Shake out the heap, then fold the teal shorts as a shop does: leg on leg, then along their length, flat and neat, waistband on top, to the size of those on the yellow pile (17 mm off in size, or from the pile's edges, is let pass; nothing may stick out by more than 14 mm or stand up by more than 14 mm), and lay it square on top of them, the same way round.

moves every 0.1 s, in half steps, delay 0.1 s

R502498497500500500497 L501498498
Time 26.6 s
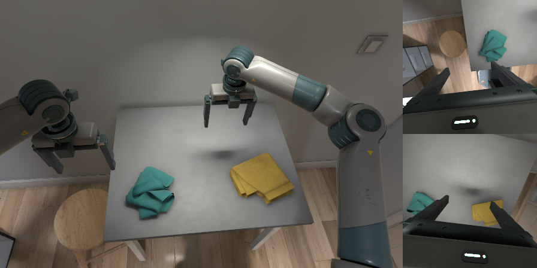C555 R530680390500600500599500510128e602623345 L428665336500600500599500510128e373611273

R499502495500502500500
R490506490500504500493
R475514479500510500500 L504498498
R458524469500516500490
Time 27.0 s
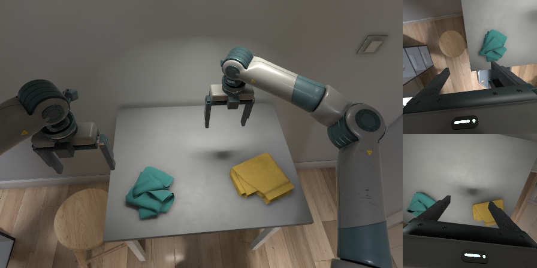C555 R529681389500600500600500508118e601624345 L428665336500600500599500510128e373611273

R441534457500522500500
R427544447500528500490
R417550439500532500500
R411552433502534501490
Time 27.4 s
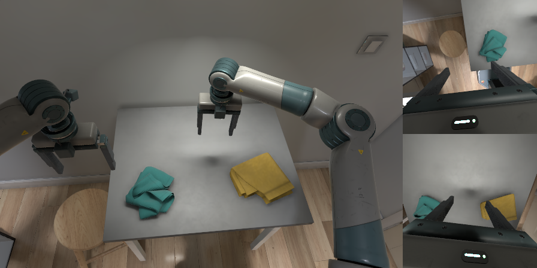C555 R518688381501600500600499494098e595626346 L428665336500600500599500510128e373611273

R410552432501534503500
R410552432501534503489
R410554435499534502500
R410554435500534500491e422520504
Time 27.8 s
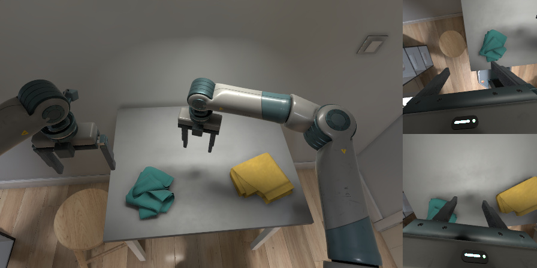C555 R503697371500600500597500475077e585629348 L428665336500600500599500510128e373611273

R410552435500532500500e421520501
R414550437499532502494e418518499
R423544442499528502500
R434538451499526502500
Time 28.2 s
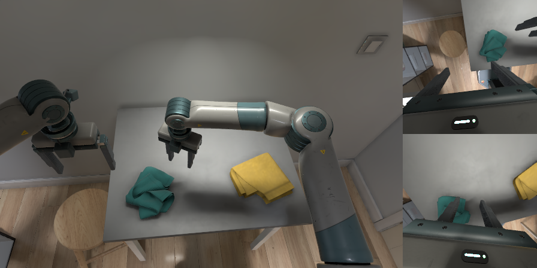C555 R488705361501600500591499458062e572632348 L428665336500600500599500510128e373611273

R448530461501520503500
R464522470502514501500
R479512481502508501500
R490504490500504500497
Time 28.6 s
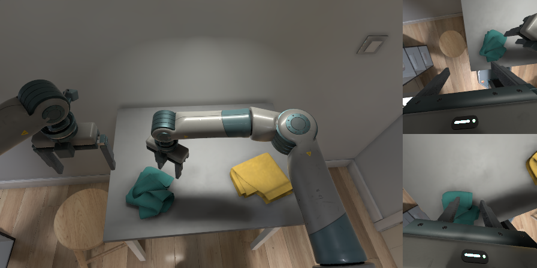C555 R481710356500600500586500449062e565633347 L428665336500600500599500510128e373611273

R498500496499502502497
hold
hold
hold
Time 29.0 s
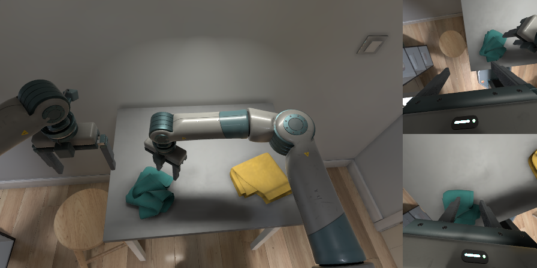C555 R480710356500600500586500448059e565634347 L428665336500600500599500510128e373611273

hold
hold
hold
R504496498
R505496496
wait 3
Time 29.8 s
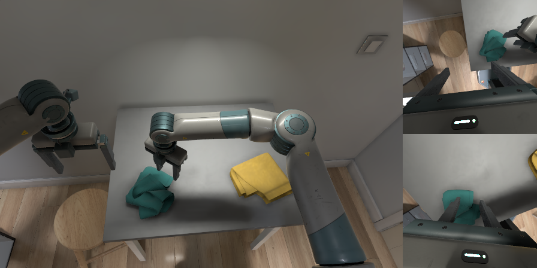C555 R481710356500600500586500448059e565634347 L428665336500600500599500510128e373611273

hold
R501504498
R503512499
R504524498
R504536498500498500500
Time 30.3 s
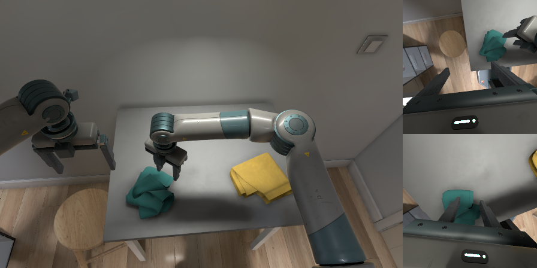C555 R481711356500600500586500448059e565635347 L428665336500600500599500510128e373611273

R505550496
R505558496500496500500
R505562496
R505562496502496501500
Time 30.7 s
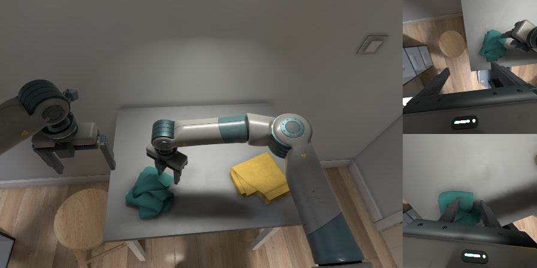C555 R481720355500600500587500450059e565640348 L428665336500600500599500510128e373611273

R506556497
R505546496
R504534498500498500500
R504522498
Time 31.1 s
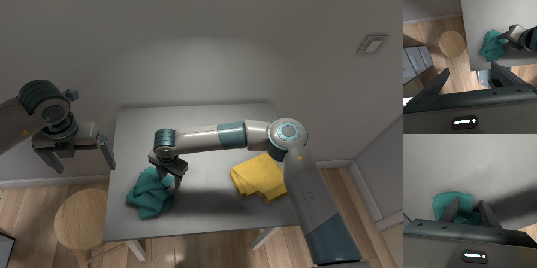C555 R481728355500600500587501451059e565645348 L428665336500600500599500510128e373611273

R504514498
hold
hold
R504510498499500497495
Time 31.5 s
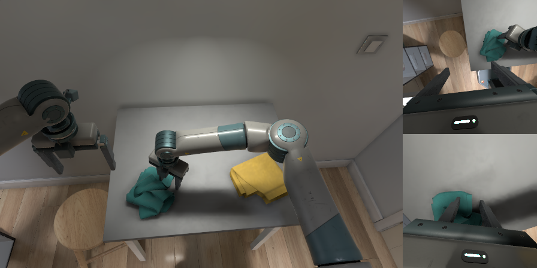C555 R481729355498600501587502451059e566645349 L428665335500600500599500510128e373611273

hold
R505510496498500496494
hold
R507508495498500496493
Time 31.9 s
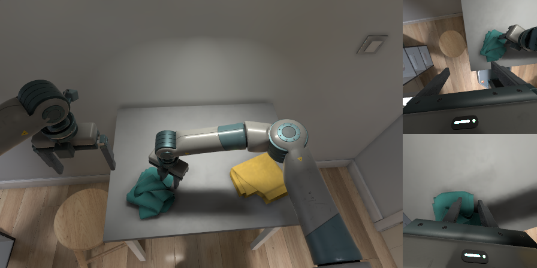C555 R481729355498600501587502451049e566645349 L428665335500600500599500510128e373611273

hold
R507508495499500495494
hold
R505508496500500496492
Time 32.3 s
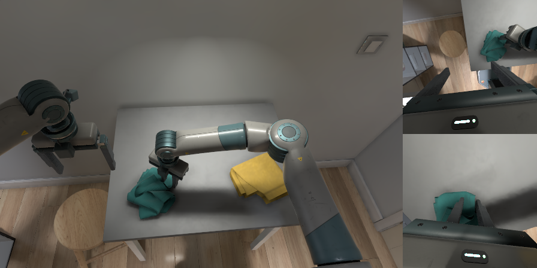C555 R481729355499600501587502451037e566645349 L428665336500600500599500510128e373611273

R505508496499500497500
hold
R506506497
hold
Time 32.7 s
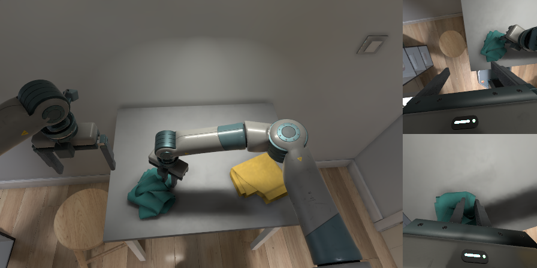C555 R481729355498600501587502451029e566645348 L428665336500600500599500510128e373611273

hold
hold
R505506496499500497494
hold
hold
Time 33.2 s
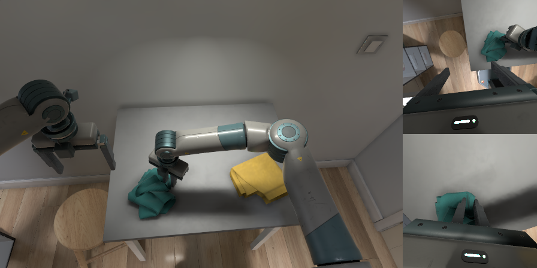C555 R481729355499600501587502451023e566645348 L428665336500600500599500510128e373611273

hold
R505506496499500497494
hold
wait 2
R505506496499498497493
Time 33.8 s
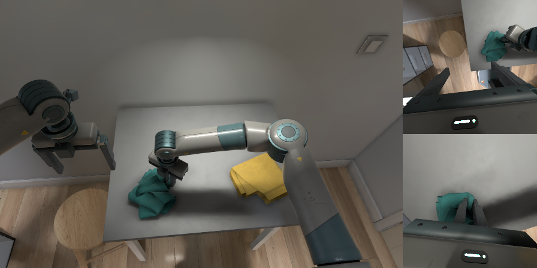C555 R481729355499600501587501451018e565645348 L428665336500600500599500510128e373611273

hold
hold
R505506496498500499500
R505504496498500499496
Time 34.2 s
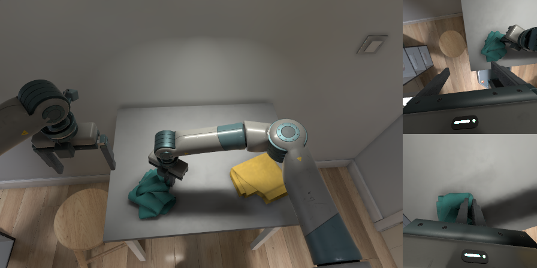C555 R481729355499600501588501452012e565645348 L428665336500600500599500510128e373611273

hold
hold
hold
R504504498499500497495
R504504498499500497495
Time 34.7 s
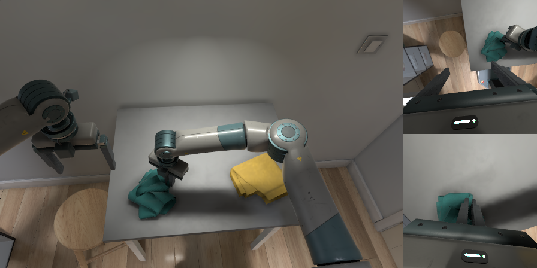C555 R481729355499600501587501452007e565645348 L428665336500600500599500510128e373611273

hold
hold
hold
hold
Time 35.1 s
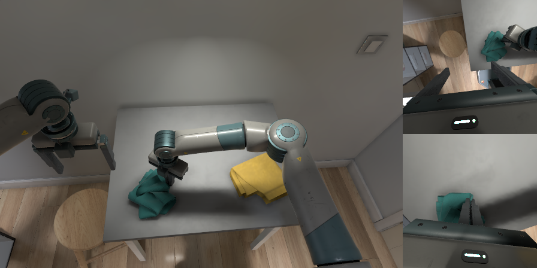C555 R482729355500600500587500452004e565645348 L428665336500600500599500510128e373611273

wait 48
R504496498
R505486499
R506468501
R510450503
R514436508500504500500
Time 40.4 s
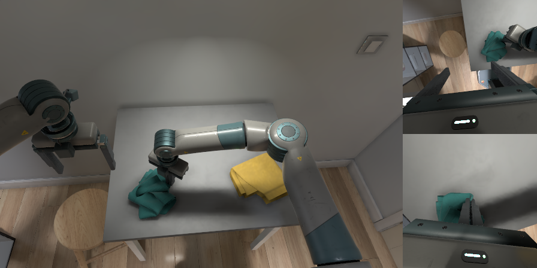C555 R482726355500600500587500452003e566643348 L428665336500600500599500510128e373611273

R517432510500508500500
R522434515500516500500
R526436519500524500500
R528440523500528500500
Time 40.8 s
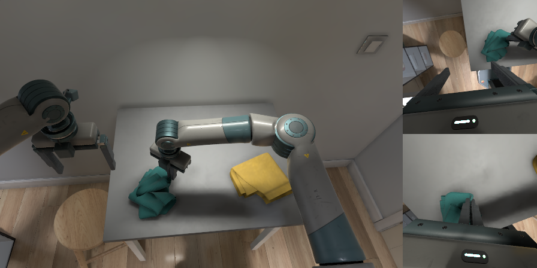C555 R485716357500600500585500447003e569637348 L428665336500600500599500510128e373611273

R532442529500530500500
R534446533500530500500
R538450538500530500500e527470497
R542454543500532500500e530470496
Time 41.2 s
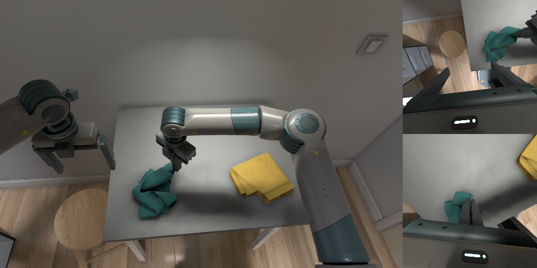C555 R489707362500600500575500434003e574632348 L428665336500600500599500510128e373611273

R546458545500530500500
R548466548500530500500
R548472548500528500500
R546480545500524500500
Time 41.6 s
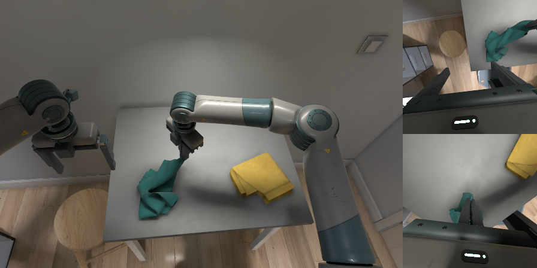C555 R496701370500600500563500422003e579628347 L428665336500600500599500510128e373611273

R540486539500522500500
R532490529501516498500
R523494520501512498500
R514496512
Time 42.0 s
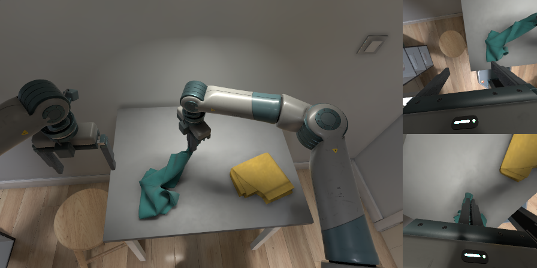C555 R502699376500600500553500415003e583627347 L428665336500600500599500510128e373611273

hold
hold
hold
hold
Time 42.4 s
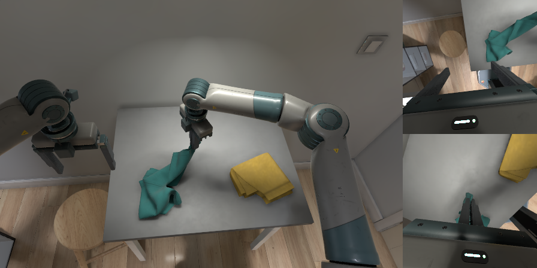C555 R503699377501600500551500414003e583627347 L428665336500600500599500510128e373611273

hold
hold
R505496496 L504500500500496500500
R508494493501502503500 L506504501500492500494
R514492487501506503500 L511510504500484500500
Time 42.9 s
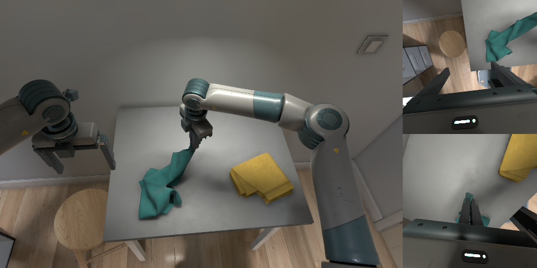C555 R504698377501600500551500414003e583627347 L429665336500600500599500512122e373611273

R517492482500508500500 L515516506500476500495
R522490478500510500500 L519522511502466501500
R524490474500512500500 L523526513502460501494
R528488472500514500500 L523528516500458500500
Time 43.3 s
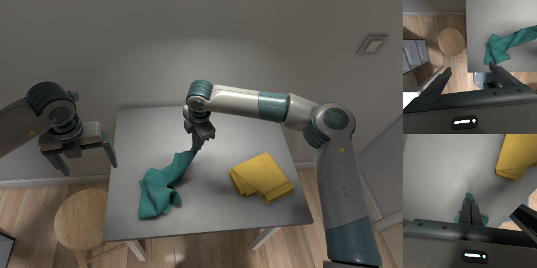C555 R506697374500600501547500412003e587626347 L431669338500600500596500528111e374611275

R529488470500514500500 L526530515500456500494e516494525
R529490470498514499500 L526530515500456500500
R527490469498512499500 L526530515500454500494
R527492469498512499500 L526530515500454500500
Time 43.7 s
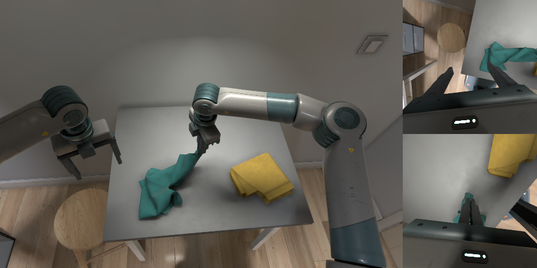C555 R510696370500600500540500408003e592624346 L435674340500600499586500551099e376611279

R527492469500512500500 L525532517500454500494
R527494469500514500500 L525532517502456501500
R527494469500514500500 L525530517502456501494e519496527
R527496469500514500500 L526530515502456501500e519494527
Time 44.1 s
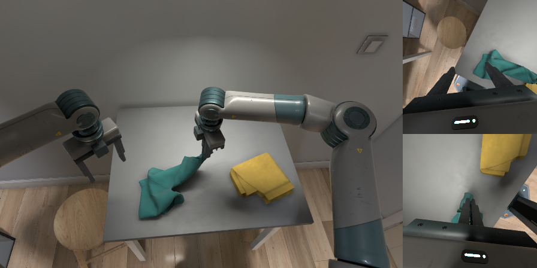C555 R514695365500600500533500406003e597622345 L439680343500600499571501571087e379610283

R527496469499514502500 L526530515500456500495e519496527
R527496469499514502500 L526530515500456500500e519496527
R527498469500514500500 L525530517501454498494
R525498468500512500500 L525530517502454501500
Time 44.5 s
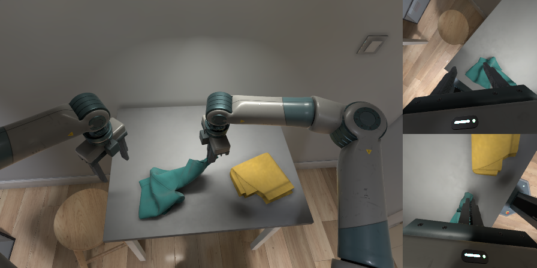C555 R518695360500600500526500403003e602621344 L442685346500600499551501586076e382609287

R526500466498512499500 L526530515502454501494
R526500466498514499500 L526532515502456501500
R526502466498514499500 L526532515501456498495
R525502468500514500500 L523530516501456498500
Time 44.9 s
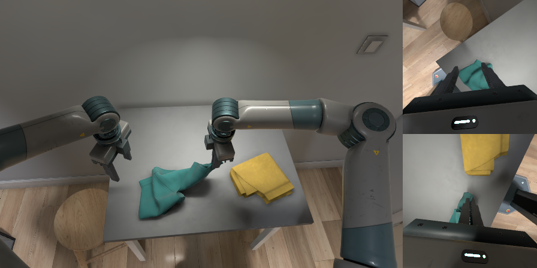C555 R522695355500600500519500402003e606620343 L446690349499600500527501596065e385610291

R524502470500512500500 L523528516501458498496
R520502472500510500500 L521524512500464500500e522498526
R516502477500508500500 L517520510500470500500
R513502482500506500500 L512514507502478501500
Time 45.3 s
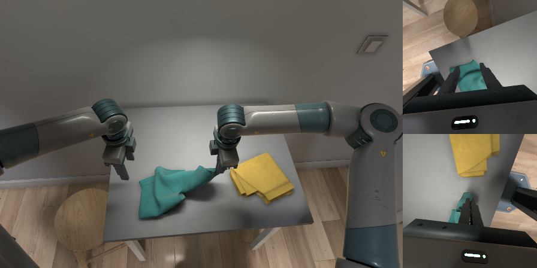C555 R525696351500600500513500401003e609620342 L449695351500600499506501600061e388610295

R510500487500506500500 L510508503502484501500
L506504501
hold
hold
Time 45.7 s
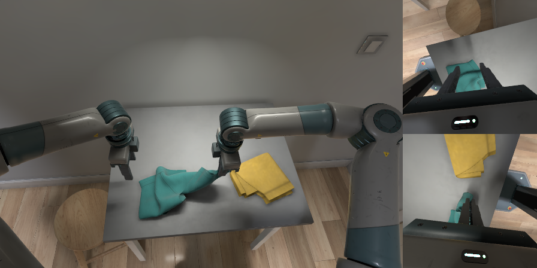C555 R526696350500600500510500401003e610620341 L451696352500600500499500600061e389609296

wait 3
L504496498
hold
hold
R500502496 L504498498501498498500
R500508491 L507502499499494497500
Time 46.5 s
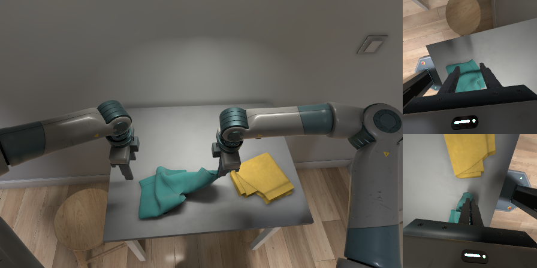C555 R526696350500600500510500401003e610620341 L451696352500600500499500600061e389609296

R499516486e496504502 L512508500500490496500
R498524483 L515514502499486495497
R497532477 L520522502499482493500
R495538472 L523530504500478491500
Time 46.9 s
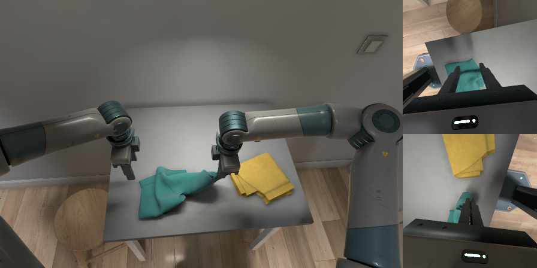C555 R526699348500600500510500401003e610620342 L452698352502600500493500600058e389611297

R495542469 L523536504501476489500
R495544469 L523540504501476489500
R495544469 L520544502501474489500
R495544469 L520548502500474488500
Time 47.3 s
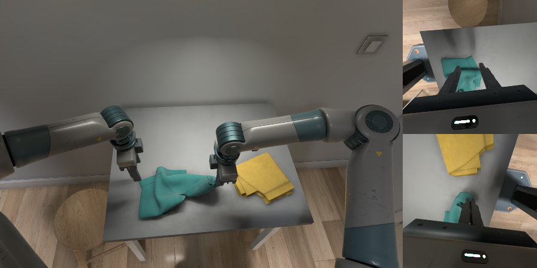C555 R525706343501600500510500401003e608624343 L456704353507600501480501598058e389614299

R495544469 L517552503500474488500e497528510
R495544469 L515554502500476488497
R493544468 L511556501501476489497
R496546468e483524509 L509556500500476491500
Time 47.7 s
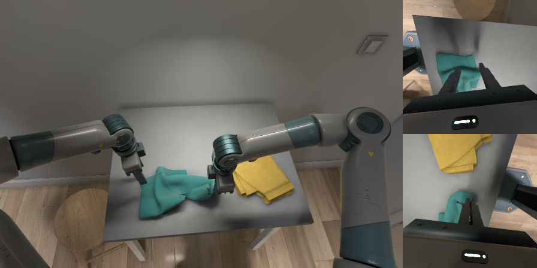C555 R524713339500600500510500401003e606628345 L458712354513599502466503594055e388619300

R495544469 L505560499499482493500
R495540472 L505560499500488496500
R496536475 L504556498
R497530477 L503550499
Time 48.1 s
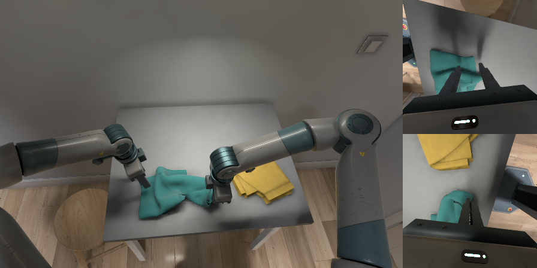C555 R523721334500600500510500401003e603632346 L459722354517599503457505590055e387624301

R498522483 L501538498
R498514487 L501528498
R499508493
hold
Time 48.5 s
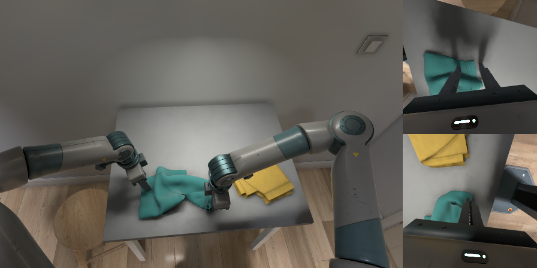C555 R522724332500600500510500401003e602634347 L459729354517598503457505590055e387628303

hold
hold
R501498498500500500512 L501500498
R501496498500500500527
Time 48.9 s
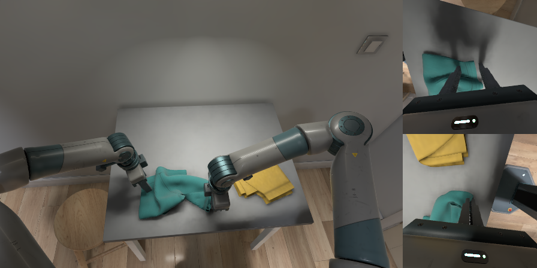C555 R522725332500600500510500401005e602634347 L459729354517598503457505590055e387628303

L501502498
R501494498500500500511 L501502498
R501492498 L501504498
R503488499500500500505
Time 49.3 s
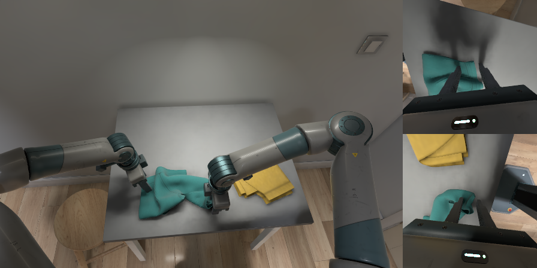C555 R522724331501600500510500401041e602634347 L459729354517598504457504590055e387628303

R501478503 L501506498
R501466505500500500505
R500454509
R499448513500500500505
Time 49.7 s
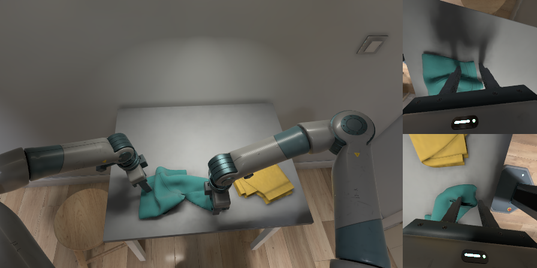C555 R522721332500600500510500401051e602631346 L459729354517598504457504590055e387628303

R500452516
R499458518499500502500
R495468520500500504500
R491476525499502506500e512492495
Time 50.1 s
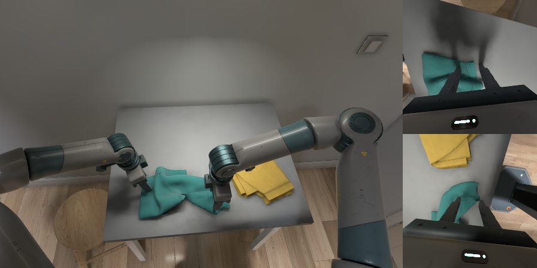C555 R522713335500600500510500401056e604627345 L459729354517598504457504590055e387628303

R485482531498502508500e511500497 Le504502505
R477486535497502510500e507504499
R472488541496502511500
R464490546496502511500
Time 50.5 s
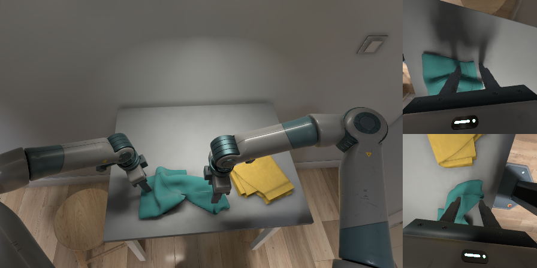C555 R519710340496600498509499400056e605627345 L459729354517598504457504590055e388627303

R460490553497502510500
R455490559497502510500
R449492565499502511500
R444494570499502511500
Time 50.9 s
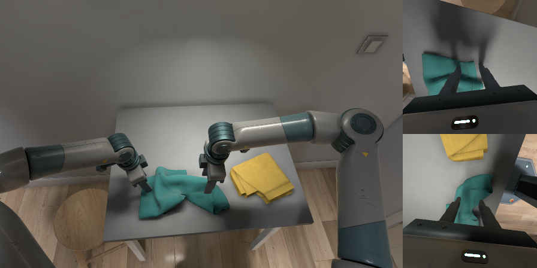C555 R512709349490599496508497400056e602630346 L459729354517598504457504590055e388627303

R441496575499502511500
R442496573499502511500
R457498551
R477498528
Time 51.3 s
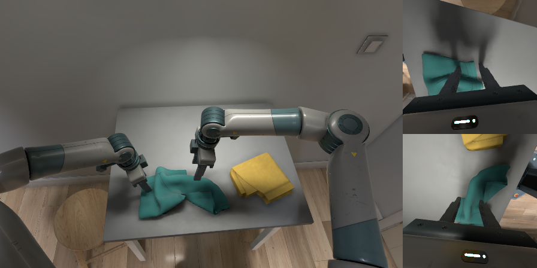C555 R503708360485599494507496400056e596634348 L459729354517598504457504590055e388627303

hold
hold
R500498500
hold
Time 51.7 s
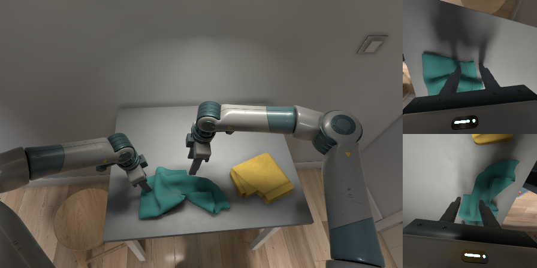C555 R501708363483598495507496400056e595634348 L459729354517598504457504590055e388627303

L501504498498500499494
L503504495
L504504493498500499489
L505504491
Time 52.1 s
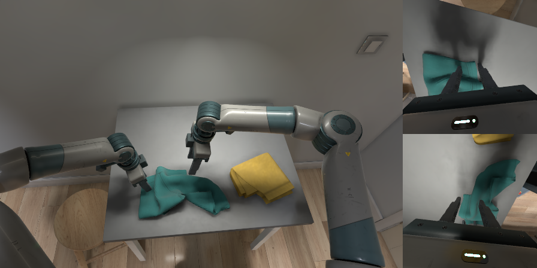C555 R501708363483598495507496400056e595634348 L459729354517598503457504590043e388627303

L506504490500500500490
L507504488500500500490
L506504490500500500495
L506504490
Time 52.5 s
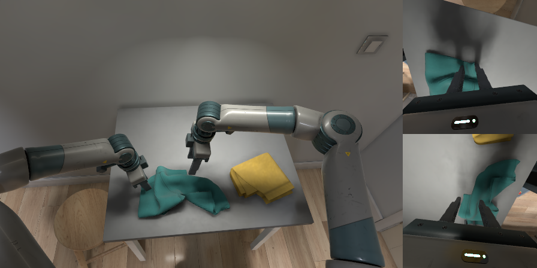C555 R501708363483598495507496400056e595634348 L460729353517598503457505590028e388627303

L505504491500500500492
L506504490
L505504491500500500493
L506504490
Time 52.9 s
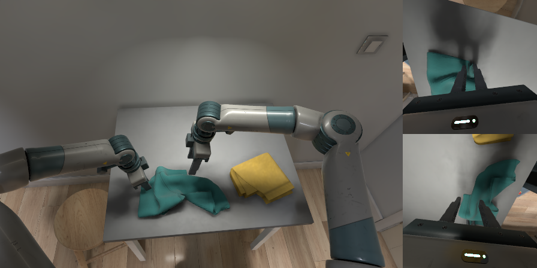C555 R501708363483598495507496400056e595634348 L460729352517598503457505590013e388627303

L504504489500500500495
L504504489
L504504489
L506504490
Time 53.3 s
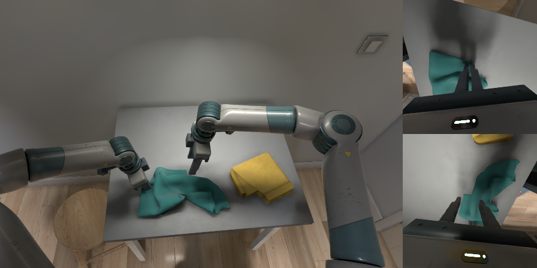C555 R501708363483598495507496400056e595634348 L461729351517598503457504590008e387627302

hold
L504504493
hold
hold
R490508510 L500498496
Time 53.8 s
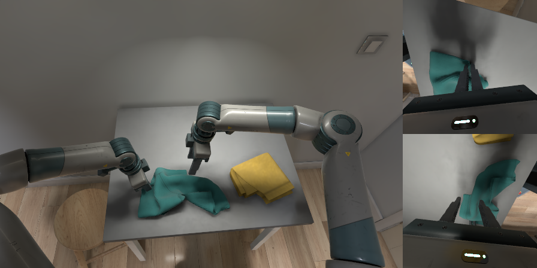C555 R501708363483598495507496400056e595634348 L461729350517598504457504590008e387627302

R477518519500500500497 L499490495
R467526525 L494484494500502500500
R465528526 L490480497502506501495
R468528523 L485480498503512499500
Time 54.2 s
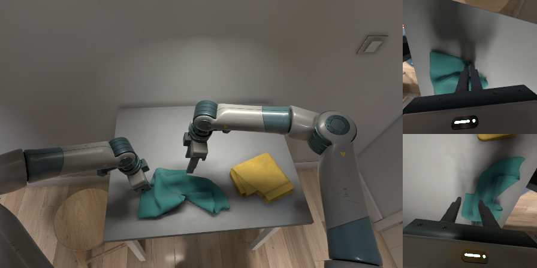C555 R497711366484598494507496400053e590637349 L461728349517598503457504590007e386626301

R472528521502500501497 L483482502504518500500
R479528516 L478486506504520500500
R484530512 L479490509503522502500
R492530507 L481494510503520502500
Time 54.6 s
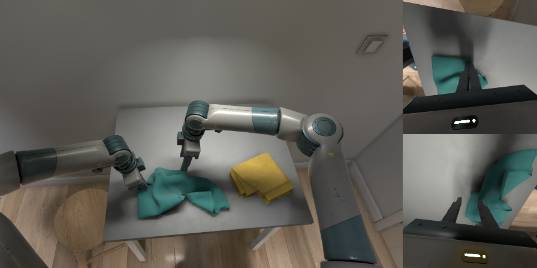C555 R493716369484598495507496400050e585640349 L457726350518598504466503594004e384626298

R496532502e487518502 L485496510503516502500
R498534499e492518502 L488496509503512502500e502498501
R499534497 L492498507
R499532497 L496498502502506501500
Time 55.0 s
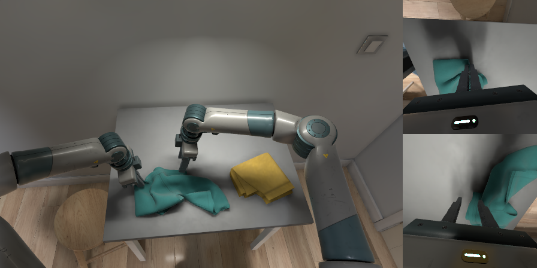C555 R492722370483598495507496400050e584643350 L455725352517598504474501597004e383626298

R502528497
R503520495 L501498498
R503514490
R503508486
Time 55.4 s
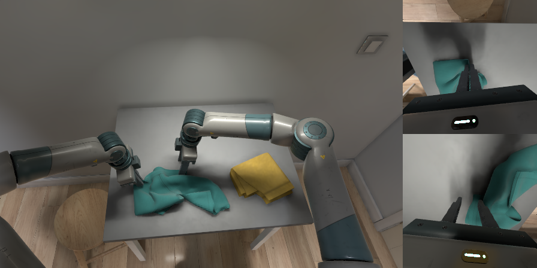C555 R491726370483598495507496400050e584645350 L454725352517598504476500597004e383626298

R504506481
R503504479
R504504481
R503506486
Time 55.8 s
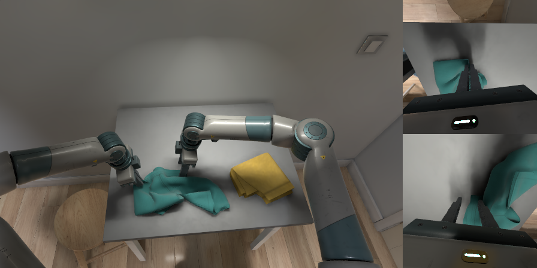C555 R492727367483598495507496400050e584646350 L454725352517598504476500597004e383626298

R503508490
R501512494
R502514497
R502510497
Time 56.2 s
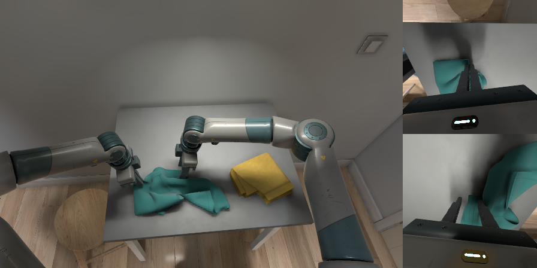C555 R492729366483598495507496400050e584646350 L454725352517598504476500597004e383626298

hold
hold
hold
hold
R503506495500500500494
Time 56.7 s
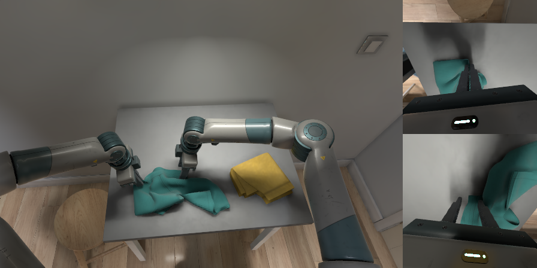C555 R492729366483598495507496400050e584647350 L454725352517598504476500597004e383626298

R504506493500500500487
R502506492
R504506493500500500494
R502506492
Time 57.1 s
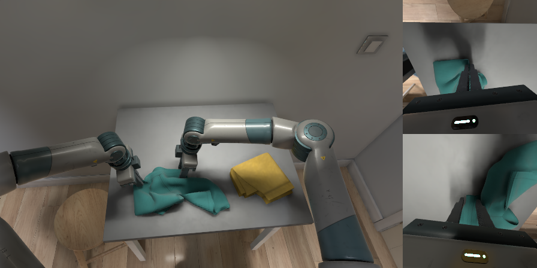C555 R492729365483598495507496400031e585647350 L454725352517598504476500597004e383626298

R504506493500500500493
R503506490
R504506493500500500493
R503506490
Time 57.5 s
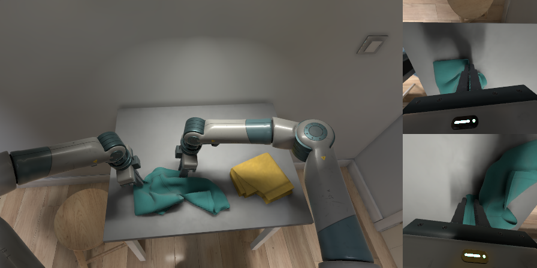C555 R492729364483598494507496400018e585646350 L454725352517598504476500597004e383626298

R504506493500500500494
R503506490
R503506490500500500495
hold
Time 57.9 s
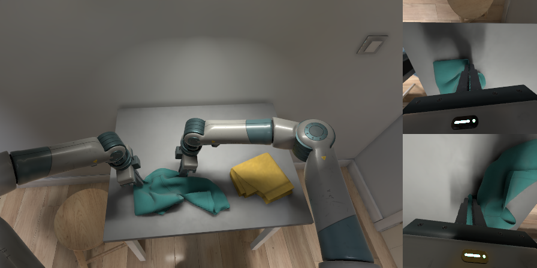C555 R492729363483598495507496400011e585646350 L454725352517598504476500597004e383626298

R503506490500500500494
R503506490500500500494
R504506489500500500495
hold
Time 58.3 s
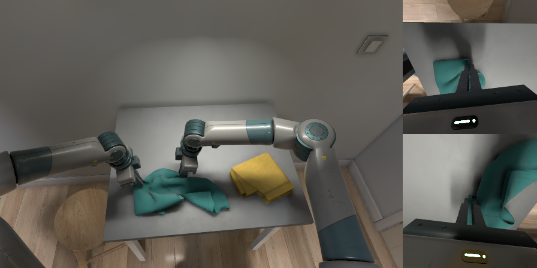C555 R492729363483598495508496400011e585646350 L454725352517598504476500597004e383626298

hold
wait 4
R502500497 L501496498
R502494497 L501492498
R502480497 L503486499
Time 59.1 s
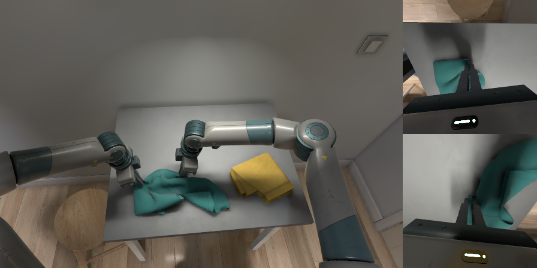C555 R492729362483598495508496400011e585646350 L454725352517598504476500597004e383626298

R505462496 L503478499500504500500
R510442494502498501500 L502462504500508500500
R517426494504498500500 L503446506500512500500
R523414492506496501500 L505428512500514500500
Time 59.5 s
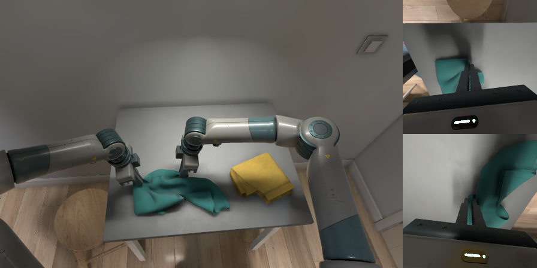C555 R493722362483598496508497400011e587642349 L454720353517598503479500598004e383624297

R527410490e528442491 L507418516502516501500
R529408494504496500500 L507414516501516503500
R528410495504498500500 L507412516502514501500e514462499
R523410499506498501500 L506412513503510502500
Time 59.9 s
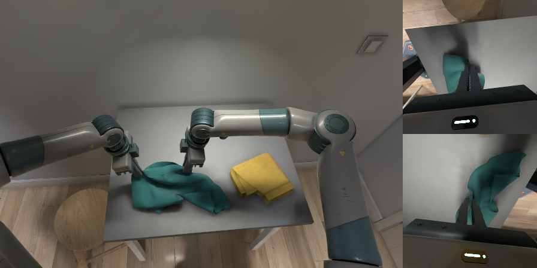C555 R497707361483598498510500401011e592632348 L455707356517599502488500599004e385619296

R521410500507500499500 L507414511506506501500
R518410501509500500500 L507416508508502502500
R518410501509500500500 L508416509509500500500
R519410504509500500500 L507416508509500500500
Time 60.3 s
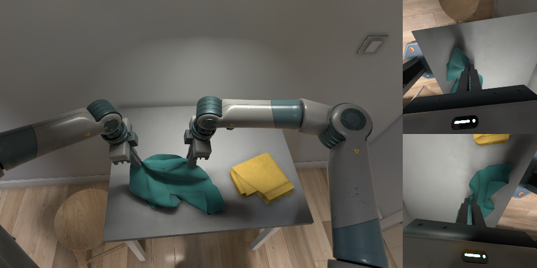C555 R500693361482598503510505401011e596623345 L456694358517598506490496599004e385613294

R519412504509500500500 L508414509511500501500e510462487
R519412504509500500500 L508414507511500501500e511460488
R519412504509500500500 L509412508511500501500e513460489
R518410505509500500500 L509412508509500500500e513464489
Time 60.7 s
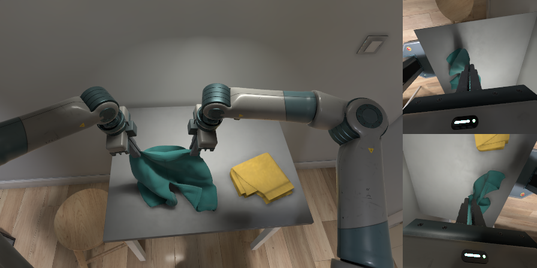C555 R502679362482598508510510401010e599615342 L457680359517598511490490599004e386607291

R518412505509500500500 L507412508508500502500e515464490
R517412507509500500500 L507412508510500503500
R518412508510500499500 L508412507510500503500
R518412508510500499500 L506410506510500503500
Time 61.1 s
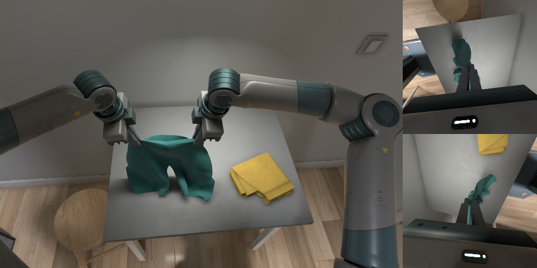C555 R505665363481597513510515402010e601608339 L458666361516597516490485598004e388601289

R516410509510500499500 L506410506510500503500
R516412509509500500500e504456477 L506410506510500503500e518464489
R515412511509500500500 L506410506510500503500e520462489
R514414512509500500500 L507410504510500503500e520462489
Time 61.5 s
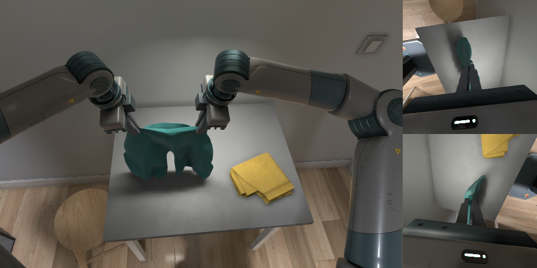C555 R506651365480596518510520403010e601600335 L460652362516597521490480598004e391595286

R514418512510500499500 L507412504508500502500e519466490
R512428511 L505424503508500502500
R510440510507502499500 L503436502506498501500
R507456508 L502452501506498501500
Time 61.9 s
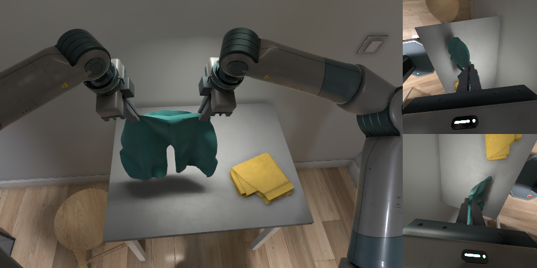C555 R507639367480596522510524403010e601595332 L461639363515596525491476597004e394590285

R508468507 L500464500
R507482504503500499500
R506490501 L498490499
L498496499
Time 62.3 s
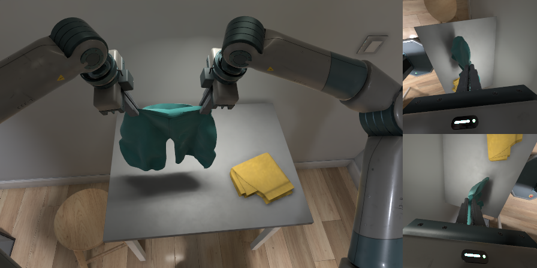C555 R508635368480595523510526404010e601593331 L461635363515595527490475596004e394588284

hold
hold
hold
hold
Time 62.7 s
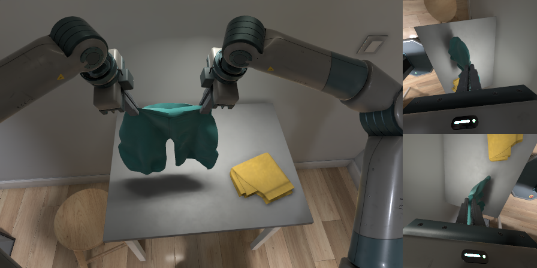C555 R508635368480595523510526404010e601593331 L462635363515595527490475596004e394588284

hold
hold
hold
hold
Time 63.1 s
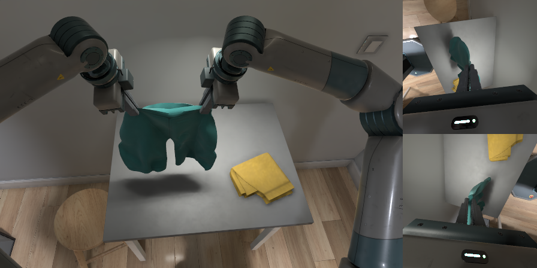C555 R508635368480595523510526404010e601593331 L462635363515595527490475596004e394588284

hold
hold
hold
hold
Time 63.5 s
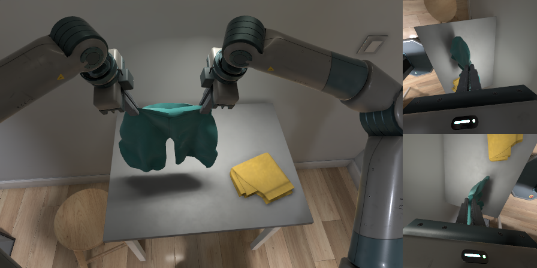C555 R508635368480595523510526404010e601593331 L462635363515595527490475596004e394588284

hold
hold
hold
hold
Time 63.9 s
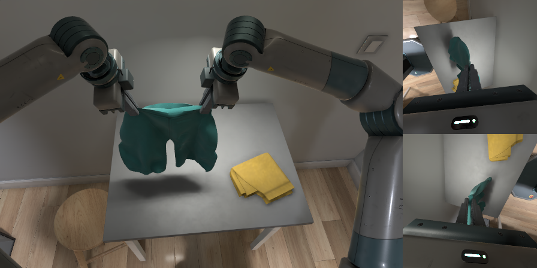C555 R508635368480595523510526404010e601593331 L462635363515595527490475596004e394588284

hold
hold
hold
hold
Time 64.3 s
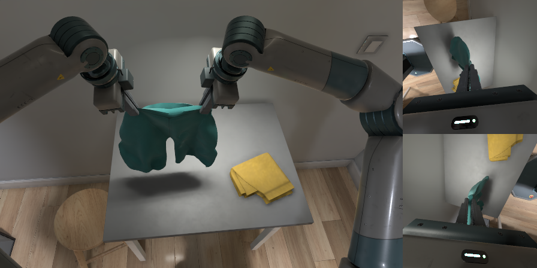C555 R508635368480595523510526404010e601593331 L462635363515595527490475596004e394588284

hold
hold
hold
hold
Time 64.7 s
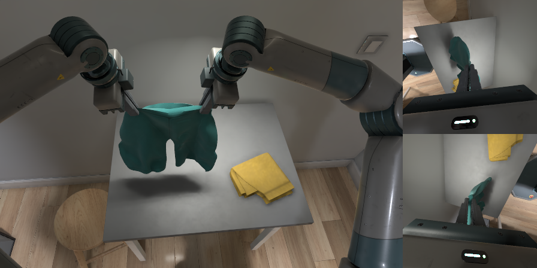C555 R508635368480595523510526404010e601593331 L462635363515595527490475596004e394588284

hold
hold
hold
hold
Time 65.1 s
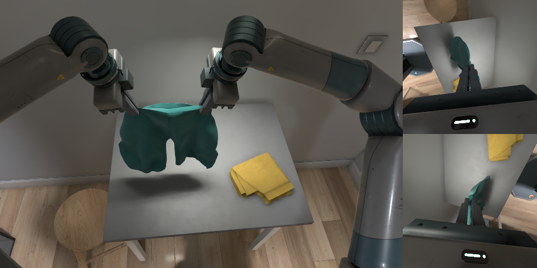C555 R508635368480595523510526404010e601593331 L462635363515595527490475596004e394588284

hold
hold
hold
hold
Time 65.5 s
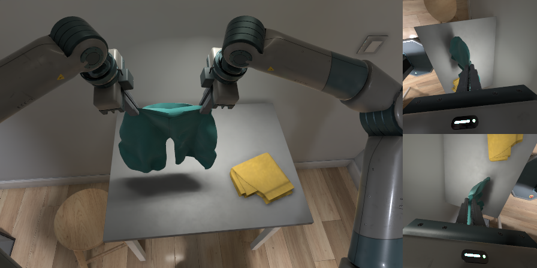C555 R508635368480595523510526404010e601593331 L462635363515595527490475596004e394588284

hold
hold
hold
hold
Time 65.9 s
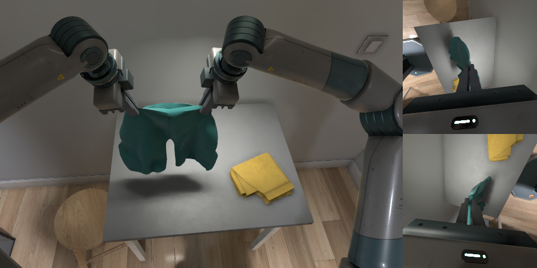C555 R508635368480595523510526404010e601593331 L462635363515595527490475596004e394588284

hold
hold
hold
hold
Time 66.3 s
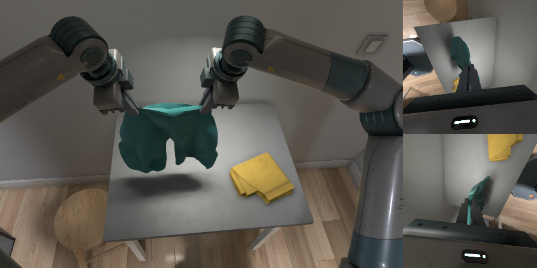C555 R508635368480595523510526404010e601593331 L462635363515595527490475596004e394588284

hold
hold
hold
hold
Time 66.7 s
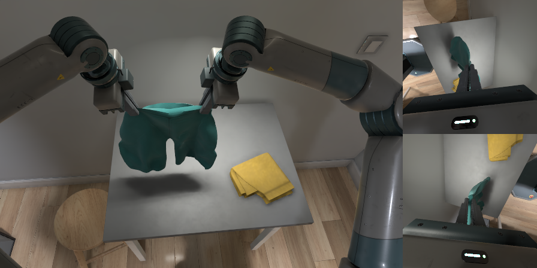C555 R508635368480595523510526404010e601593331 L462635363515595527490475596004e394588284

hold
hold
hold
hold
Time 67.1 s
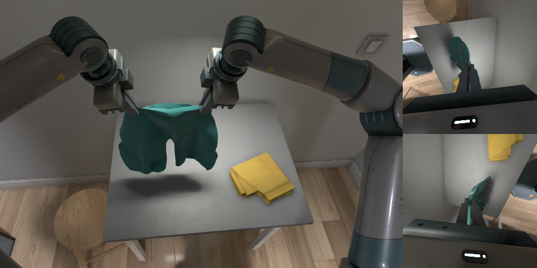C555 R508635368480595523510526404010e601593331 L462635363515595527490475596004e394588284

hold
R508480509 L492480507
R511458525503500499500 L486458520503500502500
R508424558521500500500 L484426553520500505500
R507418573531502502500 L483418571531500506500e521478500
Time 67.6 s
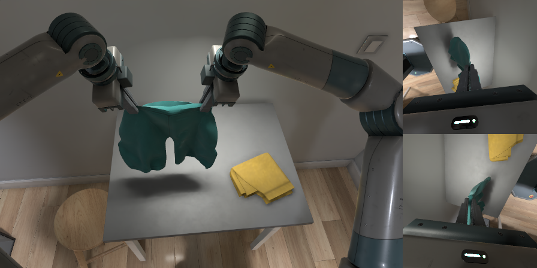C555 R508631370479595524510526404010e600592331 L461631365516595527490474596004e396587285

R509490524510502499500 L490490522510498503500e505496503
R516576456478502494500 L495574456477498501500e488522509
R518600436467502493500 L498600435466498499500
R515562465478502494500 L494562462478498502500
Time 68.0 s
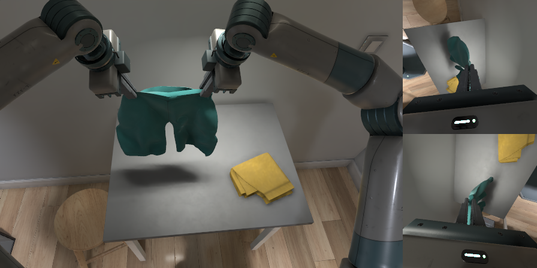C555 R508631371479594526510529405010e600594332 L461631367515594530490472595004e395588285

R506462538513502498500 L489462535511500504500
R502398586537500500500 L484396585537498507500e529474502
R507450548519500499500e485482489 L488448546518498505500e517488507
R514544476484502496500 L494544474486498501500e496514511
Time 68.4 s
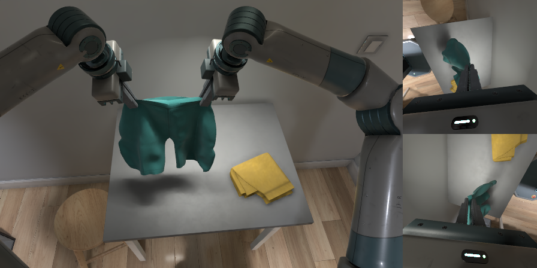C555 R507627377478593530510533406010e598591330 L460627372515593534491468594004e398586286

R517588445471502495500 L498588443470498499500
R514568464 L495568460
R510524510499500497500 L490524506499500502500
R507500548517500498500 L487498543518500505500
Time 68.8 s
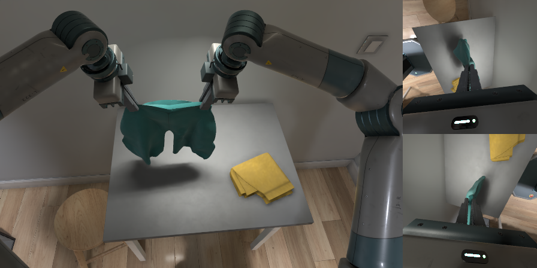C555 R508637371479596520510522403010e600595333 L461637367516596524490478597004e396590287

R503492575528502500500 L484492572527498506500
R501496588528502500500 L483496587527498506500
R501504595528502500500 L481504593527498506500e511512525
R500510597528502500500 L480508595527498506500e511512525
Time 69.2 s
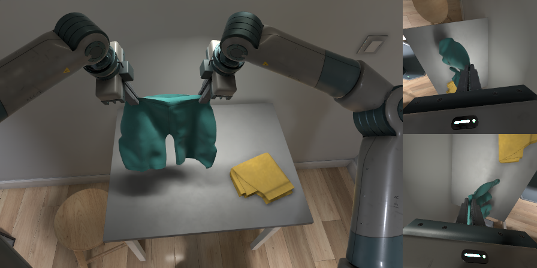C555 R507636382478592532510534407010e598597334 L460636377515592535491466594004e397591290

R500510597525502500500 L481508593525498505500e513514526
R502506593523502499500 L481504590523498504500e514516531
R502506589519502499500 L481506586520498505500
R503510584516502500500 L483510582519498504500
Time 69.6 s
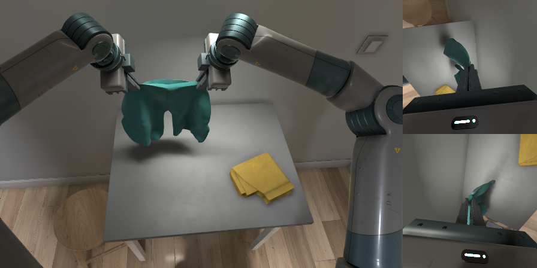C555 R505637397477587543509546412010e596599336 L458637392514587546491454589004e399593294

R502514577516502500500 L482514575516498504500
R504516569514502499500 L485514567514498503500
R505510556513502498500 L485510554511498504500
R506504545510502499500 L486504540510498503500
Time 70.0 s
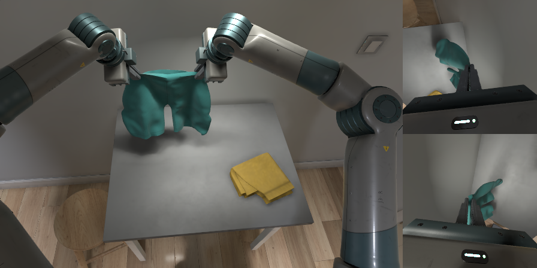C555 R504639409477584550509553416010e593603338 L457639404513584553492447585004e401596299

R507502532510502499500 L488502530510498503500
R509500524 L488500521
R510500515505502499500
hold
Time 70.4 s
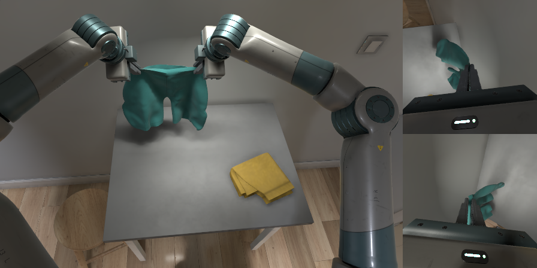C555 R503640414476581553509557418010e592603338 L456640409513581557492444582004e402597300

hold
hold
hold
hold
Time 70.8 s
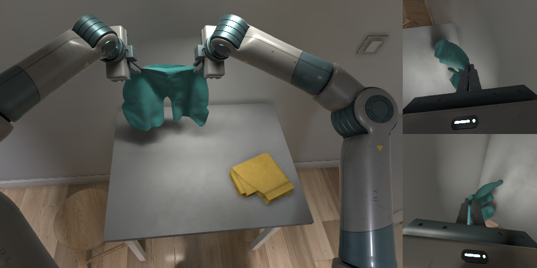C555 R503640415476581554509557418010e592604338 L456640410513581557492443582004e402597300

hold
hold
hold
hold
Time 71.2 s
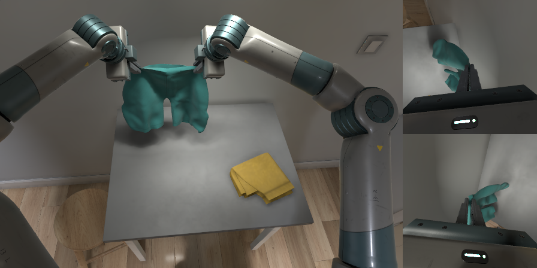C555 R503640415476581554509557418010e592604338 L456640410513581557492443582004e402597300

hold
hold
hold
hold
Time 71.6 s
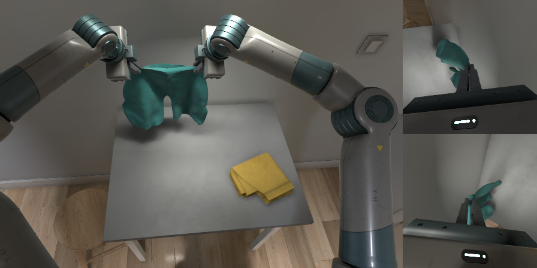C555 R503640415476581554509557418010e592604338 L456640410513581557492443582004e402597300

hold
hold
hold
hold
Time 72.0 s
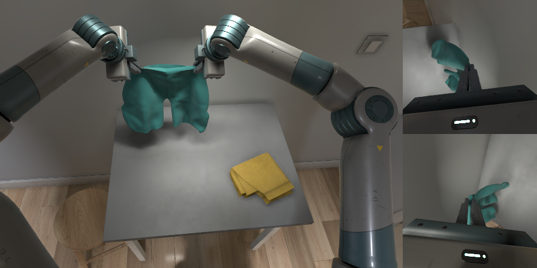C555 R503640415476581554509557418010e592604338 L456640410513581557492443582004e402597300

hold
hold
hold
hold
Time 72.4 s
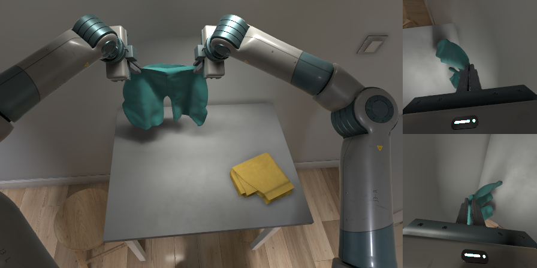C555 R503640415476581554509557418010e592604338 L456640410513581557492443582004e402597300

hold
hold
hold
hold
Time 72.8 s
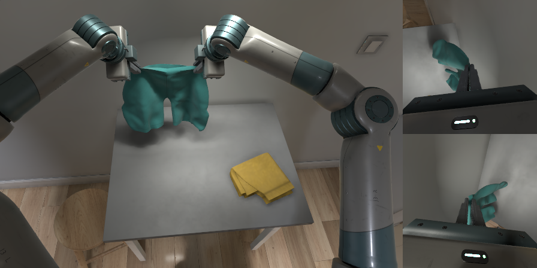C555 R503640415476581554509557418010e592604338 L456640410513581557492443582004e402597300

hold
hold
hold
hold
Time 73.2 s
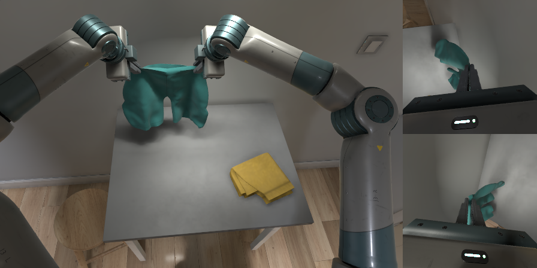C555 R503640415476581554509557418010e592604338 L456640410513581557492443582004e402597300

hold
hold
hold
hold
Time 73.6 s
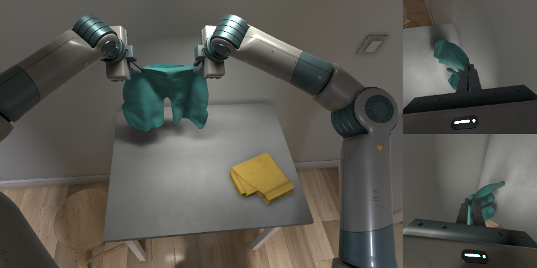C555 R503640415476581554509557418010e592604338 L456640410513581557492443582004e402597300

hold
hold
hold
hold
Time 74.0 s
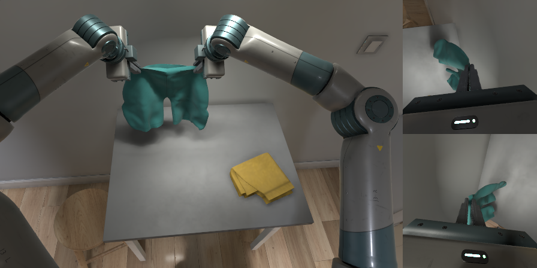C555 R503640415476581554509557418010e592604338 L456640410513581557492443582004e402597300

hold
hold
hold
hold
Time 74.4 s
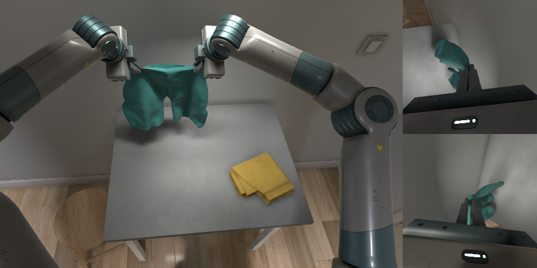C555 R503640415476581554509557418010e592604338 L456640410513581557492443582004e402597300

hold
hold
hold
hold
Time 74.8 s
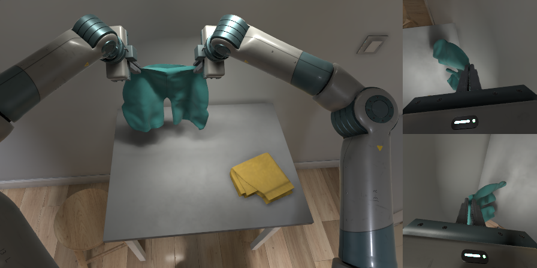C555 R503640415476581554509557418010e592604338 L456640410513581557492443582004e402597300

hold
hold
hold
hold
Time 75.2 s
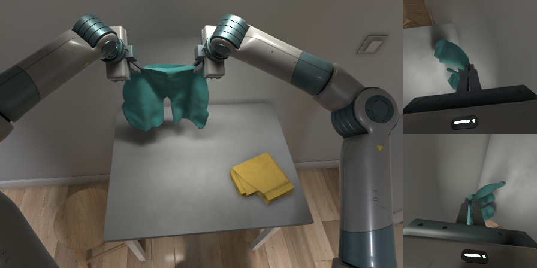C555 R503640415476581554509557418010e592604338 L456640410513581557492443582004e402597300

hold
hold
hold
hold
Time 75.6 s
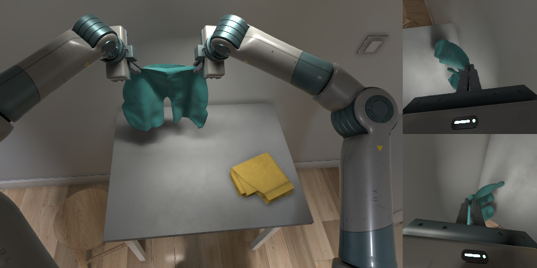C555 R503640415476581554509557418010e592604338 L456640410513581557492443582004e402597300

hold
hold
hold
hold
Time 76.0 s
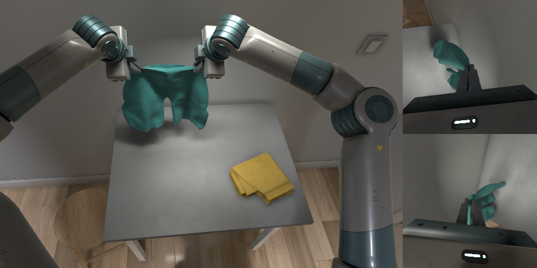C555 R503640415476581554509557418010e592604338 L456640410513581557492443582004e402597300

hold
hold
hold
hold
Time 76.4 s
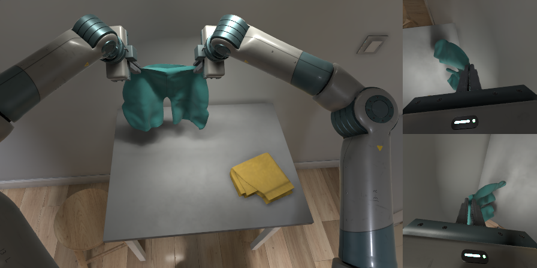C555 R503640415476581554509557418010e592604338 L456640410513581557492443582004e402597300

hold
hold
hold
hold
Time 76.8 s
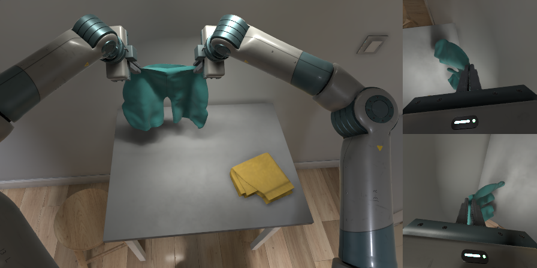C555 R503640415476581554509557418010e592604338 L456640410513581557492443582004e402597300

hold
hold
hold
hold
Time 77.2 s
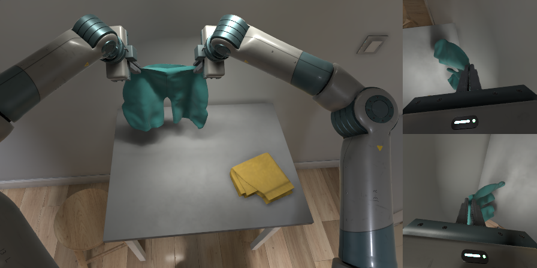C555 R503640415476581554509557418010e592604338 L456640410513581557492443582004e402597300

hold
hold
hold
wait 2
R510500510503502499500 L492500507503498502500
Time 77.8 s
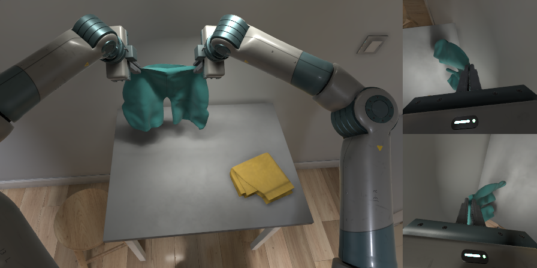C555 R503640415476581554509557418010e592604338 L456640410513581557492443582004e402597300

R507502520505502499500 L493500517505498503500
R504504534507502499500 L493502533508498502500
R501508547510502499500 L492506546511498504500
R498514556514502499500 L491514557514498503500e517516526
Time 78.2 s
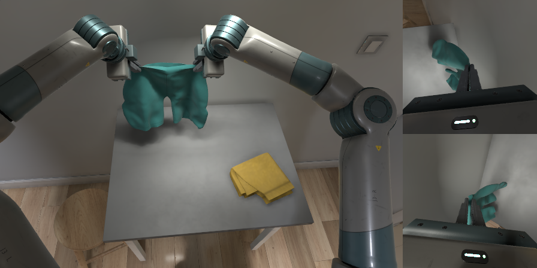C555 R503640418476579556508559420010e591605339 L456640413512580559492441581004e403598302

R497522563516502500500 L492522562517498503500
R496532560518500501500 L491530560517498503500
R498540556518500501500 L493540553517498503500
R499550546515500502500 L493552544516500504500
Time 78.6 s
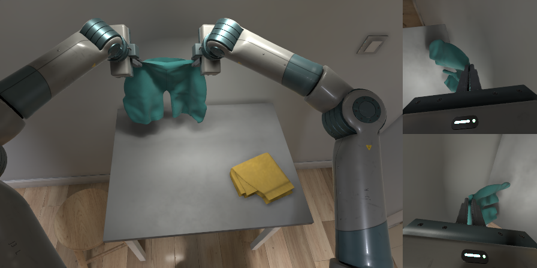C555 R501644428476574562508565425010e589609341 L455643423511575565492435576004e405601305

R502560533513500501500 L495560534514500503500
R504564509 L497564510508500502500
R508564486503502499500e514524508 L500560484503500499500
R508558461496502500500 L502558460497498501500
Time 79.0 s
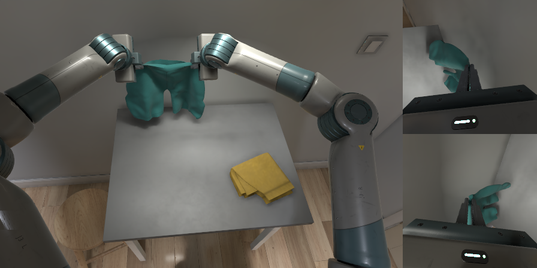C555 R501653433475570567508570429010e591614343 L455653428510571570493430571004e403606307

R509552443494500499500 L503552442496500500500e475506483
R512546435492500498500 L504546433493500501500
R514540432492500498500 L506542430491500500500
R513536429489500499500 L506538430491500500500
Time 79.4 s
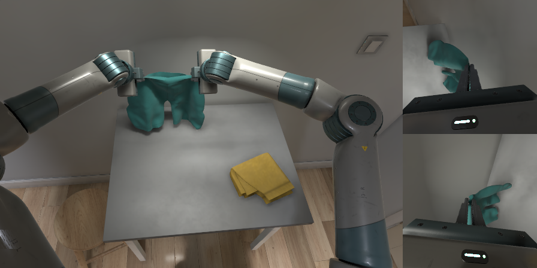C555 R502661424476572565508568427010e595615343 L456661419511572568493432573004e398606303

R513534429489500499500 L505534427491500500500
R512532426489500499500 L506530425491500500500
R513530425490502497500 L504530424489498499500
R513530425492502498500 L506530425490498501500e481496477
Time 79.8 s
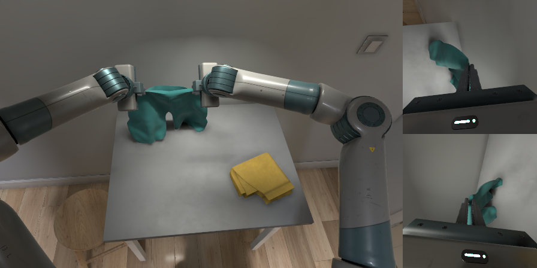C555 R503666413476575561508565424010e600615342 L457666408511575565493435576004e394606299

R512530426492502498500 L506532425491498500500e482498478
R513534429491500500500 L507532428491500500500e481500480
R513534429491500500500 L507534428491500500500e480504482
R512534431492500498500 L506534430
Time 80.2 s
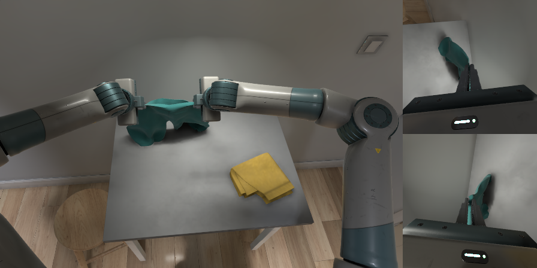C555 R504671402476578558508561422010e603615342 L458671397511578562492439579004e390606295

R512532435492500498500 L504534433493500501500
R509530443 L503530442
R509524452 L503524451
R507520463497500498500e503500499 L503518463496500500500
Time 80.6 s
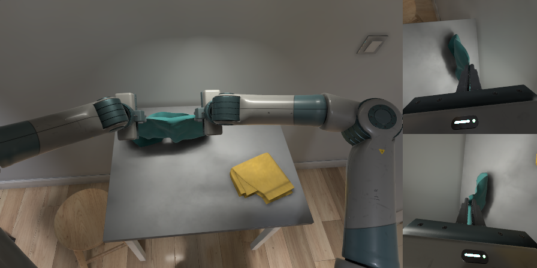C555 R505676392476580556509559419010e605616341 L459676387512580559492441581004e387607292

R509514473 L502514471
hold
R505504491
L499502495499498502500
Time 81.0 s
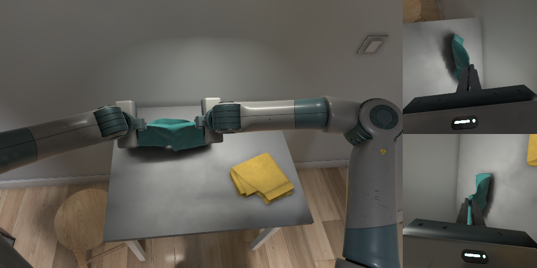C555 R506678388477580555509558419010e605615341 L460678383512580558492442581004e386607291

hold
hold
hold
hold
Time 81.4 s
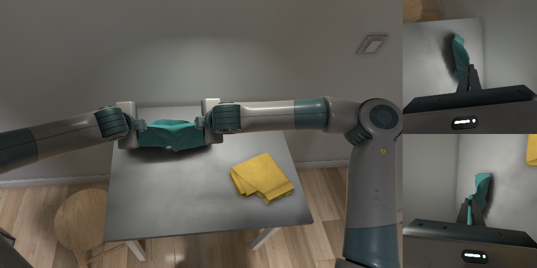C555 R506678388477581555509558419010e605615341 L460678383512581558492443581004e387607291

R504504493 L498504492
R506508485498502499500 L499508486497500501500
R508516474 L501516473
R509524464496502500500 L502524464496500500500e494504494
R509532452496500500500 L503532451496500500500
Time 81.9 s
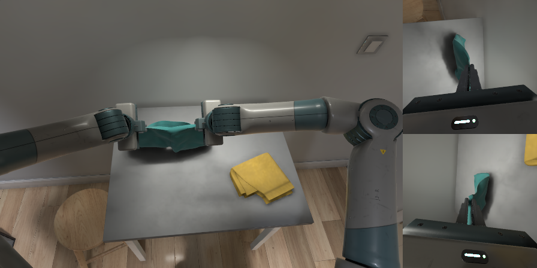C555 R506680385477581554509557418010e606616341 L460680381512581557492443582004e386608291

R511540444494500499500 L505538443496500500500
R511544440494500499500 L506544437493500501500
R511546437492500498500 L504548436493498501500
R511548437 L504548436493498501500
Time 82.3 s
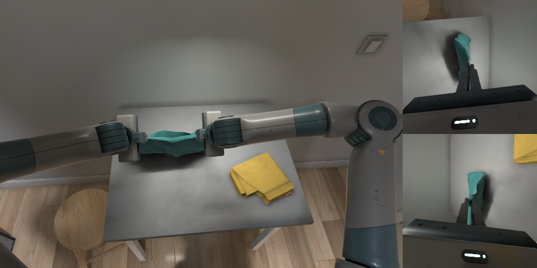C555 R507686377477582552509555417010e606618342 L461686372512582555492445583004e383610289

R511550437492500498500e496518507 L504550436493500501500e489516499
R511552437490500497500e498518508 L504552436490500501500
R511552437488500498500e493520508 L505552438488500500500
R510554439488502498500e497524510 L505552438487500499500
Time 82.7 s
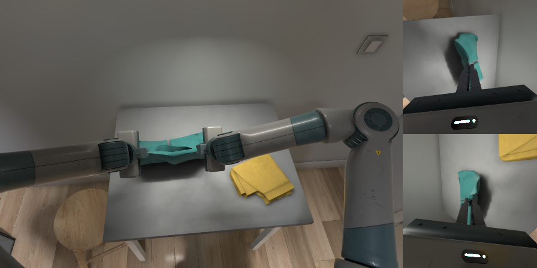C555 R508694367477585548509551415010e606621343 L462694363512584552492449585004e382612289

R511554440487502499500e495528509 L505554438485500498500
R511556440486500497500 L505556438485500498500
R511554440486500497500 L505556438485498498500
R510556439486500497500 L505556438484498500500
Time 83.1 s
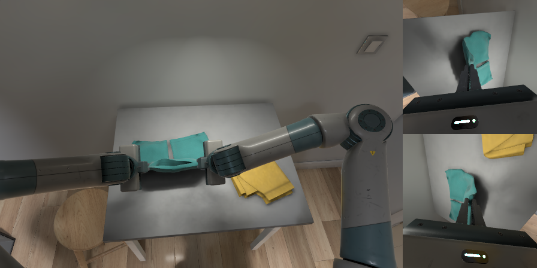C555 R509702358478588542509545411010e605625344 L462702353513588546491455589004e381615289

R510556439485500498500 L505556438484500500500
R511558440483500497500 L505558438482500499500e500522512
R510560441480500498500 L505558438482500499500
R510560441479500497500 L505560438479500500500e497536514
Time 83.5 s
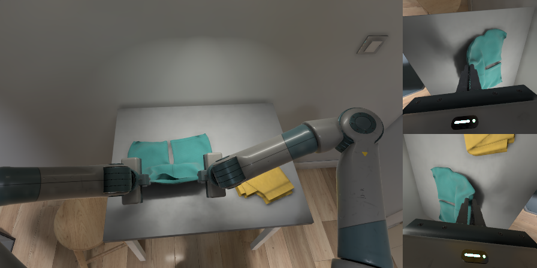C555 R510711349479591535510538408010e604631346 L463711344514591538491463592004e380619290

R511560440479500497500 L505558438478500499500e493548512
R510554439479500497500 L505554438478500499500e493550512
R510548439479500497500 L505546438478500499500e497534510
R509536443480500495500 L505536443479500500500
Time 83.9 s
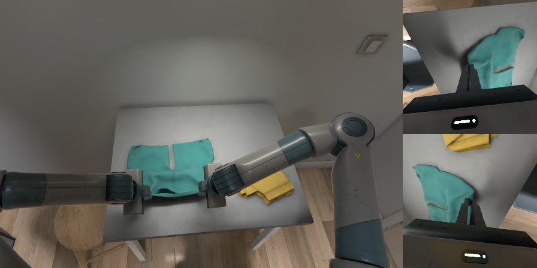C555 R511720340480595525510527404010e603637347 L464720335515595528490473596004e379626292

R509530448481500496500e494520503 L504528449482500499500
R509520459486500497500 L503520458485500498500
R506514469489500499500 L502514469
R506508481 L500508479493500501500
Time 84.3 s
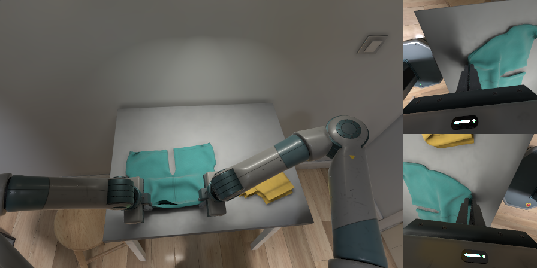C555 R511725333481597516510518402010e602639347 L465725328516597519490482598004e379628293

hold
R506502494 L499502493
hold
hold
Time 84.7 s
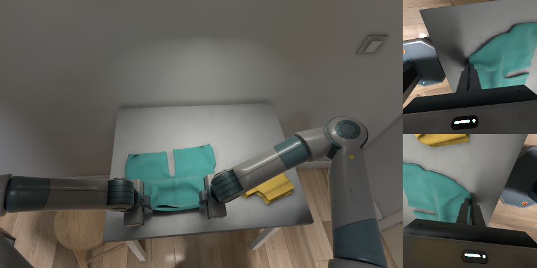C555 R511725331481597514510516402010e603640347 L465725326516597517490484598004e379628293

R505506491494500499500 L500504491495498501500
R505508487489500499500 L501508487489498499500
R506510485486500497500 L500508484485500498500
R504508484486500497500 L500508484485500498510
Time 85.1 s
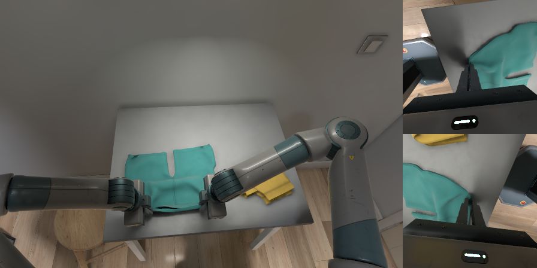C555 R512726330481598510510512401010e603641347 L465726325516598513490488599004e379628293

R504506484488500498500 L500504484487500499506
R504504484489500499510 L500504484490500501516
R506502485491500500500 L500502484490500501500
R503500486493500501512 L502500485493500501529
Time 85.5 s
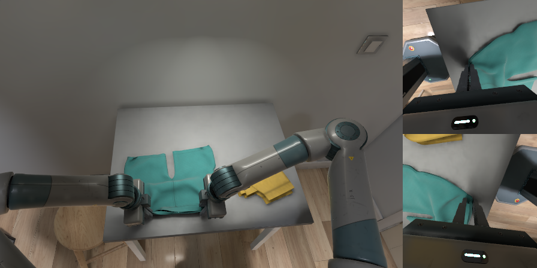C555 R512727328482598504510506401020e604642347 L465727323517598508490494599004e380628294

R502498485494500499500 L503500483493500501500
R503498483494500499513 L503498483494500499513
R502500480494500499500 L504498481494500499500
R503500479494500499500 L504498481494500499500
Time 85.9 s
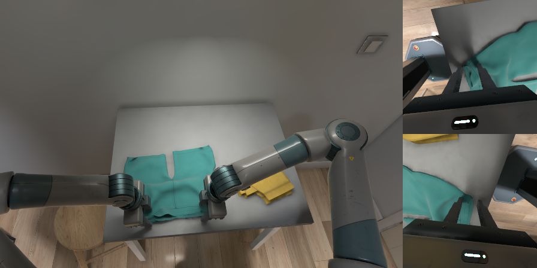C555 R512727326483599500510502401045e604642347 L465727321517598504490498599046e380628294

L504498484
R503498490
hold
hold
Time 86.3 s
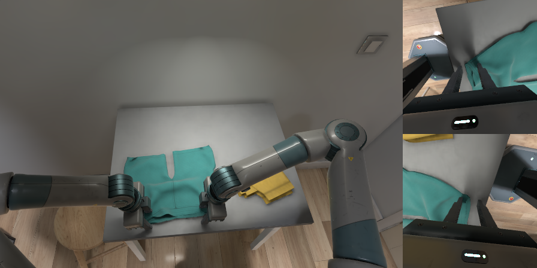C555 R513727324483599498510500401045e603643348 L466727319517598502490500599046e379628294

hold
R501494498 L501494498
R501488498 L501488498
R501478498 L501478498
R504470498500500500503 L499468497500500500503e500478491
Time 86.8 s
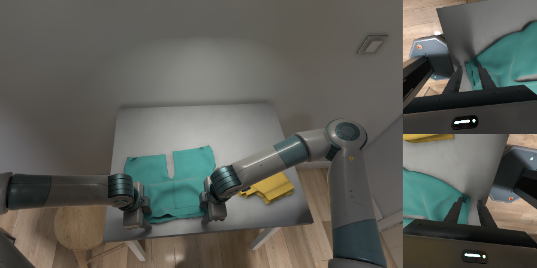C555 R513726324483599498510500401045e604642347 L466726319517598502490500599046e379628293

R504460498e505470496 L498460499
R505454499e510464494 L498454499500500500504
R505452499 L498452499
R507454499500498500500 L497454498499502502503
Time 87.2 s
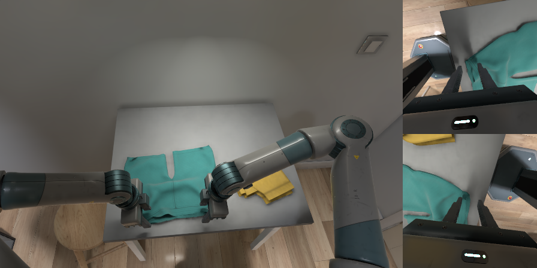C555 R513719324483599498510500401048e605636347 L465719319518598502490500599050e379623290

R508456502500488500500 L498456496501512503500
R511460504503474499503 L498460496501522503500
R514462512504462498500 L496462495501534505500
R518466517505454496500 L495464497503540506500
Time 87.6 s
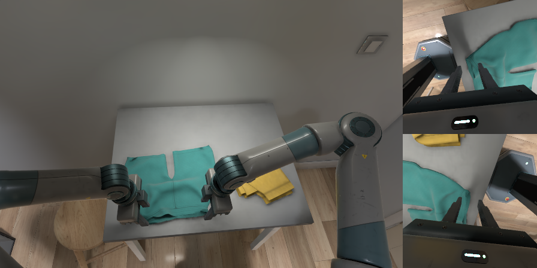C555 R514713325484599498521501402051e607632345 L464713319516599501499499600051e378620288

R521466528505450496500 L493466496503544506500e507478499
R525466537506448494500 L493466496503546506500
R529466546506448494500 L493468496503546506500
R531468555506448494500 L493468496503546506503
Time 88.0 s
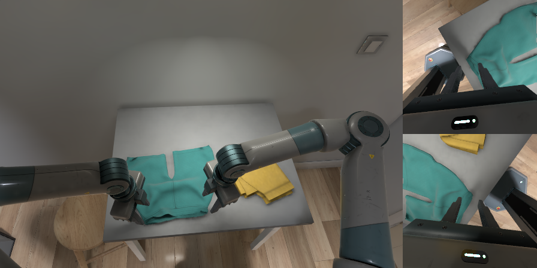C555 R518707330488599496548503412051e609630344 L463707318513599499525498597051e379617288

R535470564505448496503 L492468498503544506500
R537470572505448496500e528494491 L493470496503544506500
R544472580505448496500 L491472495503546506500
R546472589506448494500 L491472495503546506500
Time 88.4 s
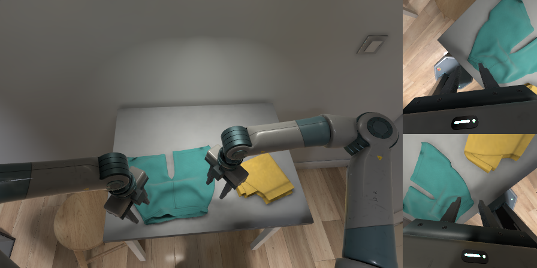C555 R524703342491600496571503430054e614629343 L461703318509600498548497588054e379615287

R549474595506448494500 L490474497503546506500e505486499
R551476600507448495500 L490476497503544506500
R554480607507448495500 L490478494503544506500
R557482613507448495500 L490480494503546506503
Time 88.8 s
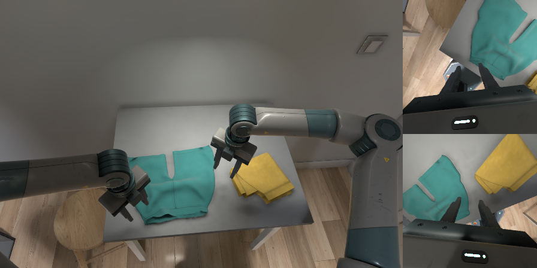C555 R531699358495600497589503454054e618630342 L460699318505600498569497573054e380613286

R557484618507448495500e505502499 L489482496503544506500
R556484615506452494500e499506502 L490486497503542506500
R551488605505458496500e494504503 L490488497503536506500
R543490589505464496500 L493490496501530505500
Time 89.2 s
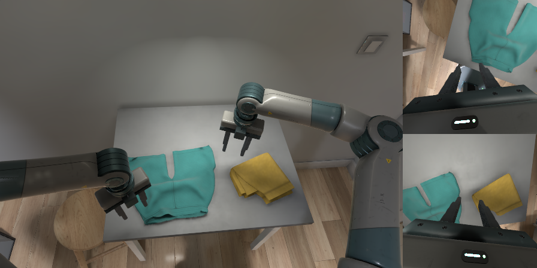C555 R540697376498600498598501479054e619631342 L458697317502600499584499554057e380613286

R535494568505472496500 L495492497502524504500
R525494549505480499500 L497494498501516503500
R516496528
R508496514503496499500 L499498497
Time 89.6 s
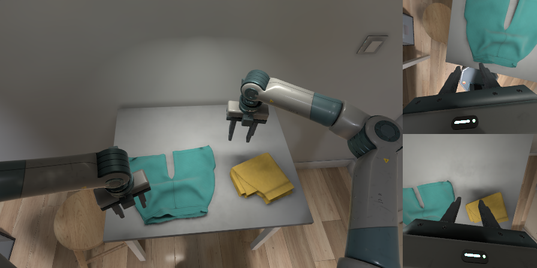C555 R545696386499600500600500492054e618632342 L457696317500600500590500544057e380613286

L501498498500502500500
hold
hold
hold
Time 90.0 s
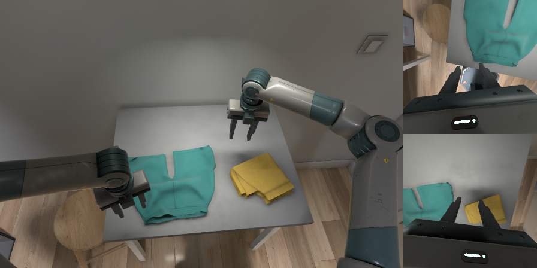C555 R545696387500600500600500493054e618631342 L457696317500600500590500544057e380613286

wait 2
L507500499 B500501501
L515500502500502500500 B501503504
L523498504 B501505507
R499500497 L533498507500504500500e530484533 B501507510
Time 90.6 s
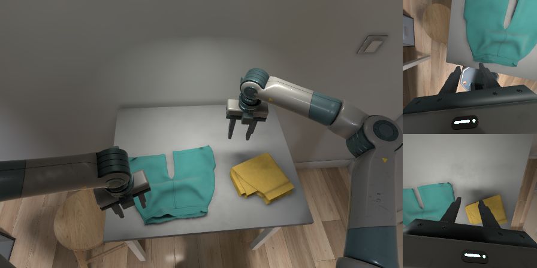C555 R543696387500600500600500494054e615631343 L457696317500600500590500544057e379612286

L542498510500506500500e539482541 B502509513
L553498512502508501500e546480549 B502511515
L560500516500510500500e552484555 B502513517
L567500515500510500500 B502514519
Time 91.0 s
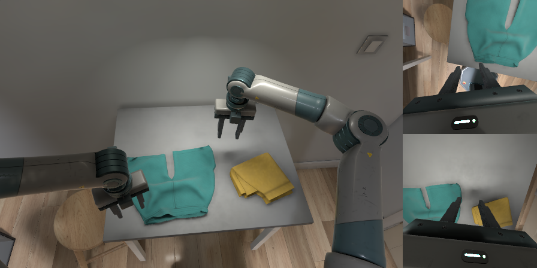C555 R531696388500600500600500498054e606632347 L456696317499600500590501544057e379609287

L573498517500510500500 B503515521
L577498519501510498500 B503515522
L582498522501512498500e569486565 B503516522
L583498520501512498500 B503516523
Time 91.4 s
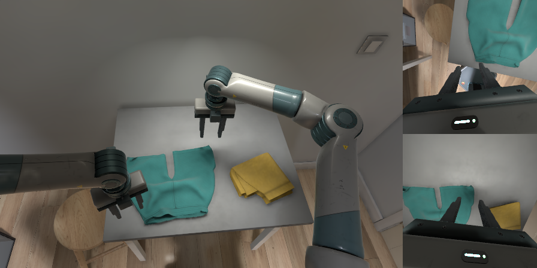C555 R514696389500600500600500504054e591631352 L455696317500600500589500545057e378606289

L584498518500512500500 B503516523
L581498519501512498500 B503516522
L580498521501512498500 B502515521
L574500519501510498500e564496553 B502514519
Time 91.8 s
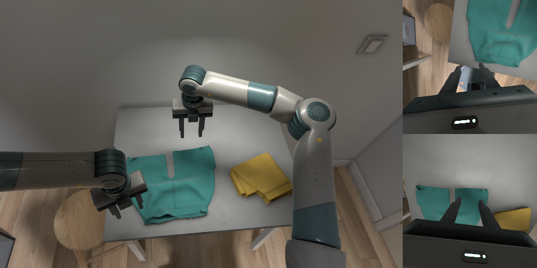C555 R496696388500600500599500511054e575631357 L455696317500600500590500544057e378605291

L569500516500510500500 B502512518
L563498515500508500500 B502511516
L552498514500508500500 B502510514
L542498510 B502508511
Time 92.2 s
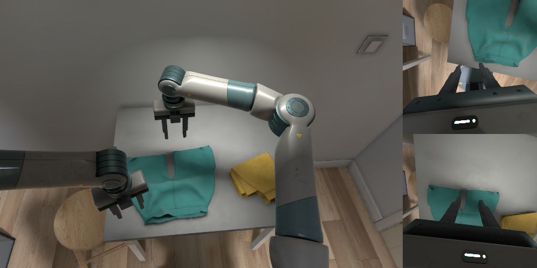C555 R483696387500600500599500516054e564631359 L456696317500600499590501544057e379603291

L533498507501504498500 B501506508
L523498504 B501503505
L515498502
hold
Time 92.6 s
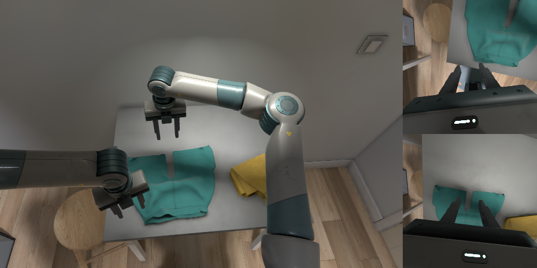C555 R479696386500600500599500517054e560631360 L456696317500600500590500544057e380604292

hold
hold
hold
R500504496500500500503 L522518510500504500507
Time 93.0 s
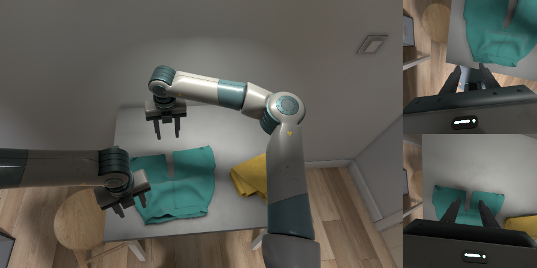C555 R479696386500600500599500517054e560631360 L457696317500600500590500544057e380604292

R501512494500500500505 L546538524500508500515
R501526489 L564554534500512500500
R502540488500500500503 L567558536500514500508
R501552482 L563556531502514501500e562538554
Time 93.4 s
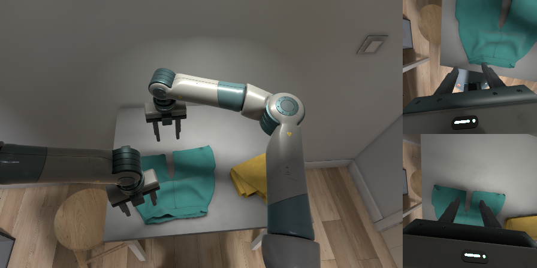C555 R479700385500600500599500517062e561633361 L465703322500600499592500539080e388609300

R501562478500500500504 L556552527503514499508e557536546
R501568478 L548550521503514499500
R500572479500500500503 L542548519501514498508
R499574481 L533548514501514498500
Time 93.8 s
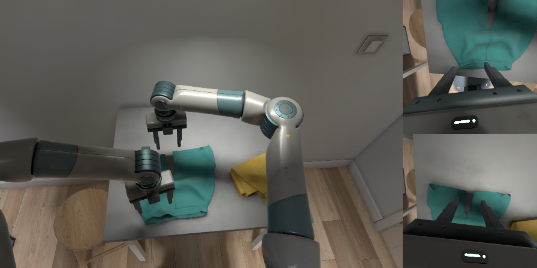C555 R479710382500600500599500517069e562639361 L474712326500600500595500532096e397614307

R499572486 L524546511500512500503
R500570488 L513544505502510501500
R500566491 L506542501
R499558493 L505540496
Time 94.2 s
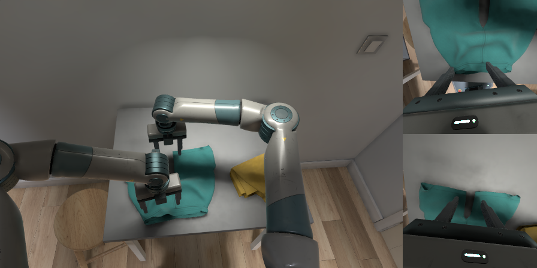C555 R479722381500600500599500517069e562645362 L477719328500600500597500526099e400620311

R499550495 L501538494501498498500
R499536495 L500532491501496498500
R499526497 L499528490500494500500
L499520486500490500500e501508503
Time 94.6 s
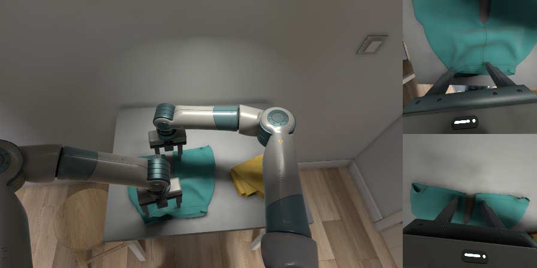C555 R479729380500600500599500517069e561649362 L477725327500600500596500527099e401624312

L498512483500486500500
L499508481500482500500
L499508481500482500500
L498510483500484500500
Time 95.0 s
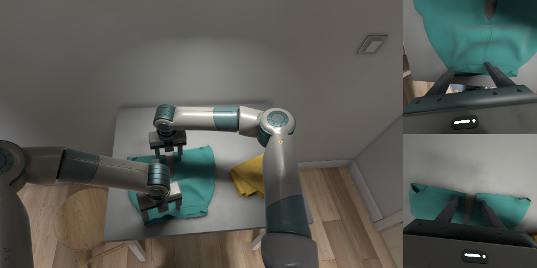C555 R479729380500600500599500517069e561650362 L477727325500600500593500536099e401624312

L499510486500488500500
L500512488500490500500
L502512492500492500500
L501510494
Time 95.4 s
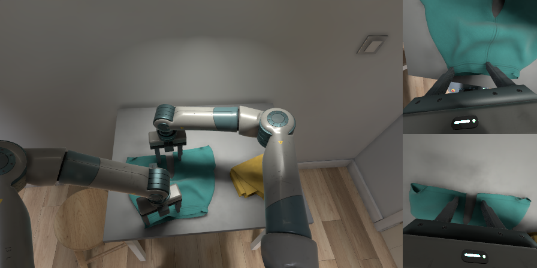C555 R479729380500600500599500517069e561650362 L477729323500600500591500542099e402625312

hold
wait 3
L500504496500502500500
L501504494500506500500
L500504491500510500500
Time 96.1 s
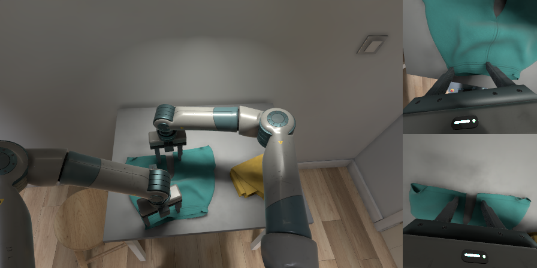C555 R479729380500600500599500517069e561650362 L477729323500600500591500542098e402625313

L501504489500512500500
L500504488498516499500
L501504487498516499500
L501504487498518499500
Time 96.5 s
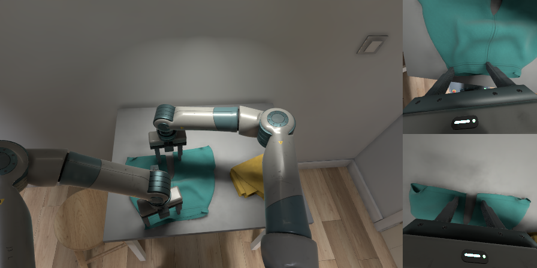C555 R479729380500600500599500517069e561650362 L478729322500600500593500536098e402625313

L501504487500516500500
L501504487500516500500
L502504488500514500500
L501504489500512500500
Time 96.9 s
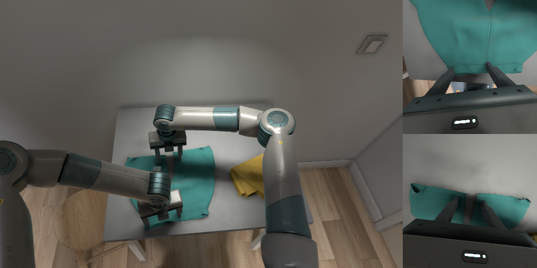C555 R479729380500600500599500517069e561650362 L478729320500600501596500528098e402625313

L500504491498510499500
hold
L499504493
L499504495500502500500
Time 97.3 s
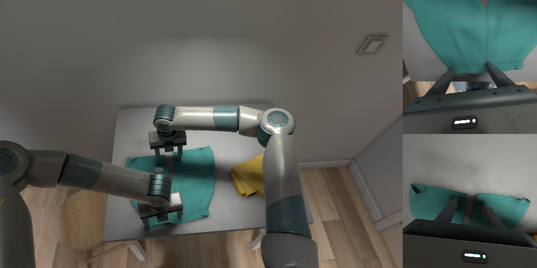C555 R479729380500600500599500517069e561650362 L478729319500600500597500523098e402625313

hold
hold
hold
hold
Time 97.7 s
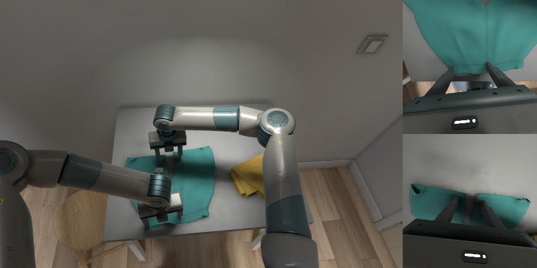C555 R479729380500600500599500517069e561650362 L478729319500600501597500523098e402625313

R499502497 L500498496
R499494497 L500492496
R499484497 L500480496
R501472498e500480500 L499470497500502500497e495478493
R501460498 L499460497e496472491
R504452498502500501497 L501456498500502500493e496472491
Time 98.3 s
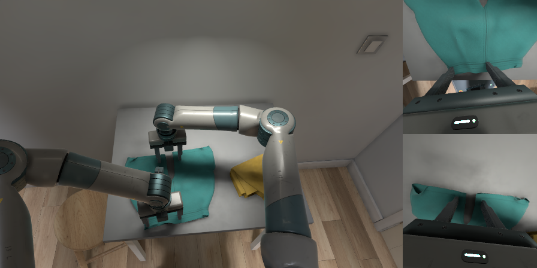C555 R479727380500600500599500517069e562647362 L478726319500600500598500522095e402622312

R512452500 L510456503500504500500e501476494
R523454504500500500497 L521456507500506500494
R540458507 L536460514500508500500
R554460510 L550462517500510500493
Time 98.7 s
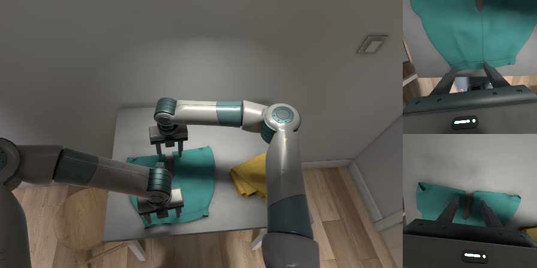C555 R482720381500600500599500517065e565643361 L480720320500600500598500520084e404618311

R569464512 L561466523500510500500
R579468515500500500496 L568468525500510500494
R581472516 L574474524500510500500
R583480515501500498496 L573482521500510500492e569502516
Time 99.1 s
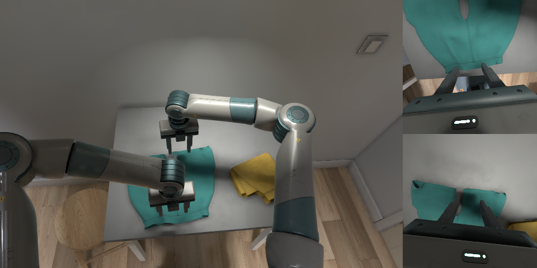C555 R493714383499600500599501517061e576641359 L490714324500600500599500514071e413617313

R582486514 L573490517501510498500
R583494513501500498496 L571494513501508498493
R583496513 L570496510501508498500
R581498512 L568498506500506500496
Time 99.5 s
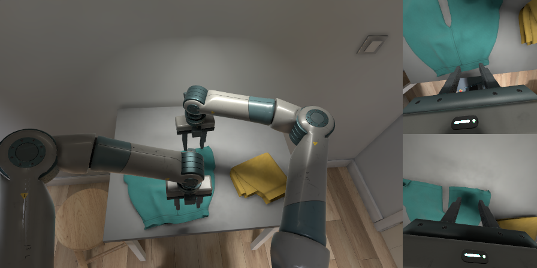C555 R506712386500600501599500517053e587641355 L502712327500600500600500509056e424618316

R575498510e554500478 L562498505500506500500
R564498509 L553500505
R549498507 L539498504501504498500
R533498503498500499497 L527500501
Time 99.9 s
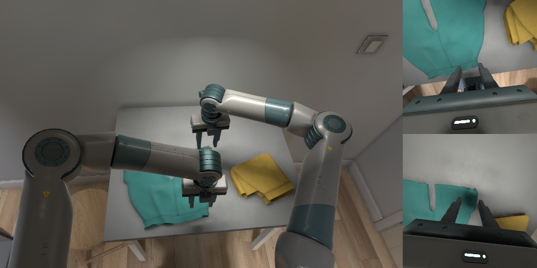C555 R518713388500600501599500517053e596641352 L512712328500600499600501506052e432619317

R520498502 L516498500
hold
hold
hold
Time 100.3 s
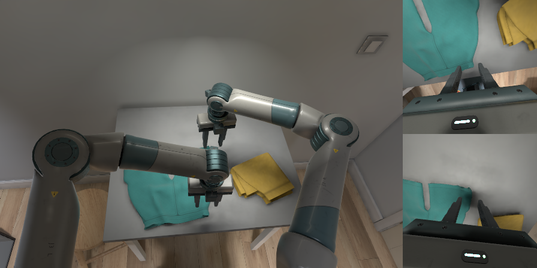C555 R522713388500600500599500517050e598641351 L515712329500600500600500505052e434620317

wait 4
R498496496
R496496495 L496500495
hold
hold
L498498499
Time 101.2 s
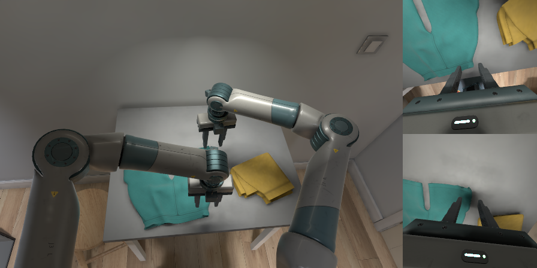C555 R521712388500600500599500517050e597641351 L514713328500600500600500505052e434620317

hold
hold
L499498497
R498500496 L499500497
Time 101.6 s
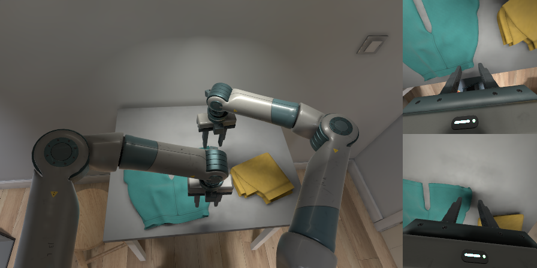C555 R521712388500600500599500517050e597641351 L514713328500600500600500505052e434620317

R498504496 L500504496502498501500
R498510496501500503500 L501510494501496503497
R499518497 L500518491501494503500
R500526496500498504497 L501528489501492503500
R500536496 L501536489500490504500
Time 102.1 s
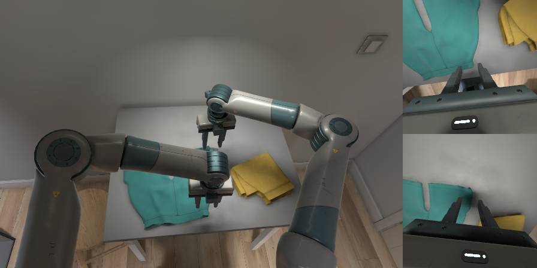C555 R521714388499600500598501517050e598643351 L514715328499600500600501507049e435621318

R499542495500498504500 L501542489500488504497
R499544495500498504500 L502544492500486504500e525520505
R500544496500500504500 L501544494500486504500
R500544496500500504500 L501544494500488504500
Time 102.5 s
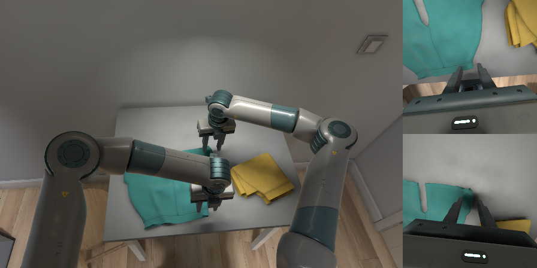C555 R521722387497600499598503518047e599647350 L515722327496600500599504514046e439624318

R499540497 L499540495
R498534496 L498536496
R497526498 L498528499
R498518496 L499520497
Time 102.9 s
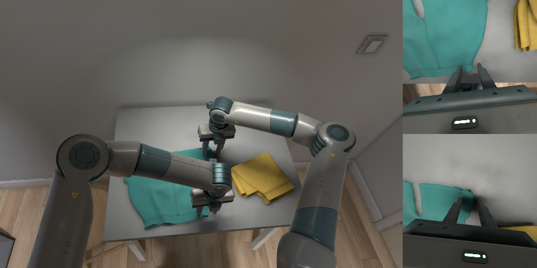C555 R521728387495600499598505518047e600650350 L515728326495600499598505518046e441627319

R499512497 L499512497
hold
hold
R497504498500500500493 L498504496500500500494
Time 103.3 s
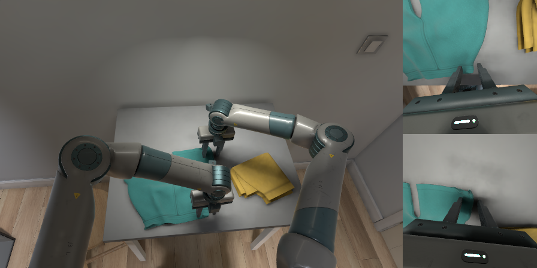C555 R521730387495600500598505518047e600650350 L515730326495600499598505519046e441628319

R495504497499500502487 L495504497500500500488
R493504496 L493504496
R493504496500500500494 L493504496500500500493
R490504497 L490504497
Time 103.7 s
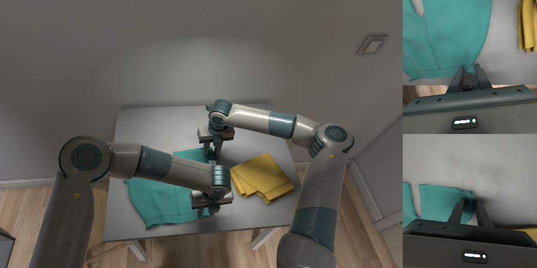C555 R521730387494600499598506518028e599651350 L514730326494600499598506519028e441628319

R490504497500500500494 L490504497499500497495
R490504497 L489504496
R491504495500500500495 L490504497499500497494
R491504495 L490504497500500500500
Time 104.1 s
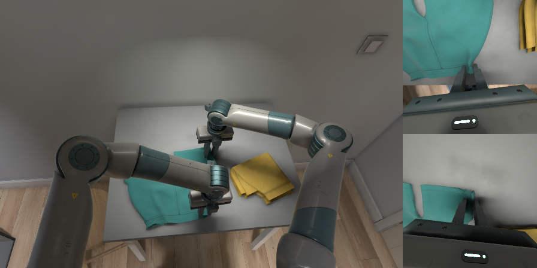C555 R519730387494600499598506518017e599651351 L513730326495600499598505519017e439627319

R491504495500500500493 L491504495500500500494
R491504495e492498507 L490504494
R491504495500500500496 L491504495500500500497
R490504497 L490504494
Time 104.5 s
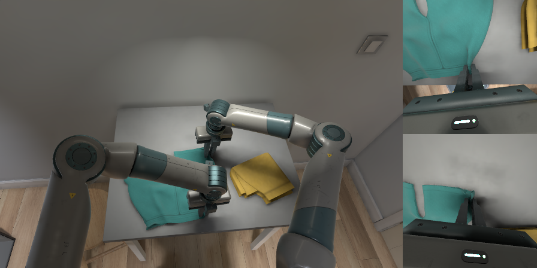C555 R518730387494600499598506518006e598650351 L512730326495600499598505519008e438627319

R490504497 L491504495
R491502495 L489504496
R491502495
L491504495
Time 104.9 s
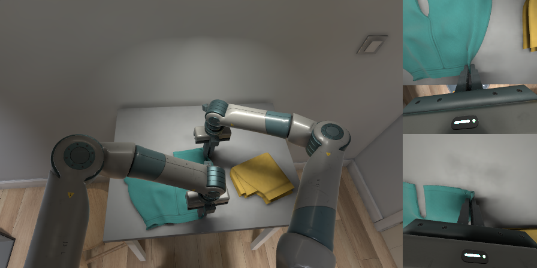C555 R517730387494600500598506518006e597650352 L511730326495600499598505519008e437627319

hold
hold
hold
R499494497 L495498497
R498484496 L495490497
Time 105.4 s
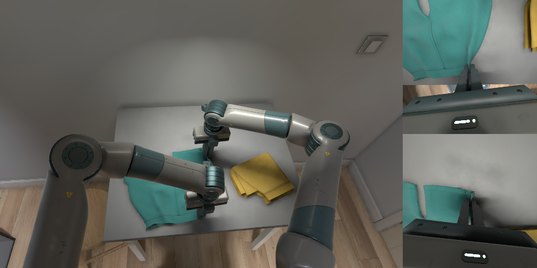C555 R517729386494600500598506518006e597650352 L511730325495600500598505519008e437627319

R497470498500498500495 L495482497
R495456497 L496474495
R490442497 L494466494500500500495
R485434494 L491462495
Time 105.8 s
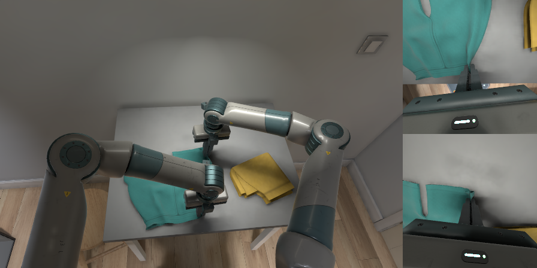C555 R516725386494600499598506519003e597647352 L510727325495600499598505519006e436625319

R476430493 L487460495
R473432491499500497500 L485460494
R466434492501500494500 L481460494501500494500
R460436489501500489500e446456518 L477462492501500489500
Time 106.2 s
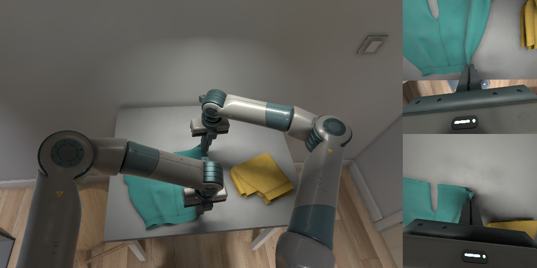C555 R513714386495600499598505519003e593643353 L508721325495600499598505519004e433621318

R454438488503500486500 L473464491503500483500e432480486
R450442487503500483500 L471466490502500480500e423486486
R445446487504500481500 L469468489503500479500
R442450485504500481500 L467470488503500479500
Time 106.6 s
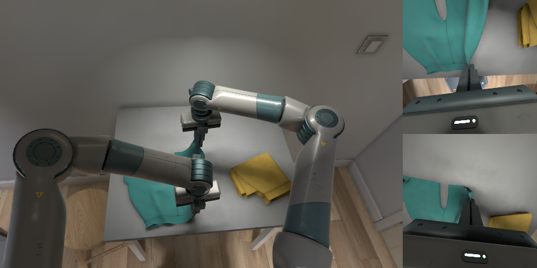C555 R505705384502600501598498519003e582635356 L504715324504600501598496519004e421617315

R437456485504500481500 L465474489504500481500
R434460483504500481500 L462476490504500481500
R429466483504500481500 L460480489504500481500
R428472482504500484500 L459484488503500479500
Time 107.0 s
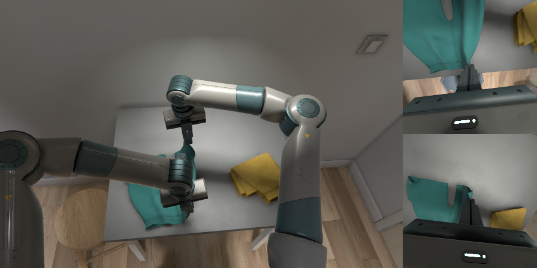C555 R495698382513599502597487519003e567629359 L498711323514599503597485519004e407617312

R425478482504500484500 L457486487503500479500
R425484482505500482500 L457490487503500479500
R423490481504500481500 L457494487505500480500
R423494481504500481500e379478491 L457496487505500480500
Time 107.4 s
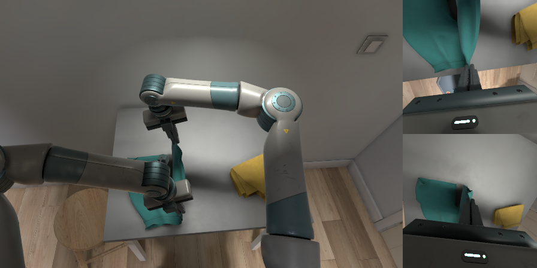C555 R484695380522597504596478518003e550626360 L492709321526597505595474518004e392620307

R423500481505500482500e376470482 L457500487504500481500
R424506480505500482500e378478479 L457502487504500481500
R426512481504500484500e383496479 L458506485504500481500
R429520483504500484500e383500475 L459510488505500480500
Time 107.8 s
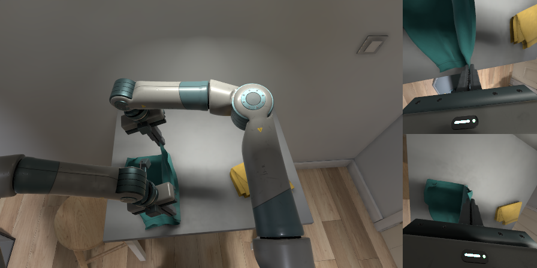C555 R471695377532595506593467518003e530622357 L485709319536593507591463518004e378626301

R431526484504500484500e383498468 L460514489505500480500
R433530485504500484500 L463516488503500479500
R437534485505498482500 L465518489503500479500
R442538485504498484500 L469520489505500480500e436552447
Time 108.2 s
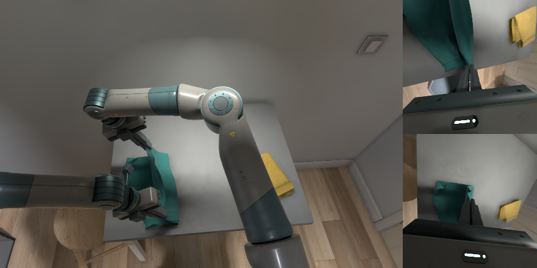C555 R460700375541591507590459517003e512623352 L478712318546588509587453517004e365634292

R448544486505498482500 L471524490504500481500
R452548487504500484500 L474526492504500481500
R458552490505500482500 L477530492504500481500
R462556490504500484500 L479532493505500480500
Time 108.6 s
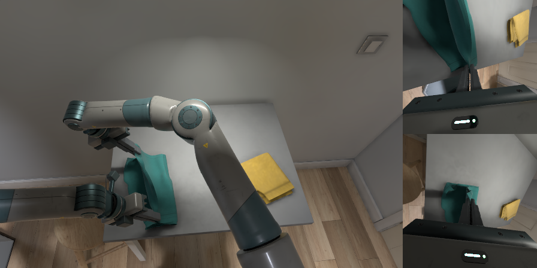C555 R451707373549587509585450516003e497631347 L473716317556582511581443516004e356642284

R468556491503500486500 L483532493504500484500
R474556492503498490500 L487530495502500488500
R482550495 L493526496
R490542497 L495524497
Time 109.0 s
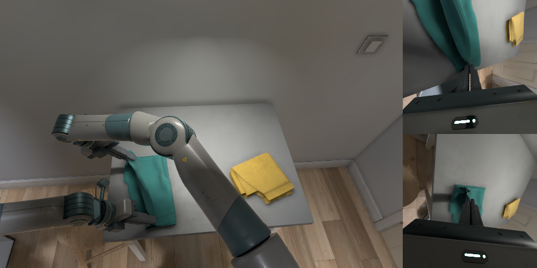C555 R445716372556582510581443515003e487640342 L470721316563577512576436515004e351650278

R494530499 L498518496
R498522496 L499512497
R499512497 L501506498
hold
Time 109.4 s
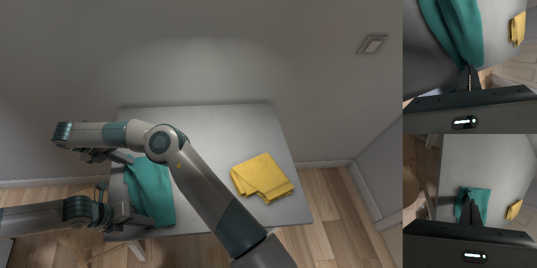C555 R444722371556582511580443516003e485644341 L469724316563577512575436515004e350652277

hold
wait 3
R504498500 L505498499
R506500501
L507500499
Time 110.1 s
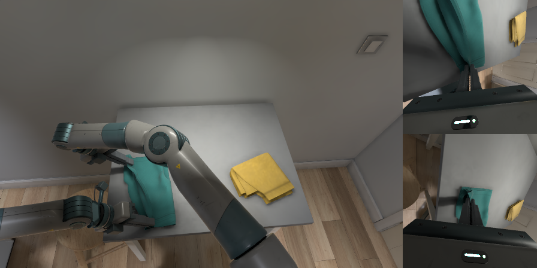C555 R444722371556582511581443516003e485644341 L469724316563577512575436515004e350652278

L505500499
R504498498
hold
hold
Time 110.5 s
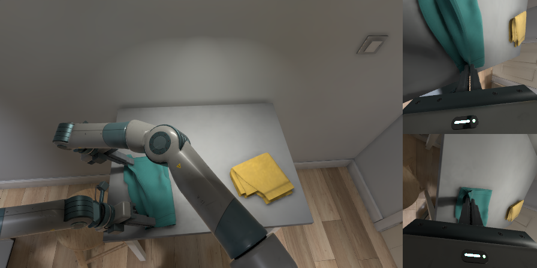C555 R444723372556582511581443516003e485644341 L469724316563577512575436515004e350652278

R503500499
R501502498 L501500498
R502508497 L501504498
R500512496 L500506500
R501514494 L502508501
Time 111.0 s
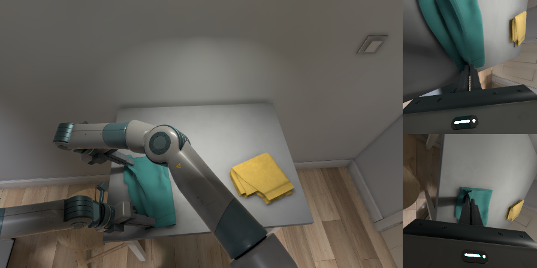C555 R444723371556582511581443516003e485645341 L469725316563577512575436515004e350653278

R501514494 L502506501
R502510497 L502506501
R504506498500502500510 L503502499500500500510
R505500499500502500509 L504500500500500500508
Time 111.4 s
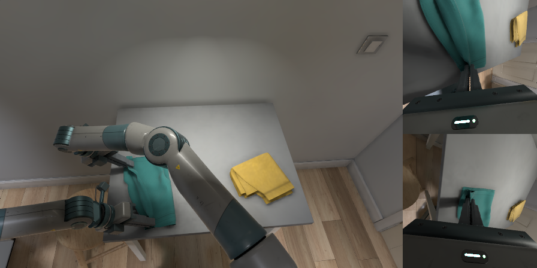C555 R444726371556582511581443516008e485646341 L469726316563577512575436515004e350654278

R510496499500500500508 L507494499500500500511
R512492500500500500500 L511492501
R513490501500500500517 L513490501502500501518e506488510
R513490501 L513490501
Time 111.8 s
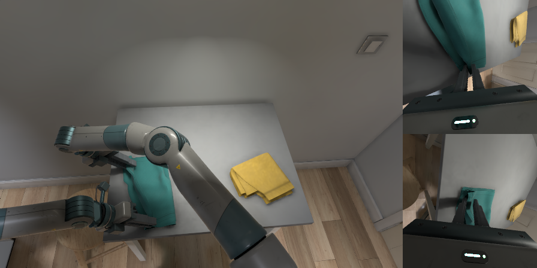C555 R445725371556582511581443515031e486645342 L470725316563577512575436515012e351653279

R513492501 L512490500
L509492500500500500500
R507494499
hold
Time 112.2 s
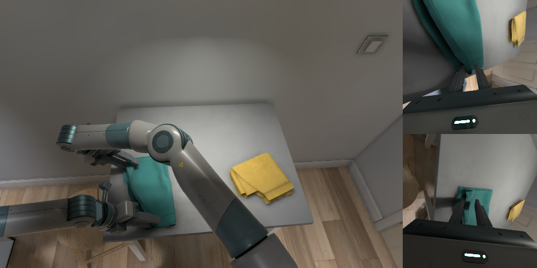C555 R446725371556582511580443515031e487645342 L471724317563577512575436514030e352652280

hold
hold
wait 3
R499496497 L499496497
R495492497 L495492497
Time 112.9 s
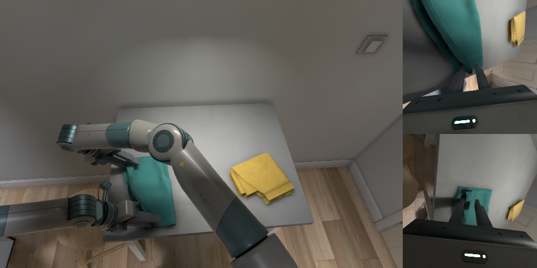C555 R446724371556582511580443515031e487644342 L471724317563577512575436514030e352652280

R489484496 L489486496
R485478494 L482480495
R482468495 L481472494
R482462495 L481464494499500502500
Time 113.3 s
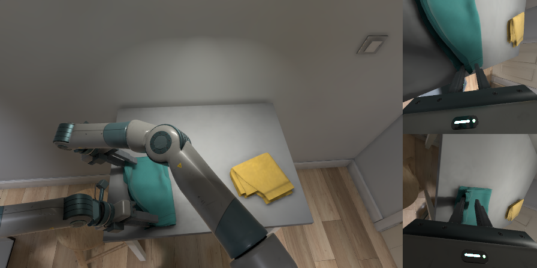C555 R444721371556582511580443515031e485644341 L469721316563576512575436514030e350650277

R487454495500500509500 L485458494498500512500
R493448496496500519504 L489452496495500525504
R498444496495500529500e556440534 L493448496493500537500
R499444497493500533500 L493448496492500546500
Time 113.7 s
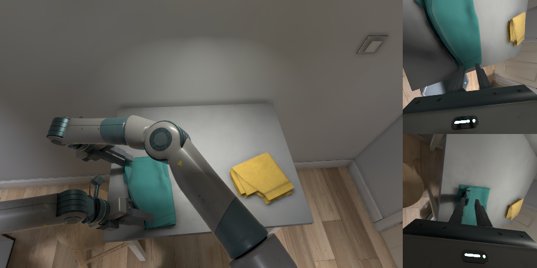C555 R441714370550586510585449516035e489637343 L466714315555583511581444516034e352640279

R499458497492500534500 L493462496492500546500
R499476497492500534500 L495478497491500543500e579410559
R507490499493500533500 L503492499492500539500
R517496503493500533500 L513498501494500535500
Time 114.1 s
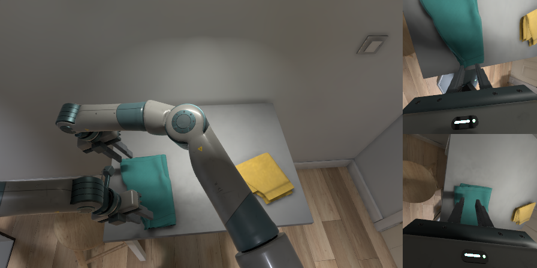C555 R441709370533594507593467518035e501630349 L465710315533594507592466518034e364624289

R531498506493502533500 L527500501495500534500
R541500509494502531500 L535500504496500532500
R546502512494500531500 L543500506494500531500
R550502513495500529500 L546500508495500529500
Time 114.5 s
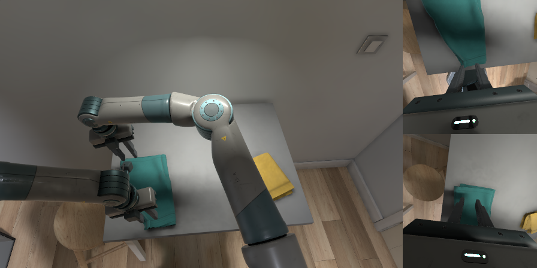C555 R446709372516599504597484518035e519629356 L470710316516599503597484519034e380616299

R549502512494500527500 L544500507495500525500
R545502510494500522500 L541498505497500521500
R534500508496500516500 L532498504497500517500
R524500507497500510500 L524498502e552488518
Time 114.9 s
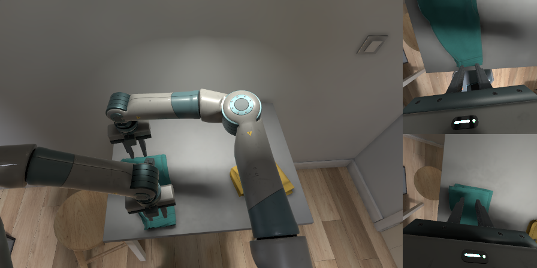C555 R454710374502600501598498519035e535631360 L476710317503600501598497519034e396612306

R514498503499500506500 L513498501499500506500
hold
hold
hold
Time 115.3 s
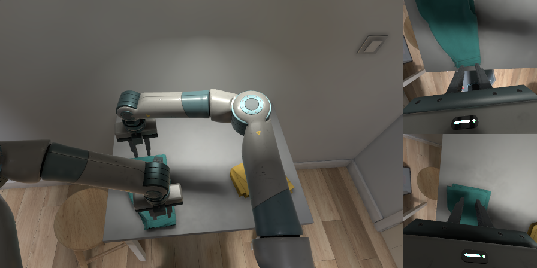C555 R456710375500600500598500519035e539631360 L478710318500600500598500519034e400611307

hold
hold
R499498497 L498500499
R498498496 L497500498
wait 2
L499498497
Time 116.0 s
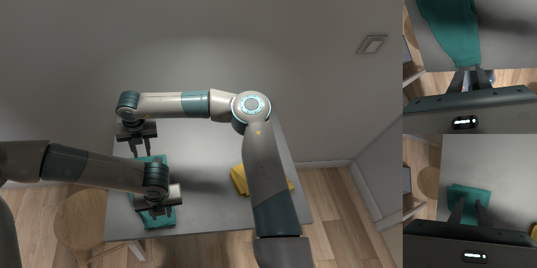C555 R455710375500600500598500519035e539631360 L478710318500600500598500519034e400611307

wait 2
R487510499 L503510499
R474522501 L506522501499498502500
R465532501499500502500 L510532503499496502500
R464536503 L510534503500494504500
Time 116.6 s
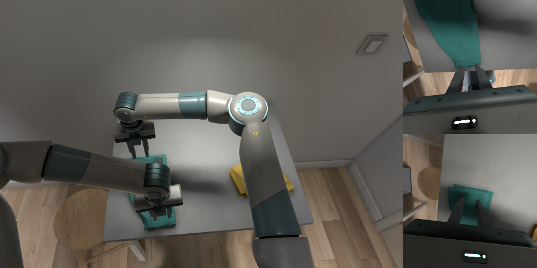C555 R452713375500600500598500519035e535633360 L478713318499600500598501520034e401613308

R469536501500500504500 L510534503
R474532501 L508534502501494503500
R479530500500500504500e479520500 L506532501501494503500
R484530500 L504530500
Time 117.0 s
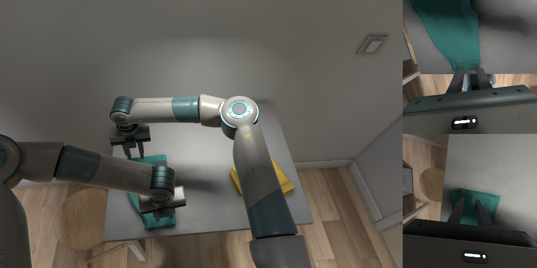C555 R448719375498600499598502519035e532637360 L480719319498600500597502523034e405616311

R491530500501500503500 L503530499
R497530498 L501532498499498502500
R499530497 L499532497
R501532498 L501530498
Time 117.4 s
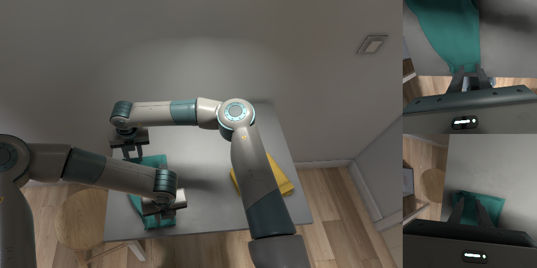C555 R446724376497600500598503519035e531640360 L480724319496600499597504524034e407619313

R499528497 L501528498e505518507
R499524497 L499524497501500498503
R499516497 L499516497
R501510498500500500505 L499510497500500500505
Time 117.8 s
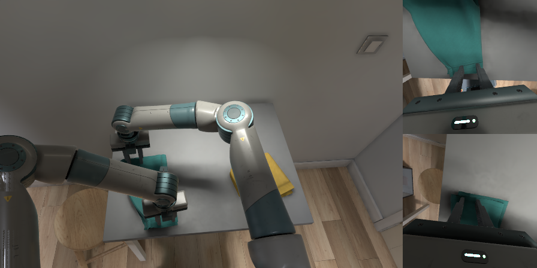C555 R446728376497600500598503519035e530642361 L480728319497600499597503524037e407622313

L499504497500500500500
R498502499500500500503 L498504499500500500506
L495502497
R497502498500500500504 L493502496500500500505
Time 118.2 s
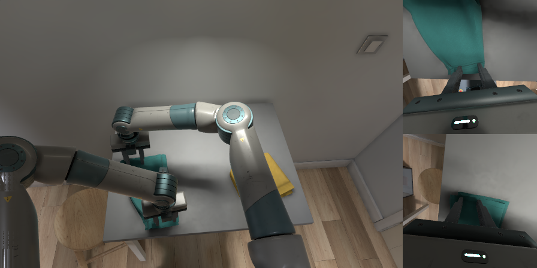C555 R446728375497600499598504519042e530643361 L480728319497600499597503524048e407622313

R497502498 L491502495
R495502497500500500503 L491502495500500500505
R495500497 L489502496
R495500497501500498504 L489502496500500500506
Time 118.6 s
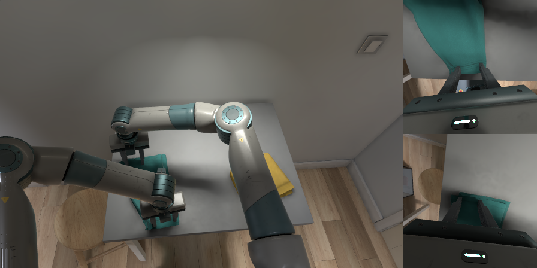C555 R445729375497600500598503519049e529643360 L479728318498600500597502524057e405622313

R493500496 L487502495
R493502496500500500503 L487502495499500502505
R492500498 L487502495
R493500496500500500503 L489502496499500502505
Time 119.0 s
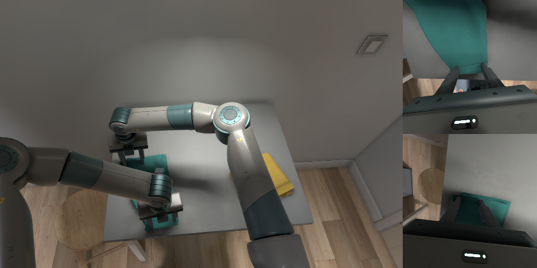C555 R445729375497600500598503519056e528643360 L477728318498600499597502524068e404622312

R493500496 L489502496
R493502496500500500503 L490502494500500500505
L491502495
R495502497500500500500 L493502496
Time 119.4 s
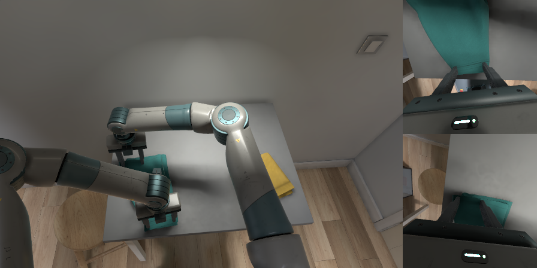C555 R444729375498600500598502519062e527643360 L476728318498600499597502525077e402622312

R497502498501500498500 L495504497500500500500
R497502498500500496500 L495504497501502498500
R497504498501500494500 L495506497502500497500
R497504498501500494500 L498506496502500497500
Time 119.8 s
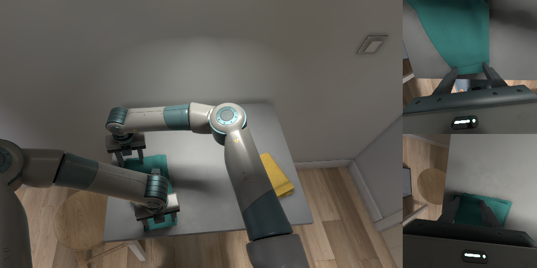C555 R443729375500600500598500519061e525643359 L475729318499600500597501524077e401622311

R499504497501500494500 L498506496500500496500
hold
R501504498 L498508496
hold
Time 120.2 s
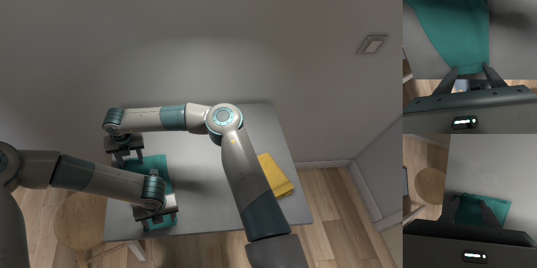C555 R443729375502600501598498519061e523643359 L475729318501600500597499524077e399623311

hold
R499500497 L499502497
R499494497 L499496497
R499484497 L499486497
R499472497 L498474496
R501460498 L499462497
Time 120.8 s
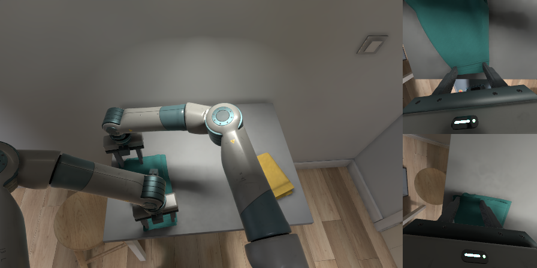C555 R443728375502600500598498519062e523642359 L475728318501600500597499524078e399622310

R502454497 L499456497500498500497e494470487
R506456497497510501500 L497456498498490499500
R511460497497520501500 L492462498497480498500
R521466500495532501500 L480466498496470495500
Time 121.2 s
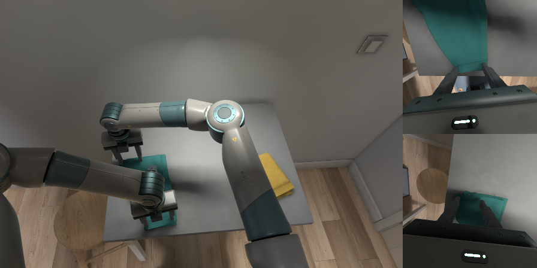C555 R443721375502600500599498516062e525638359 L475721317502600500596499527075e397617308

R532466500492538502500 L470468499494464494497
R547468499492542502500 L457468499493462496500
R559468501491542504500 L446470502493460496497
R569470500491542504500e573482509 L437472501493460496500e428492457
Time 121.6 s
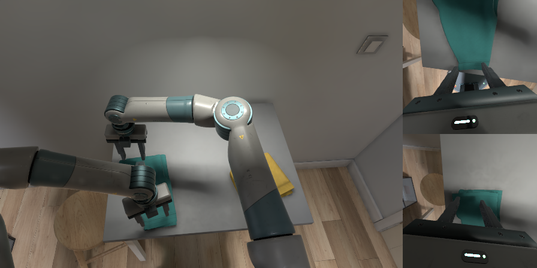C555 R449716375500600496600499496062e532635360 L469716318504600497589497545069e389615303

R574472503491542504500 L431474504491460495500e424494452
R575474501492544502500 L428474505491460495500
R575476501492544502500 L427476507491460495495
R573480500492544502500 L431480509493460496500
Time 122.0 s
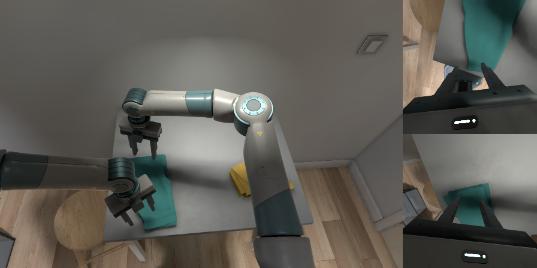C555 R460712376497600492596501472062e546632361 L458712319508599494577497564064e377614295

R569482500491542504500 L436482512493460496500
R557484500491542504500 L446486513493460496500
R547488499491542504497 L458488517493460496496
R532492496492542502497 L473492519493460496500e477502480
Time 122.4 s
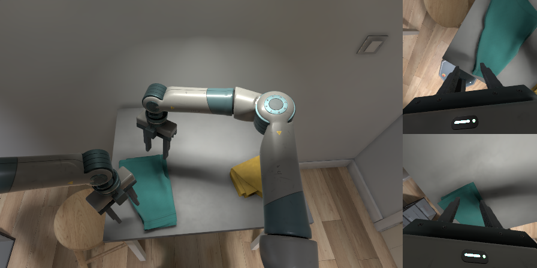C555 R471709376492599489586501450061e559631361 L448709321513599492560498580060e368614288

R522494494494542503500 L484496523496460495500
R513496489494540503500 L493496528497460494500
R507498483494540506500 L497498533499460495500
R506498478496540507500 L499498538499462493500
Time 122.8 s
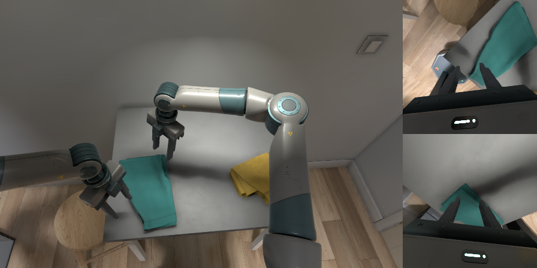C555 R474708375487598487572500431059e565631360 L446709325517598493541499591060e366615286

R505500471496540507500e531496495 L499500543499462493500
R505500466496540507500e532492493 L499500550499462493500
R506500462496540507500 L500500553499460493497
R504500456496540507500 L500502557499460493500
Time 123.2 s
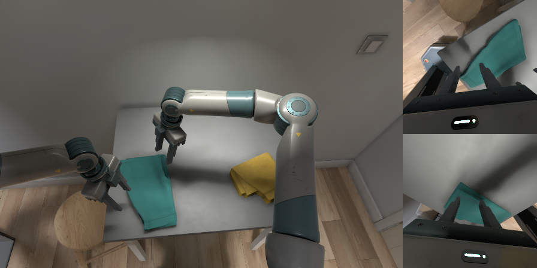C555 R475709371481597489555501416059e571630358 L445709332522597496520499598060e366616287

R506500453497538505497 L500502560499460493500e509506512
R505502450495538504500 L499502562501462494500
R504502452495536504500 L500502560501464494500
R504504456497532505500 L501504556501468494500
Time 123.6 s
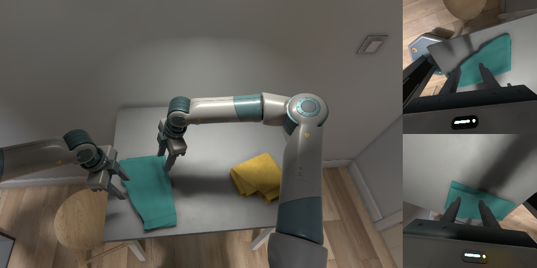C555 R476709364476597492535501406056e576629357 L446709342526596501498500600057e367617289

R504504461497526505500 L501504547500474496500
R503502470498520503500 L503504536500480496500
R503502479498514503500 L502502524501486498500
R501500487499508502500 L501500514
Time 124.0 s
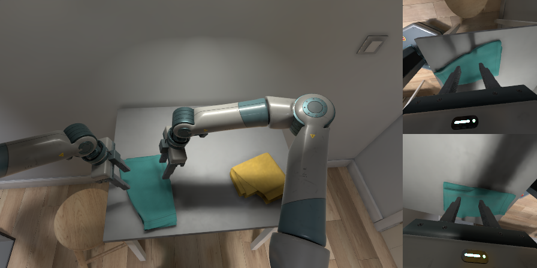C555 R476710358472596494521500402056e579628356 L446710350529596504484500599057e369618291

hold
hold
hold
hold
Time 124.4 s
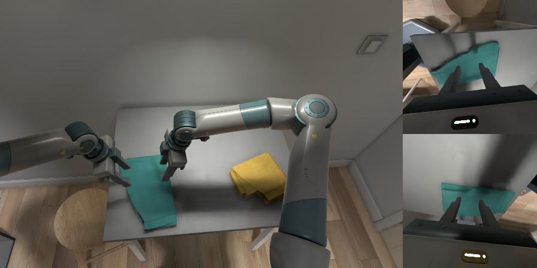C555 R476710357471596495518500402056e579628356 L446710352528596505482500598057e369618291

R499502497 L500502496
R498506496 L500506496
R494512494 L500514496501500498500
R490520494499500502500 L502520497
R488526493 L502528497
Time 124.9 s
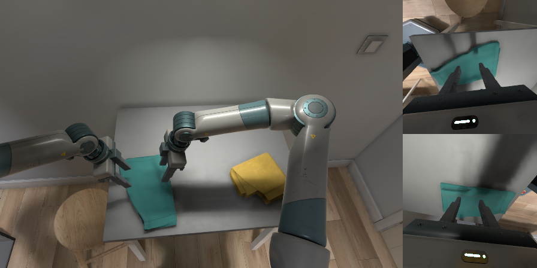C555 R476712357471596494519500402056e578629357 L446712351529596506482500598057e369619291

R486532492500500504500 L502534497499500497500
R488536493e487516506 L503536495500500496500
R489538491e489522507 L502538497
R490538494501500503500e484522507 L502538497502500497500
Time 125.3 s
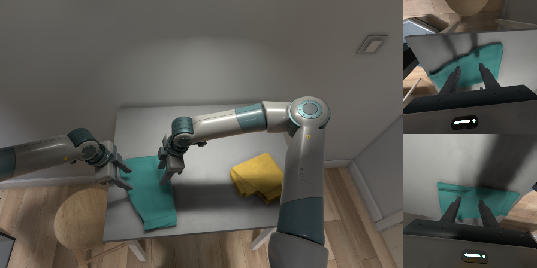C555 R474718356470595494519500402056e576632358 L446718351531595506482500598057e368623292

R491538495 L502538497
R493538496501502503500 L502536497501500498500
R496536495 L504536498
R498530496 L504532498
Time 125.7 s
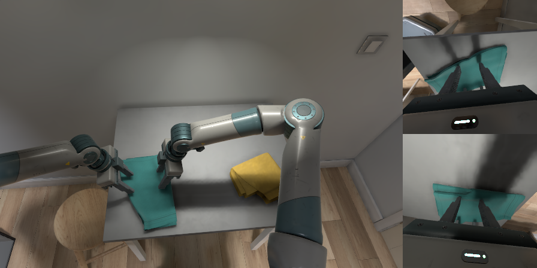C555 R472724355469595494518500402056e575636359 L447724351532595506482500598057e368627293

R498526496 L503526499
R498520499 L501518498
R498514499 L501512498
hold
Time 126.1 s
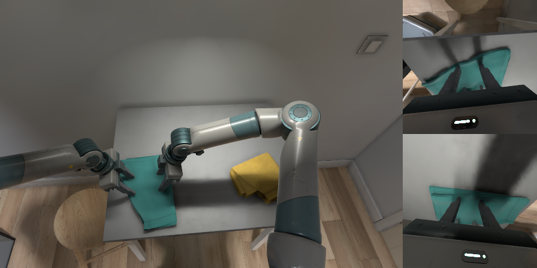C555 R472728355468595495518500402056e574638359 L447728351532595506482500598057e368630294

L501504498
Le506502506
hold
hold
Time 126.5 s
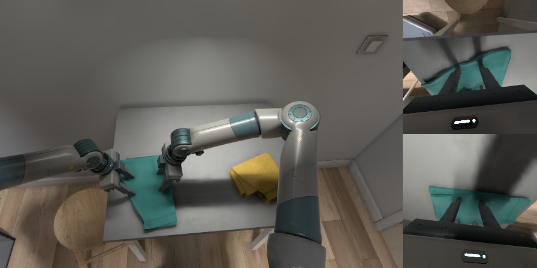C555 R472728355468595495518500402056e574638359 L447728351532595506482500598057e368629294

hold
L499494497
L501488498
L510488499
L516492500
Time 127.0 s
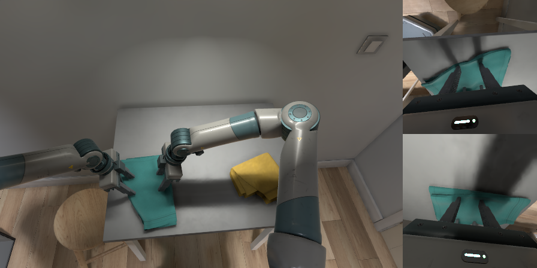C555 R472728355468595495518500402056e574638359 L447728351532595506482500598057e369629294

L516500500
L509508500
R501504498 L504512500
L501512498
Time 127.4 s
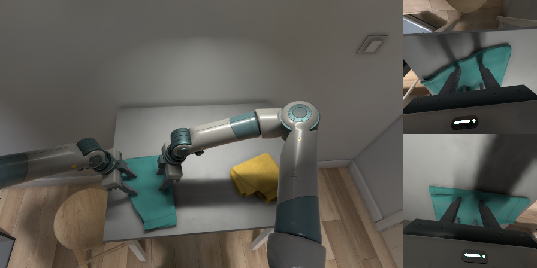C555 R472728355468595495518500402056e574638359 L449728351532595506482500598057e370629295

hold
hold
hold
R501504498498500499493 L501506498500500500492
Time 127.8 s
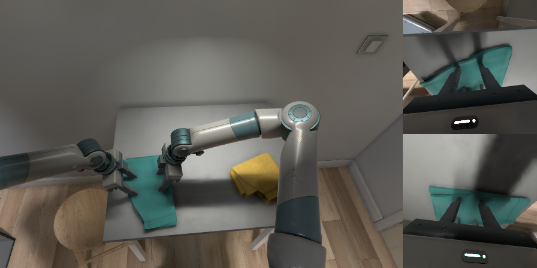C555 R472728355468595495518501402056e574639359 L449728351532595506482500598057e370629296

hold
hold
R501504498500500500500
R501504498500500500494 L499506497500500500494
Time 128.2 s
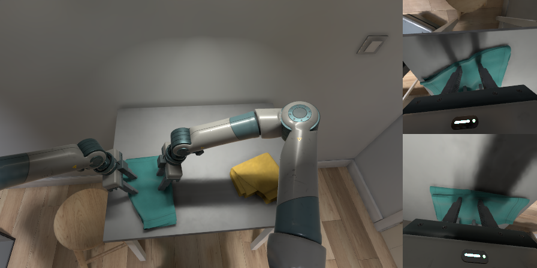C555 R472728355468595494518500402049e574639359 L449728351532595506482500598049e370629296

hold
hold
R501504498500500500493 L499506497500500500493
hold
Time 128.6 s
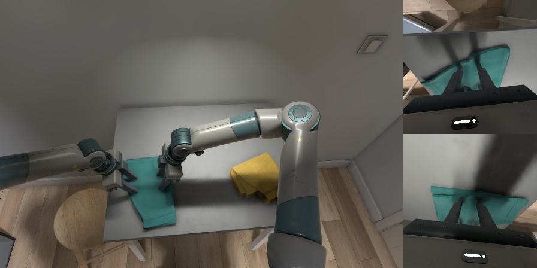C555 R472728355468595494518500402036e574639359 L449728351532595506482500598037e370629296

hold
hold
R501504498500500500492 L499506497500500500492
hold
hold
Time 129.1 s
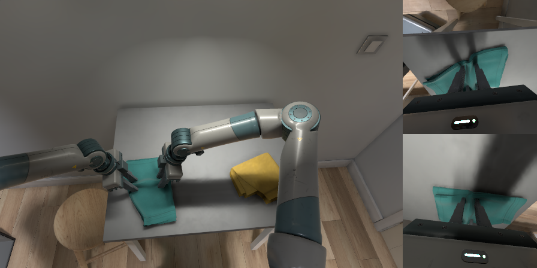C555 R472728355468594495518500402029e575639359 L449728351532595506482500598029e370629295

hold
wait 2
R501504498498500499493 L499506497500500500493
hold
hold
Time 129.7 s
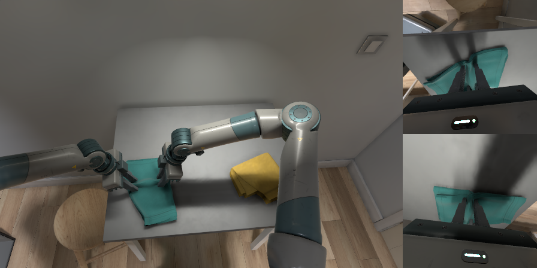C555 R472728355468594494518500402022e575639359 L449728351532595506482499598023e370629295

hold
hold
R502504497501500498493 L499506497500500500492
hold
hold
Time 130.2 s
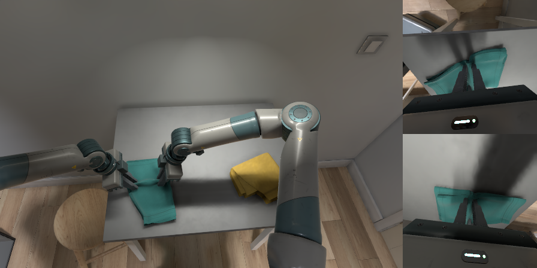C555 R472728355468594494518500402016e575639359 L449728351532595507482499598016e370629295

hold
hold
R501504498500500500492 L499506497499500502492
R501504498500500500492 L499506497499500502492
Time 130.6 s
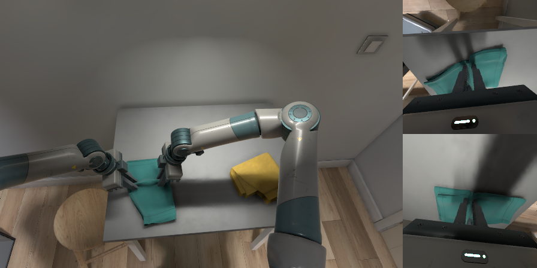C555 R472728355468595495518500402010e574639359 L449728351532594507482499598011e370629295

R501504498498500499495 L499506497499500502495
R502504497498500499495 L499506497498500499495
hold
R502506497
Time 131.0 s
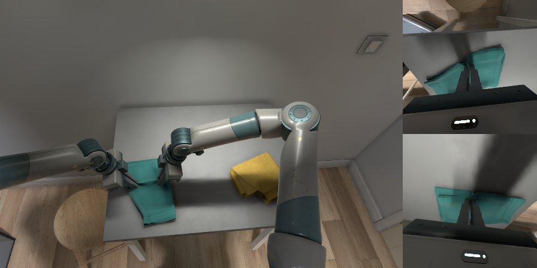C555 R472728355468594494518500402007e575639359 L449728351532594506482500598006e370630295

hold
L500506496499500502490
hold
hold
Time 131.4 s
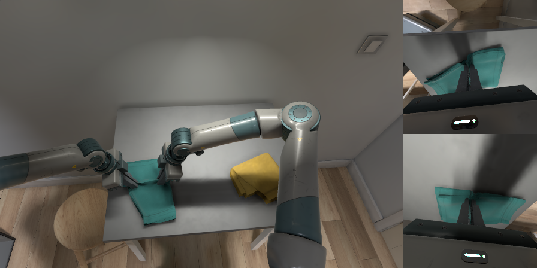C555 R472728355468594494518500402007e575639359 L449728351532595506482500598005e370629296

hold
L498506496500500500500
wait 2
R502502497 L500502496
R502498497 L500498496
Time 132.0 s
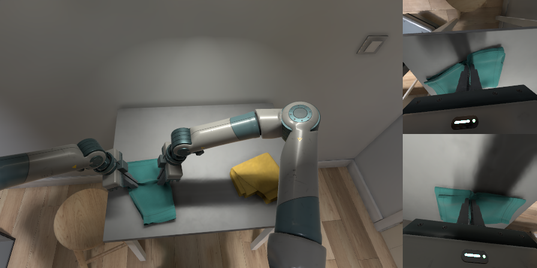C555 R472728355468594494518500402007e575639359 L449728351532595506481500598005e370629295

R502492497 L500492496
R502484497 L499484497
R502474497 L498474496
R501466498 L498466496
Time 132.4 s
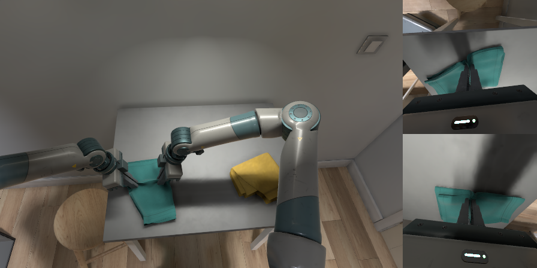C555 R472726355468595494518500402007e575638359 L449727351532595506481500598005e370628295

R501462498 L499462497
R501462498e498474496 L499462497
R501464498e499476497 L498462499e503480495
R501466498 L498464499
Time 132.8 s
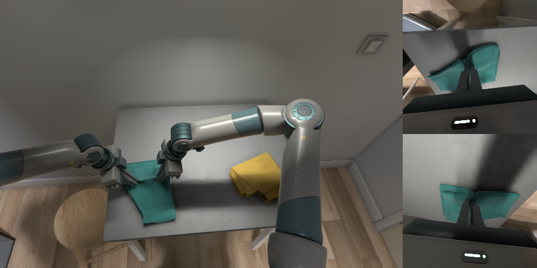C555 R472721355468595494518500402007e575634358 L449721351532595506481500598005e369625294

R499470497 L498470499
R501474498 L499474497
R501480498 L499480497
R501484498 L499484497
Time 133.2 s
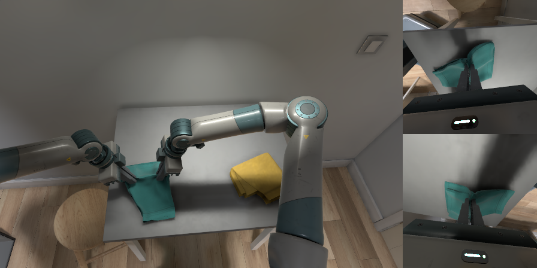C555 R472716355468595494518500402007e576632358 L449717351532595506482500598005e369622293

hold
hold
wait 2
R501494498 L498494499
R501488498 L499488497
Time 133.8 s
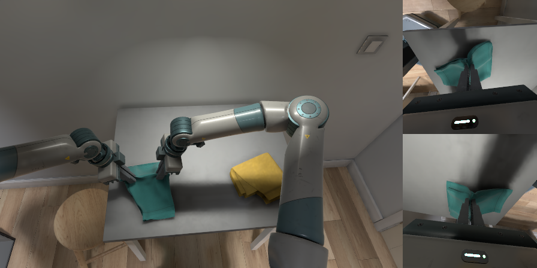C555 R472715355468595494518500402007e576631357 L449716351532595506482500598005e369622293

R501478498 L499478497
R501468498 L499468497
R501458498 L499458497
R501450498 L499450497
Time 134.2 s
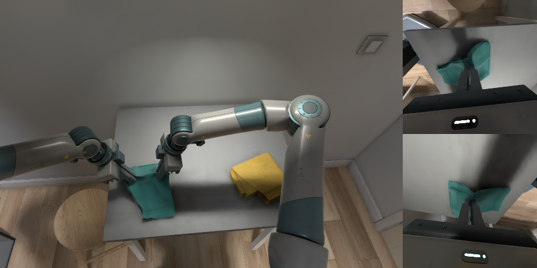C555 R472712355468595494518500402007e577629357 L449712351532595506482500598005e369620292

R501446498 L499446497
R502444497 L499444497
R501444498 L500444500e504474493
R501444498 L498444499e503472490
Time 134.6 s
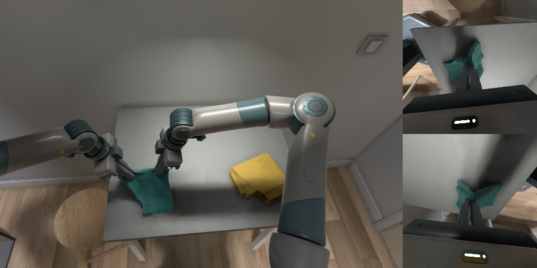C555 R472704355468595494518500402007e577625356 L449704351532595506481500598005e369616290

R501444498 L499444497
R501444498e498470492 L499444497
R501444498 L499444497
R501444498 L499444497
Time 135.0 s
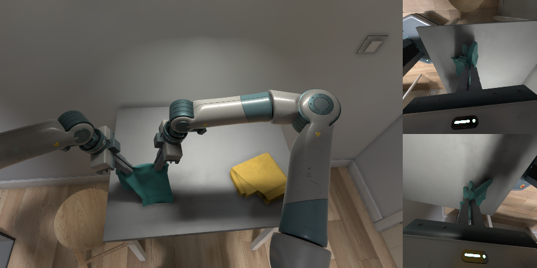C555 R472695355468595494518500402007e578620354 L449695351532595506481500598005e369611288

R501446498 L499446497
R501448498 L499448497
R502454497 L499454497
R500460496 L499460497
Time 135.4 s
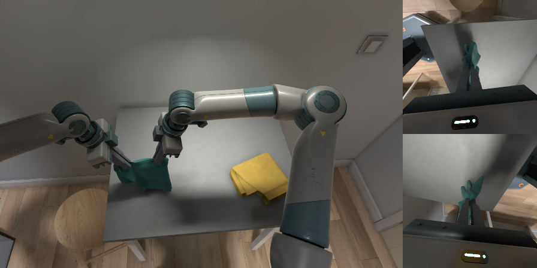C555 R472687355468594494518500402007e578617353 L449687351532595506482500598005e370608286

R501470498 L499470497
R501478498 L499480497
L501488498
hold
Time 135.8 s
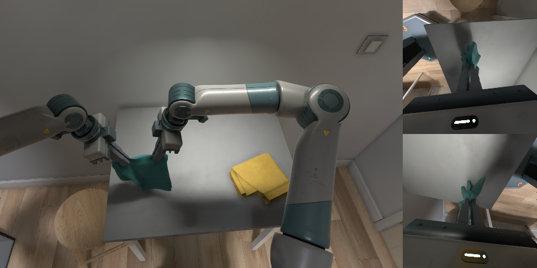C555 R472682355468595494518500402007e578615352 L449682351532595506482500598005e370606286

R501496498
L499498497
hold
hold
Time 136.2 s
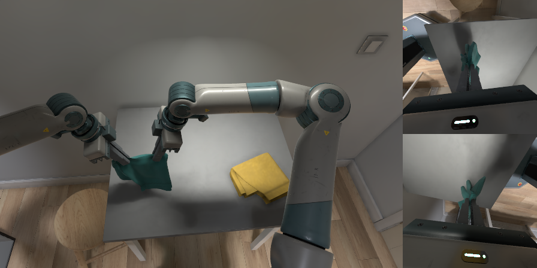C555 R472682355468595494518500402007e578615352 L449682351532595506482500598005e370606286

hold
hold
hold
hold
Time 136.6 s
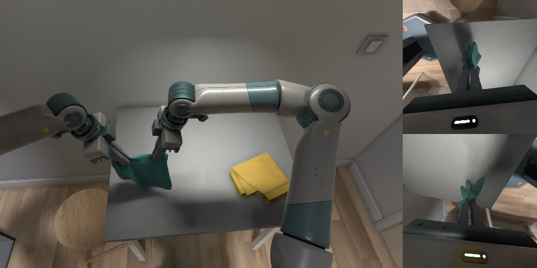C555 R472682355468595494518500402007e578615352 L449682351532595506482500598005e370606286

hold
hold
hold
hold
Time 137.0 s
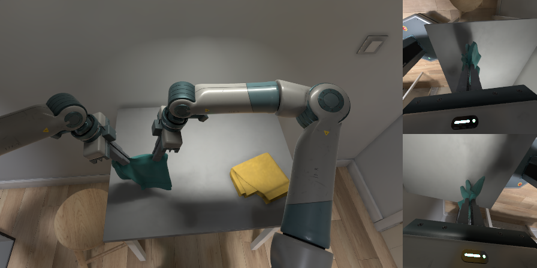C555 R472682355468595494518500402007e578615352 L449682351532595506482500598005e370606286

hold
hold
hold
hold
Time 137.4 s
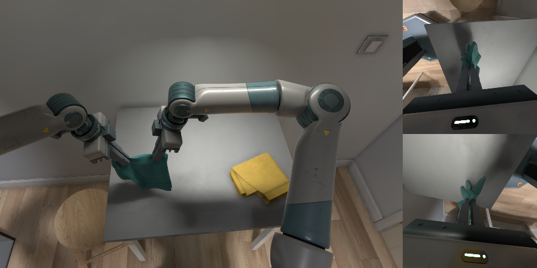C555 R472682355468595494518500402007e578615352 L449682351532595506482500598005e370606286

B500497500
B499489500
B497478500
B496466500
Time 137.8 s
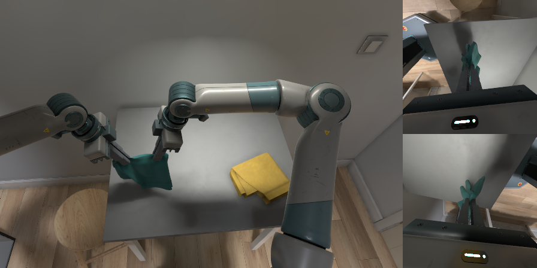C555 R474682356468595494518500402007e582615353 L451682352532594506481500598005e374606286

B495456500
B494448500
B493441500
B492436500
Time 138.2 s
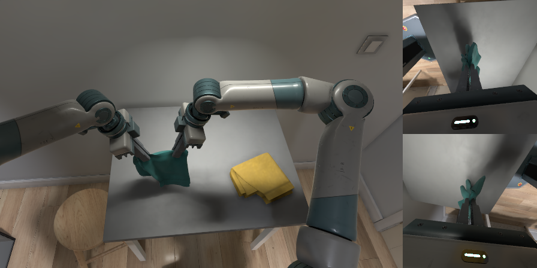C555 R494682360468595494518500402007e603615358 L471682356532595506482500598005e395606292

B492433500
B492432499
B492432499
B493435499
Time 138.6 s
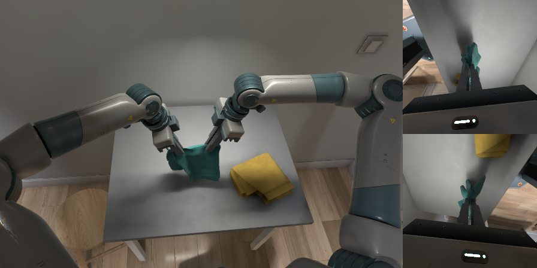C555 R521682367468595494518500402007e631615365 L499682363532595506482500598005e423606298

B493440500
B494447500
B495455500
B496465500
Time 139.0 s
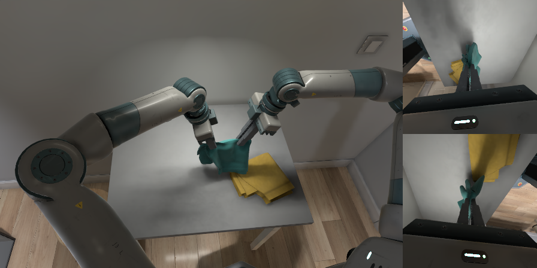C555 R546682373468594494518500402007e654615370 L523682369532595506482500598005e445606304

B497475500
B498487500
hold
hold
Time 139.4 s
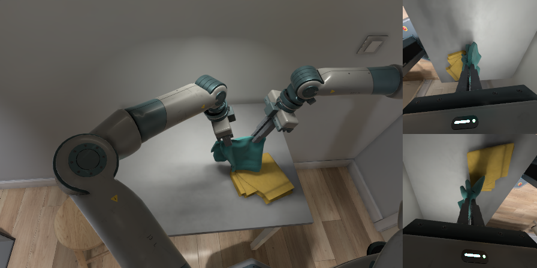C555 R555682375468594494518500402007e660615372 L532682371532595506482500598005e452606305

hold
hold
hold
hold
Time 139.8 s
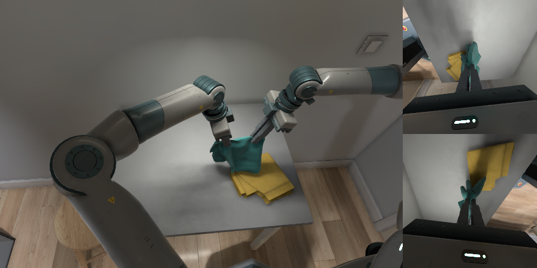C555 R554682375468595494518500402007e660615371 L531682370532595506482500598005e452606305

hold
hold
R499498497 L499498497
hold
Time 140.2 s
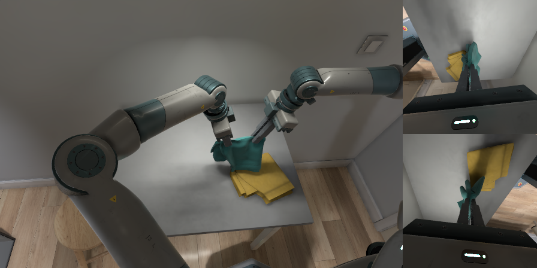C555 R554682375468595494518500402007e660615372 L531682370532595506482500598005e452606305

hold
hold
hold
hold
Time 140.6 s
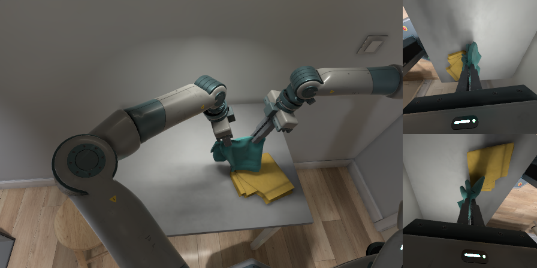C555 R554682375468595494518500402007e660615372 L531682370532595506482500598005e452606305

hold
hold
hold
hold
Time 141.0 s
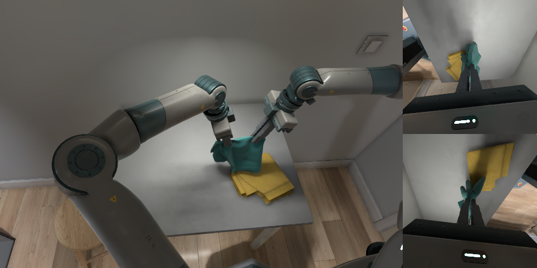C555 R554682375468595494518500402007e660615372 L531682370532595506482500598005e452606305

hold
hold
R505498496 L503498495
R508498493500498500500 L507496492500498500500
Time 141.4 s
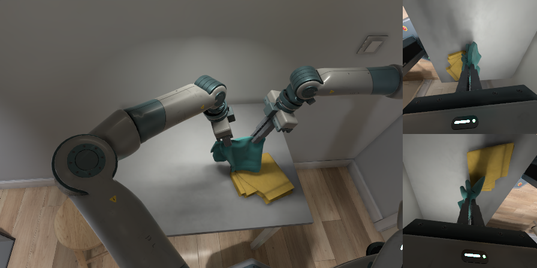C555 R554682375468595494518500402007e660615372 L532682370532595506482500598005e452606305

R517496491500496500500 L516496488
R523494488500494500500 L523494483498496499500
R530494485498492499500 L531494478498494499500
R534494480497492498500 L535494474497492498500
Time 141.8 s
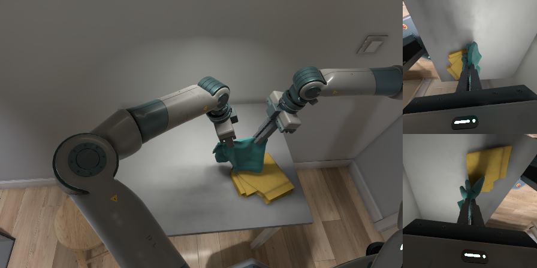C555 R557681373468595493520500402007e663616371 L535681368532595506480501598005e453605305

R538494478496490500500 L537494471496490500500
R539494476496490500500 L538496469496490500500
R539496476494490499500 L539496467496490500500
R537496475495492497500 L539496467495492497500
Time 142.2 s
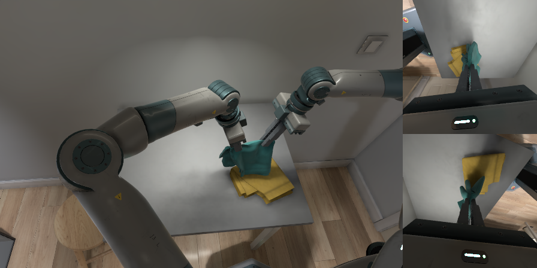C555 R563681370469594489526497403007e669617369 L541681364532595506474503597005e456602306

R535496474495492497500 L537496468495492497500
R534494473495492497500 L535494467495492497500
R534496473495492497500 L535496467494492499500e519482504
R535496471494492499500 L536496465494492499500
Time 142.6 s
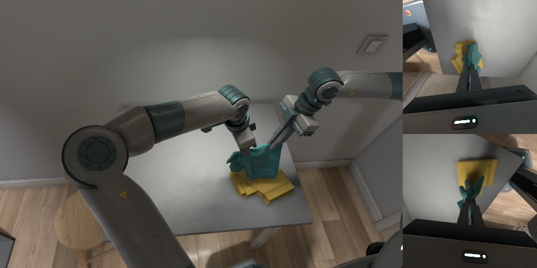C555 R569680366471594485530494405007e673618368 L547680359533594504470506595005e458600306

R535496471494492499500 L534498464494492499500
R533496470492492498500 L534496464495492497500
R531496469493492496500e516502493 L531496465493494496500
R529498468493492496500e516502493 L532496463493494496500
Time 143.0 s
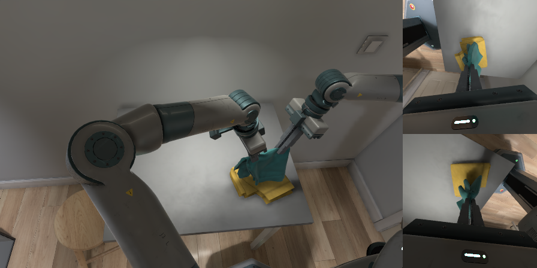C555 R574680362472594480534490406006e677620366 L553680354534594503466509594005e461597306

R529496468493494496500e517500491 L530498464492494498500
R528498467493494496500 L529498461492494498500
R529498466493494496500 L529498461495494497500
R527498465493494496500 L529498461493494496500
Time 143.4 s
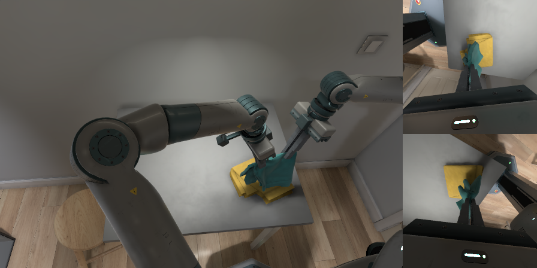C555 R579680357475594476537486408006e680620365 L558680348535594500463514592005e463595307

R527498465493494496500 L528498459493494496500
R528498463492494498500 L528498459492494498500
R529500461492494498500 L529500457493494496500e512490502
R529500461493494496500 L529500457493494496500e514490503
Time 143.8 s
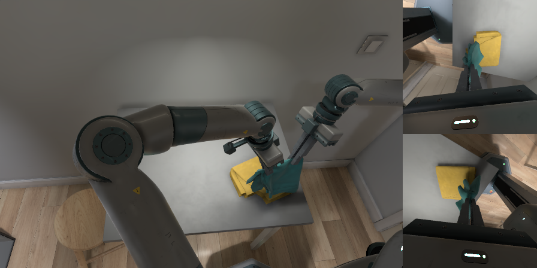C555 R584680351477593471540482410006e684621363 L563680342537593498460518590005e465593307

R527500460491494495500 L529500457491494495500e511494504
R525500461491494495500 L527500456491494495500
R524500463490494494500 L525500457489496496500
R524500463490496494500 L524502458489496496500
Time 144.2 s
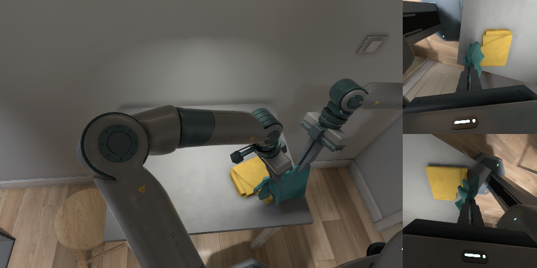C555 R588681345480592467542477412006e686622362 L567681335539592495458523588005e467592307

R522502462490496494500 L523502460490498494500
R521502464490498494500 L520504461488498493500
R519506463488498493500e503504499 L519506463488498493500
R516508463484500491500 L516510463486498492500
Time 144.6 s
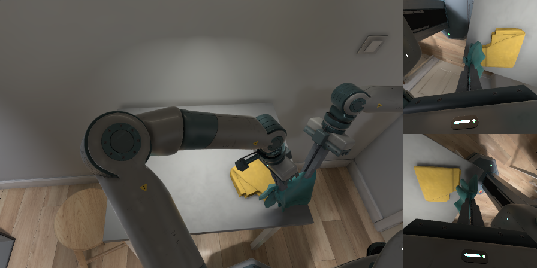C555 R592681340483590461542471414006e687623362 L571681329542590489458530586005e467593308

R515516465482500492500 L515516465482500492500
R513522468480500491500 L513522468480500491500
R511528476480500491500 L509528475478500490500
R505532487479500488500 L505532487479500488500
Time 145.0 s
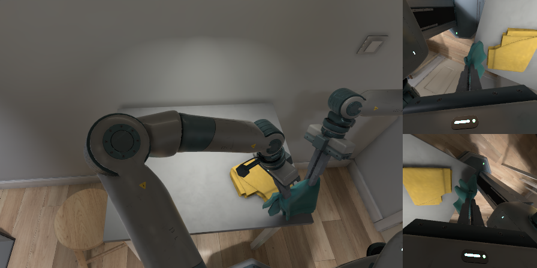C555 R594685335487587452541460418006e687626363 L573685325546587480459540582005e466600312

R498532499479500488500 L499534497479500488500
R494534506479498488500 L493536508479500488500
R490534513480500491500 L488536514480500491500
R489534519482500492500 L487534518482500492500
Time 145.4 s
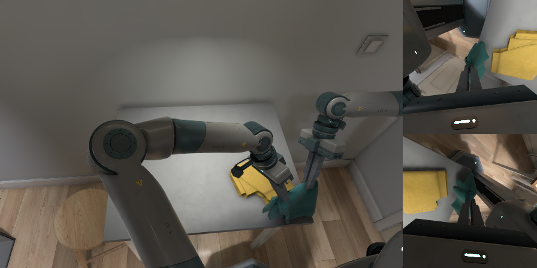C555 R594691336493581442538448423006e683630367 L573691326551581470462552577005e462612316

R488532521484500491500e463522525 L486532520483500493500e486566517
R487530523484500491500e461520524 L485530522484500491500e489560515
R486526524486500492500 L483528525486500492500e490558513
R482524527486500492500 L484524528486500492500e490560513
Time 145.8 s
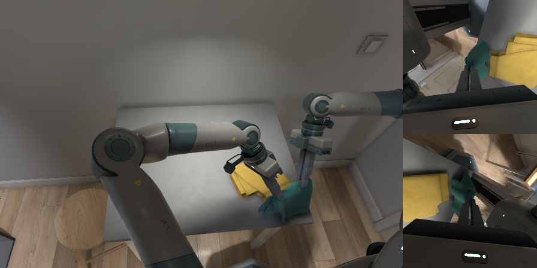C555 R592696340496575434536440429006e677634370 L571696330555575463465560571005e460622319

R483522530488500493500 L483522530487500495500
R482520531490500494500 L483520530489500496500
R484518528491500495500 L483516525491500495500
R486512524 L485512522493500496500
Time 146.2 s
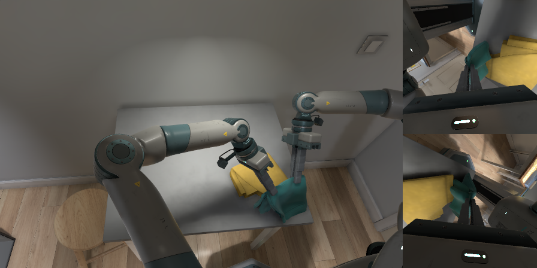C555 R589699345499571429534434433006e671637373 L568700335557571458467566567005e459630321

R490508517497500498500 L488508516
R493504512 L490506513
R496502507498500499500 L496502507498500499500
hold
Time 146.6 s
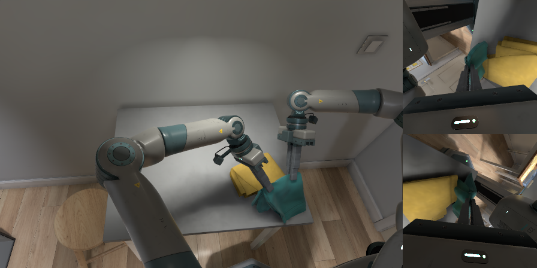C555 R588701348499569428533432434006e669639374 L567701337558569457467568566005e459633321

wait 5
R499498497
hold
hold
R498500499 L497502498
R496504502498500499500 L496504502498500499500
R494510506 L494510506
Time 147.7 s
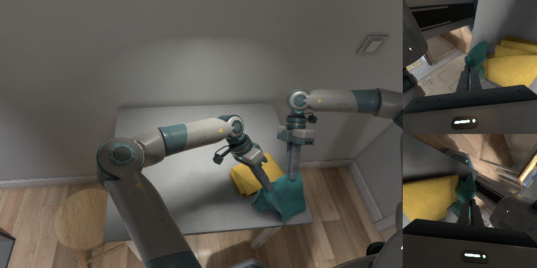C555 R587701348499569428533432434006e668639375 L567701338558569457468568566005e459634321

R492514509497500498500 L491514511497500498500
R491518516497500498500 L489518515497500498500
R488520521495500497500 L488520521495500497500
R487520523 L487520523
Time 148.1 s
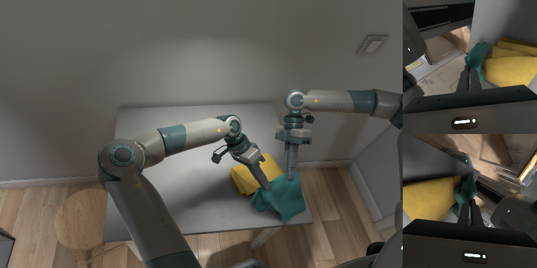C555 R586704350500568426532430436006e666641376 L566704340559568456468570564005e459637322

R486520524498500496500 L486520524
R485518526 L485518526497500501500
R484516528 L482516527
R483514530 L483514530498500499500
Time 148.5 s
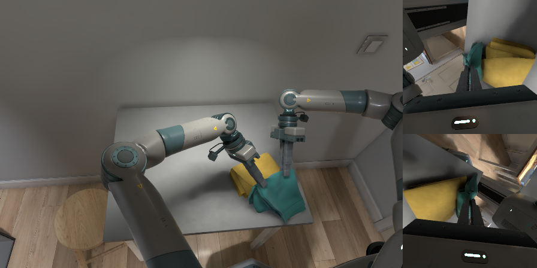C555 R584707355501566425531429437006e661644377 L564707344559567454469571563005e460641323

R483514530498500499500e465508510 L483514530
R483514530 L483514530
R483512530 L483514530498500499500
R483512530 L483512530
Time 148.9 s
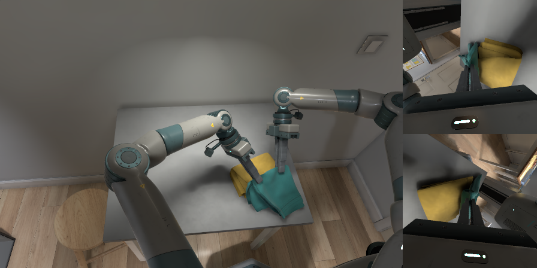C555 R581710360501566425531428438006e657645379 L561710350559566454469572563005e461644324

R483510530498500499500 L483510530
R483510530 L484510528498500499500
R484510528 L484510528e514512508
R486508524 L486508524
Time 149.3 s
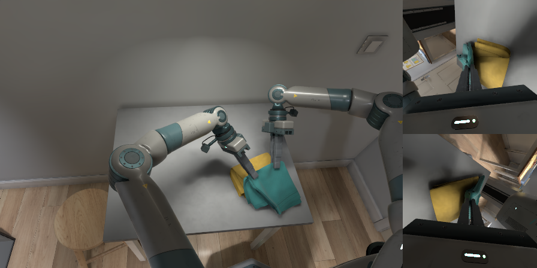C555 R579712365501565424531428438006e652647380 L558712355560565453470572562005e463647325

R489506519 L488506521
R492502514e474504506 L490504513
R495502509499500497500e474502506 L493502508
R497502505
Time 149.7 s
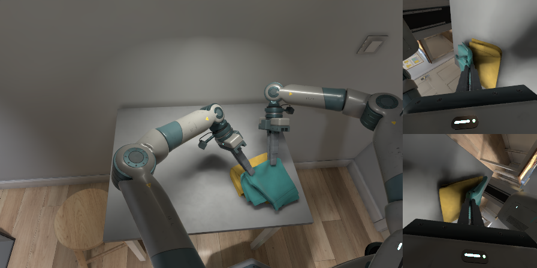C555 R577713368501565424531427439006e649648380 L557713358560565453470573562005e464647326

L497500501498500499500
R500500500500500500500
hold
hold
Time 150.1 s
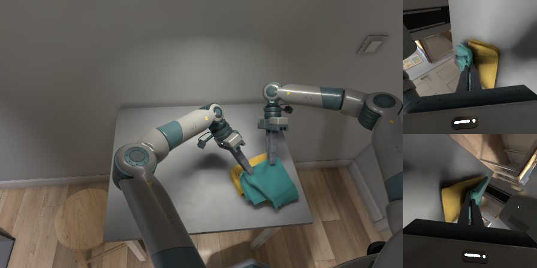C555 R577713369502564424530427439006e648648380 L556713359560564452470573561005e465647326

hold
R498498499 L498498499
R497500501 L497500501
R494502506 L494504506
R492506509 L493506508
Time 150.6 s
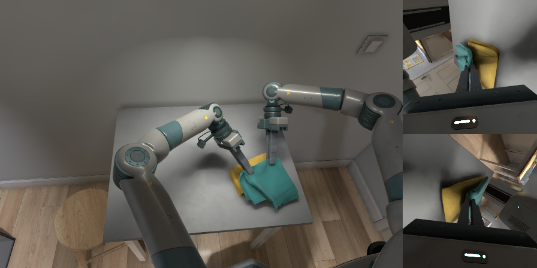C555 R577714370502564424530427439006e648648381 L556714359560564452470573561005e465647326

R490508513498500499500 L491508511498500499500
R489510515 L489510515
R488512516 L488512516
R490512517498500499500 L487512518498500499500
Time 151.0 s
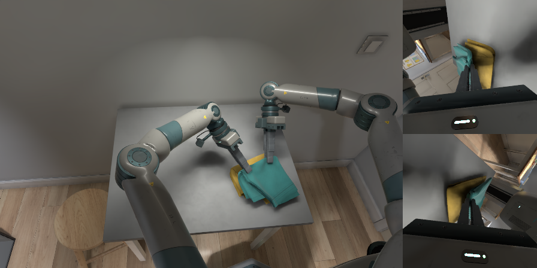C555 R575715372502564423530426440006e644650381 L555715362560564452470574560005e466650327

R490512517498500499500 L487512518
R489510515 L488510516497500501500
R490508513498500499500 L490510513497500501500
R491508511 L492508509498500499500
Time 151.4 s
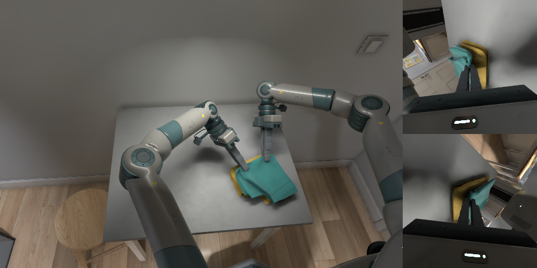C555 R573717375502563422530425440006e640652381 L553717365560563451470575560005e468652328

R493506508499500497500 L493506508498500499500
R494504506
L496500502
R500498500500500500500
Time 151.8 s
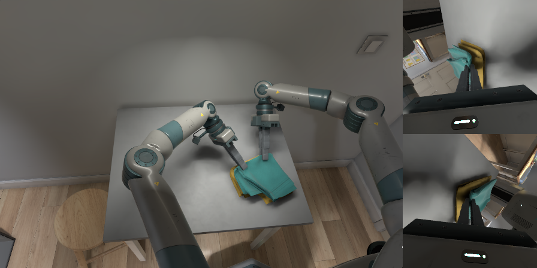C555 R572718377503562422529425441006e638653382 L552718366561562451471575559005e469653329

hold
hold
hold
R498500499
R497500501 L497500501
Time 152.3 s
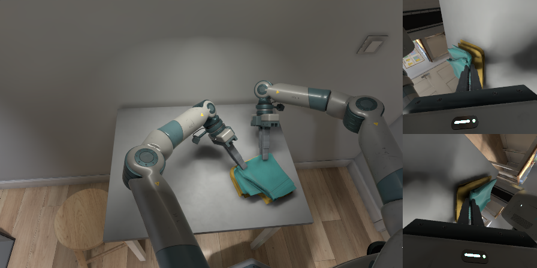C555 R572718377502562422529425441006e638653382 L552718367561562451471575559005e469653329

R498502503 L496502502
R497502505 L495504504
R496504507 L494504506
R494504506 L494502506
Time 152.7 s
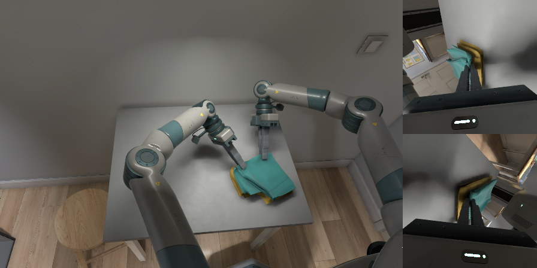C555 R572719378502562422529425441006e637654382 L551719368561562451471575559005e470654329

R495502504 L495502504
R496502502500500500508 L497502501500500500510
R500498500 L499498497500500500509
R502498497500500500511 L501498494500500500510
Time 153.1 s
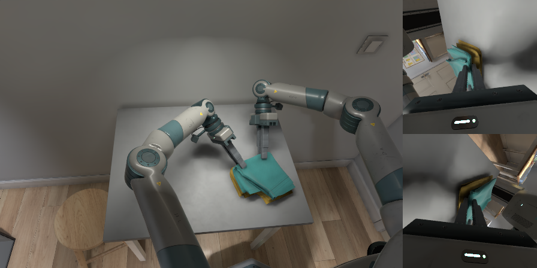C555 R571719378502562422529424441014e635654382 L551719368561562451471575559015e470654329

R504492493 L503492490
R507494488500500500512 L505488491500500500520
R506490485 L504490489
R505494487 L503492490
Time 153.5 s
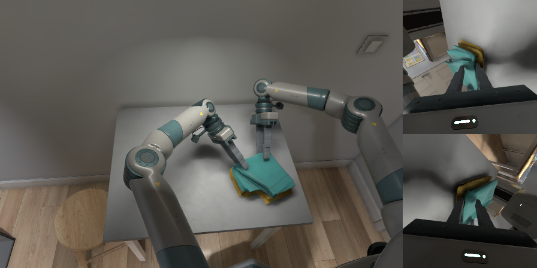C555 R572717378502562422530425441036e637653382 L551718367561562451471575559036e470653329

L503494490
R504496489
hold
hold
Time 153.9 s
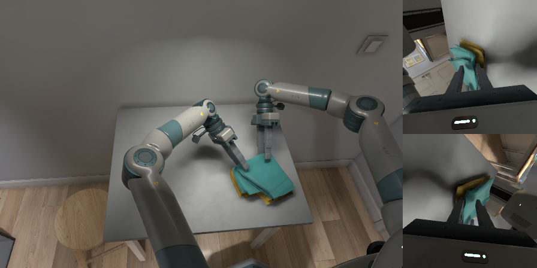C555 R572717377502562422529425441036e638653382 L552717366561562450471575559036e469653329

hold
R499498497 L500498500
R498498499 L499498502500500500503
R498498503 L497498505500500500503
R495498509500500500503 L495498509
R493498512 L493498512
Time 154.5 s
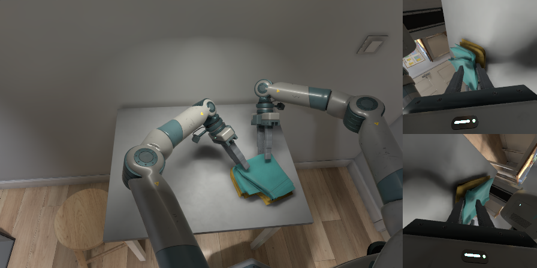C555 R572717377502562421529424441037e637653382 L552717367561562450471576558038e469653329

R491498516 L491496516
R489496519 L489494519
R486494520 L488492521
R485490522 L487490523
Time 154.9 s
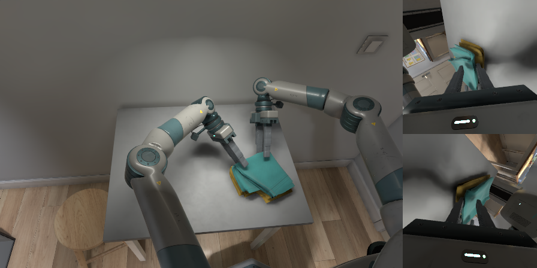C555 R571716380502562421529424442039e634653382 L550716370561562450471576558039e471653330

R485486522 L489486524
R488482521504500500500 L489484519503500502500
R492480518508500502500 L489480512508500502500
R496478516515500506500e501474503 L487478506515500506500
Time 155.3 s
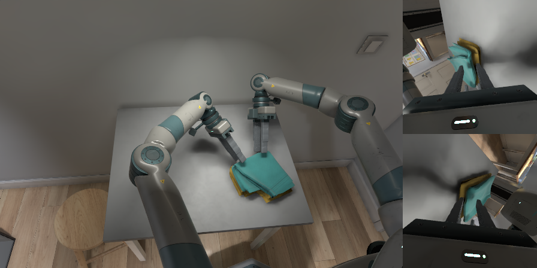C555 R569715384502562422529425441039e630652382 L548715374561562451471575559039e473652331

R499474513520500509500e518462501 L485474503520500509500
R502472513524500511500 L486472501524500511500
R505468512524500511500 L486468501524500511500
R507468508519500511500 L488468500519500511500
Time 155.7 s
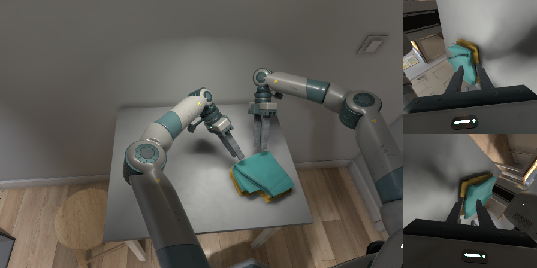C555 R569711387499570429533433433039e636646382 L546711375557570458467567567039e468645328

R508470507516500509500 L488470500516500509500
R507476504512500507500 L491476500512500507500
R505482503509500505500 L494482499510500503500
R503490499505500503500
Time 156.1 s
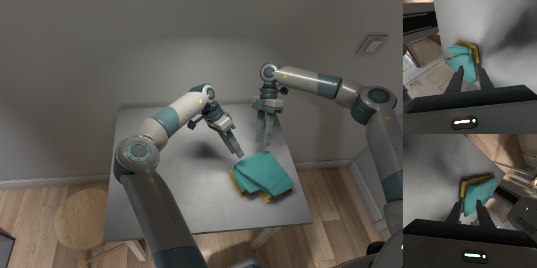C555 R570707388496576436536441428039e641641381 L545707375554576464464559572039e466639326

hold
L499498497502500501500
L499498497
hold
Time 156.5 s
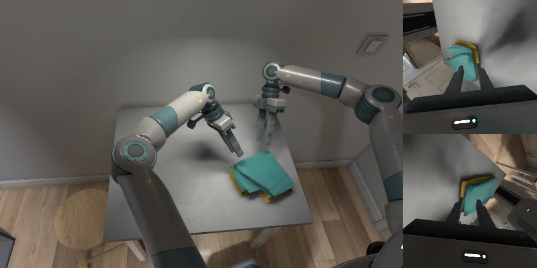C555 R570706388495577437537442427039e642641381 L544706375553577466464557573039e465638326

hold
R500496496502500501500 L496494495500500500503
R500494496503500502503 L491490495502500501508
R501490494508500502500 L484482491505500503500
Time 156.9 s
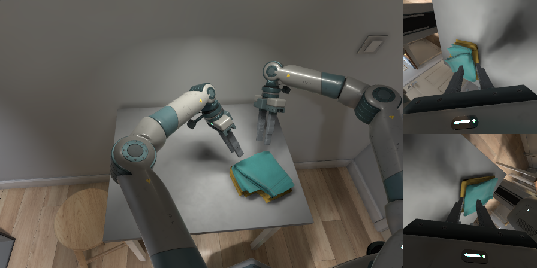C555 R570706388495577437537443427041e643641381 L544706375553578466464557574047e465638326

R502488492511500504500 L477476487507500504506
R504486489513500505500 L468468484510500506500e473464475
R505488487517500507504 L460464482513500505506
R508490486518500508500 L456462480515500506500
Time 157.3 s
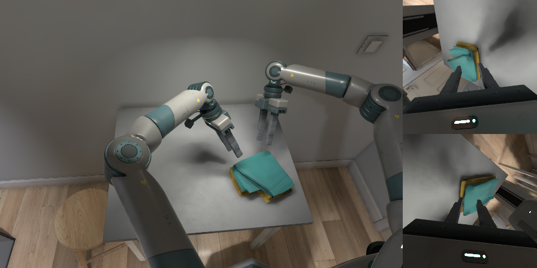C555 R571704387493581442538448423046e647638380 L540702374551580469462553576059e460632322

R509494484522498506500 L453464478515500506507
R513498482524498502500 L451468477514502508500
R514502480526496499500 L448472477514504508507
R516504479529496498500e530466487 L447472476514506508500
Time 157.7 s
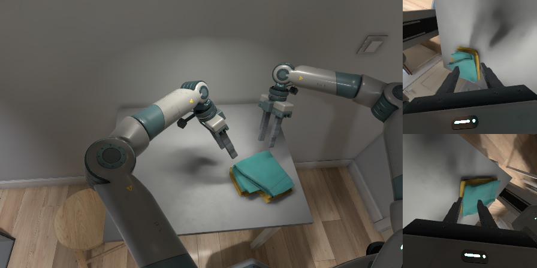C555 R572704385491587452540459418046e654634378 L533697370548584476461545580073e453626315

R518508476530496496500e528470488 L445474475514506508507
R521508475530496496500e529468486 L443474474516508509500
R521508475530496496500 L441476474516508509508
R520510477530496496500 L441476474516508509500e467472456
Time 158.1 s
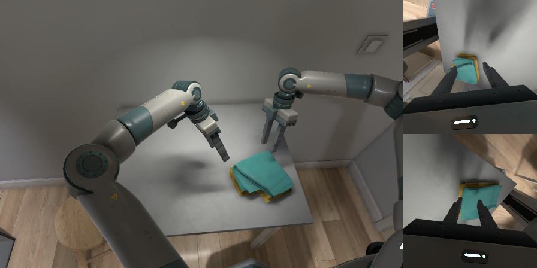C555 R575705381494594467541472413046e660629376 L524693367544588482462536585088e446622308

R519510479530496496500 L441476474515508511507
R520514481531496495500 L440476473515508511500
R519514483531496495500 L438478472515508511507
R514516487531496495500 L435480472516508509500
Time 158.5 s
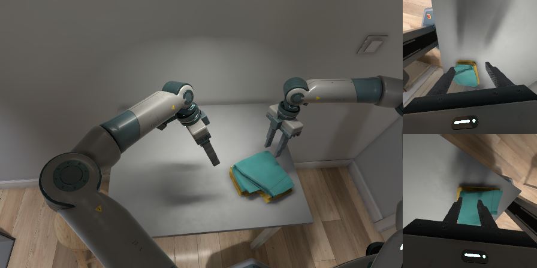C555 R578707378497599483543486411046e663625374 L514689363538592488464527589102e441617299

R509516492528496495500 L435482472514506508507
R506522497523496497500 L433482471514506508500
R503526499 L433482471516508509507
R503534499 L432484470516508509500e465494441
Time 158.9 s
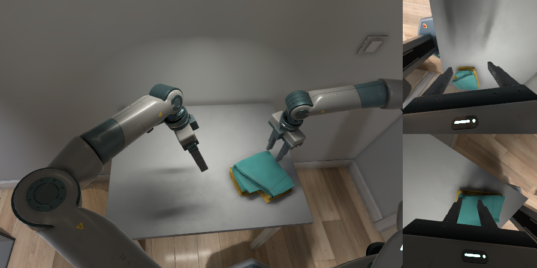C555 R580711377500600498544499410046e663624373 L503686359534594495466517593116e434616290

R501540498 L432486470516508509507e467494440
R501538498 L432488470513506510500
R501534498 L434490470513506510504
R501526498 L441490474511506509500
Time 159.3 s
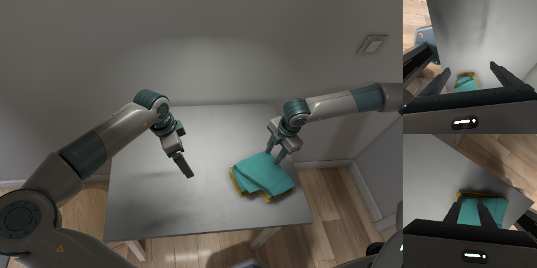C555 R580717377500600500545500411046e662627375 L492684354529596502470508595127e428615279

R501520498 L448494477510506506500
R501512498 L462496483507504504500
R501508498 L473498487505502503500
hold
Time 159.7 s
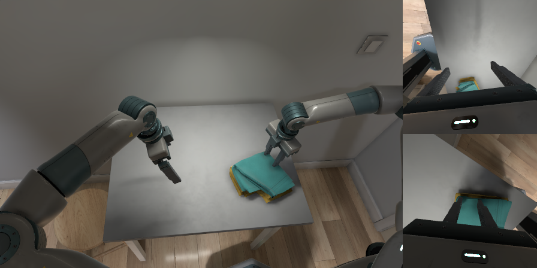C555 R580720377500600500545500411046e662629375 L484684351526596506472501596127e424617272

L493498496
hold
hold
hold
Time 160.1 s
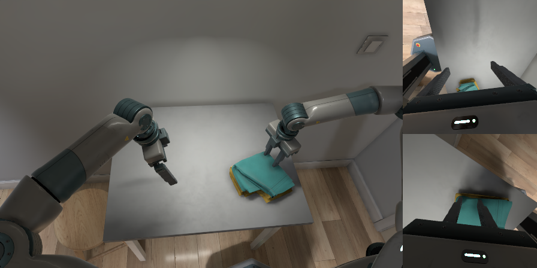C555 R580720378500600500545500411046e662629375 L483684351525596507472500596127e424617271

hold
hold
L503498499
L504496500
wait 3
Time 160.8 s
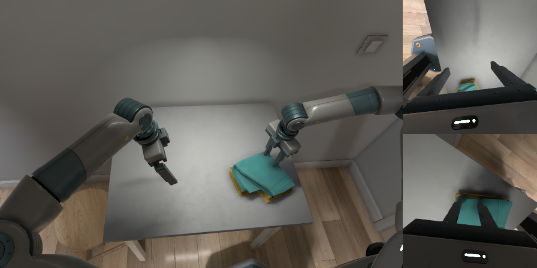C555 R580720377500600500545500411046e662629375 L483683351525596507472500596127e424617272

hold
R501504498
R501506498
hold
R502506497
R502506497
hold
hold
R502506497500500500500
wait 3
R501490498
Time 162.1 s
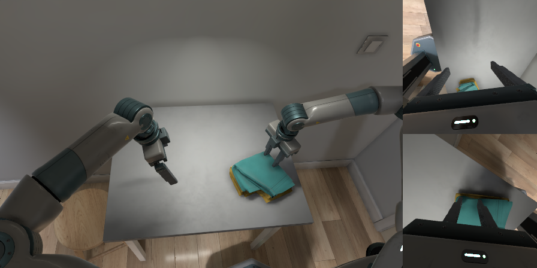C555 R580720378500600500545500411046e662629375 L483683351525596507472500596127e424617272

R501476498
R501468498e500480496
R502466497500500500496
R508474486502500501500 L502498497
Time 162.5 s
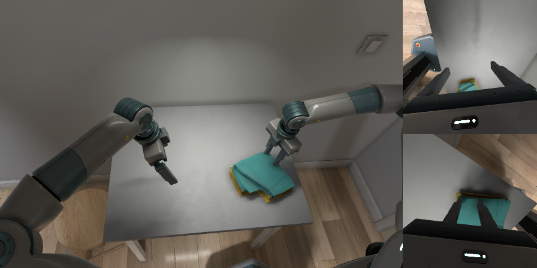C555 R580717378500600500545500411044e662626374 L483683351525596507472500596127e424617272

R515482474503500502496
R526488455507500504500
R534490436507500504497
R541492424507500504500
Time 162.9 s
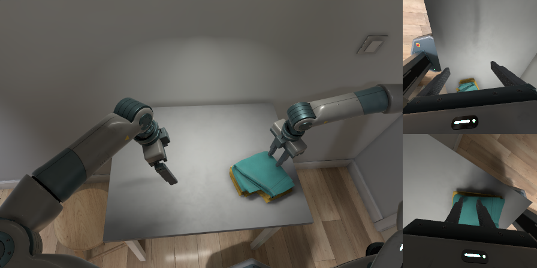C555 R583714372498600503545504411037e666625373 L483683351525596507472500596127e424617272

R542494423505500503497e534492485
R536496433505500503500
R527500449505500503500
R516520468
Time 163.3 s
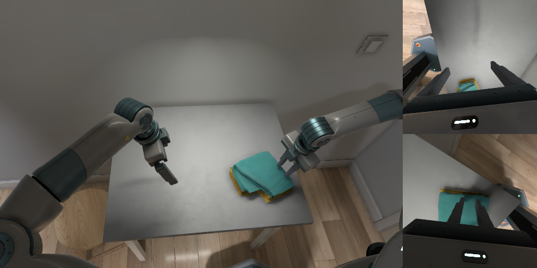C555 R589714361496600507545508411034e672623370 L483683351525596507472500596127e424617272

R510538483
R504544493
R502536497500500500500
R501524498
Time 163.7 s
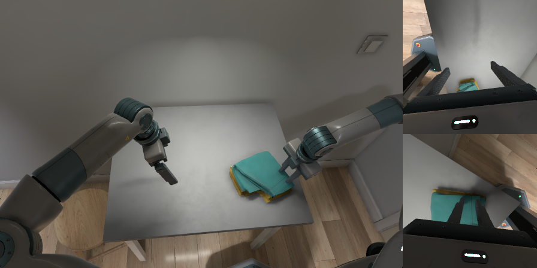C555 R590720359496600507545508411034e672628371 L483683351525596507472500596127e424617272

R501516498
hold
R501510498
hold
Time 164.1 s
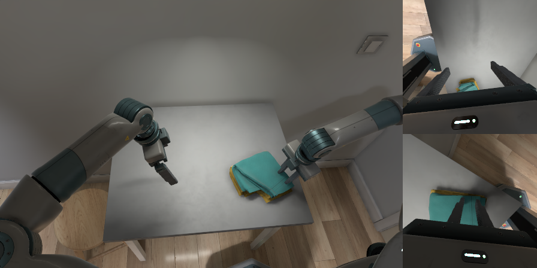C555 R590721359496600507545508411034e672628372 L483683351525596507472500596127e424617272

hold
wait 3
R501492498
R501476498e501480494
R501466498
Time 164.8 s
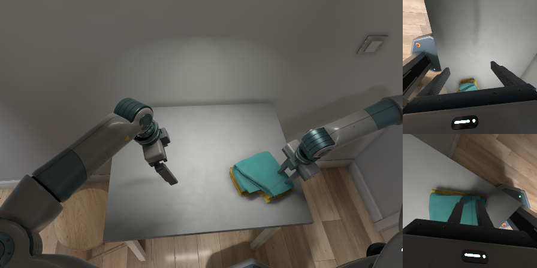C555 R590720359496600507544508411034e672628371 L483684351525596507472500596127e424617272

R498462499502500501505
R490470506500500500500
R476480514497500498506
R455488530495500497500
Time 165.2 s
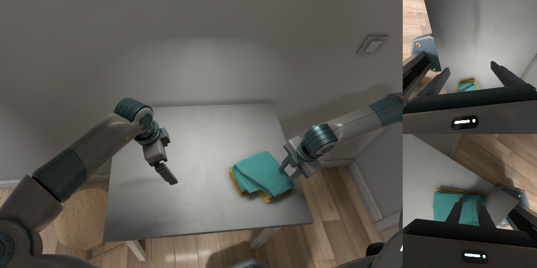C555 R588715360496600507545508411045e671624371 L483683351525596507472500596127e424617272

R437492542493500496505
R423494550493500496500
R420494551493500496506e417496524
R431496544495500497500
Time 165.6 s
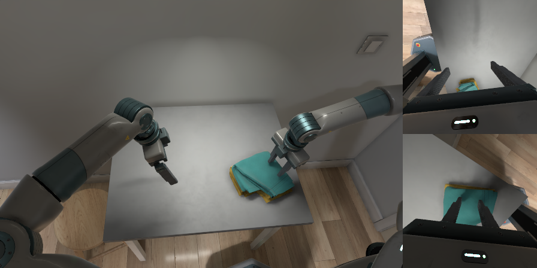C555 R577714367499600503545503411056e659623374 L483683351525597507472500596127e424617272

R449500533495500497500
R471514518
R488530509
R496536502
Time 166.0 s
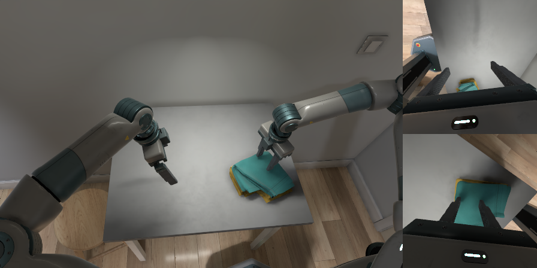C555 R571716372501600500545500411056e652624376 L483683351525596507472500596127e424617272

R500534500
R501524498
R501516498
hold
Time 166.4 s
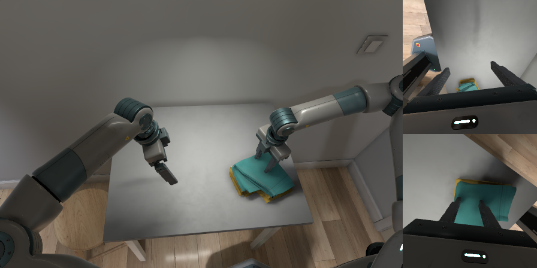C555 R570720372500600500545500411056e651627377 L483683351525596507472500596127e424617272

hold
hold
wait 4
R501490498
R501476498
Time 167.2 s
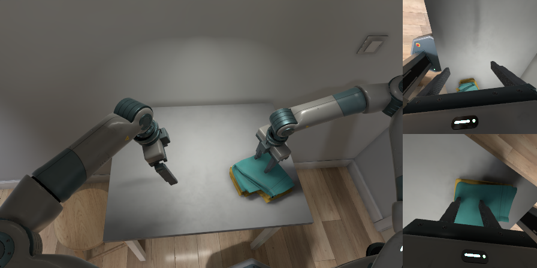C555 R570720372500600500545500411056e651627377 L483683351525596507472500596127e424617272

R501468498
R500468496499500502508
R493474489
R481480480500500500509e477484501
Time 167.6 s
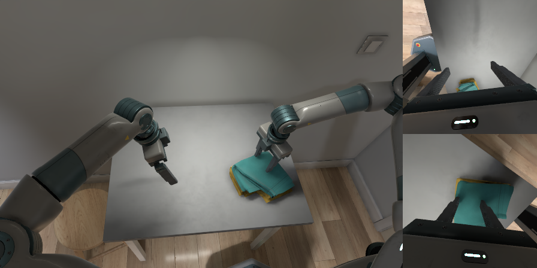C555 R570716371500600500545500411064e652625377 L483683351525596507472500596127e424617272

R466486467e454484504
R454490455500500500509e440486505
R454494455
R460498461
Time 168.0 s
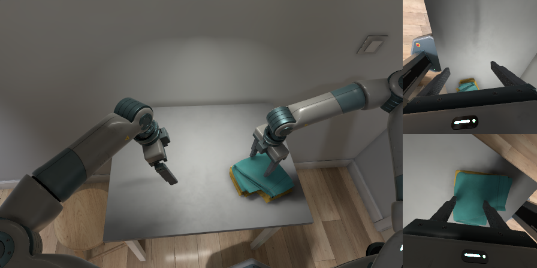C555 R564714366500600500545500411083e644622377 L483683351525596507472500596127e424617272

R475514474
R490532485
R499538495
R501534498
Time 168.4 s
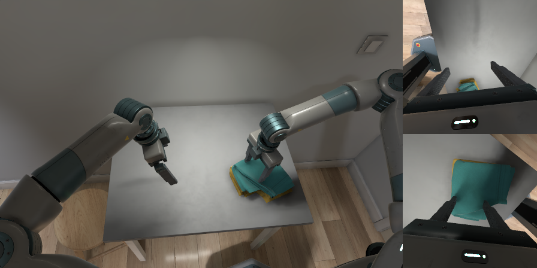C555 R560718363500600500545500411083e640625378 L483683351525596507472500596127e424617272

R501522498
R501516498
hold
hold
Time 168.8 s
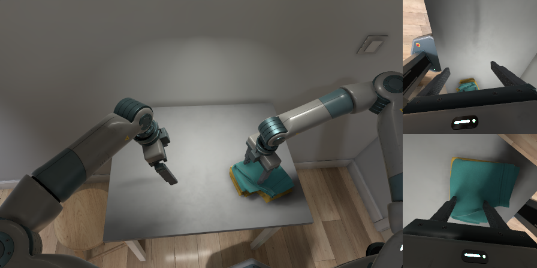C555 R560720363500600500545500410082e640626379 L483683351525596507472500596127e424617272

R503506499
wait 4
R501490498
R501476498
R501468498
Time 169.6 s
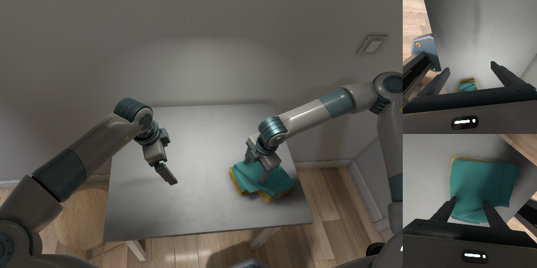C555 R560719363500600500545500410083e640626379 L483684351525596507472500596127e424617272

R499466497500500500490
R482472499500500500490e481480496
R462478502500500500462
R444486505
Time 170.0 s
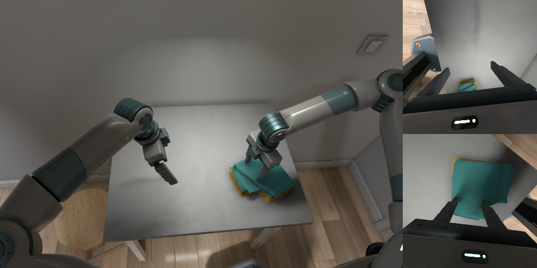C555 R558715363500600500545500411073e638623378 L483683351525596507472500596127e424617272

R440494505
R455512502
R475530500
R492538498
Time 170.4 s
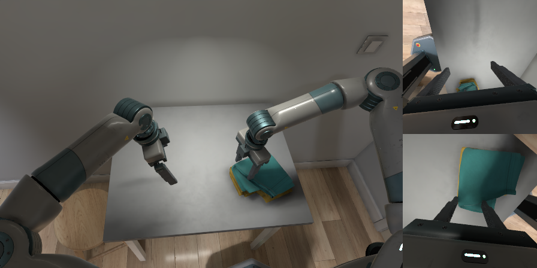C555 R550716364500600499545499411046e630624378 L483683351525596507472500596127e424617272

R500534500
R503524499
R503516499
R503510499
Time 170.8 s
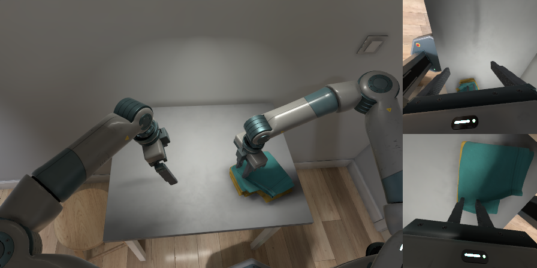C555 R549720364500600500545500411034e629627379 L483683351525596507472500596127e424617272

hold
hold
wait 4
R504490498
R504476498
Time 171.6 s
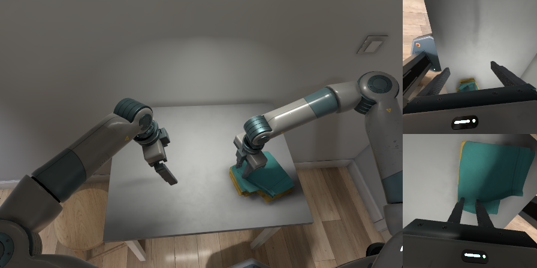C555 R549720364500600500545500411034e629627379 L483683351525596507472500596127e424617272

R503468499
R504466498500500500496
R507472483
R511480465500500500496e499480495
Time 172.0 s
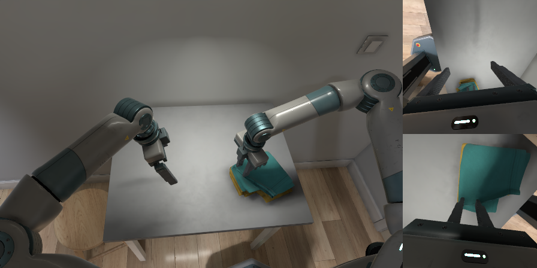C555 R550716364500600500545500411030e630624378 L483683351525596507472500596127e424617272

R515486442
R518490428500500500497
R519492426
R516498435500500500500
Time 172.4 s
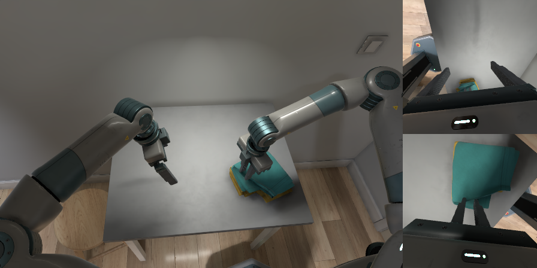C555 R552714355500600500545500410024e629621377 L483683351525596507472500596127e424617272

R512520459
R506542478
R505550491
R502542497
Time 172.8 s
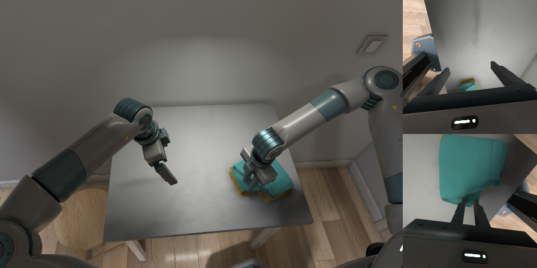C555 R553718348500600500545500410024e627623378 L483683351525596507472500596127e424617272

R503526499
R503516499e495508501
hold
hold
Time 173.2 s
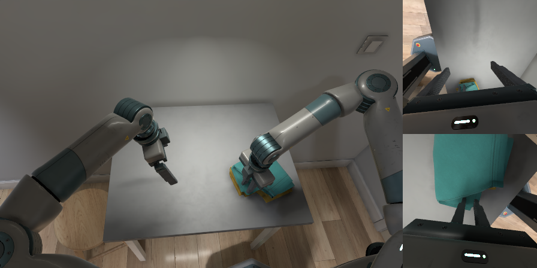C555 R553721348500600500545500410024e627625378 L483683351525596507472500596127e424617272

hold
R503508499
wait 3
R503490499
R503472499
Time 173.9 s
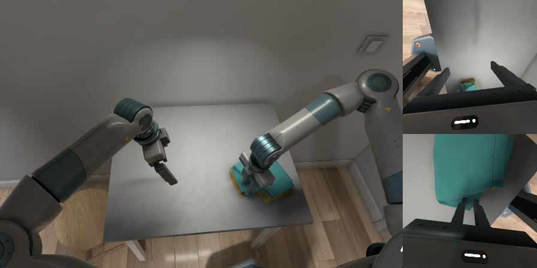C555 R553722348500600500545500411024e627624378 L483683351525596507472500596127e424617272

R503462499
R504458498500500500497
R515468495
R528478491
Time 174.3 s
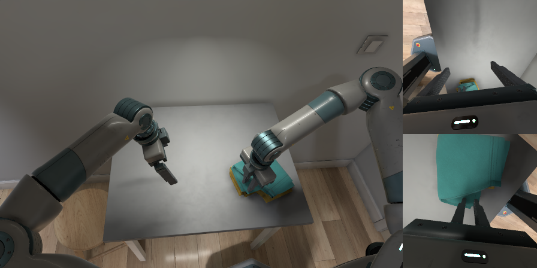C555 R553716348500600500545500410021e628621378 L483683351525596507472500596127e424617272

R549486487
R569490484
R582492482e572492495
R584494479
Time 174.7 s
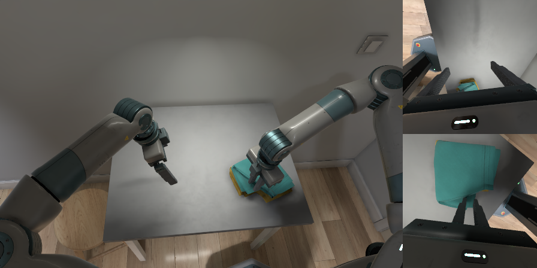C555 R561714346500600500545500411021e637620377 L483683351525596507472500596127e424617272

R573496482
R557502484
R535524490
R517544494
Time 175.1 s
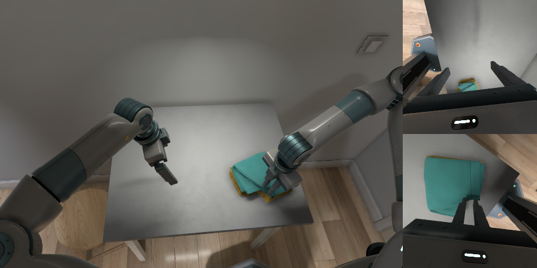C555 R572714344500600500545500410021e646620376 L483683351525596507472500596127e424617272

R506550497
R503542499500500500497
R503528499500500500496
R502518497e494510503
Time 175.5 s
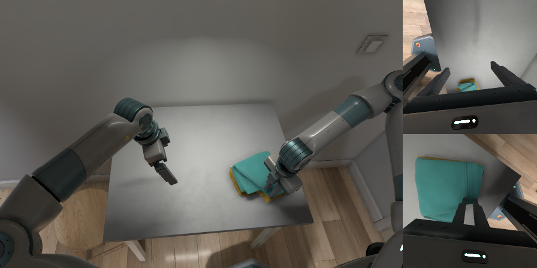C555 R573721343500600500545500410017e645625378 L483683351525596507472500596127e424617272

hold
hold
hold
hold
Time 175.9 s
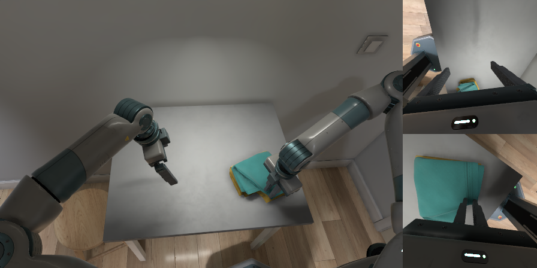C555 R573721343500600501545500410017e644624378 L483683351525596507472500596127e424617272

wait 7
R503506499
R503496499
R503482499500500500503
R501464498
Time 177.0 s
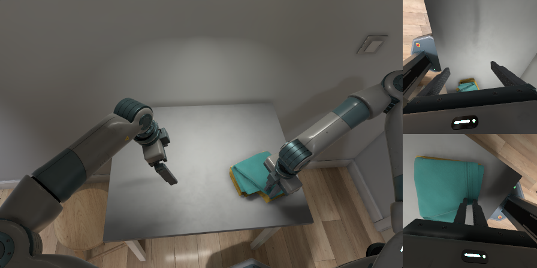C555 R573721343500600500545500410020e645624377 L483684351525596507472500596127e424617272

R501448498
R501440498499500502500
R501448498495500501500
R500460500487502502500
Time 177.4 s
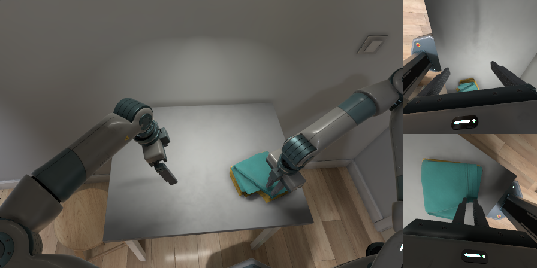C555 R573712343500600500545500410020e647619376 L483683351525596507472500596127e424617272

R501474505482504503500
R502480513476504505503e550514496
R504484521473504507500
R504484530473504507500
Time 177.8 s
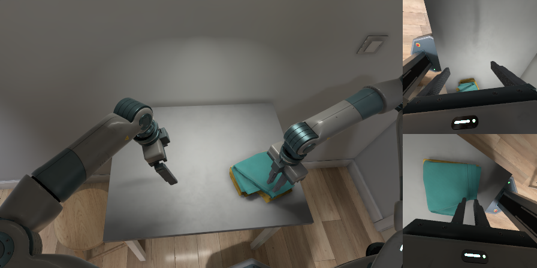C555 R573708345497599488543490410023e654620375 L483683351525596507472500596127e424617272

R504486541473506507500
R503486552473506507500
R503488564471506506500
R505488572474504506503
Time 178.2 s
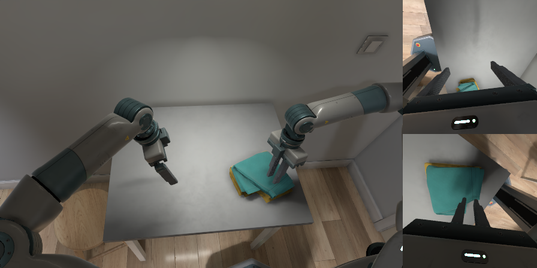C555 R574706353493596473541478411023e662626374 L483683351525596507472500596127e424617272

R506490582474504506500
R509488590474504506505
R508490599473506507500e492538509
R509490606473506507500e479538513
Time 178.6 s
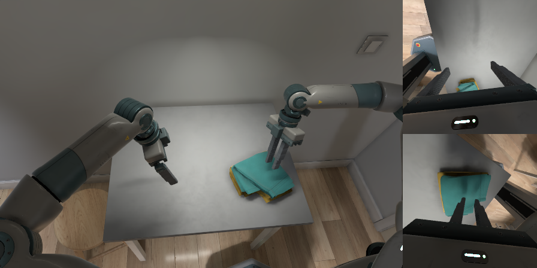C555 R575705367489590458540465415028e664633375 L483683351525596507472500596127e424617272

R508492611474506506500e466534515
R507492610475504507500e452536519
R507494601479504504500e445534519
R505496588484502504500e444528517
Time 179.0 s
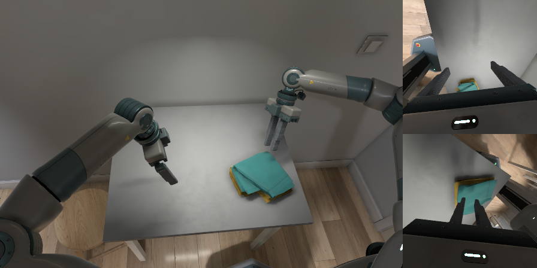C555 R576703385484582445539454420028e659638377 L483683351525597507472500596127e424617271

R505496567489502503500
R504498546492502502500
R504498525
hold
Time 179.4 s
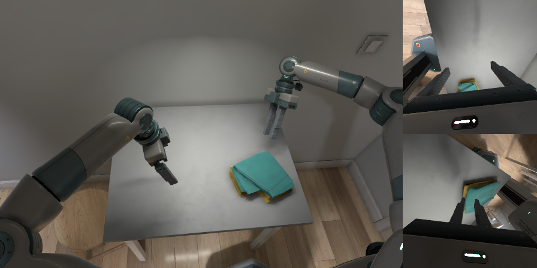C555 R576703395482578441539450422028e653641379 L483683351525596507472500596127e424617271

R501498503
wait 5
R503498499
hold
hold
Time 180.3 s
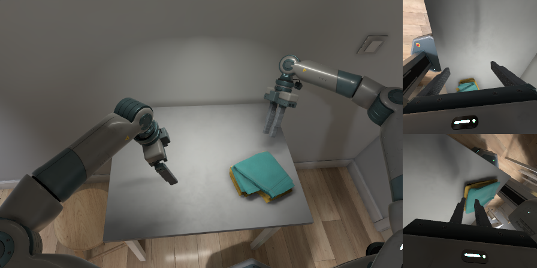C555 R576703395482579441538450422028e652641379 L483683351525596507472500596127e424617271

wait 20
R502500492503500499500
R504500484507498499500
R506502473513498498500
R509502464518496497497
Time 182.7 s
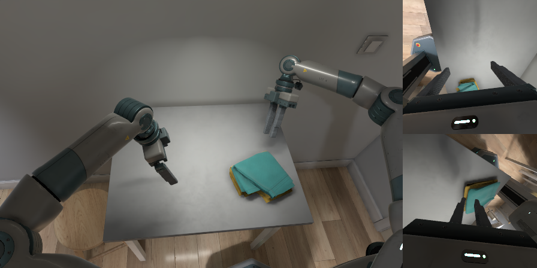C555 R577703394483580442539452422028e655640379 L483683351525596507472500596127e424617271

R510504455525496493500
R513504450529494494500
R511506449532494493500
R512506451533494494497
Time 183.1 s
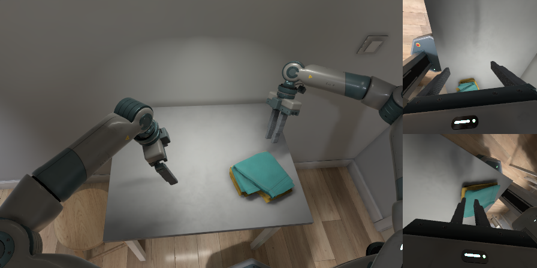C555 R578704387487588453539461417025e662636376 L483683351525596507472500596127e424617271

R510508455534494492500
R510510462534494492500e516464488
R509512468534494492500e508466491
R509512473533494494496e502468492
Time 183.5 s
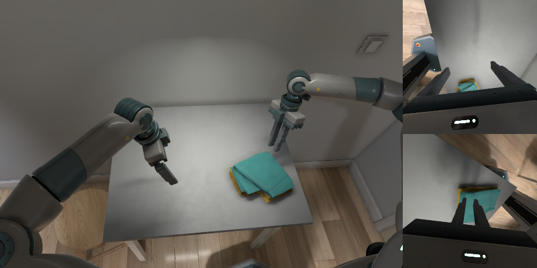C555 R580706381493595471541476412022e665630374 L483683351525596507472500596127e424617272

R507512479533494494500
R506514485532494493500
R505516491532494493500
R505520496527494493500
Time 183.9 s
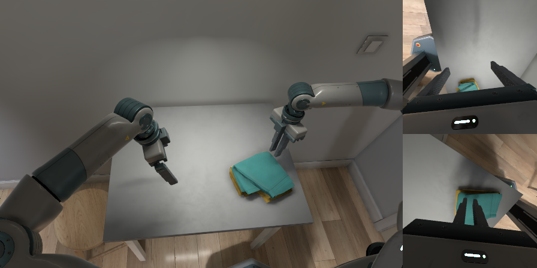C555 R581709378497599489543491410018e665625373 L483683351525596507472500596127e424617272

R503530499519496495500
R503542499511498497497
R501548498
R501548498
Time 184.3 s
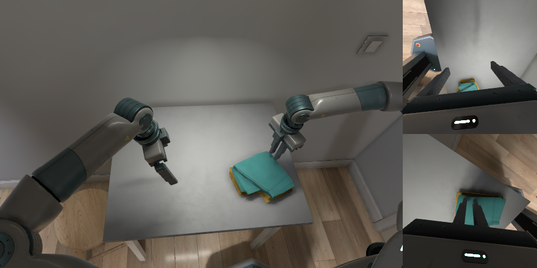C555 R581714378500600500545500411015e663627374 L483683351525596507472500596127e424617272

R503540499
R501530498
R501522498
R501516498
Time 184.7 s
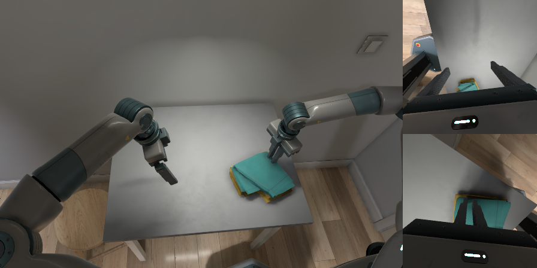C555 R581720378500600500545500411015e663630375 L483683351525596507472500596127e424617272

hold
hold
hold
hold
hold
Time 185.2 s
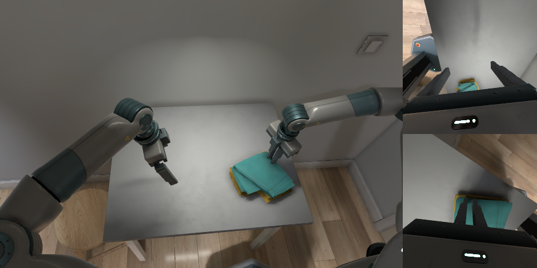C555 R581721378500600500545500411015e663630375 L483683351525596507472500596127e424617272

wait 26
R504488498e501490498
R504470498e500480496
R501460498e499474495
R499458497500500500503
R492468493500492500503
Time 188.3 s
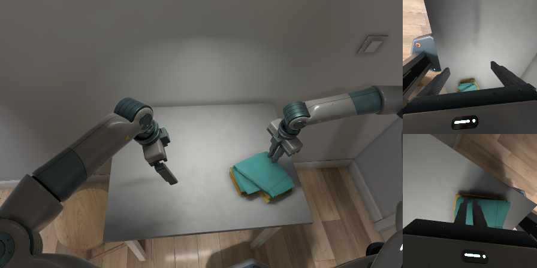C555 R581717378500600500545500411018e663627374 L483683351525596507472500596127e424617272

R483480486500482500500
R465488476500476500500
R448492466500474500500
R432494454500472500500
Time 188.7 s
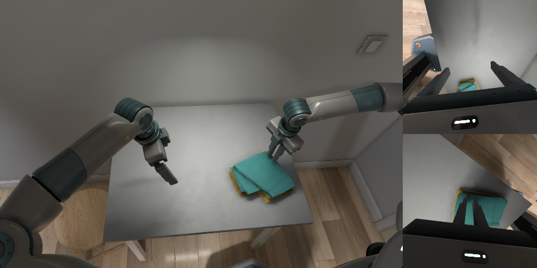C555 R578714376500600500553500415018e659625375 L483683351525597507472500596127e424617272

R421494448500472500503e412494517
R416496445500472500500e406494515
R414496444500472500500e404492512
R420496447499472502500e408494508
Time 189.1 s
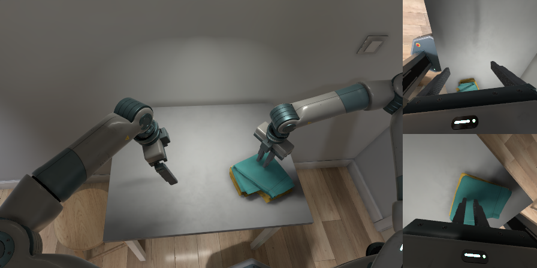C555 R565713368500600500565500424021e644624378 L483683351525596507472500596127e424617272

R428496452499472502500
R444498461499472502500
R461502471499474502500
R478524483500480500500
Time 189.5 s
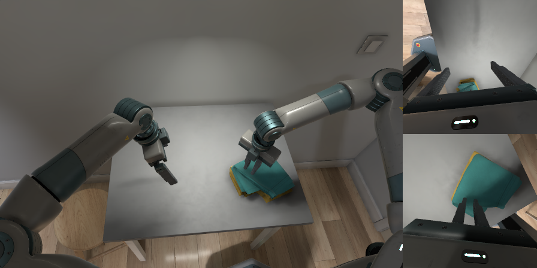C555 R553713361500600500576500435021e633623378 L483683351525596507472500596127e424617272

R491546492
R498552496
R501544498
R503528499
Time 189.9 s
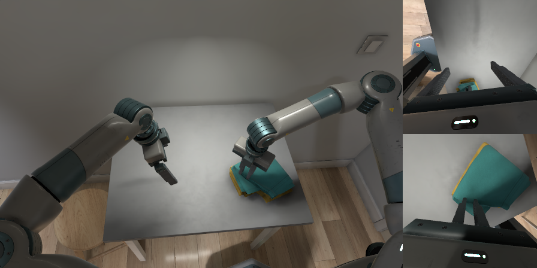C555 R551719359501600500581499441021e630628379 L483683351525596507472500596127e424617272

R503518499
hold
R503512499
R503512499499500502500
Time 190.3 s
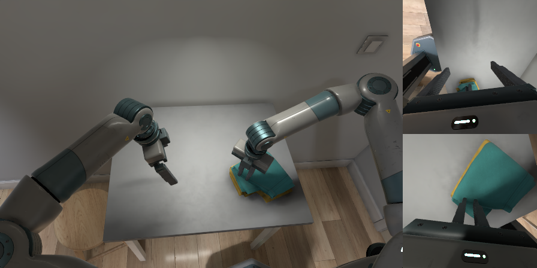C555 R551721359501600500580500441021e629629379 L483683350525596507472500596127e424617272

hold
hold
hold
hold
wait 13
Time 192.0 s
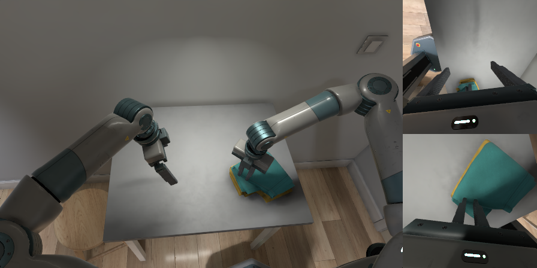C555 R551721359500600500580500441021e630629380 L483683351525596507472500596127e424617272

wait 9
R504494498
R504480498
R503470499
R504464498
R513470489
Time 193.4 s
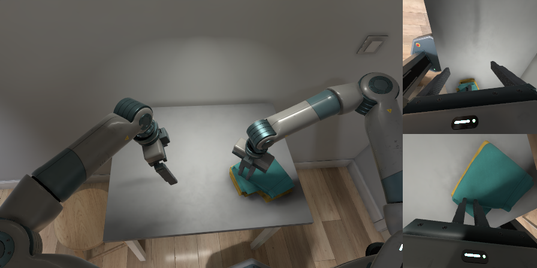C555 R551718359500600500580500441021e631627379 L483684351525596507472500596127e424617272

R525478480500500500497e516482496
R538486469e525484496
R549490463e532486496
R550494462
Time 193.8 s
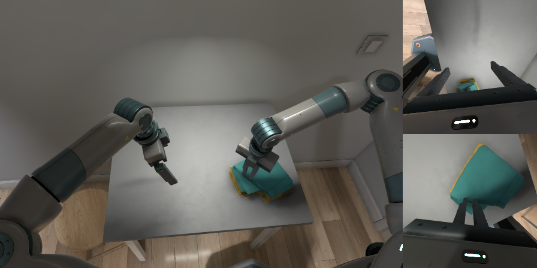C555 R555715356500600500581500441018e635624378 L483683351525596507472500596127e424617271

R544498467
R529518477
R516536488500500500503
R506544494
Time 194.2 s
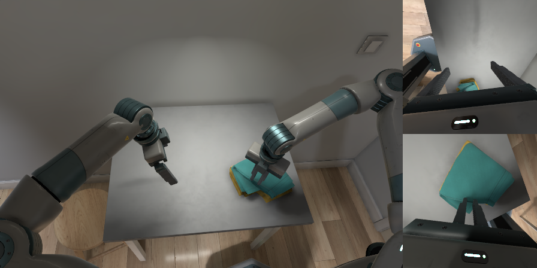C555 R561715351500600500580500441018e638625378 L483683351525596507472500596127e424617272

R502538497
R502526497500500500497
R504516498
R504512498
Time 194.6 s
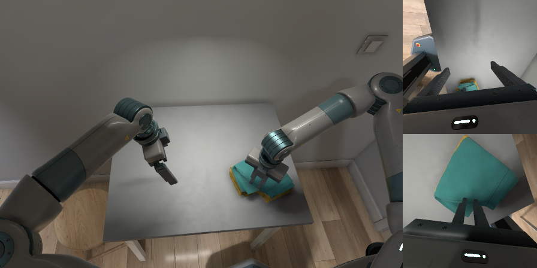C555 R561721351500600501580501441019e637628379 L483683351525596507472500596127e424617272

hold
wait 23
R504504498
R504496498
R504480498
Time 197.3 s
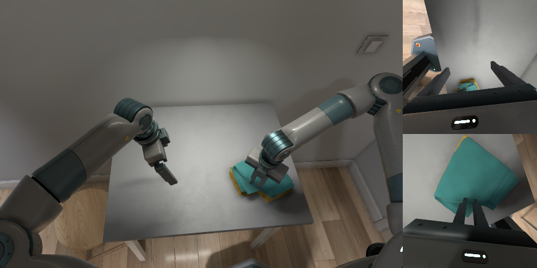C555 R561721351500600501580501441019e637628379 L483683351525596507472500596127e424617272

R504462498e504474493
R501446498
R501440498498500499503
R501450498494504499500
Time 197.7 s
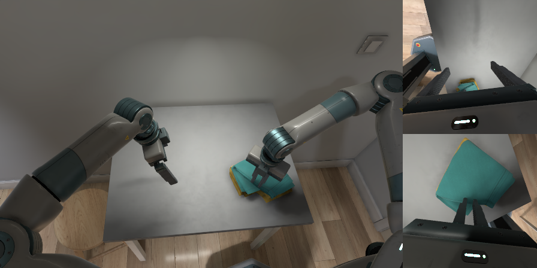C555 R562715351500600500580500441018e639623378 L483683351525596507472500596127e424617272

R503462499488510500500
R505476503481516501500
R507482508475520500500
R511484518472524500500
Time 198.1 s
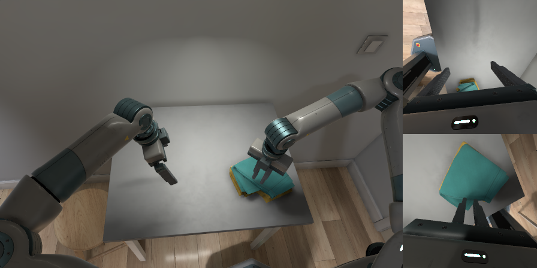C555 R562709351500600494577496436021e642622377 L483683351525596507472500596127e424617272

R513486526470524499503
R516486537472524500500
R518488545472524500504
R520488553472524500500
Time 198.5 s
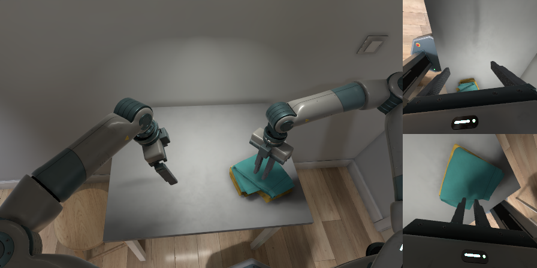C555 R564707356498597478568485428025e649627378 L483683351525596507472500596127e424617272

R524490560470524499500e535528499
R525490569470524499500
R527490578472524500503
R529490586472524500500
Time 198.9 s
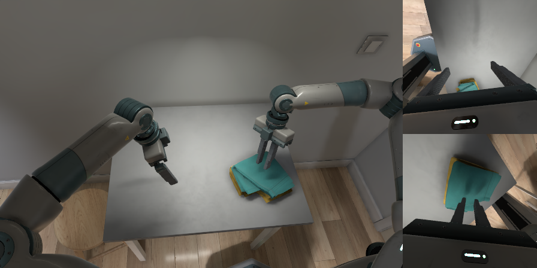C555 R567705366494592462558472423028e655632377 L483683351525596507472500596127e424617271

R532490590472524500500
R533492595472524500500
R533494595475522500500
R531496587478520499500
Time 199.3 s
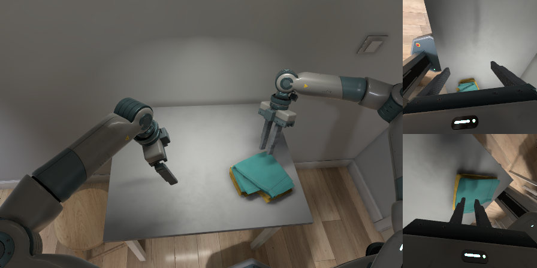C555 R572704381488585449547460422028e656638378 L483683351525596507472500596127e424617271

R526496575482516499500
R518496557487512499500
R514496540491508500500
R508498523
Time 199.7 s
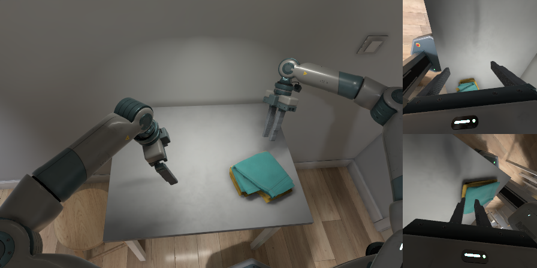C555 R576703393483579441540451422028e653641379 L483683351525597507472500596127e424617271

hold
R502498501500502500500
R501498498
hold
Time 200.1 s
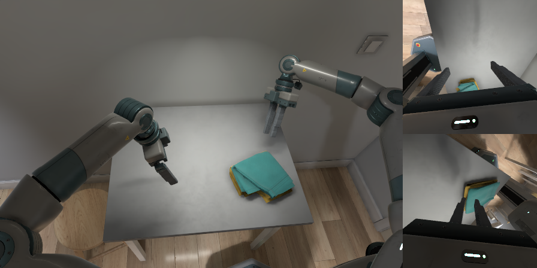C555 R577703395482578440539450423028e653642379 L483683351525596507472500596127e424617271

hold
R501494498503500499508
R500486500505498499522
R500474500510498499500e497472498
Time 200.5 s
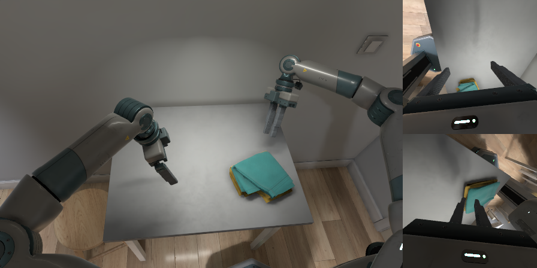C555 R577703395482579441539451422028e653641379 L483683351525596507472500596127e424617271

R499462502513496498540
R499450502517496498540
R499440502520496498540
R496434502522496498528
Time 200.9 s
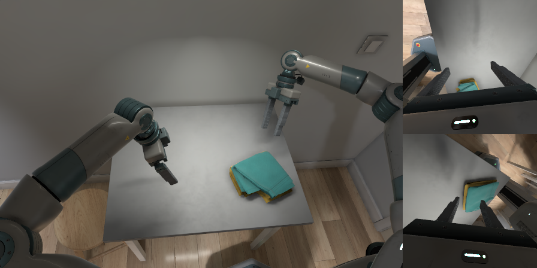C555 R576696396484584448540457419073e654634378 L483683351525596507472500596127e424617271

R496434502523494499538
R496434502523494499500
R498438503522496498512
R499444502519496499500
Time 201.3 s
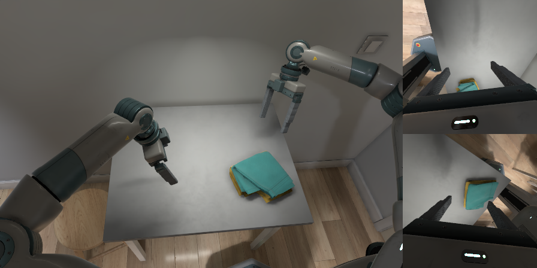C555 R575685397486590459542467415123e655626376 L483683351525596507472500596127e424617271

R499452502515496497505
R499464502512496500500
R498474499507498499500
hold
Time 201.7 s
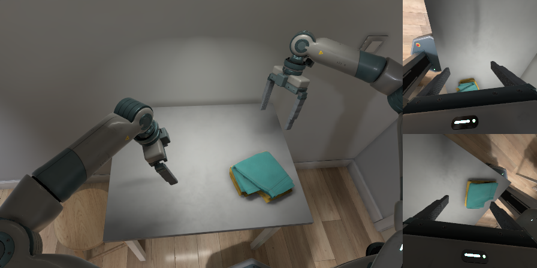C555 R575679397488593465543473414128e655622375 L483683351525596507472500596127e424617271

R501492498503500499500
hold
hold
hold
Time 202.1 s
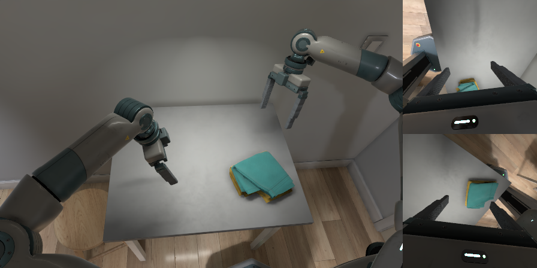C555 R575678397488593466543474414128e655621375 L483683351525596507472500596127e424617272

hold
hold
hold
hold
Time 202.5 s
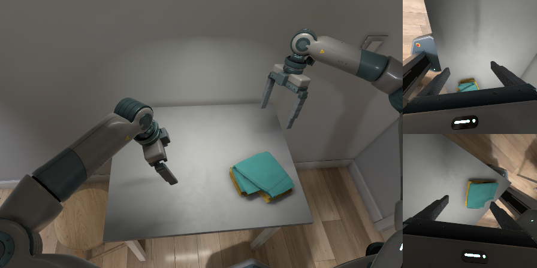C555 R575678397488593466543474414128e655621375 L483683351525596507472500596127e424617271

hold
hold
hold
hold
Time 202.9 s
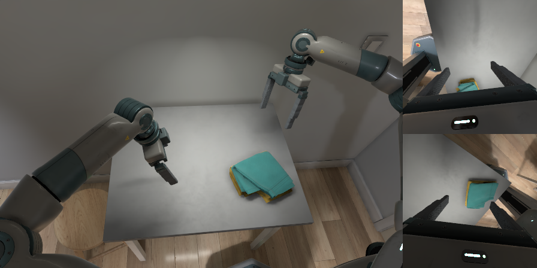C555 R575678397488593466543474414128e655621375 L483683351525596507472500596127e424617271

done
